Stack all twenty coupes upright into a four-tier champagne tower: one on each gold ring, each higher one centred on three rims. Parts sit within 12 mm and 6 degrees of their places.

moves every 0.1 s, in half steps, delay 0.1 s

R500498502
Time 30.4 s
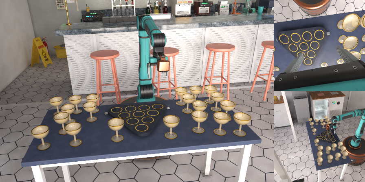C524 R529630596500600500598500521110

B503495500
B509484500
B517470500
B524460500
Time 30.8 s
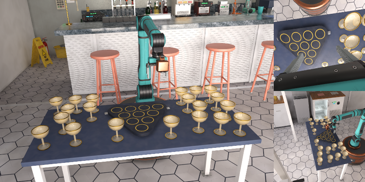C524 R524630591500600500598500521110

B526457500
B522462500
B515474500
hold
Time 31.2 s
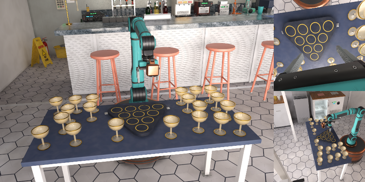C524 R510630578500600500598500521110

hold
hold
hold
hold
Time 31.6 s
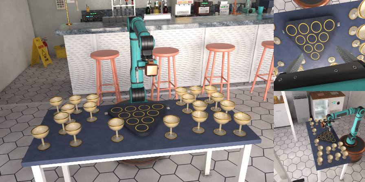C524 R511630579500600500598500521110

hold
hold
R524504505
R549510511
R583522518
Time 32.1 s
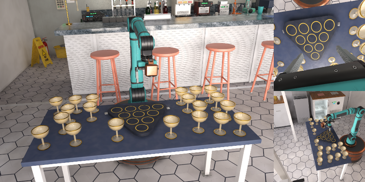C524 R513631579500600500598500521110

R607528523
R622534527
R626534526
R628534525
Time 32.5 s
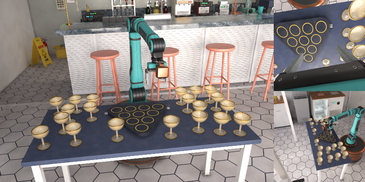C524 R532636583499600500598501521110

R628534527
R628536527
R628538527
R623540524
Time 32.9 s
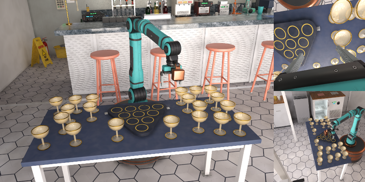C524 R555643587499600500598501521110

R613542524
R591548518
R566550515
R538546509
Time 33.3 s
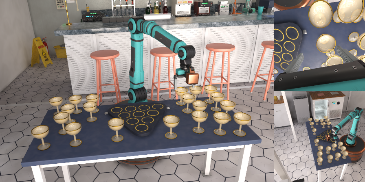C524 R574651591499600500598501521110

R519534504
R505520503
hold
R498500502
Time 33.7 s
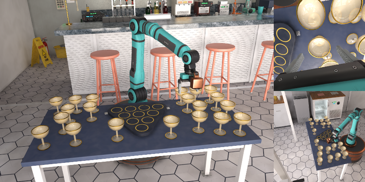C524 R578658592500600500598500521110

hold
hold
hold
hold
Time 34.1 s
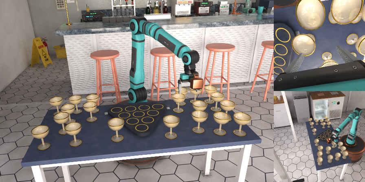C524 R578658592500600500598500521110

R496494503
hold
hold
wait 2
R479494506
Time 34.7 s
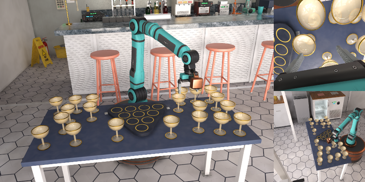C524 R578657592500600500598500521110

R455492511
R432492516
R424502517
R437528513
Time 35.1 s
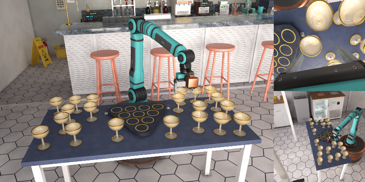C524 R568657594500600500598500521110

R459548508
R482556504
R495548503
R498530502
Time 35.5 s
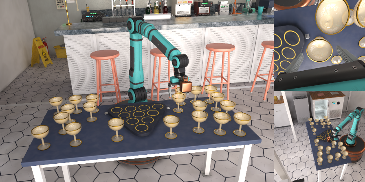C524 R563666595500600500598500521110

R498514502
hold
hold
hold
R498498500500500500473
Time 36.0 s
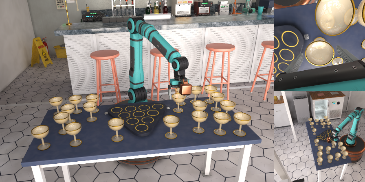C524 R563668595500600500598500521110

hold
hold
hold
R500498502500500500495
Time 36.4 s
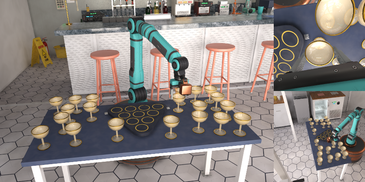C524 R563668595500600500598500521086

hold
hold
hold
R498472500
R496444499
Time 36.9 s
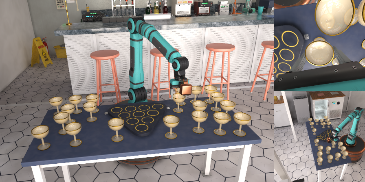C524 R563668595500600500598500521086

R486412491
R473398477
R451402457
R429418441
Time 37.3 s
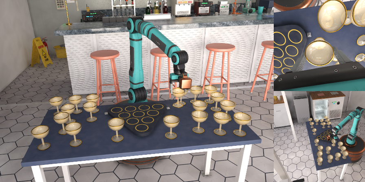C524 R560653592500600500598500521086

R404444438
R387464445498500500500
R372484462
R367496476
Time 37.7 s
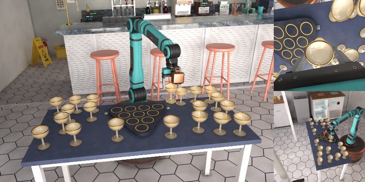C524 R543644581501600500598499521086

R365506486
R364512493
R365518497
R369524498
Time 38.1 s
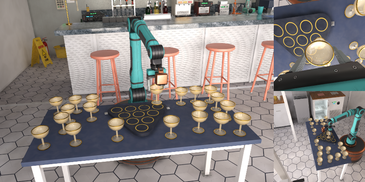C524 R519645578501600500598499521086

R386530501
R406538500
R435542501
R462542502
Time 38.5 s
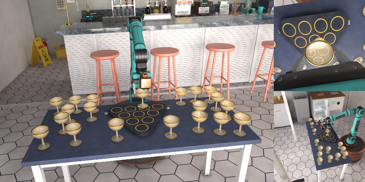C524 R499650578501600500598499521086

R482530502
R494516501
hold
hold
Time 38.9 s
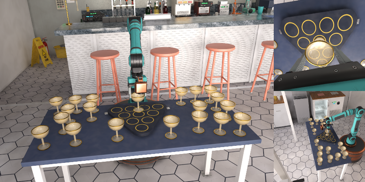C524 R496656578500600500598500521086

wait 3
R501498504
R503498504
hold
hold
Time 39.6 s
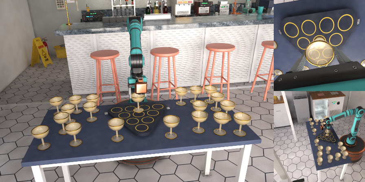C524 R496656578500600500598500521086

hold
R500510502
R500524502
R500532502
R500528502
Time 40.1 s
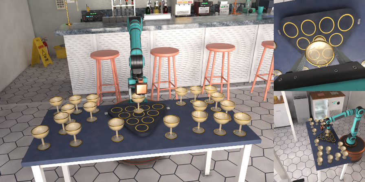C524 R496659578500600500598500521086

R500520502
R500512502
R500506502
hold
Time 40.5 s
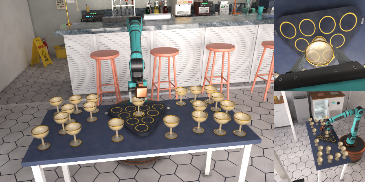C524 R496663578500600500598500521086

hold
R500498502500500500524
hold
hold
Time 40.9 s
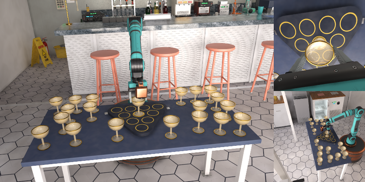C524 R496663578500600500598500521108

hold
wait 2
R500472502
R498446498
R491420485
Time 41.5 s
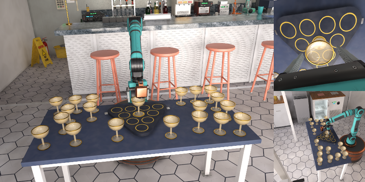C524 R496659578500600500598500521110

R481412467
R467420437
R454438411
R442462393
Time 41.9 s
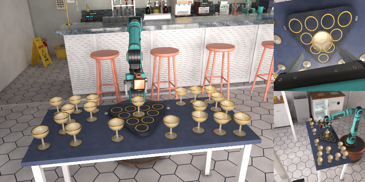C524 R491645568500600500598500521110

R438484384
R438500382500500500500
R438512382
R438518384
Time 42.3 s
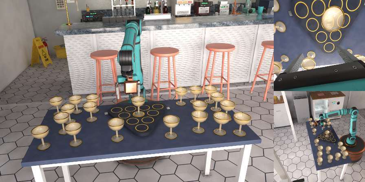C524 R480644546500600500598499521110

R438524386
R443530391
R450536402
R460542424
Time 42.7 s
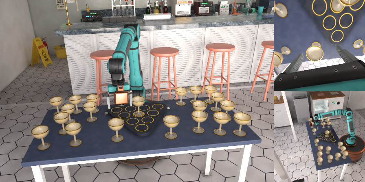C524 R469649526501600500598499521110

R471544449
R486538472
R494526489
R500512498
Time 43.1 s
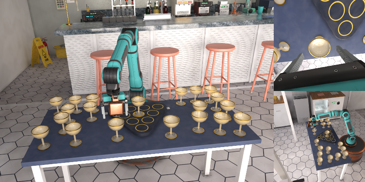C524 R465657519500600500598500521110

hold
hold
hold
R502514502
R502530502
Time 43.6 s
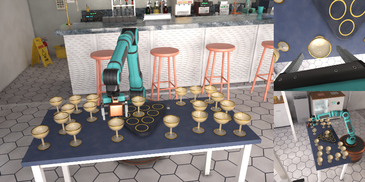C524 R465658519500600500598500521110

R502544502
R502546502
R503536504
R501526504
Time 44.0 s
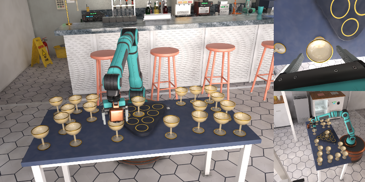C524 R466666519500600500598500521110

hold
R500502502
hold
hold
R502498502500500500473
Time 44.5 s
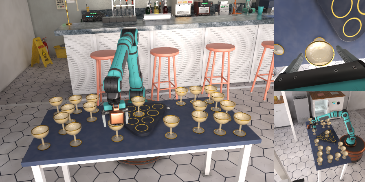C524 R466668519500600500598500521110

hold
hold
R500496502
hold
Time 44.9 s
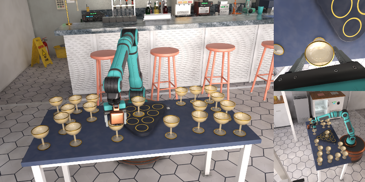C524 R466668519500600500598500521088

R500496502500500500492
hold
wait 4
R502494502
hold
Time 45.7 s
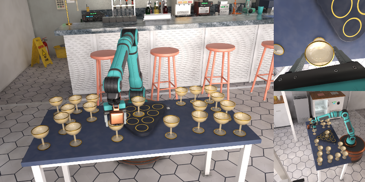C524 R466668519500600500598500521088

hold
hold
R503472505
R506448511
R517426531
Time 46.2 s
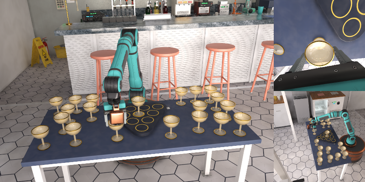C524 R466666519500600500598500521088

R532426557
R548436584
R560450604
R564466614
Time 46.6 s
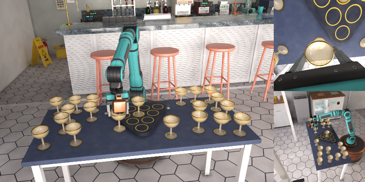C524 R472654530500600500598500521088

R564476614
R559492602
R550504588
R535520562
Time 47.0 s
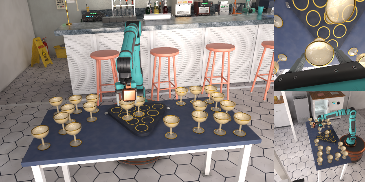C524 R483651549500600500598500521088

R520528539
R510524518
R505514507
hold
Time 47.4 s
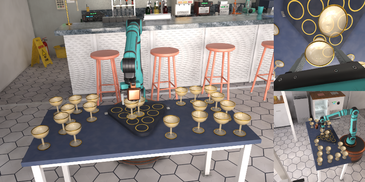C524 R486656556500600500598500521088

hold
hold
R501510506
R500522508
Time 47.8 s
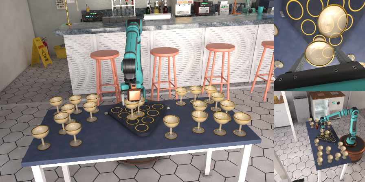C524 R486656556500600500598500521088

R500530508
R501528506
R501520504
R501514504
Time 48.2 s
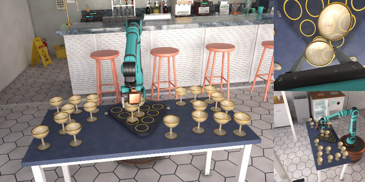C524 R486662557500600500598500521088

hold
hold
hold
R502498502498500500522
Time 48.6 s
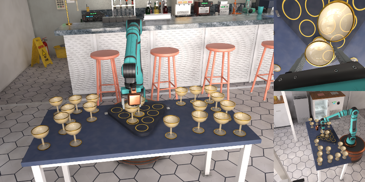C524 R486663557500600500598500521088

hold
hold
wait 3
R500472502
R502444500
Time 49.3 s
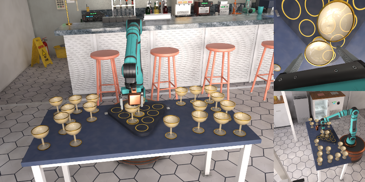C524 R487663557500600500598500521110

R515418493500496500500
R535410481500492500500
R564420463500486500500
R585436446500484500500
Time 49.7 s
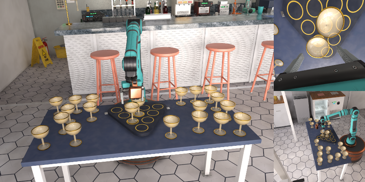C524 R490649554500600499597500524110

R603462434500484500500
R610484429500486500500
R612502430500486500500
R612514430500484500500
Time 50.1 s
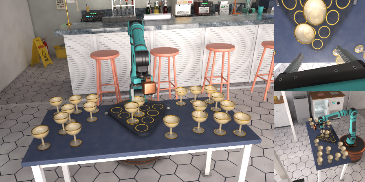C524 R508643543500600500594500534110

R612520430500484500500
R611526431500484498500
R603532434500486498500
R591538443500486498500
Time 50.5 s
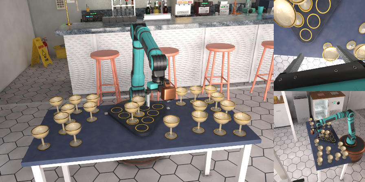C524 R529647530499600500590500543110

R567542458500488500500
R544544473500490498500
R522536487
R509524496
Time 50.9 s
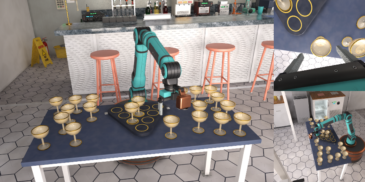C524 R540655522500600500587500549110

R502510500498498500500
hold
hold
R500498502
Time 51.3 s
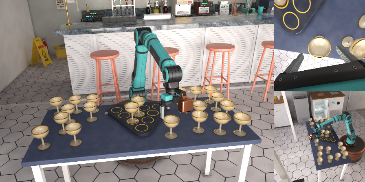C524 R541658522500600500586500550110

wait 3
R498498500
R496498501
hold
hold
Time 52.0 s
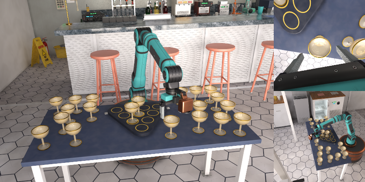C524 R541658522500600500586500550110

hold
R500514502
R500530502
R500544502
R500544502
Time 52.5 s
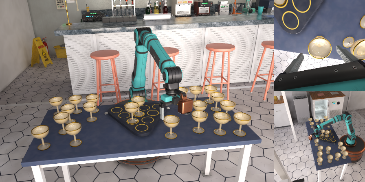C524 R541661522500600500586500550110

R500536502
R500524502
R498512502
hold
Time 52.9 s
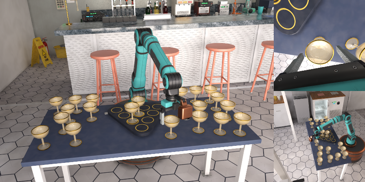C524 R541668522500600500586500550110

hold
hold
R500496500500500500473
hold
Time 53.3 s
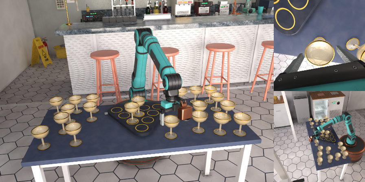C524 R541668522500600500586500550102

hold
hold
R498498502500500500491
hold
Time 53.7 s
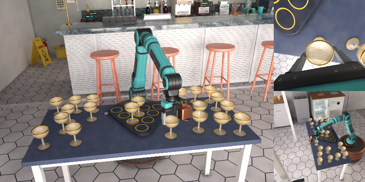C524 R541668522500600500586500550088

hold
R499474504
R493448507
R479428527500492500500
R459428549500484498500
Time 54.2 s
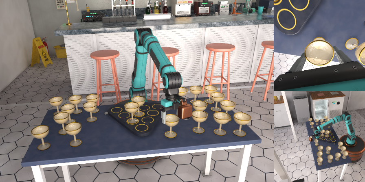C524 R540663522500600500586500551088

R440440575500476498500
R425452593500474500500
R419464602500472500500
R417474602502472500500
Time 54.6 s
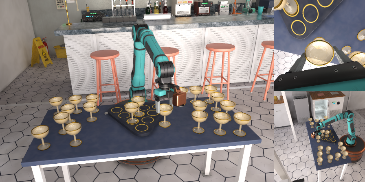C524 R529653536500600500578500563088

R420484600502472500500
R425494593500474502500
R440510575500478502500
R456524556500482502500
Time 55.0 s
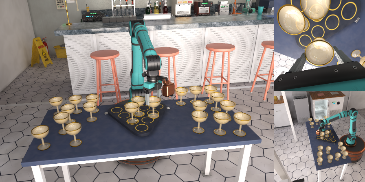C524 R515651553500600500566500575088

R476530531502488500500
R489524515500492500500
hold
hold
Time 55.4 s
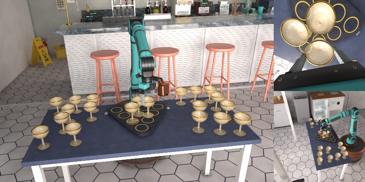C524 R510656558500600500560500580088

R500498502
hold
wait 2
R498510502
R496522503
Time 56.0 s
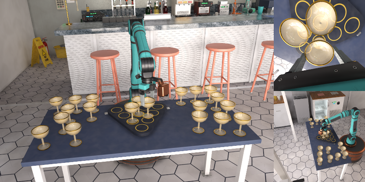C524 R510657558500600500560500580088

R495530503
R496528503
R497520505
R498512502
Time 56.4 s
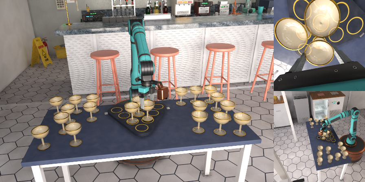C524 R510662559500600500560500580088

R500504502
hold
hold
hold
R498498502500500500522
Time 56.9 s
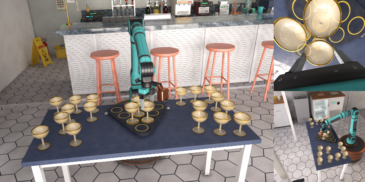C524 R510663559500600500560500580088

hold
hold
hold
hold
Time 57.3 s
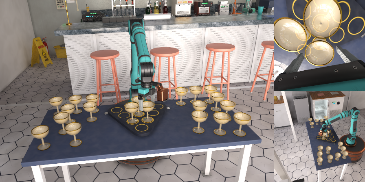C524 R510663559500600500560500580110

hold
R500472502
R504448501500502500500
R519428494500508500500
R540432486500516500500
R572450473500526500500
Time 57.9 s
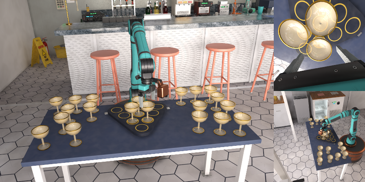C524 R511654558500600500562500578110

R597470466500530500500
R619488472500534500500
R629496484500534500500
R635498501500534500500
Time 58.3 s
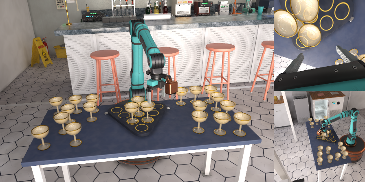C524 R529650553500600500576500565110

R633498514500534500500
R633498524500534498500
R631498531500534498500
R631498535500534498500
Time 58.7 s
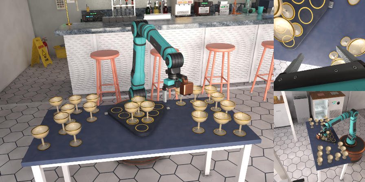C524 R553650555500600500588500547110

R629498535500534500500
R625502534500534500500
R617510534500532498500
R598522529500528498500
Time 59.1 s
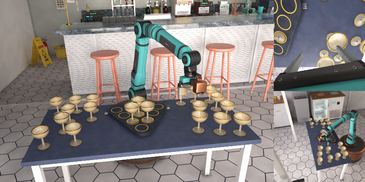C524 R577650561499600500596501527110

R576530521500524498500
R546534513500518498500
R524530507500512498500
R507518505
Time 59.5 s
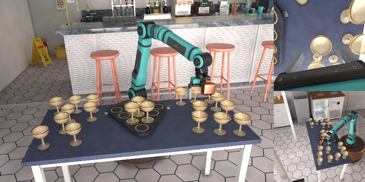C524 R590656564500600500599500513110

R500508502500504500500
hold
R498498500500500500500
hold
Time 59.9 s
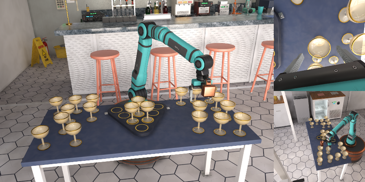C524 R591658565500600500599500511110

hold
R496512503
R496530503
R496544503
R498544500
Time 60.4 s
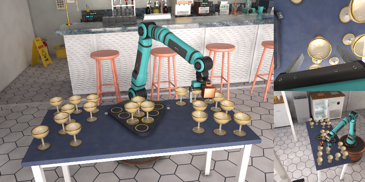C524 R590662565500600500599500511110

R498534500
R498524500
R498510502
hold
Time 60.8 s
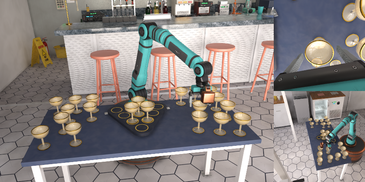C524 R590668565500600500599500511110

R496498503
hold
hold
hold
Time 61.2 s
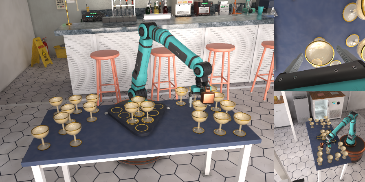C524 R590668565500600500599500511110

hold
R498496500500500500473
hold
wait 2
R498498502500500498492
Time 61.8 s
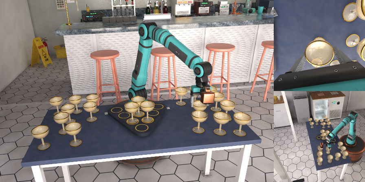C524 R590668565500600500599500511087

hold
hold
R498498500500500500504
hold
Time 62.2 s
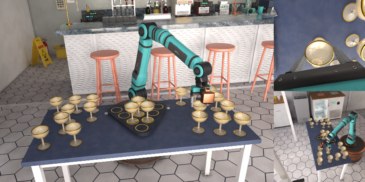C524 R590668565500600500599500511087

hold
hold
R498498502
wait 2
R496472503
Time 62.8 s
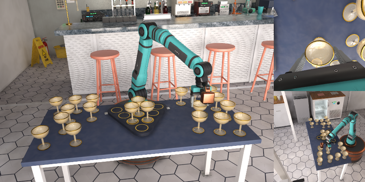C524 R590668565500600500599500511087

R491448506500502500500
R469430518500512500500
R445432531500522500500
R416444548500532500500
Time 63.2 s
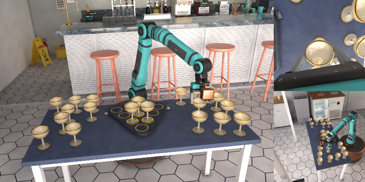C524 R587660567500600500600500507087

R396458560500538500500
R382472562500540500500
R377480559500540500500
R373484546500540500500
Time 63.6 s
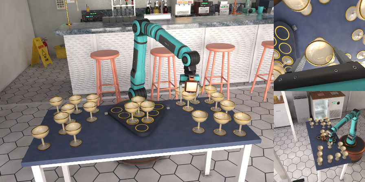C524 R569653577501600500599499484087

R370484534500540502500
R365484521500540502500
R365486509500540502500
R367490500500540502500
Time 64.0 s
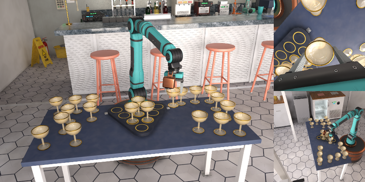C524 R546650582501600500591499459087

R374498495500538502500
R395510495500532502500
R417524494500526502500
R448530496500520502500
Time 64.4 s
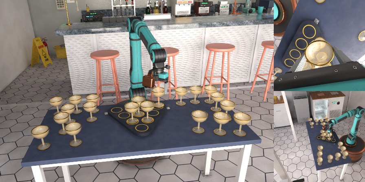C524 R525651581501600500580499440087

R473530497498514502500
R492518500
hold
hold
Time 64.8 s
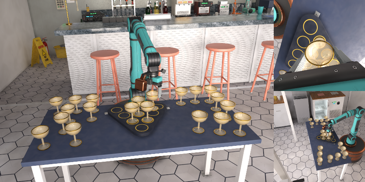C524 R520656581500600500575500434087

hold
R498510500
R498524500
R498532500
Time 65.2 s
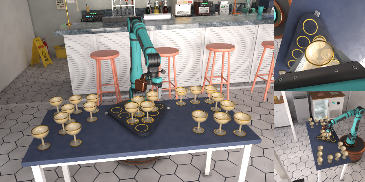C524 R520658581500600500575500434087

R500528500502502500500
R500520500
R500514500
hold
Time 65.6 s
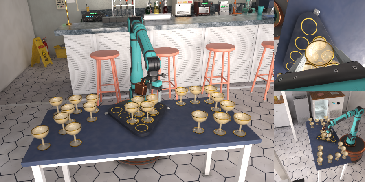C524 R520663580500600501574501433087

hold
hold
R498498502498500500523
hold
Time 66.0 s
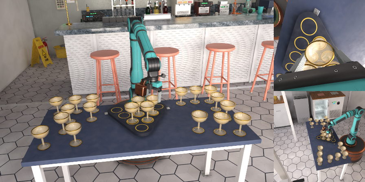C524 R520663580500600500574500433098

hold
hold
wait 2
R500472502
R503448504
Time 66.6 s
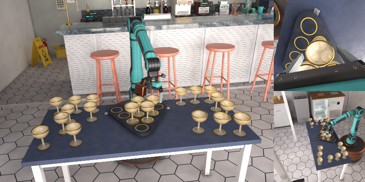C524 R520662580500600500574500433110

R517430515500498498500
R537436529500496498500
R565450550500492500500
R587468568500490500500
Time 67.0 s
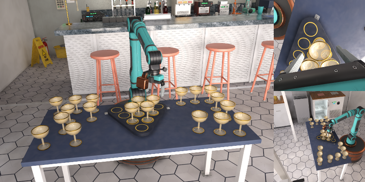C524 R525651585500600500576500435110

R601484578500490500500
R606494583502490500500
R609498584502490500500
R609500584502490498500
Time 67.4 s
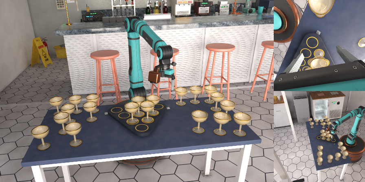C524 R544649599499600500580500440110

R608500582500490498500
R606504581500492498500
R597512574502492498500
R582522565502492498500
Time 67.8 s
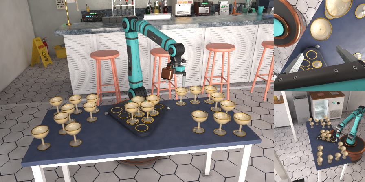C524 R563650613500600499583500444110

R560532547
R538538529502496500500
R519532514
R507520507500498498500
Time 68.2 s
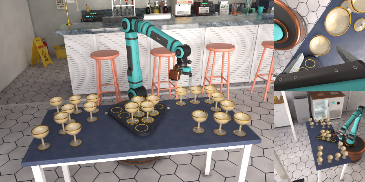C524 R571656619500600500585501447110

R501506504500498498500
hold
hold
hold
R498514502
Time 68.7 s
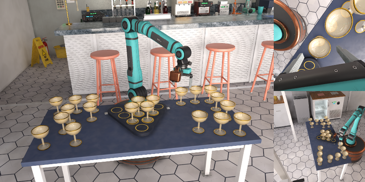C524 R572657620500600500585500448110

R498530502
R498544502
R498546500
R498538500
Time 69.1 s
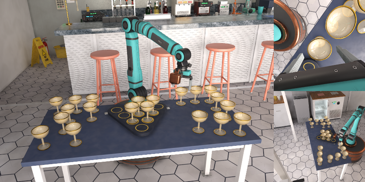C524 R572663620500600500585500448110

R498526502
R498512502
hold
hold
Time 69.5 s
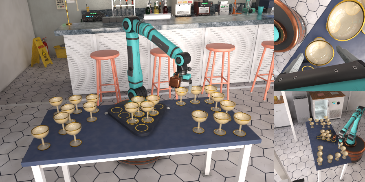C524 R572668620500600500585500448110

hold
R500498500500500500473
hold
hold
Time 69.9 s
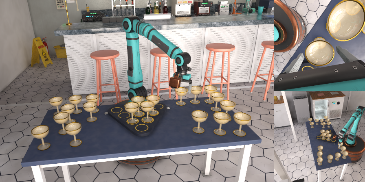C524 R572668620500600500585500448089

R498498502500500500493
hold
hold
R496472501
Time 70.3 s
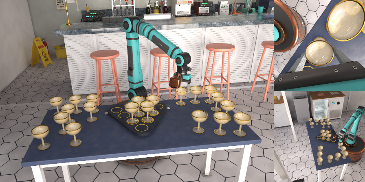C524 R572668620500600500585500448087

R490448502
R466432505498494500500
R437434511498488500500
R403446515500484500500
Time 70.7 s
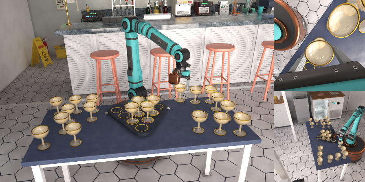C524 R567659620500600500587500450087

R381460518500482500500
R369476518500480500500
R365482517500480500500
R364486513500480502500
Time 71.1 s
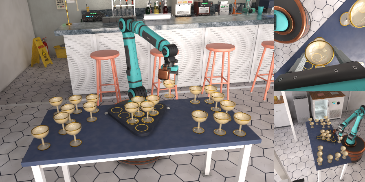C524 R545653623501600500592499461087

R364486503498480502500
R369486486498478502500
R375484466498478502500
R391486436500480502500
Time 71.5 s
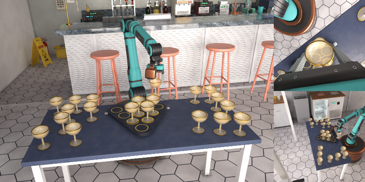C524 R521651621501600500596499474087

R411490414500480502500
R434502403500482502500
R451512410498484502500
R466526433498488502500
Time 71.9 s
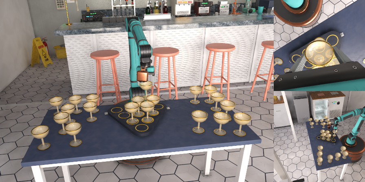C524 R508651606501600501599499485087

R480532459498490500500
R490528482498492500500
R496518493
hold
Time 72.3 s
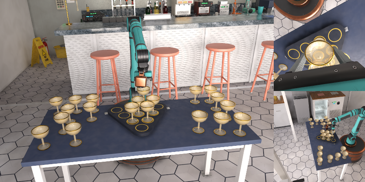C524 R505656600500600500600500490087

hold
R500498502
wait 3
R500510500
R502522498
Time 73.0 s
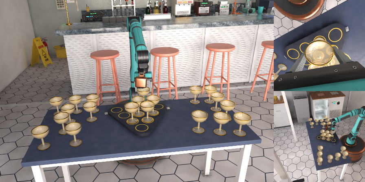C524 R505656600500600500600500490087

R502530498
R502528498
R500522500
R500514502
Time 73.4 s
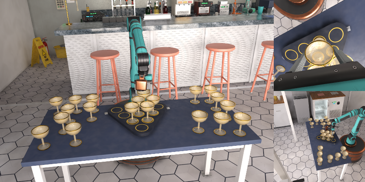C524 R505662599500600500600500490087

R500506502
hold
hold
R500498500500500500523
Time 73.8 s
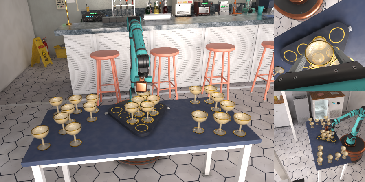C524 R505663599500600500600500490087

hold
hold
hold
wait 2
R500474502
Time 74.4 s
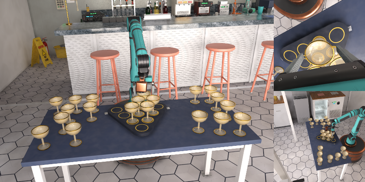C524 R505663599500600500600500490110

R503446504
R515420505500506500500
R533412512500514500500
R565420518500520500500
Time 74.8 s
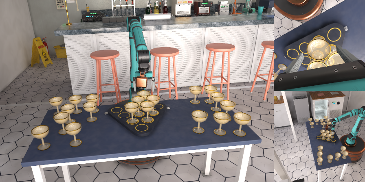C524 R508652600500600500599500487110

R591438527500522500500
R615464532500522500500
R626482536500522500500
R630496537502522500500
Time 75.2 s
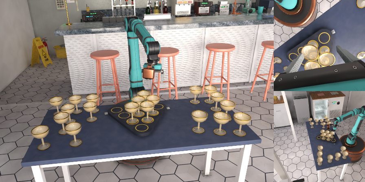C524 R526643605499600499596500473110

R632504537502524498500
R632510537500524498500
R632512537500524498500
R632514537500522498500
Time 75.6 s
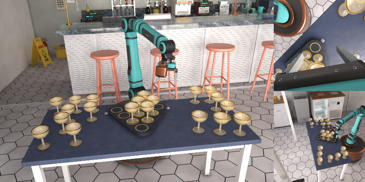C524 R550645611499600499591501459110

R632514537502522498500
R632514537502524498500
R630514537502524498500
R628516536500524498500
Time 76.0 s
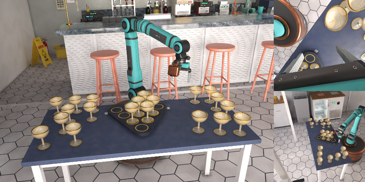C524 R573647618499600500584500446110

R623520534500522498500
R608530529500520498500
R586538523502516498500
R557542517502514500500
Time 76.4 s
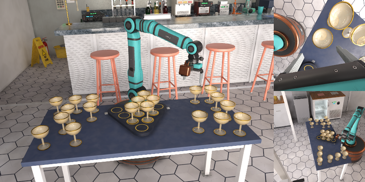C524 R593652623500600499577500436110

R533538510502510500500
R513526505
R502512502500502498500
hold
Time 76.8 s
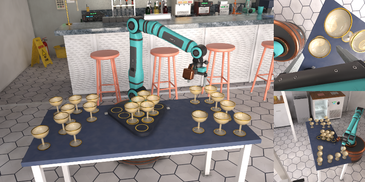C524 R598658624499600500574501432110

hold
hold
R498514502
R498530502
R498544502
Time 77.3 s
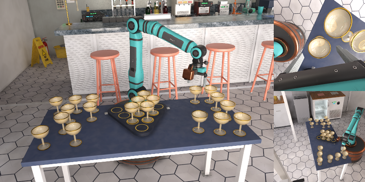C524 R598659624500600500574500432110

R496544501
R496536501
R496526501
hold
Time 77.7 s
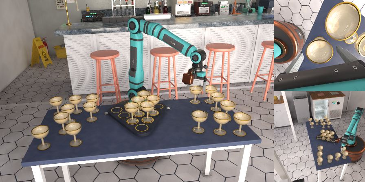C524 R598667624500600500574500432110

hold
hold
R498496502500500500473
hold
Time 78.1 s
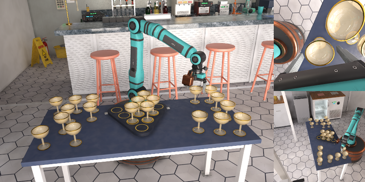C524 R598668624500600500574500432110

R500498500
hold
R498498500500500500494
hold
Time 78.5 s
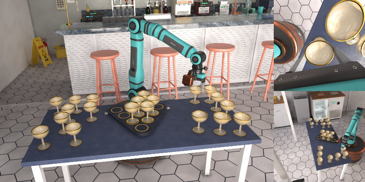C524 R598668624500600500574500432087

hold
R496474501
R489448498
R467430490
R440432484
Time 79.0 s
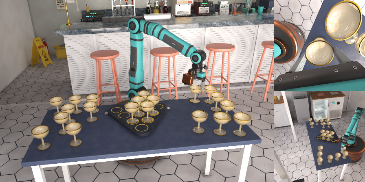C524 R597663624500600500574500432086

R407446474
R385460466
R374474462
R370480461498498500500
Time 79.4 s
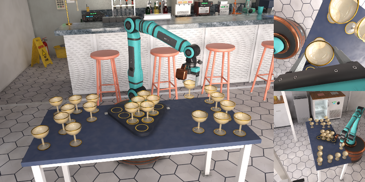C524 R580654619500600501574500432086

R368482461
R368484461
R370484461
R370488461
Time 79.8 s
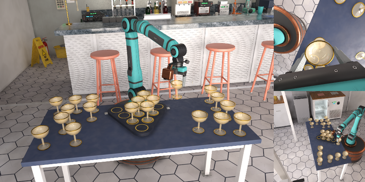C524 R557651611501600500574499433086

R376492464
R385502466
R409516473
R433528481
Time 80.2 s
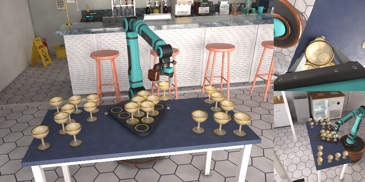C524 R536650605501600500574499433086

R463532489
R483526495
R494514499
hold
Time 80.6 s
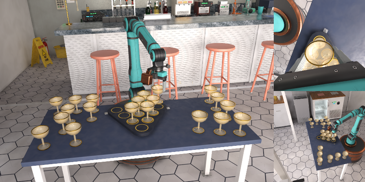C524 R529656602500600500574500433086

hold
R500498502
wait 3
R498510500
R498522498
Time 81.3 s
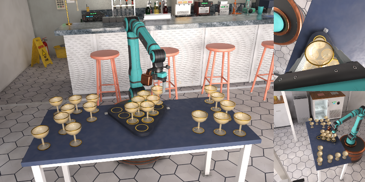C524 R529656602500600500574500433086

R500530498500498500500
R500528500
R500520502
R498514502
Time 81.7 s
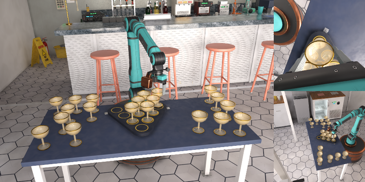C524 R529662602500600500575500434086

hold
hold
hold
R500498502500500500524
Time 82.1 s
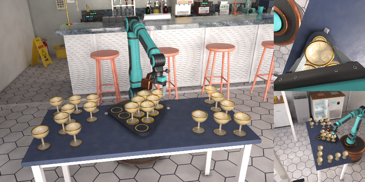C524 R529663602500600500575500434086

hold
hold
hold
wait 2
R498474500
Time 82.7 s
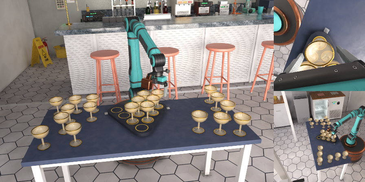C524 R529663602500600500575500434110

R500446500
R508420490
R522412475
R540422447
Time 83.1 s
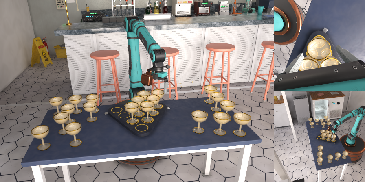C524 R530651600500600500575500434110

R558440423
R573464406
R580484398
R583498396
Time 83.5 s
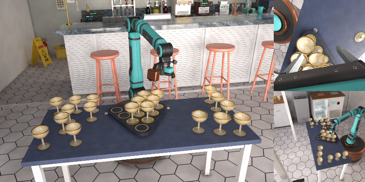C524 R542643585500600500575500434110

R583506396
R583510396
R581512396
R581512394
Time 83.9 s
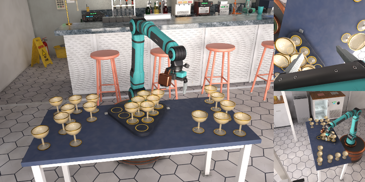C524 R557645566500600500575501434110

R581514394
R581514396
R580516398
R571522408
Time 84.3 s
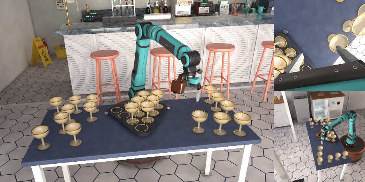C524 R572648546500600500575501434110

R561530420
R544538444
R527540464
R511530484
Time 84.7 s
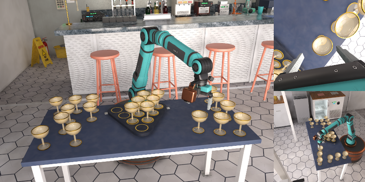C524 R582655534500600500575500434110

R503518493
R500506500
hold
hold
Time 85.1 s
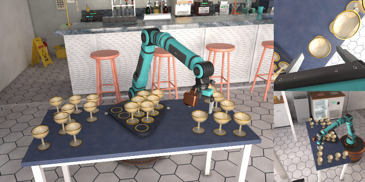C524 R583658533500600500575500434110

hold
R496514503
R496530503
R496544501
R498544500
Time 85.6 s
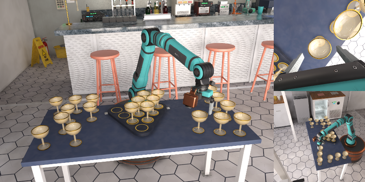C524 R582661534500600500575500434110

R498536500
R498524502
R498512502
hold
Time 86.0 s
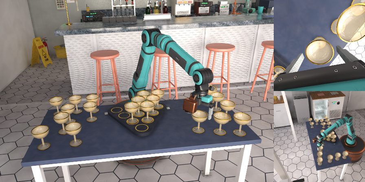C524 R582668533500600500575500434110

hold
hold
R498496500500500500473
hold
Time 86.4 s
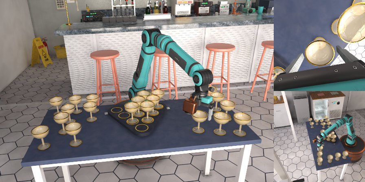C524 R582668534500600500575500434106

hold
R498498502500500500493
hold
hold
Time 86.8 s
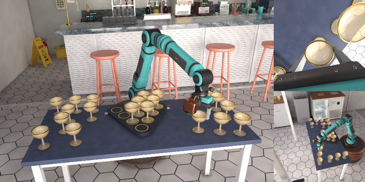C524 R582668533500600500575500434087

R496472501
R489448498
R465430491500494498500
R437432482500486498500
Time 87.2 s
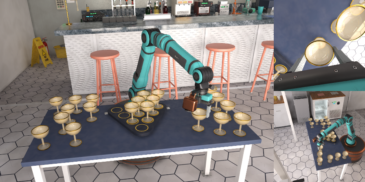C524 R581661533500600500575500434087

R406448470500480498500
R385462464500478500500
R374476460500478500500
R372482461500476502500
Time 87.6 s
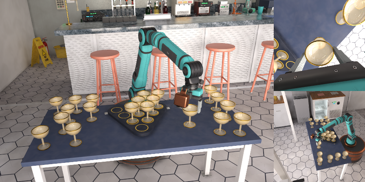C524 R562654527501600500583499445087

R370486463498476502500
R369486465498476500500
R366486474498478500500
R366486484500478500500
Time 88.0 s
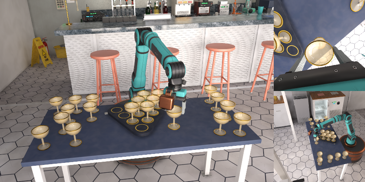C524 R538652520501600500591499458087

R368486504500476502500
R372486524500476500500
R382486550498476500500
R394490570498478500500
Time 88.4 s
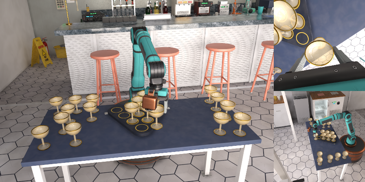C524 R515650523501600500596499472087

R414502579500480502500
R433516571500482502500
R455528550500486502500
R473532530500488500500
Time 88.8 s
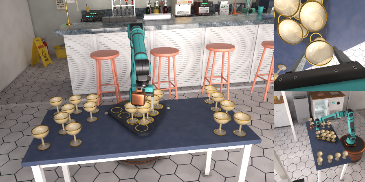C524 R502652535501600500599499483087

R489526515
R497514507
hold
hold
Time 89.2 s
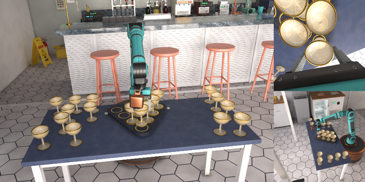C524 R500656537501600500599499486087

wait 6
R503510504
R504522507
R502530508500500502500
R501526506
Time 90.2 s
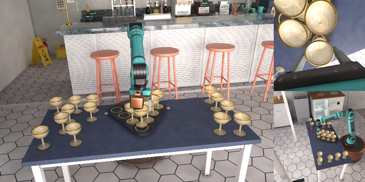C524 R500659537501600500599499486087

R501520504
R500514502
hold
R500500502
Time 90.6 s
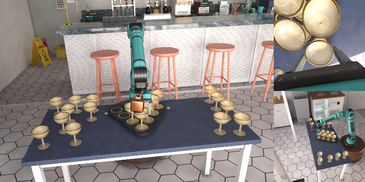C524 R500663537500600500599500486087

hold
hold
R500498502500500500523
hold
hold
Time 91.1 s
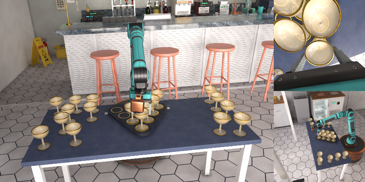C524 R500663537500600500599500486106

hold
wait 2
R500472502
R498446500
R487414498500494498500
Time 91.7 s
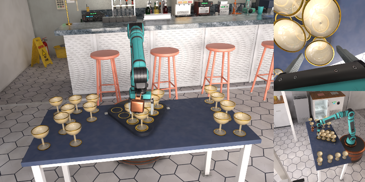C524 R500661537500600500599500486110

R470402494500488500500
R440406486500484500500
R412424477500484500500
R390450469500482500500
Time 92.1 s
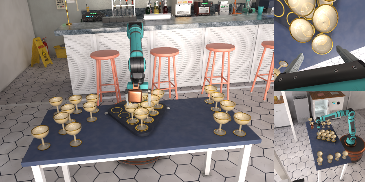C524 R494645535500600500600500493110

R377470466500482500500
R372488464500482500500
R371500465500482500500
R371506467500482502500
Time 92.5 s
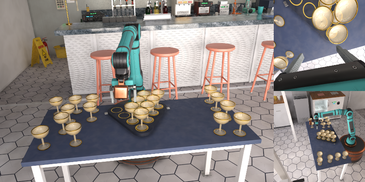C524 R472640529501600500600499505110

R371512467498482502500
R373514466498482502500
R373520466498482500500
R372520464500482500500
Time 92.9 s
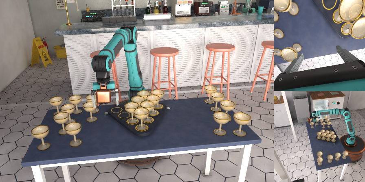C524 R448643522501600500599499516110

R372522464500484500500
R375522466500484502500
R380526469498484502500
R394532472498484502500
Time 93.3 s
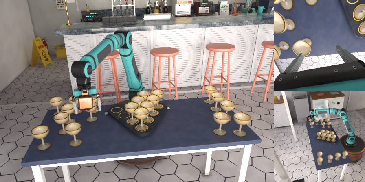C524 R425647515501600500596499527110

R412540477500486502500
R442542483500488502500
R466540493500492500500
R487526498498494500500
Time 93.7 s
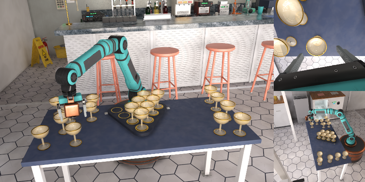C524 R410655511500600500594499535110

R496514501
hold
hold
hold
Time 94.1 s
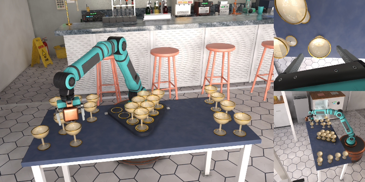C524 R409658511500600500593500537110

hold
R501512504
R501530504
R500544502
R502544502
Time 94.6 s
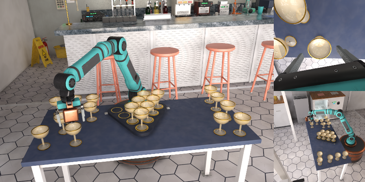C524 R409662511500600500593500537110

R502534502
R503522504
R500510502
hold
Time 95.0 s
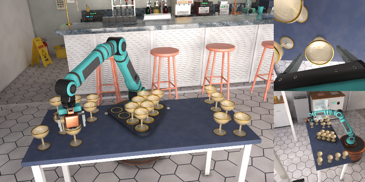C524 R409668511500600500593500537110

hold
hold
R500496502500500500473
hold
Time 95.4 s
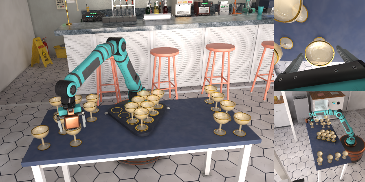C524 R409668511500600500593500537106

hold
R503496504500500500491
hold
hold
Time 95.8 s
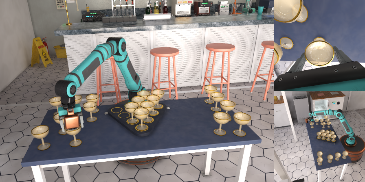C524 R409668511500600500593500537088

hold
R503472504
R506446509
R520422529500494502500
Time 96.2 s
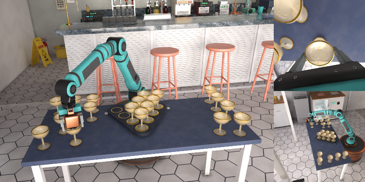C524 R409665511500600500593500537088

R535416552500488502500
R554420577500482500500
R564430593500482500500
R572442602500480500500
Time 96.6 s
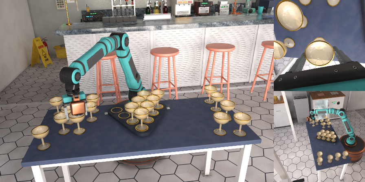C524 R417651523500600500589500545088

R574450605500480500500
R575452607500480498500
R575454607502482498500
R576458605502482500500
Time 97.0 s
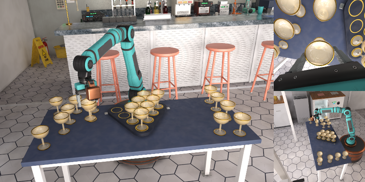C524 R430643542500600500583500556088

R582464604502482500500
R588472603500480500500
R593480600500480500500
R600498590500480500500
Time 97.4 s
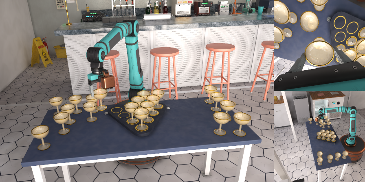C524 R445638560499600500575501566088

R603518577500482498500
R604542563500482498500
R597556548500482498500
R580564535502484500500
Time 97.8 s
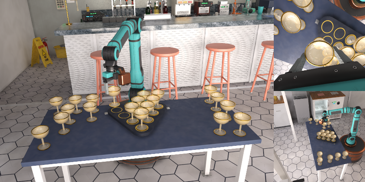C524 R463644572500600500567501574088

R560562525502486500500
R536554515500490498500
R518540509500494498500
R507522503
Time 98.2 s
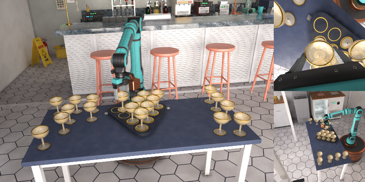C524 R472655575500600500562500579088

R502508502500498500500
R500500502
hold
hold
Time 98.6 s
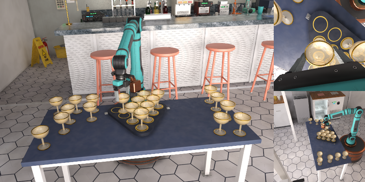C524 R472656576500600500561500579088

hold
R502510500
R502522500
R504530499
R502528502
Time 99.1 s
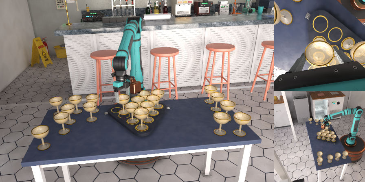C524 R472660575500600500561500579088

R502522502
R500514502
R500506502
hold
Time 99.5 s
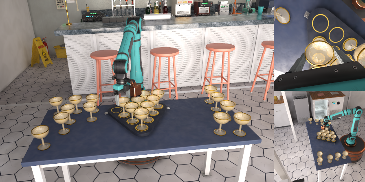C524 R472663575500600500561500579088

hold
hold
R500496502500500500522
hold
hold
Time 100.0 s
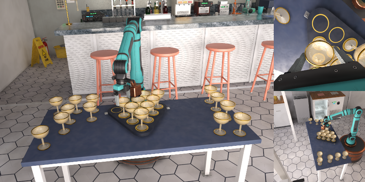C524 R472663575500600500561500579110

hold
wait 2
R500474502
R496448503
R482430512498504500500
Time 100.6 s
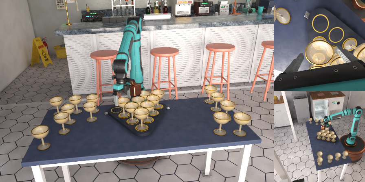C524 R472659575500600500561500579110

R460434524498506500500
R428450539500510500500
R404468552500512500500
R387486559500512500500
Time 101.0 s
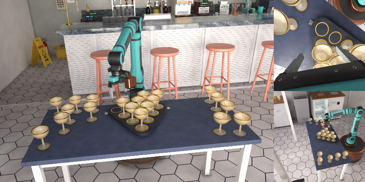C524 R461650581500600500565500576110

R382494564500512502500
R378498565500512502500
R380500565500514502500
R382502562500514502500
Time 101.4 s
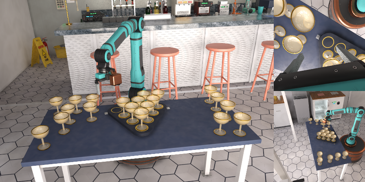C524 R439650592501600499571500570110

R388508561502512502500
R402518552502510502500
R421530542500508502500
R449536529500506502500
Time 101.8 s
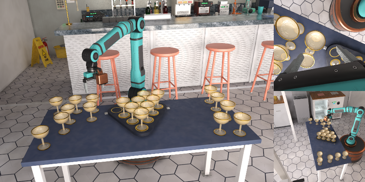C524 R421653601501600500576500565110

R473534518500506502500
R489524508
hold
hold
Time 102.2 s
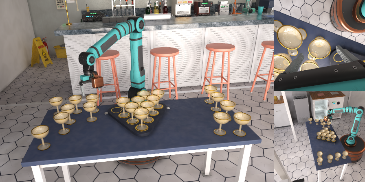C524 R417658603500600500577500563110

hold
R502514502
R502530502
R502544502
R502546502
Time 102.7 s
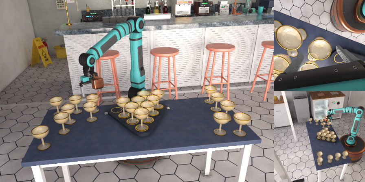C524 R417661603500600500577500563110

R502536502
R500526502
R501512504
hold
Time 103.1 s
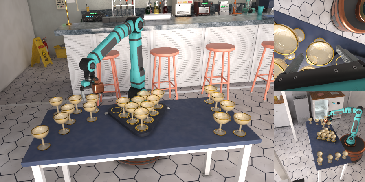C524 R417668603500600500577500563110

hold
hold
hold
R502498502500500500473
hold
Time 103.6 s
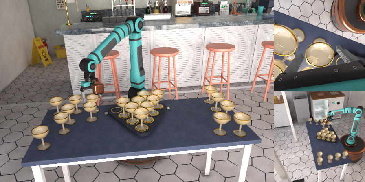C524 R417668603500600500577500563108

hold
R500496502500500500492
hold
hold
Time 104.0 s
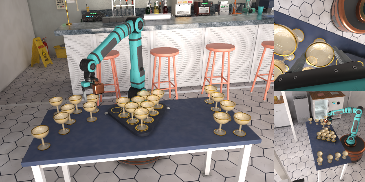C524 R417668603500600500577500563087

R502472502
R507446503
R522414506
R540400508498502500500
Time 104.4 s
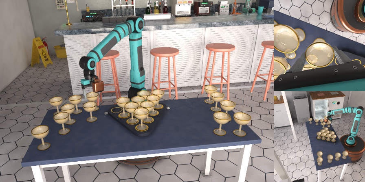C524 R419661603500600500577500563087

R570400512
R595414518500504500504
R615438522
R625456522500504500500
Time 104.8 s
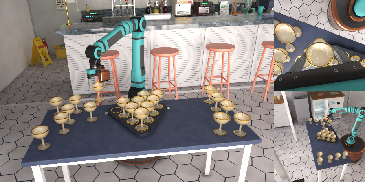C524 R434645606499600500579501562087

R630472519500504498500
R635482514
R635494503500502498500
R633504490500504498500
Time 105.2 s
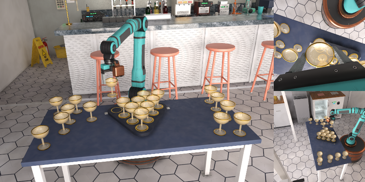C524 R457641608499600500580501560087

R620524470
R603542455
R578556452500502498500
R554560463
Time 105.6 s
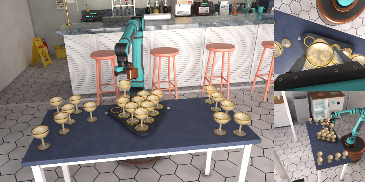C524 R477647602499600500581500559087

R530554478
R515542491500502498500
R505524497
hold
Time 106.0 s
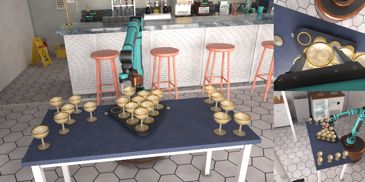C524 R481656599500600500582500558087

R500502502
hold
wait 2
R502510500
R502524498
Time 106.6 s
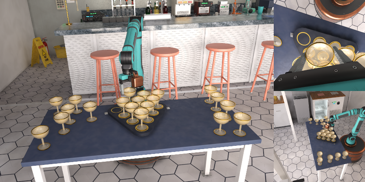C524 R481656599500600500582500558087

R502532498
R502528500
R500520502
R500514502
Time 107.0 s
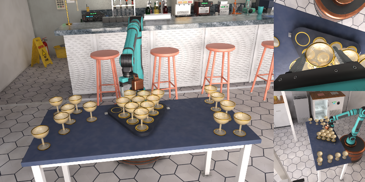C524 R481662598500600500582500558087

hold
hold
hold
R500498502498500502510
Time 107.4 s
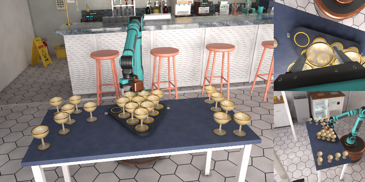C524 R481663598500600500582500558087

R500498502498500502508
R500498502500500500500
hold
hold
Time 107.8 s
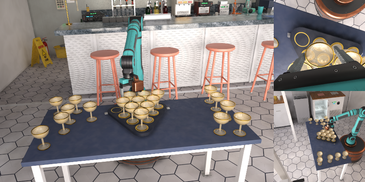C524 R481663598500600500582500558095

hold
R500472502
R496448503
R482428504
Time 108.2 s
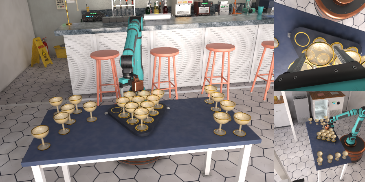C524 R481659598500600500582500558095

R461432508500498500500
R429450510500496500500
R400470510
R381488495500496500500
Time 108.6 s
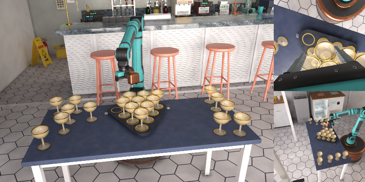C524 R470650599500600500581500559095

R374494474500496502500
R374498454500496502500
R378500441500496502500
R382500432500496502500
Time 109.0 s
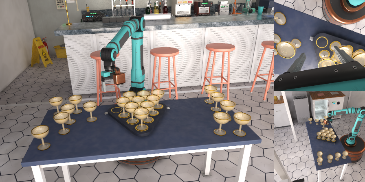C524 R448649592501600500579499561095

R385500427500494502500
R392506428
R401512432498496502500
R420524445498496502500
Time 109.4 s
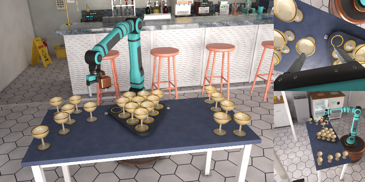C524 R428650579500600500577499563095

R441532459
R464534475
R484530489
R495516497
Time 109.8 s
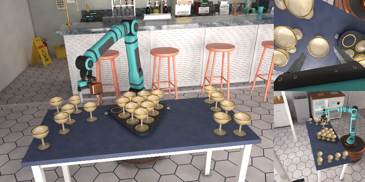C524 R419657573500600500577500564095

R500506502
hold
hold
hold
R500514502500498500515
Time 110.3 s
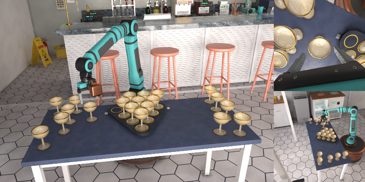C524 R419658573500600500577500564095

R500530502
R500544502
R502544502
R503536504
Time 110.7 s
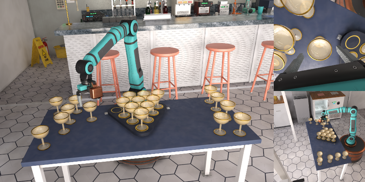C524 R419663573500600500576500565110

R503524504
R500510502
hold
hold
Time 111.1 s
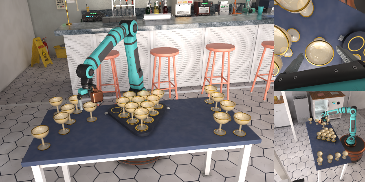C524 R419668573500600500576500565110

hold
R502496502500500500473
hold
hold
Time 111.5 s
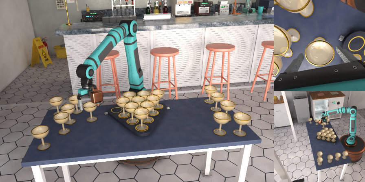C524 R419668573500600500576500565088

hold
R500498502500500500491
hold
hold
R503472504
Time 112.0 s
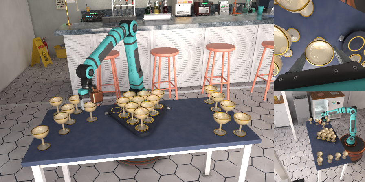C524 R419668573500600500576500565088

R505448507
R517426525498494500500
R532426547498490500500
R553440573500486500500
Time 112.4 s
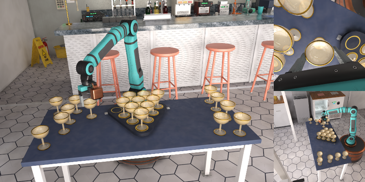C524 R421660575500600500575500566088

R571456590500484500500
R591468588500482500500
R606474572500482500500
R617480546502482498500
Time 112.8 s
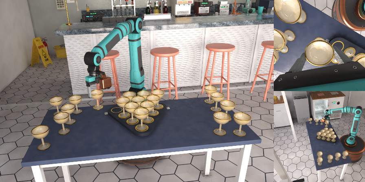C524 R434652590499600499568501574088

R617488523502484498500
R600506510502486498500
R576522505500488498500
R547530503500490498500
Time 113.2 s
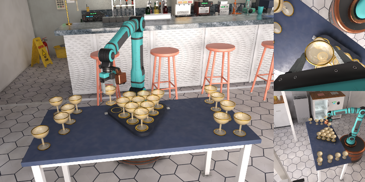C524 R453651595500600500560500580088

R525528501
R508518500
hold
hold
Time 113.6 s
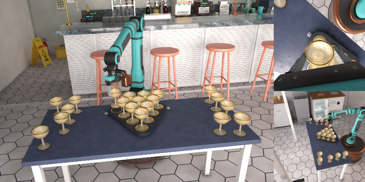C524 R458656595500600500557500582088

hold
R502510502
R504522499
R504530499
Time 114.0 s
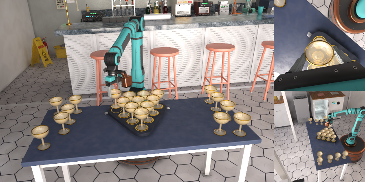C524 R458658594500600500557500582088

R502528500
R500522502
R500514502
hold
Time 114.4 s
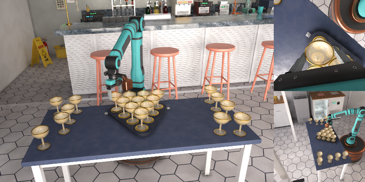C524 R458663594500600500557500582088

hold
hold
R500498502500498500522
hold
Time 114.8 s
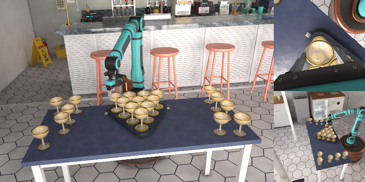C524 R458663594500600500557500582100

hold
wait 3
R500472502
R498446502
R482424504498502502500
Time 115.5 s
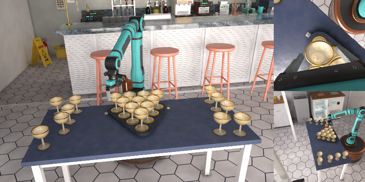C524 R458661594500600500556500583110

R460424506500504502500
R424436509500504500500
R396456513500506500500
R376476515500506500500
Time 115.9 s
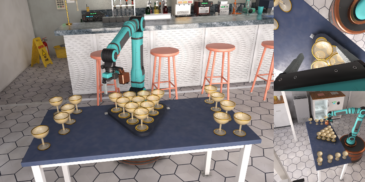C524 R449648595500600500558500581110

R368490514500506502500
R364502515500506502500
R364506515500506502500
R364508515500508502500
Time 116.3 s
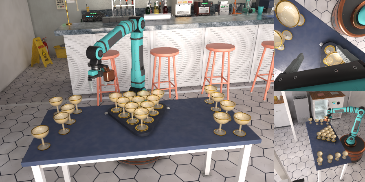C524 R426647597500600500561500579110

R366510515
R370516514500506502500
R380522514500506502500
R404532511500506502500
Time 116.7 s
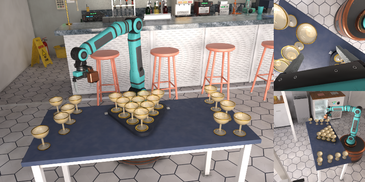C524 R402649599500600500564500577110

R431538510
R460538506500502502500
R480530504
R495518503500502500500
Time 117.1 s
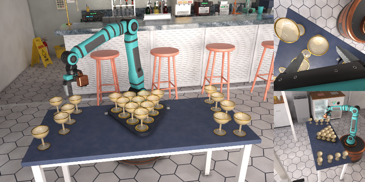C524 R390656600500600500566500575110

hold
hold
hold
R500514502
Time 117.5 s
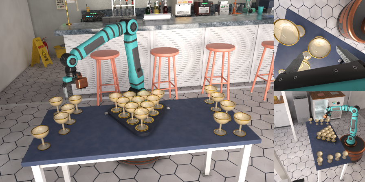C524 R389658601500600500567500575110

R500530502
R500544502
R502544502
R502536502
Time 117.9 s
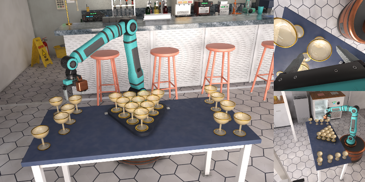C524 R389665601500600500567500575110

R502524502
R500510502
hold
R500498502
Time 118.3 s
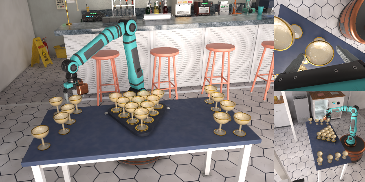C524 R389668600500600500567500575110

hold
hold
R502498502500500500473
hold
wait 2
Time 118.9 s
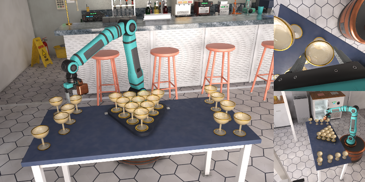C524 R389668600500600500567500575086

R500496502500500500495
hold
hold
R502472502
R509444502
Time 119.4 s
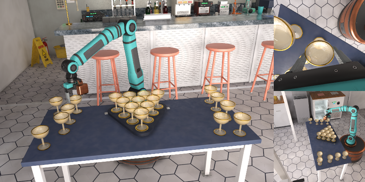C524 R389668600500600500567500575086

R527414501498500502500
R551400498
R576402495
R596408493
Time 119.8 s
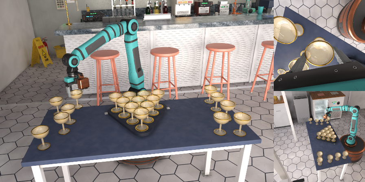C524 R395654600499600500567501575086

R611422492
R616430491
R623440492
R625444491
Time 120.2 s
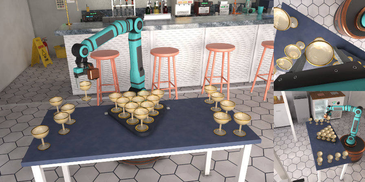C524 R414640598499600500567501575086

R627450491
R629452490
R629458490
R631460490
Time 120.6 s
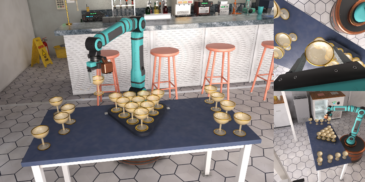C524 R437631596499600500567501575086

R633466490
R635470489
R635476489
R635480489
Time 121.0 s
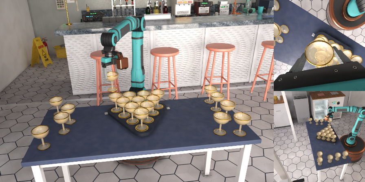C524 R461625594499600500567501575086

R633484490
R628492488
R612506490
R590520492
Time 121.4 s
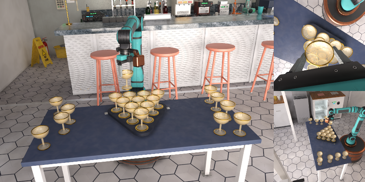C524 R484623592499600500567501575086

R558530496
R532532498
R512522500
R504512501
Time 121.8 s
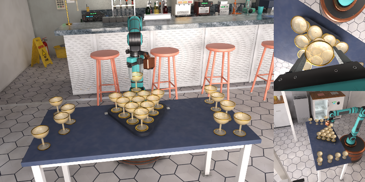C524 R494628592499600500567501575086

hold
hold
hold
R500510500
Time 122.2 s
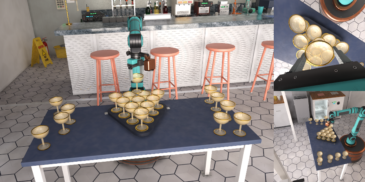C524 R495629592499600500567501575086

R498522500
R498530500
R498528500
R500520502
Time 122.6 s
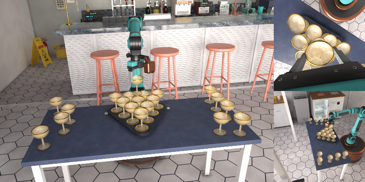C524 R494634591499600500567501575086

R500512502
R500504502
hold
hold
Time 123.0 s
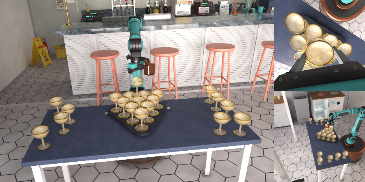C524 R494636591499600500567501575086

hold
R500498502500500500524
hold
hold
hold
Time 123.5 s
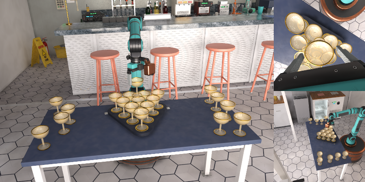C524 R494636591499600500567500575110

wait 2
R498472502
R497448505500500498500
R482428514
R462430526
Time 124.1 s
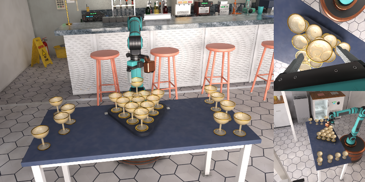C524 R494629592500600500567500575110

R431444544
R407462557
R387480559
R378496551
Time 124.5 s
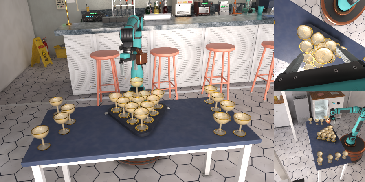C524 R479621600501600499567500575110

R371510538
R368518524
R366524513
R366528504
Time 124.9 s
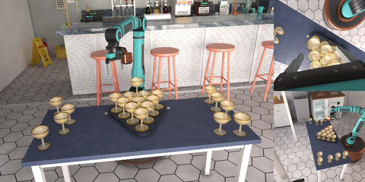C524 R456623605501600499567500575110

R367532498
R368534492
R367536490
R367536488
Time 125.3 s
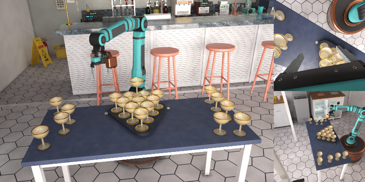C524 R432629604501600500567499575110

R367536490
R367536488
R369536488
R369536488
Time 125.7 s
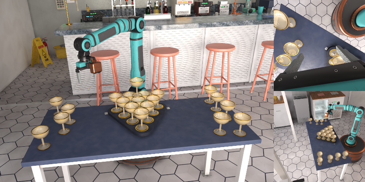C524 R408636601501600500567499575110

R369536488
R369536488
R369536488
R371536489
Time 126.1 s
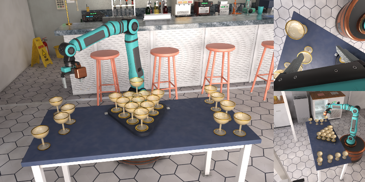C524 R385642599501600500567499575110

R376538490
R386542490
R407548492
R429550494
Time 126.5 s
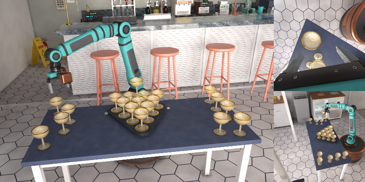C524 R363650597501600500567499575110

R459544498
R480536500
R494520501
hold
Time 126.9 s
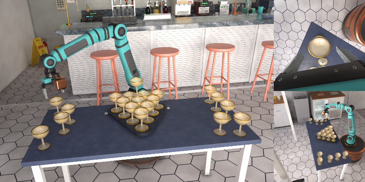C524 R358658596501600500567500575110

hold
hold
R500514502
R500532502
R500544502
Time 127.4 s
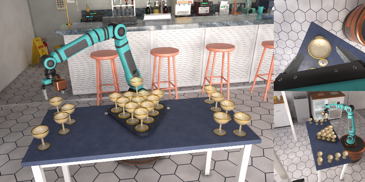C524 R357660596500600500567500575110

R503544504
R503534504
R502524502
R502512502
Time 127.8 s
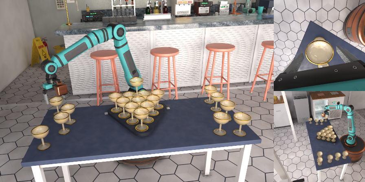C524 R358668596500600500567500575110

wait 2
R500496502
hold
R500496502500500500473
hold
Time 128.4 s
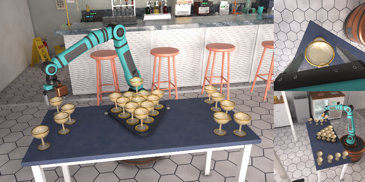C524 R358668596500600500567500575110

hold
hold
hold
R502498502500500500493
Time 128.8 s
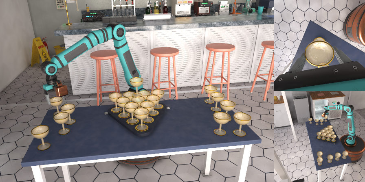C524 R358668596500600500567500575087

R502498502500500500504
hold
hold
R500498502
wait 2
R502472502
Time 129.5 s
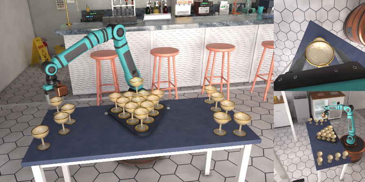C524 R358668596500600500567500575087

R511448502
R535424499500498502500
R565418497
R595424495
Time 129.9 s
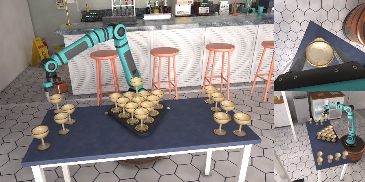C524 R361660596500600500566500575087

R613436494500496500500
R623448494
R627454493500496498500
R629456494
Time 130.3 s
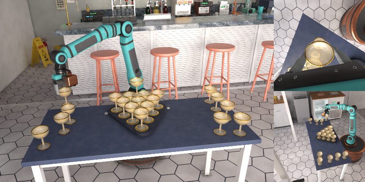C524 R381649594499600501565500576087

R631458494500496498500
R631458494
R631458492498496498500
R631456492498496498500
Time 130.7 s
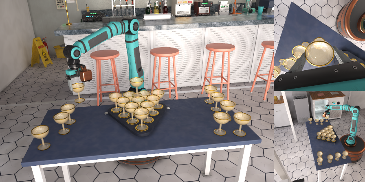C524 R404641593499600501563500577087

R631456492
R631456492500496500500
R631458492
R631458492500496498500
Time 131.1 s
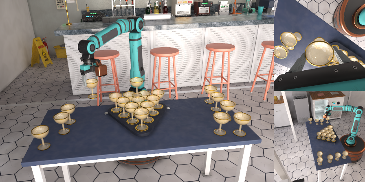C524 R428634591499600500561501579087

R631458492
R631460494500496498500
R629462492
R619472494500496498500
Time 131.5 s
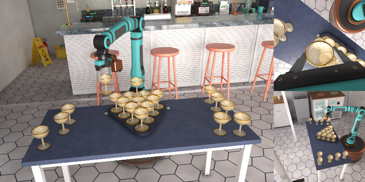C524 R451627590499600500560500580087

R605488493
R577508497500498498500
R551522498
R524524499
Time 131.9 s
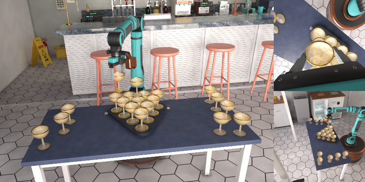C524 R468626589499600500558500581087

R510516500
hold
hold
R500498502
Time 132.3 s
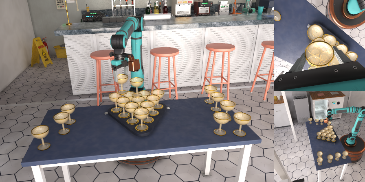C524 R470629589500600500558500581087

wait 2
R500510502
R502522502
R502530502
R502528502
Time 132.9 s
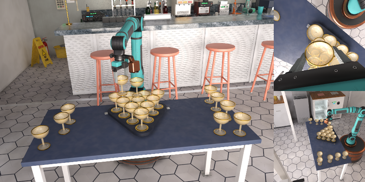C524 R471632589500600500558500581087

R501522504
R501514504
hold
hold
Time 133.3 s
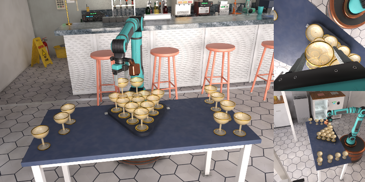C524 R471636589500600500558500581087

hold
R500498502500500500523
hold
hold
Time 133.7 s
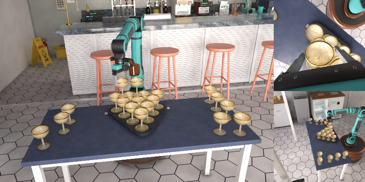C524 R471636589500600500558500581110

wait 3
R500472502
R498446500
R489420496500502500500
R473414487500506500500
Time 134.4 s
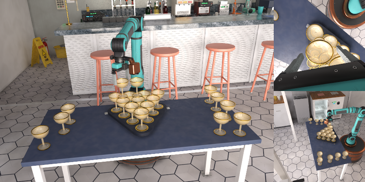C524 R470630589500600500558500581110

R447426472500510500500
R422450457500510500500
R401480446500512500500
R388504441500512500500
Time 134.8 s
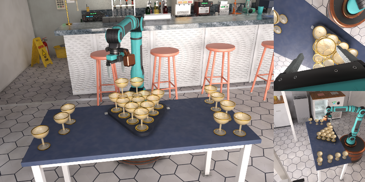C524 R460618583500600500563500578110

R386520439500512502500
R386530439500512502500
R388540439500512502500
R388546441498512502500
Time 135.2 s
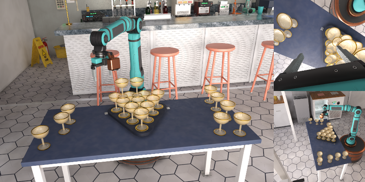C524 R440622571501600500569499573110

R390548441498512502500
R392550442498512502500
R394552442500512500500
R392552442500512500500
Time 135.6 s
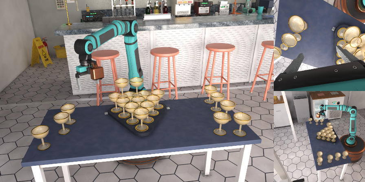C524 R420631560500600500574500567110

R394552442500510502500
R394552442498510502500
R397554443498512502500
R402558448498512500500
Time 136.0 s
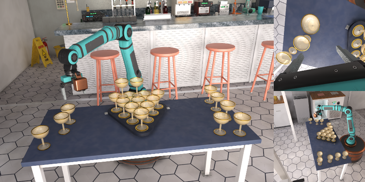C524 R400641549500600500579500562110

R418560457500510502500
R438560468500508502500
R461552479498506502500
R478542490498506500500
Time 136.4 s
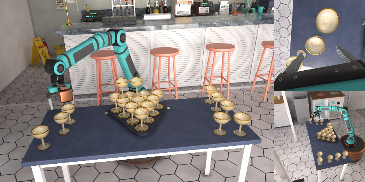C524 R386653541500600501582500557110

R491524498
R500510500
R502500502
R502498502
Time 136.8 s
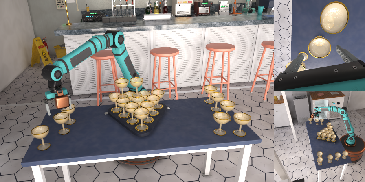C524 R384658540500600500584500555110

hold
hold
R502512502
R502528502
R500544502
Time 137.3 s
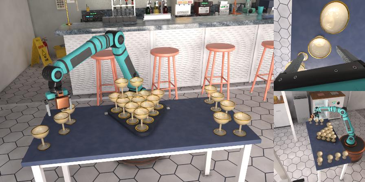C524 R384660540500600500584500555110

R500544502
R501536504
R503524504
R502512502
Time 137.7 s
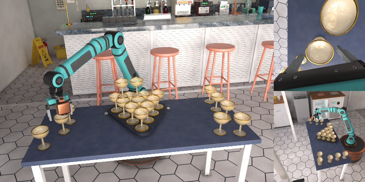C524 R384667540500600500584500555110

hold
R500498502
hold
hold
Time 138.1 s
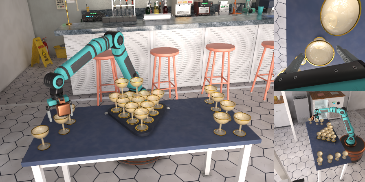C524 R384668540500600500584500555110

hold
R502498502500500500473
hold
hold
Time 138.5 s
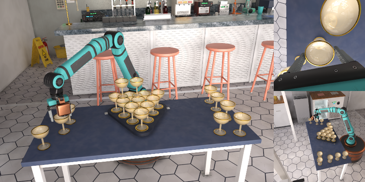C524 R384668540500600500584500555088

R500496502500500500491
hold
hold
R504472501
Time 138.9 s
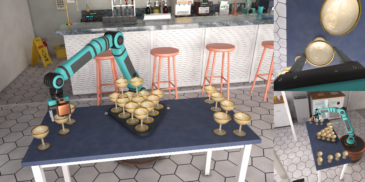C524 R384668540500600500584500555088

R511446502
R535424501500502500500
R564418501500504500500
R596426501500506500500
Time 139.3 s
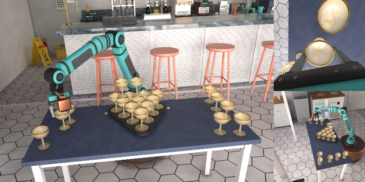C524 R389658540500600500584500554088

R615438501500508500500
R627450501500508500500
R629456501500508500500
R631458500500508500500
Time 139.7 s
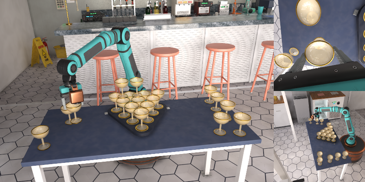C524 R411648540500600500587500550088

R631460500500508500500
R631460500500508498500
R631460502500508498500
R631460502500508498500
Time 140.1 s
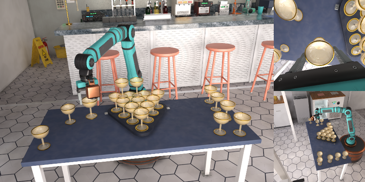C524 R434642540500600500589500545088

R631458504498508500500
R630458508500508500500
R630458517500508500500
R626456528500508498500
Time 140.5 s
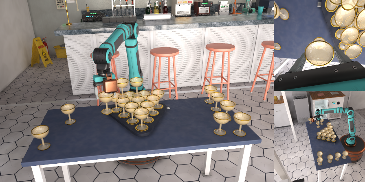C524 R458635541499600500591501541088

R620454541500508498500
R605452567500508498500
R589456586500508500500
R567464601500508500500
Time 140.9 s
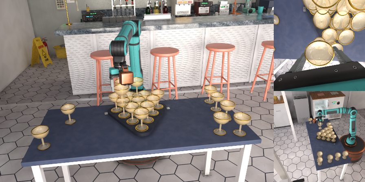C524 R477627551499600500593500536088

R549476602500506500500
R532498587500506498500
R524516567
R514524538500504500500
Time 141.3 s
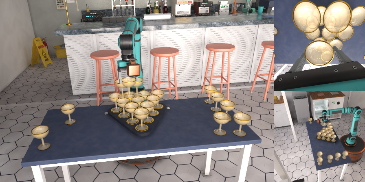C524 R484626567500600500594500533088

R506522517
R501512506
hold
hold
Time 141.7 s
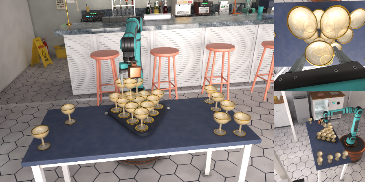C524 R485629569499600500595501532088

hold
R499510504
R499524506
R500530508
R501528506
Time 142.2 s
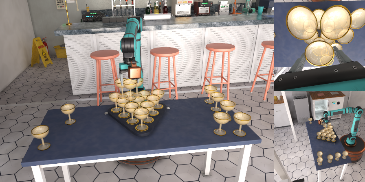C524 R485632570500600500595501532088

R501518504
R500512502
R500506502
hold
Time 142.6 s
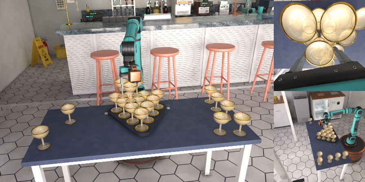C524 R485636570499600500595501532088

hold
hold
R500498502500500498522
hold
hold
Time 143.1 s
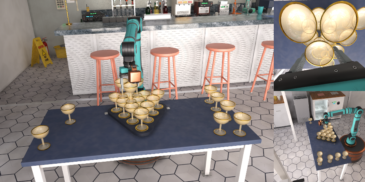C524 R485636570500600500595500532107

hold
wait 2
R500472502
R502446502500500502500
R513424495500498502500
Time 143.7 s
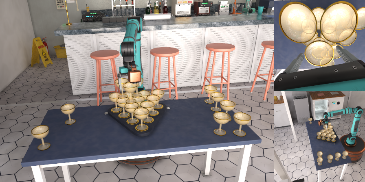C524 R485634570500600500595500532110

R528422486
R553440467500496500500
R576466454500494500500
R599496445500494500500
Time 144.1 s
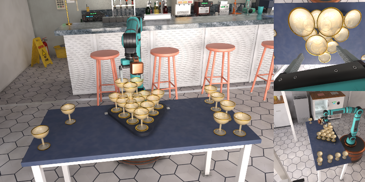C524 R491621566500600500594501533110

R612514449500494500500
R622524459500494498500
R627526470500494498500
R631526484500494498500
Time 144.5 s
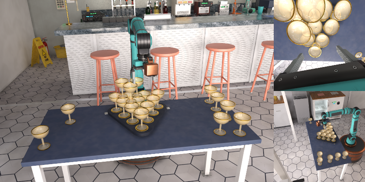C524 R511624557499600500593501537110

R633526492500494498500
R633528502500494498500
R632528506500494498500
R633526510500494500500
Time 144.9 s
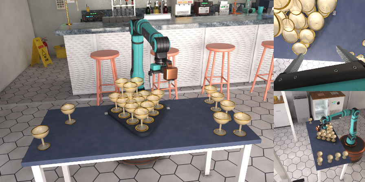C524 R535629555499600500591500541110

R633526512500494500500
R633526514500494498500
R631526514500494498500
R631526512500494498500
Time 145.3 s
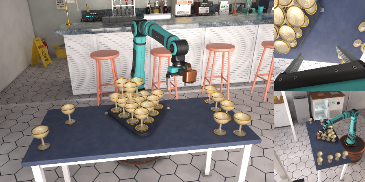C524 R559634557499600500590501544110

R631526512500494498500
R631526512500494498500
R629526513500494498500
R629526513500494498500
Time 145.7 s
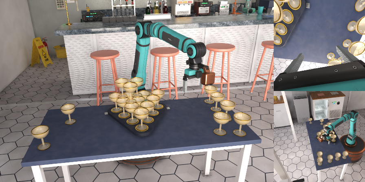C524 R583639559499600500588501547110

R629526513500494498500
R631526512500494498500
R629526511500494498500
R625528512502494500500
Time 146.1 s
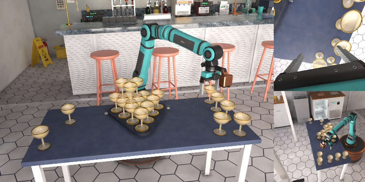C524 R607645562499600500586501551110

R617534511502494500500
R598540511
R575544507500496498500
R546542505
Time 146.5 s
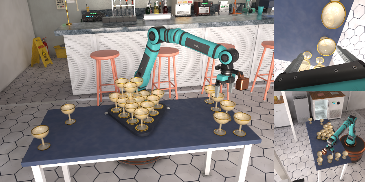C524 R628652563499600501584501554110

R523536504500498498500
R509522502
hold
hold
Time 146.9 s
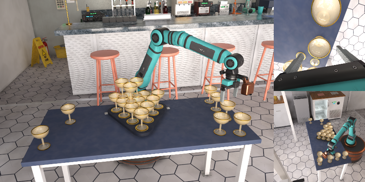C524 R633658564500600500584500555110

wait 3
R494496501
hold
R494496501
hold
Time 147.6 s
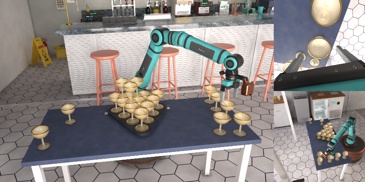C524 R632658564500600500584500555110

hold
R498514500
R498530500
R498544500
R498542500
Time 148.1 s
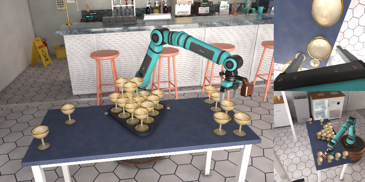C524 R632662564500600500584500555110

R496534501
R498524500
R498512500
hold
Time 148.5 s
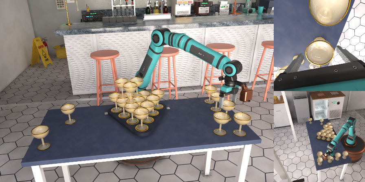C524 R632668563500600500584500555110

hold
hold
R498496502500498500473
hold
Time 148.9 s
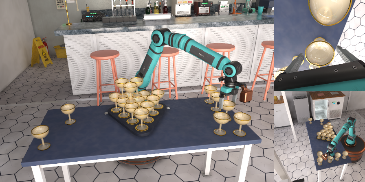C524 R632668563500600500584500555110

hold
hold
R498498500500500500494
hold
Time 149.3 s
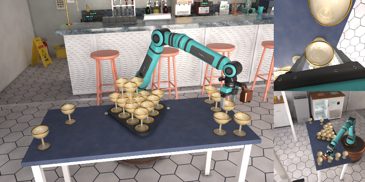C524 R632668563499600500583500555086

hold
R496472501
R488448502
R464424505498496498500
R434418507498494498500
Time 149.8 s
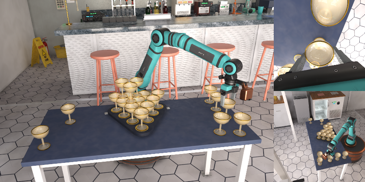C524 R630662564500600500583500556086

R404426509500490498500
R385438509500490500500
R373450509500490500500
R370456512500490502500
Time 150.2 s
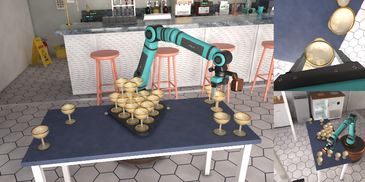C524 R611650565501600500579500561086

R368458512500490502500
R368460512500490502500
R369460510500490500500
R369460510500490500500
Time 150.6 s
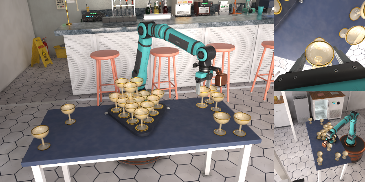C524 R588643567500600500575500566086

R369460510500490500500
R368460512500490502500
R368460512500488502500
R367460510500488502500
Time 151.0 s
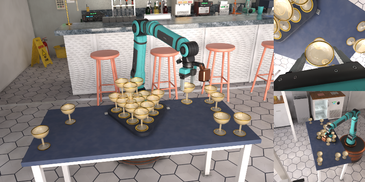C524 R564637568500600500571500571086

R369460510500490500500
R369460510498490500500
R370460512498490500500
R370460512500490502500
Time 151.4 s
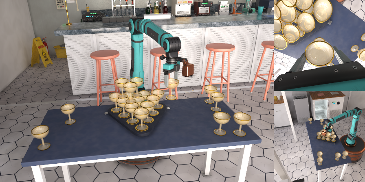C524 R541630570501600500566500575086

R369462510500490502500
R373468509500490502500
R385480509500490502500
R404496509500492502500
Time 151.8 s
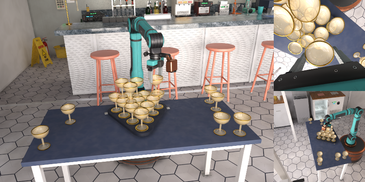C524 R518624571501600500561500579086

R434514505500494502500
R460526504
R482522502
R494512501498498500500
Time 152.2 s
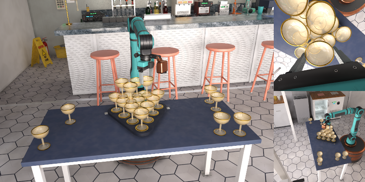C524 R509628572500600500559500581086

hold
hold
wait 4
R503498504
hold
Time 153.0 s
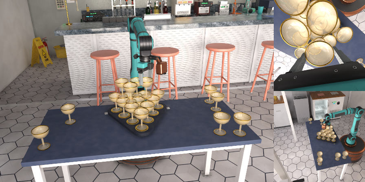C524 R509629572500600500558500581086

hold
hold
R496510503
R495522503
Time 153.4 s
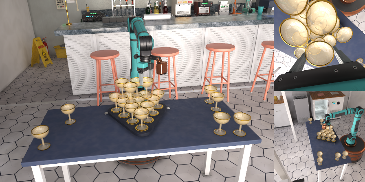C524 R509629572500600500558500581086

R493530504
R495528503
R496522503
R500512502
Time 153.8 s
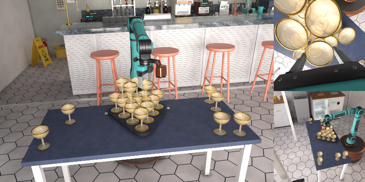C524 R508635572500600500558500581086

R500504502
hold
hold
hold
R500498502500500500524
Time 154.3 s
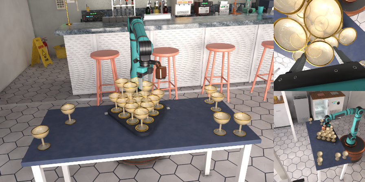C524 R508636572500600500558500581086

hold
hold
hold
hold
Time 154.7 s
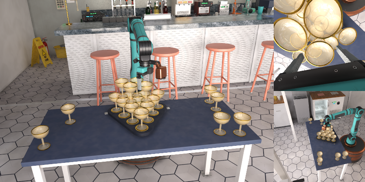C524 R508636572500600500558500581110

hold
R500472502
R502448502
R517430494500502500500
R536432487502506500500
R565452471502508500500
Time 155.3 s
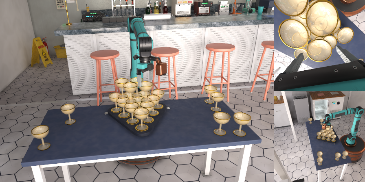C524 R510627572500600500559500581110

R592476459500510500500
R611502451500510500500
R618518450500512500500
R618530450500512498500
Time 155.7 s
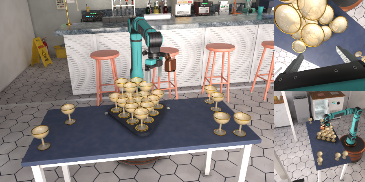C524 R526624564500600500564500577110

R618534450500512498500
R618534450500510498500
R620534449500510500500
R620536449498512500500
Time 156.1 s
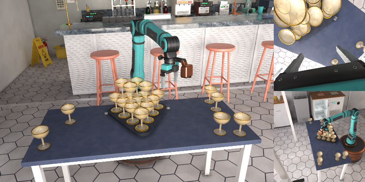C524 R548630555500600501569500572110

R618536450498512498500
R616536450500512498500
R616534450500510498500
R618536448500512498500
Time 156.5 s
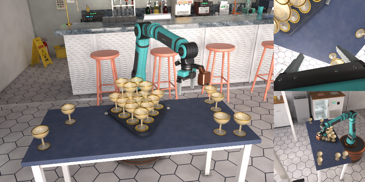C524 R569637546500600500574500567110

R618534450500512498500
R616534450500512498500
R614536450500510500500
R609540452500510500500
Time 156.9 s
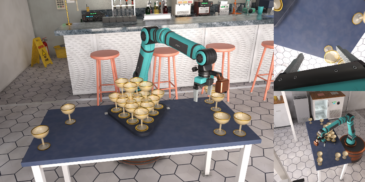C524 R591643536500600500579500561110

R599544456500510500500
R577548466500508498500
R554550477498508498500
R530542488
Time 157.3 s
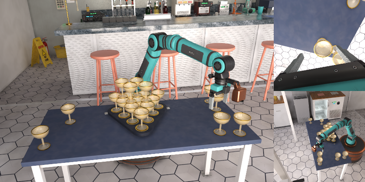C524 R608652528500600501582500557110

R513530495
R502516498
R498504500
hold
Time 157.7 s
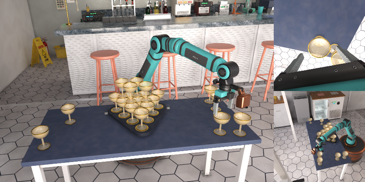C524 R611658527500600500583500555110

hold
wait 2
R496496501
hold
R496496501
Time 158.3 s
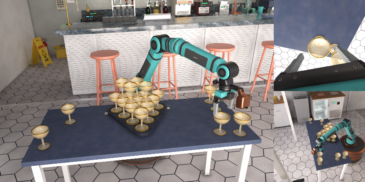C524 R611658527500600500583500555110

hold
hold
R498512500
R498530500
R498544502
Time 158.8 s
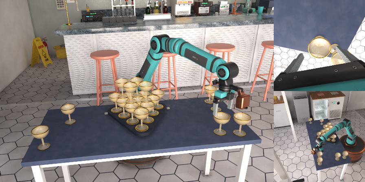C524 R611660527500600500583500555110

R498544502500502500500
R498536502
R498524500
hold
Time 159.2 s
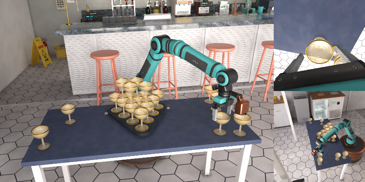C524 R611667527500600500584500554110

R496502503
hold
hold
hold
R498496500500500500473
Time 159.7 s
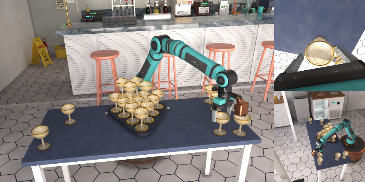C524 R611668527500600500584500555110

hold
hold
hold
R498496502500500498491
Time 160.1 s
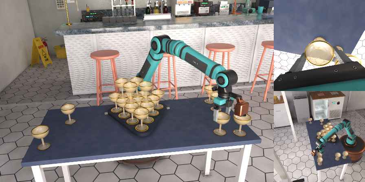C524 R611668527500600500584500555088

hold
hold
hold
R496472501
R490446500
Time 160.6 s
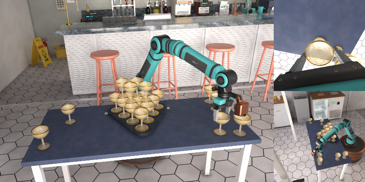C524 R611668527500600500584500555088

R463422499500502500500
R434420499500504500500
R403428495500508500500
R387440494500508500500
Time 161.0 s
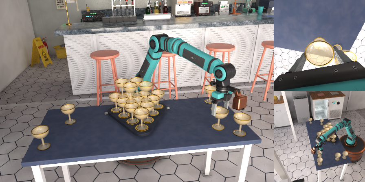C524 R604656527500600500585500553088

R374450493500508502500
R370456493500506502500
R368460494500508502500
R368460494500508500500
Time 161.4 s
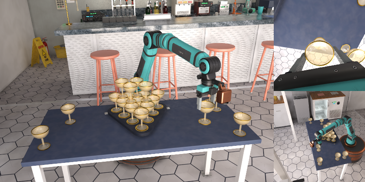C524 R582647525500600500587500549088

R368462494500508500500
R368460494500506500500
R367460496500508500500
R367460500500508502500
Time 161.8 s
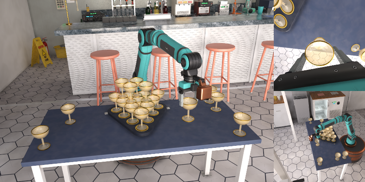C524 R558641524501600500589499545088

R369458508500508502500
R371458516498506502500
R373456528498508500500
R377458539500508500500
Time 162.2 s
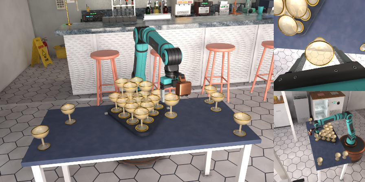C524 R534634525500600500591500541088

R384458554500508500500
R393458568500506502500
R402462581500506502500
R411468587500506502500
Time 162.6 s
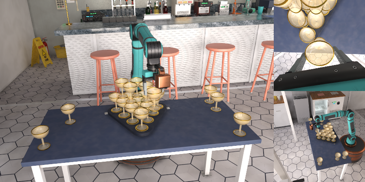C524 R514627535501600500593499536088

R426486580500506500500
R440502567500506500500
R460518545
R478526525500504502500
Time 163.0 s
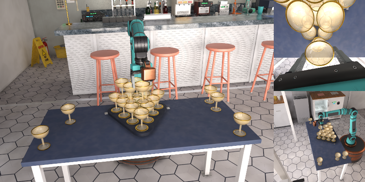C524 R500625548501600500595499532088

R492520512
hold
hold
hold
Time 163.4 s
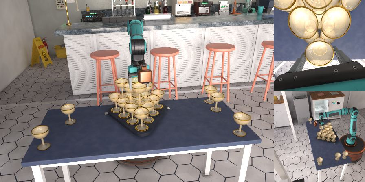C524 R498628550500600500595500531088

hold
hold
R502498502
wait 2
R503498504
hold
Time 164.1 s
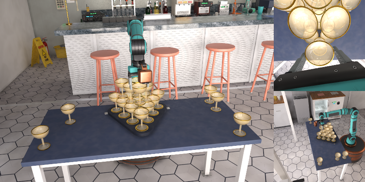C524 R499629550500600500595500531088

hold
hold
R499510504
R499522506
R500530508
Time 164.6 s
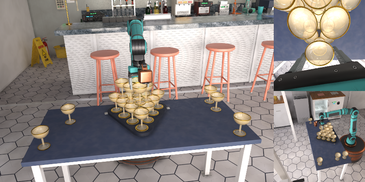C524 R499630550500600500595500531088

R499528506
R499520504
R500512502
R500504502
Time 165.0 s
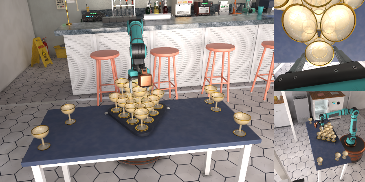C524 R499635551500600500595500531088

hold
hold
hold
R500498502500500500522
hold
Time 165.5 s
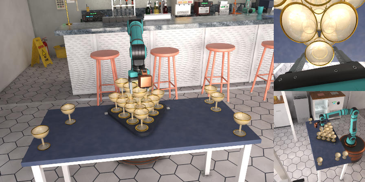C524 R499635551500600500595500531088

hold
hold
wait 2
R500472502
R503446504
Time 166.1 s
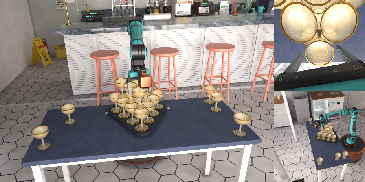C524 R499635551500600500595500531110

R516420507500504500500
R535416513500506500500
R566428523500510500500
R595448534500510500500
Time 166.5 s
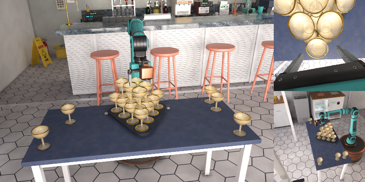C524 R504621553500600500596500528110

R615472542500512500500
R625490544500512500500
R627506544500512498500
R627514544500512498500
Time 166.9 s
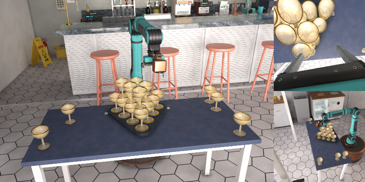C524 R526618560500600500598500521110

R627522544500512498500
R628526546500512500500
R625532544500512500500
R623534545500512498500
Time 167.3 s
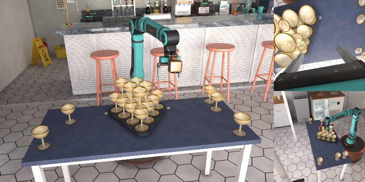C524 R549623568499600500599501513110

R621536543500512498500
R621538543500512498500
R621540543500512498500
R621540543500512498500
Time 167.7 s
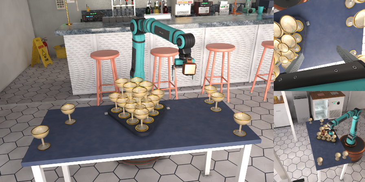C524 R571630575499600500600501506110

R621540543502512498500
R620542541502512498500
R620542541502512498500
R621540543500512500500
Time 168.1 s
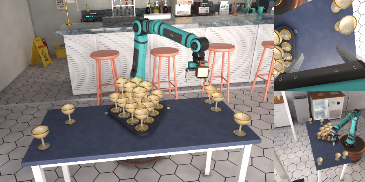C524 R593638583500600500600500498110

R621540543500512500500
R619540541500512498500
R610546539500512498500
R599548535500510498500
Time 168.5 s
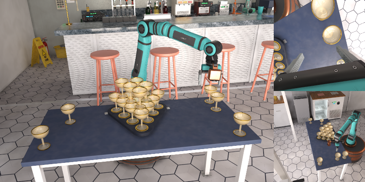C524 R614646590500600500600500490110

R577552527502508498500
R553552520502506498500
R527542511500506498500
R512530508
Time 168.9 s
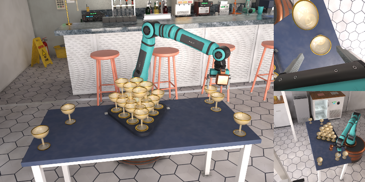C524 R626655594500600500599500486110

R503514504500502500500
hold
hold
hold
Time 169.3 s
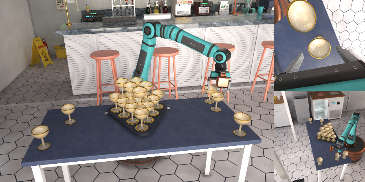C524 R627658595500600500599500485110

hold
hold
R496496501
R496496499
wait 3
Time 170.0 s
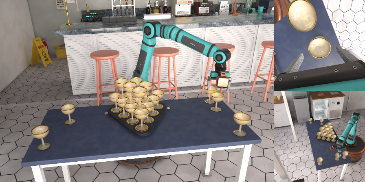C524 R626658594500600500599500485110

R496512503
R496530503
R498544500
R498546500
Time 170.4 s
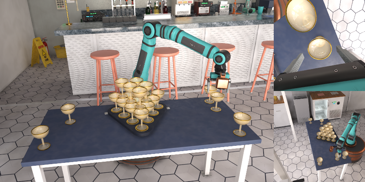C524 R626662594500600500599500485110

R498536500
R496524503
R496512503
hold
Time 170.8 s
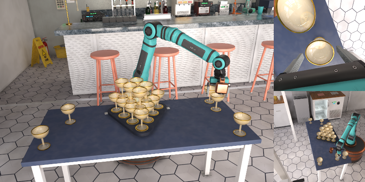C524 R626668595500600500599500485110

hold
hold
R498496500500500498473
hold
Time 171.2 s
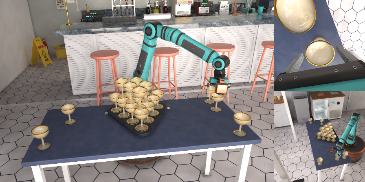C524 R626668594500600500599500485097

hold
R498496502500500500493
hold
hold
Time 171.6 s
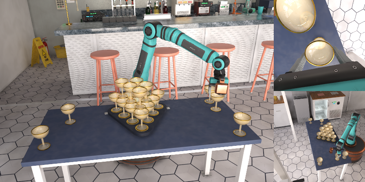C524 R626668595500600500599500485087

hold
R496472501
R490446500
R465422501500506500500
R435418503500512500500
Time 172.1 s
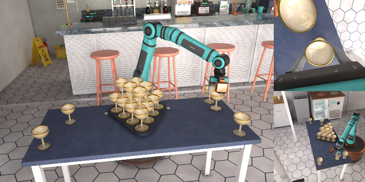C524 R625663594500600500599500485087

R405424503500516500500
R386434502500518500500
R374446501500520502500
R372452501498520502500
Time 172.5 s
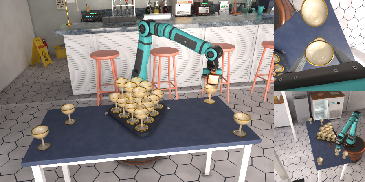C524 R608650595501600500597499475087

R370456502498518502500
R370456502500518500500
R368458502500518500500
R368456502500518500500
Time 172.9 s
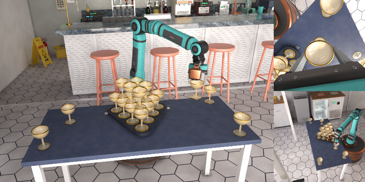C524 R585642594501600500593499463087

R368456502500518502500
R370456502500520502500
R369458500500520502500
R370456502498518502500
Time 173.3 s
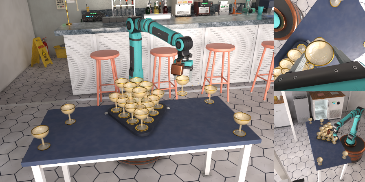C524 R562635595501600500588499453087

R368454502498518502500
R370456502498518502500
R372460501500518502500
R378468500500518502500
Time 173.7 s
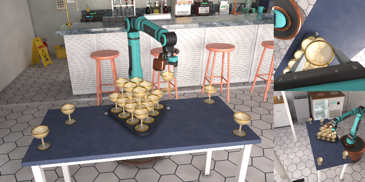C524 R539627594501600500582499443087

R392486501500516502500
R413504501500514502500
R443518501
R469524500500506500500
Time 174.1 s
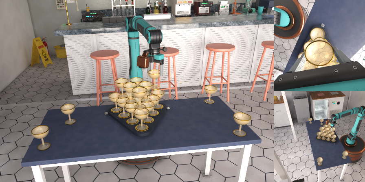C524 R520625595500600500576500435087

R490518500
hold
hold
hold
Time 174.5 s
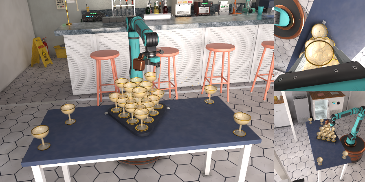C524 R518629594501600500575500434087

R498498502
hold
R500500502
hold
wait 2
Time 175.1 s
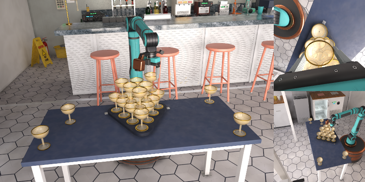C524 R518629594501600500575500434087

R498510502
R498524500
R498530500
R500528500498500502500
R500520500
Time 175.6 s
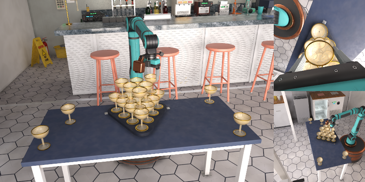C524 R518633594501600500575500434087

R500514502
hold
hold
hold
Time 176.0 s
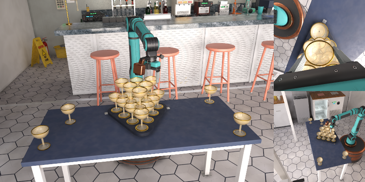C524 R518636594499600500575500434087

R500498502500500500523
hold
hold
hold
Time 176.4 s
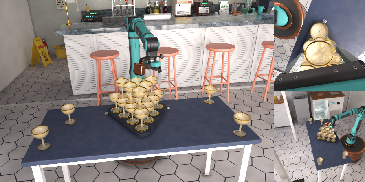C524 R518636594499600500575500434110

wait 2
R498474502500500498500
R503448505
R517430515
R538434529500496500500
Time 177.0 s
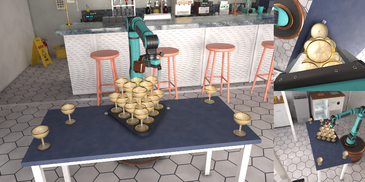C524 R519629595500600500575500434110

R565450548
R588468564500494500500
R606486570500494500500
R615502567500492500500
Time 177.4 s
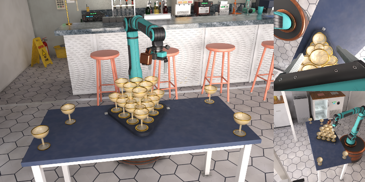C524 R533622605500600499577500436110

R622516557502494500500
R624524548502494498500
R626532538502494498500
R627536532502492498500
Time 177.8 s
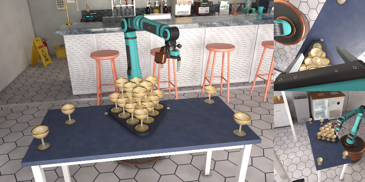C524 R555626614499600500579500439110

R628540527
R627542523500494498500
R629544521500494498500
R628546519500492498500
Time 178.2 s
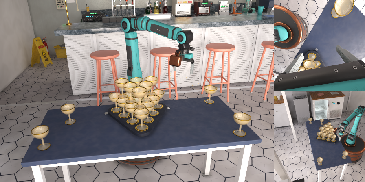C524 R578633618499600499582500443110

R628546517
R626546518502494498500
R626546518502494498500
R624546518500492498500
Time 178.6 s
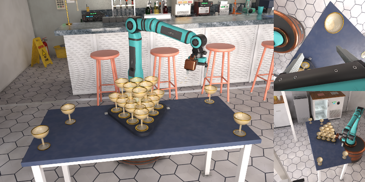C524 R601641621500600500584500446110

R615550516500494498500
R601554514500494498500
R576558511
R553554508500496498500
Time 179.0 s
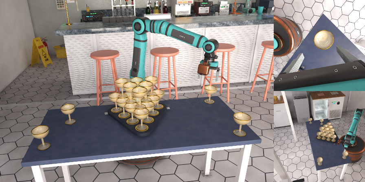C524 R620651623500600500586500449110

R526542505
R511526502
R500512502
hold
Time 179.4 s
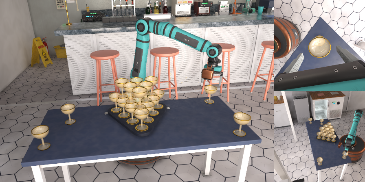C524 R624657624500600500587500450110

hold
R498498500
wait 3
R498496500
hold
hold
R498496500
hold
hold
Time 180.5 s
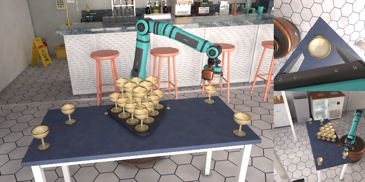C524 R624658624500600500587499450110

hold
R498514500
R498530502
R496544503
R496544503
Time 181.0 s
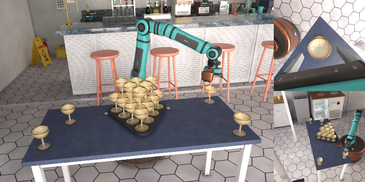C524 R624662624500600500587500450110

R498536500500498500500
R498526500
hold
hold
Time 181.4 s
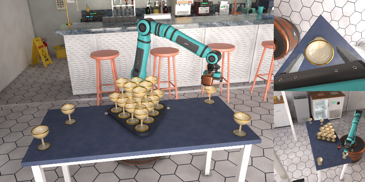C524 R624668624500600500587500451110

hold
R498498502500502500473
hold
hold
hold
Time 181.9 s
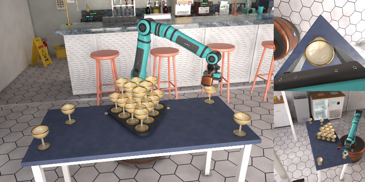C524 R624668624500600500587500450088

R498496500500498500492
hold
hold
hold
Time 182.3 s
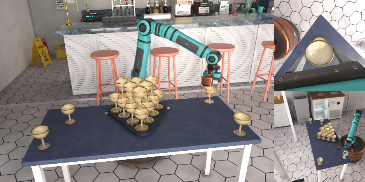C524 R624668624500600500587500451087

R496472501
R491446498
R471416489
R449406478
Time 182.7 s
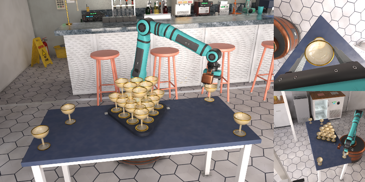C524 R622661623500600500587500451087

R424404466
R408412459
R397420455
R395426454
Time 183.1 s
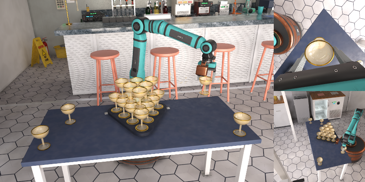C524 R607645616500600500587500451087

R392428452
R392428452
R392428450
R392428452
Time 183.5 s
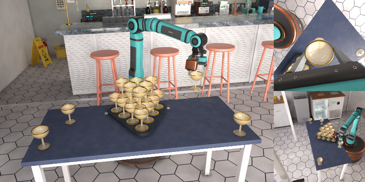C524 R588632607501600500587500451087

R392430452
R392428452
R392430452
R391430453
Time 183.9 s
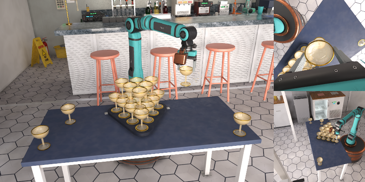C524 R569620598501600500587500451087

R389432455
R387432457
R384436462
R381438467
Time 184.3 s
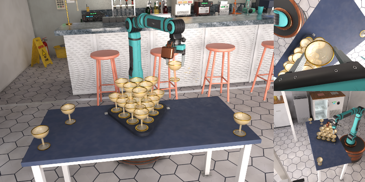C524 R549608590501600500587500451087

R378444473
R376450480
R373458489
R373466495
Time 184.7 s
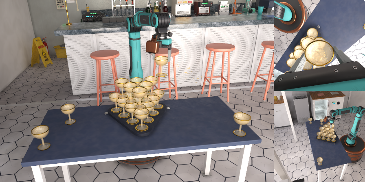C524 R527599586501600500587499451087

R384482499
R400498502
R429518500
R457528500
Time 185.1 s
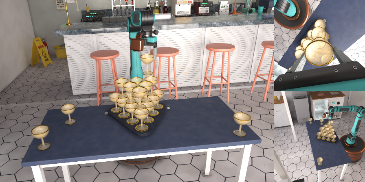C524 R509597586501600500587499451087

R480524500
R494514501
R498504502
hold
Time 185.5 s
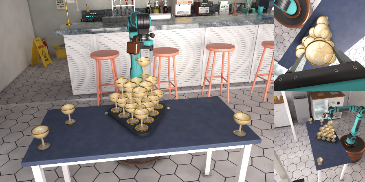C524 R506601586500600500587500451087

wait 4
R503498504
hold
hold
hold
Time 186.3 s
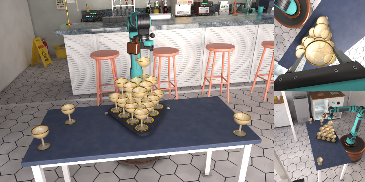C524 R507601586500600500587500451087

R500510502
R500522502
R500530502
R500528502
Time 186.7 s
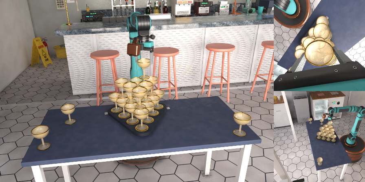C524 R507605586500600500587500451087

R500522502500502500500
R500512502
R500506502
hold
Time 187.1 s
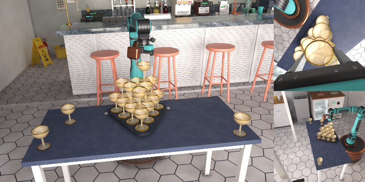C524 R507608586500600500587500450087

hold
hold
R500498502500500500523
hold
hold
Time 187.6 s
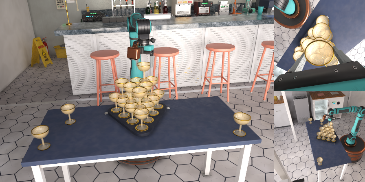C524 R507608586500600500587500450102

hold
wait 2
R498472502
R502446502
R515422503
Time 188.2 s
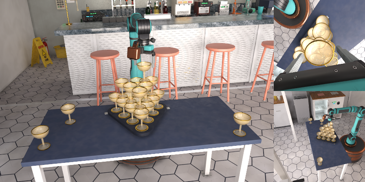C524 R507606586500600500587500450110

R533418503500498500500
R563434508
R589458509500498500500
R613488506500498500500
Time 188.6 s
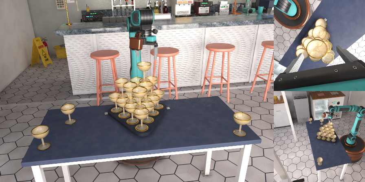C524 R514593586500600500587500451110

R626510497500496498500
R627528485
R625538471
R620546459502498500500
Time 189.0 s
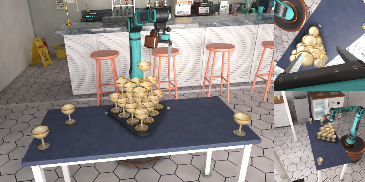C524 R536595585500600500588500452110

R614550450500496500500
R611554443
R606554440500498498500
R604556438500498498500
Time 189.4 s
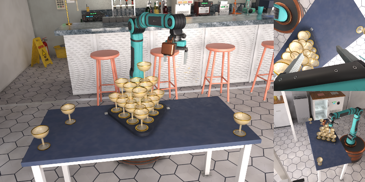C524 R557604576499600500589501454110

R601556435500498498500
R601556435500496498500
R601556435
R601556435500496498500
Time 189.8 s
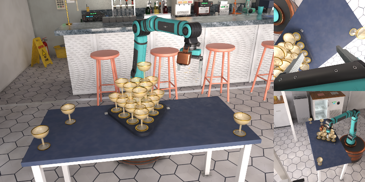C524 R576615564499600500590501456110

R601556435
R601556435
R599556435500498498500
R600554437
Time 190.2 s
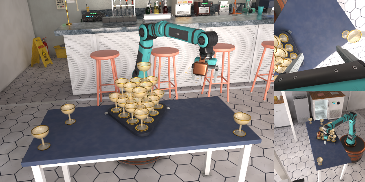C524 R595625552500600500590500457110

R599554435500496500500
R599554435
R599556435500496498500
R599556435
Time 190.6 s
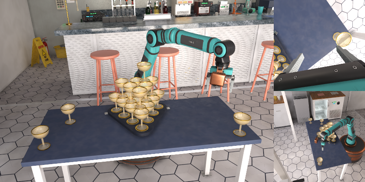C524 R613636540499600501591501459110

R598556438498498498500
R591560443498498500500
R578562450
R556560464500498498500
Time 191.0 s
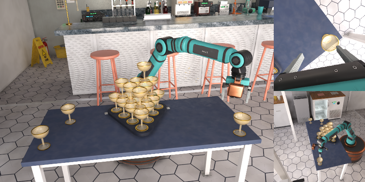C524 R631647528499600500592501460110

R538554476500498498500
R518540488
R507524495
R500512500
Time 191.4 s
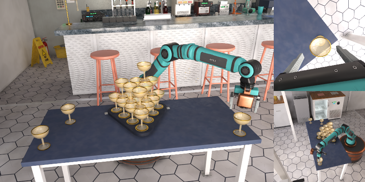C524 R638657524500600500592500461110

hold
hold
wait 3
R496496501
R496494501
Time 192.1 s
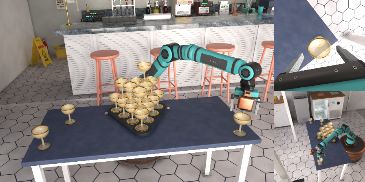C524 R638658524500600500592500461110

hold
hold
hold
R496514501
R496530501
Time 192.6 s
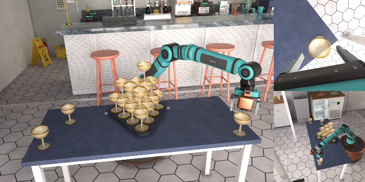C524 R638658524500600500592500461110

R496544501
R498544500
R498536500
R498524500
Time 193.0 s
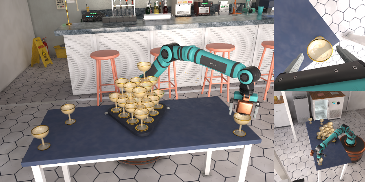C524 R638665524500600500592500461110

R498512502
R498502502
hold
hold
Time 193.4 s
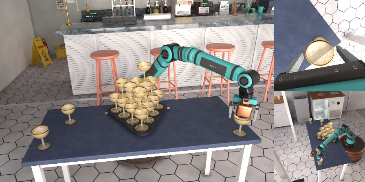C524 R638668524500600500592500461110

R498496500500500500473
hold
hold
hold
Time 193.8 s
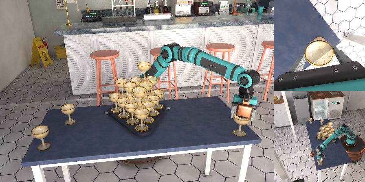C524 R638668524500600500592500461088

R498496502500500500492
R498496502500500500492
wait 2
R496472501
R488446502
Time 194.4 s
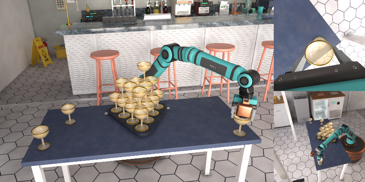C524 R638668524500600500592500461088

R467418507
R441408510
R413410513
R393418517
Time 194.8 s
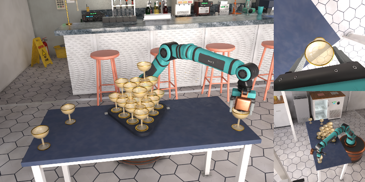C524 R631655525500600500592500461088

R382428520
R380434520
R377436519
R377438519
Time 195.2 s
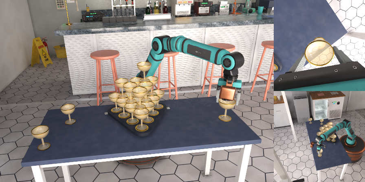C524 R611642528500600500592500461088

R377438519
R378438521
R380438520
R377436519
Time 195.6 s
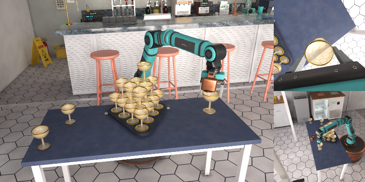C524 R589632531500600500592500461088

R377438519
R377438519
R378438521
R378438521
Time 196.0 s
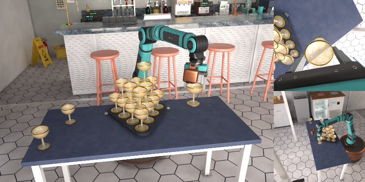C524 R567621534500600500592500461088

R378438521
R378438521
R378440522
R379440526
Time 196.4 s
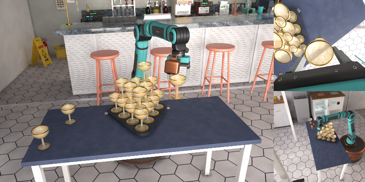C524 R545610537500600500592500461088

R380444532
R381446538
R383450548
R387456557
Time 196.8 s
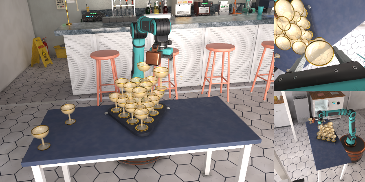C524 R523601543500600500592500461088

R394464572
R404478582
R418496580
R434512568
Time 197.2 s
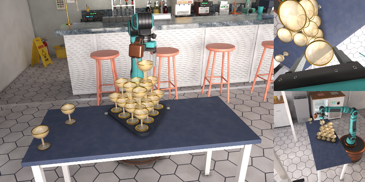C524 R504595555500600500592500461088

R456526546
R477530527
R492524512
R499512506
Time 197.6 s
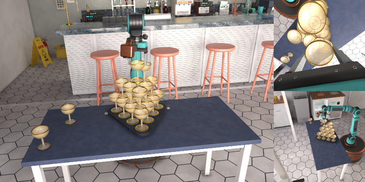C524 R496600563500600500592500461088

hold
hold
R500496502
hold
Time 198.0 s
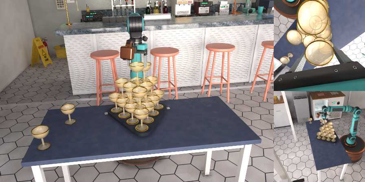C524 R496601563500600500592500461088

hold
hold
hold
R503498504
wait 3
R503510504
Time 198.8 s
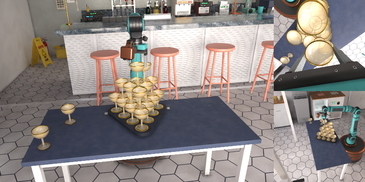C524 R497601563500600500592500461088

R504522507
R505530507
R504528507
R503520504
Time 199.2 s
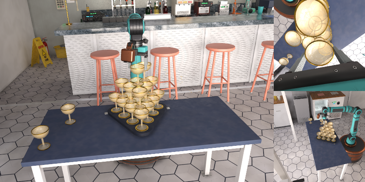C524 R497606564500600500592500461088

R500514502
R500506502
hold
hold
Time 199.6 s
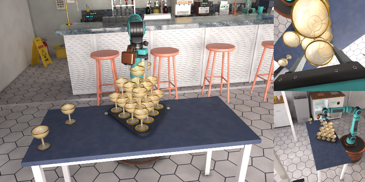C524 R497608564500600500592500461088

R500498502500498500522
hold
hold
hold
hold
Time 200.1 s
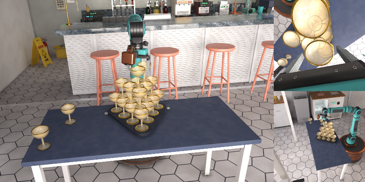C524 R497608564500600500593500462110

hold
R500472502
R498446500
R487424495498496498500
R471424487500490498500
R446442474500486500500
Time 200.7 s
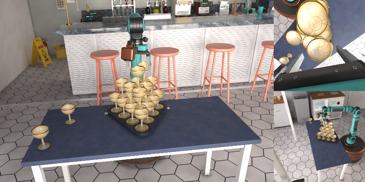C524 R496599563500600500593500463110

R421468461500486500500
R399500455500484500500
R385524458500484500500
R380542471500482502500
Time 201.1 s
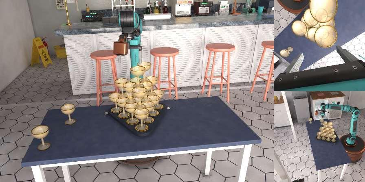C524 R482594556501600500596499472110

R378550484500482502500
R381556497498482502500
R383562505498482500500
R385564515498482500500
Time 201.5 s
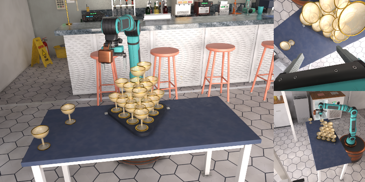C524 R460604553501600500599499483110

R386566521500482500500
R387566525500482502500
R389568526500482502500
R389568528500482502500
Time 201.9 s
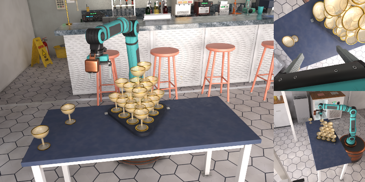C524 R439617556501600500600499495110

R389568528498484502500
R389568526498484502500
R389568526500482502500
R389568526500482500500
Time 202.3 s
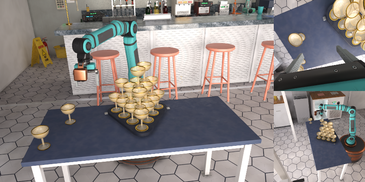C524 R419630560501600500600499505110

R389566528500482500500
R393568528500482500500
R399570526500482502500
R413572522500484502500
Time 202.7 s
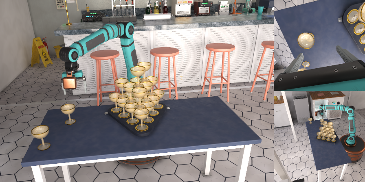C524 R399642565501600500598499517110

R432568518500488502500
R458558513498490502500
R477546509498492502500
R493528504
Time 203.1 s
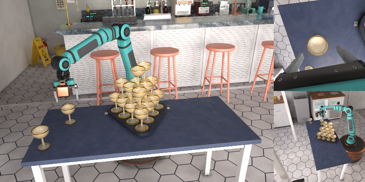C524 R387655567501600500597499525110

R498514502500498500500
hold
hold
hold
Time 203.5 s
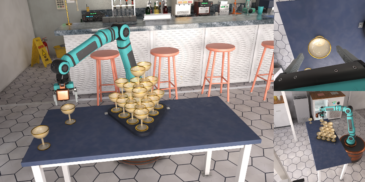C524 R386658567500600500596500526110

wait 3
R502496502
hold
hold
R502512502
R502530502
R502544502
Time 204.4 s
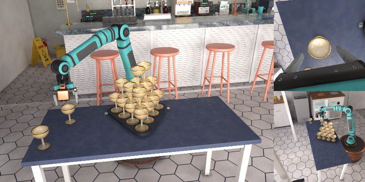C524 R386660567500600500596500526110

R500544502
R501534504
R501524504
hold
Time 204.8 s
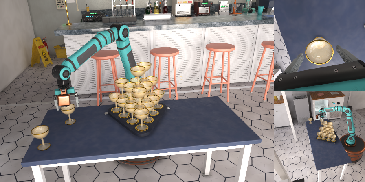C524 R386667567500600500596500526110

hold
hold
hold
R502498502500500500473
hold
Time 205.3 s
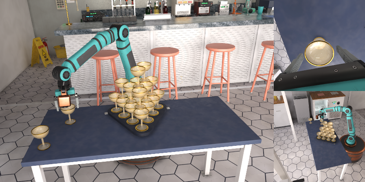C524 R386668567500600500596500526106

hold
R500498502500500500494
hold
hold
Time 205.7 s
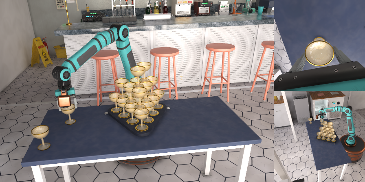C524 R386668567501600500596499526086

R502472502
R507444503500498502500
R526412505500494502500
R545394509500486500500
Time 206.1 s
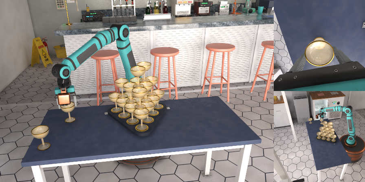C524 R387661568500600500596500528086

R566388513500482500500
R578390515500480500500
R589396515500480500500
R595400516500478500500
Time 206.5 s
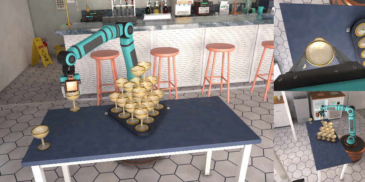C524 R401641570499600500592500539086

R595402518500478498500
R597402517500480498500
R600406519500480498500
R602410518500480500500
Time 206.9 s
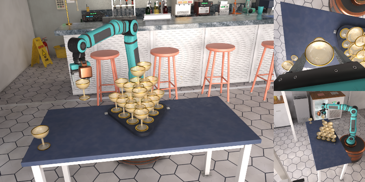C524 R418624572500600500586500551086

R606414519500478500500
R610418519500480500500
R612424520500480498500
R617430521500480498500
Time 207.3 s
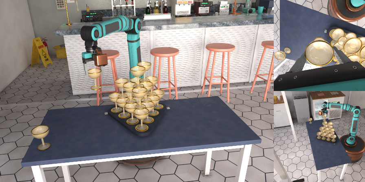C524 R437610576499600500579501562086

R621440523500478498500
R625448522500478500500
R627456521500480500500
R629462521500480498500
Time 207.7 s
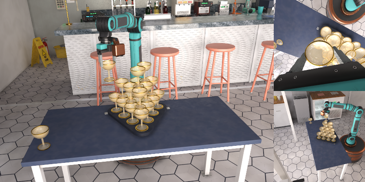C524 R459600580499600500570501572086

R622472520500482498500
R610486521500482498500
R583506516500486498500
R557522511500488498500
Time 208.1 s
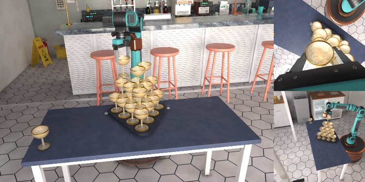C524 R479597583499600500561501579086

R530526506
R513520504500496500500
hold
hold
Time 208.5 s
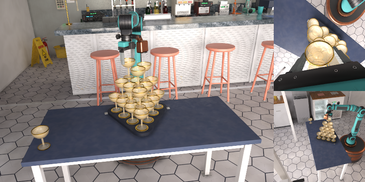C524 R483601584500600500558500581086

R500500502
hold
hold
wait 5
R500512500
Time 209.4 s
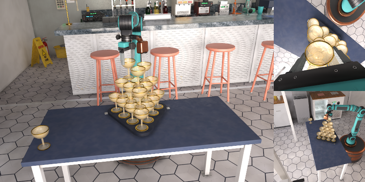C524 R483601583500600500558500581086

R502524500
R502530500
R502526502
R502520502
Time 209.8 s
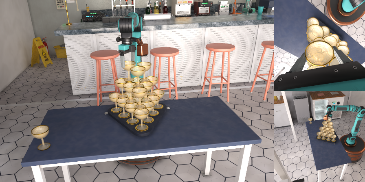C524 R483606583500600500558500581086

R500514502
hold
hold
hold
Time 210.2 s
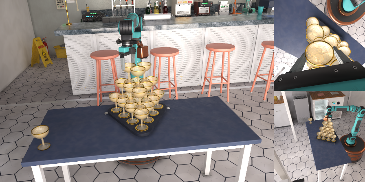C524 R483608583500600500558500581086

R500498502500500500524
hold
hold
hold
hold
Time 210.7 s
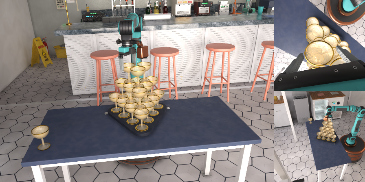C524 R483608583500600500558500581110

hold
R500474502
R498448502
R486424501
R467420500500502500500
R436434499
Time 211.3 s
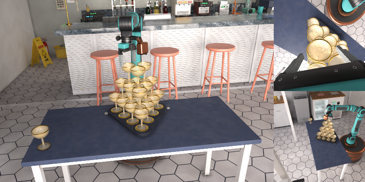C524 R482599583500600500558500581110

R409458496
R388490490500502500500
R378512480500504500500
R377530466
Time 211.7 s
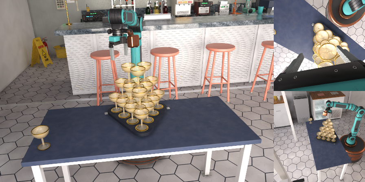C524 R465593581500600500559500580110

R381540455
R389548443500502502500
R395552435500504502500
R400554430
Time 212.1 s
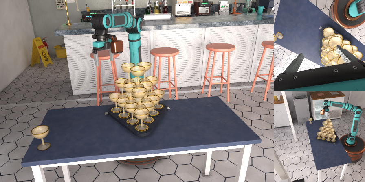C524 R444600572501600500561500579110

R403556426
R407558425500502502500
R411556422
R411558422498504500500
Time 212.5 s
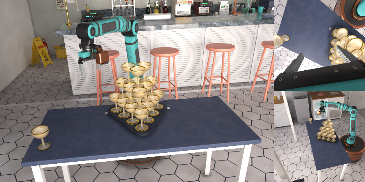C524 R427611558500600501562499578110

R411556422498504500500
R411556422
R411556422500502502500
R411558422500502502500
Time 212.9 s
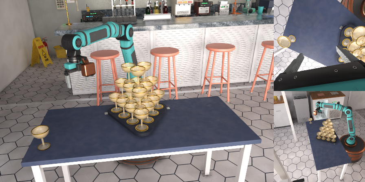C524 R410621544501600500564499577110

R411558422
R411558422498504500500
R413556422
R411556424
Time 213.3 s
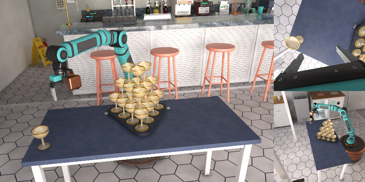C524 R394632529501600500565499576110

R411556424500502502500
R413558424500502502500
R416562425500504500500
R426564437
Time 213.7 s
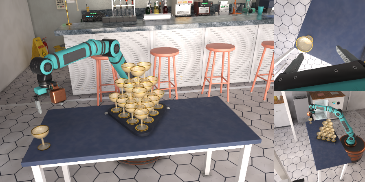C524 R378643514500600501566499575110

R441562451498502500500
R463554469
R480544482
R493530493
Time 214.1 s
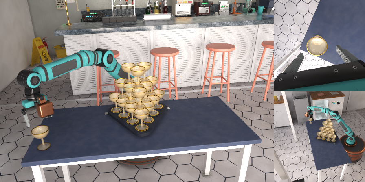C524 R368655505501600500567499574110

R498516498
R500504502
R500498502500502500500
hold
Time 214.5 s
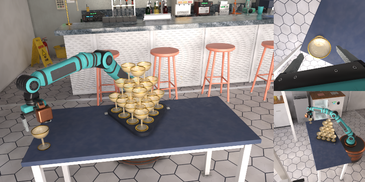C524 R367658505500600500567500574110

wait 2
R503496504
hold
R503506504
R502520502
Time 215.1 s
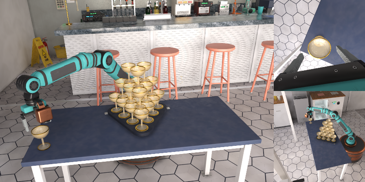C524 R367659505501600500568500573110

R500536502
R500542502
R501538504
R503528504
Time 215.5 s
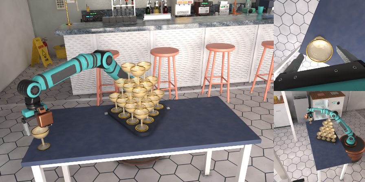C524 R367666505501600500568499573110

R502514502
R502506502
hold
hold
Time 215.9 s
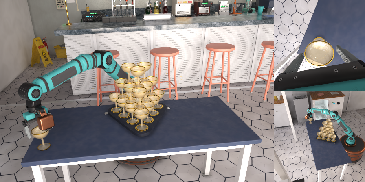C524 R367669505501600500568499573110

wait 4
R502494502
hold
hold
hold
R501496504500500502473
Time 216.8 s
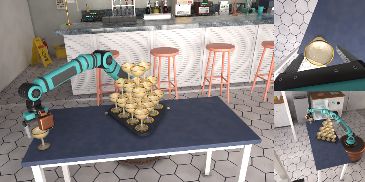C524 R367668505501600500568500573110

hold
hold
R502496502500500500493
hold
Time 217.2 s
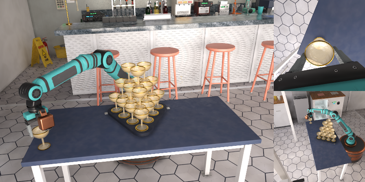C524 R367668505500600501568500573087

hold
R503472504498500500504
R507444505
R524412516
R544398526
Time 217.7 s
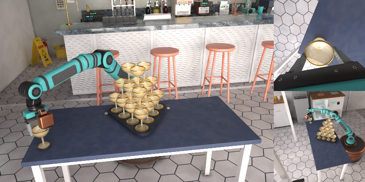C524 R368663505500600500568500573087

R564394536
R578394543
R586402550
R588406554
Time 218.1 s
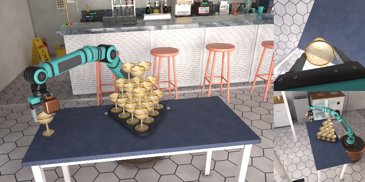C524 R379645511500600500568501573087

R590410553
R592410553
R590410553
R590408553
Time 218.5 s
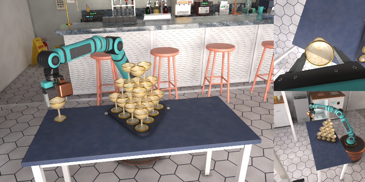C524 R395629521500600500568501573087

R590408553
R592410553
R594412552
R595414554
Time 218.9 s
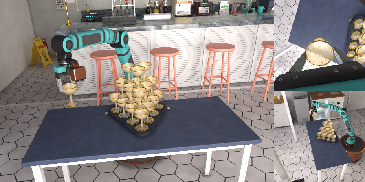C524 R411613530500600500568501573087

R597418556
R597420558
R602424559
R602428559
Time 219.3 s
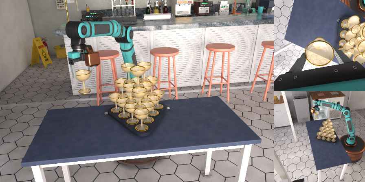C524 R429599540499600500568501573087

R606432560
R606436560
R608442562
R609444564
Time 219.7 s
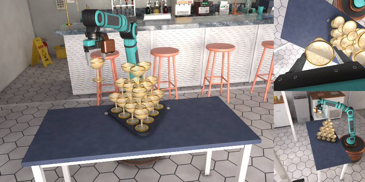C524 R447587551499600500568501573087

R611446565
R611448565
R611450563
R611450563
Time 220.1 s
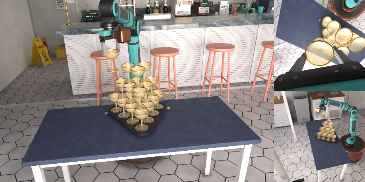C524 R467578562499600500568501573087

R611454563
R606460562
R595476554
R578492545
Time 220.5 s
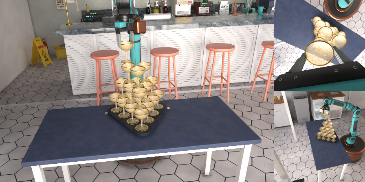C524 R487570573499600500568501573087

R553512530
R530522518
R512520510
hold
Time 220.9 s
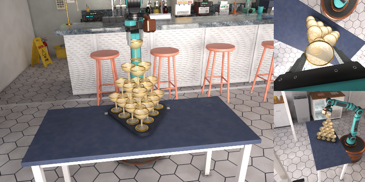C524 R496573578500600500568500573087

hold
R500498502
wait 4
R498498502
hold
hold
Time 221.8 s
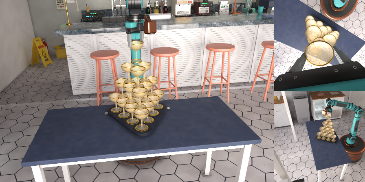C524 R496574578500600500568500573087

hold
R500512502
R500524502
R500530502
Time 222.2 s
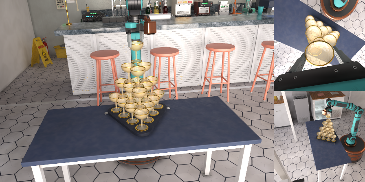C524 R496576578500600500568500573087

R498526502500498500500
R498520502
R500514502
hold
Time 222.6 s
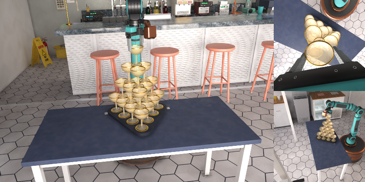C524 R495580578500600500567500574087

hold
hold
R498498502500500500523
hold
hold
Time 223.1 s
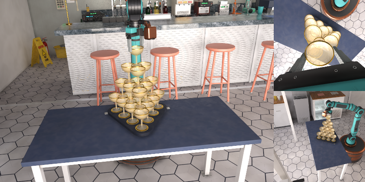C524 R496581578500600500567500574098

hold
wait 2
R501472504
R503448505
R519428513
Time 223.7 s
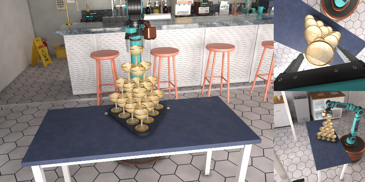C524 R495579578500600500567500574110

R541428520
R572442534
R597460546
R615478554
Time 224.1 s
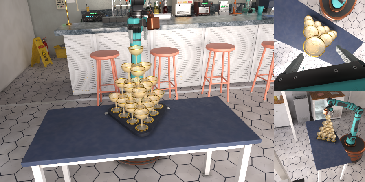C524 R504567582500600500567500574110

R622488557
R624496557
R619498556
R606498550
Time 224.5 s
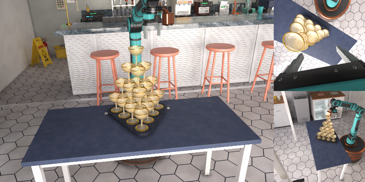C524 R526565592499600500567501574110

R591498545
R570500535
R552500524
R529500514
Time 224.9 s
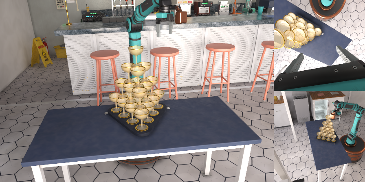C524 R541565599499600500567501574110

R514498507
hold
hold
hold
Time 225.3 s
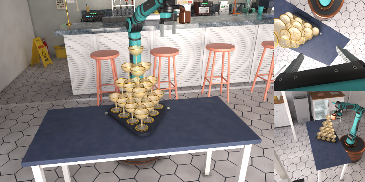C524 R544565600500600500567500574110

hold
hold
hold
R496498503
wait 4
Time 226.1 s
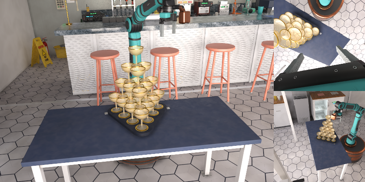C524 R544565600500600500567500574110

hold
hold
hold
hold
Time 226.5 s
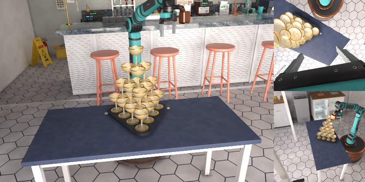C524 R544565600500600500567500574110

hold
hold
hold
hold
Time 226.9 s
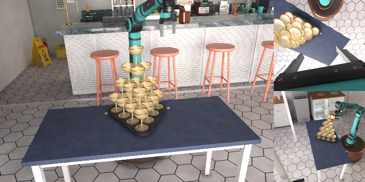C524 R544565600500600500567500574110

done
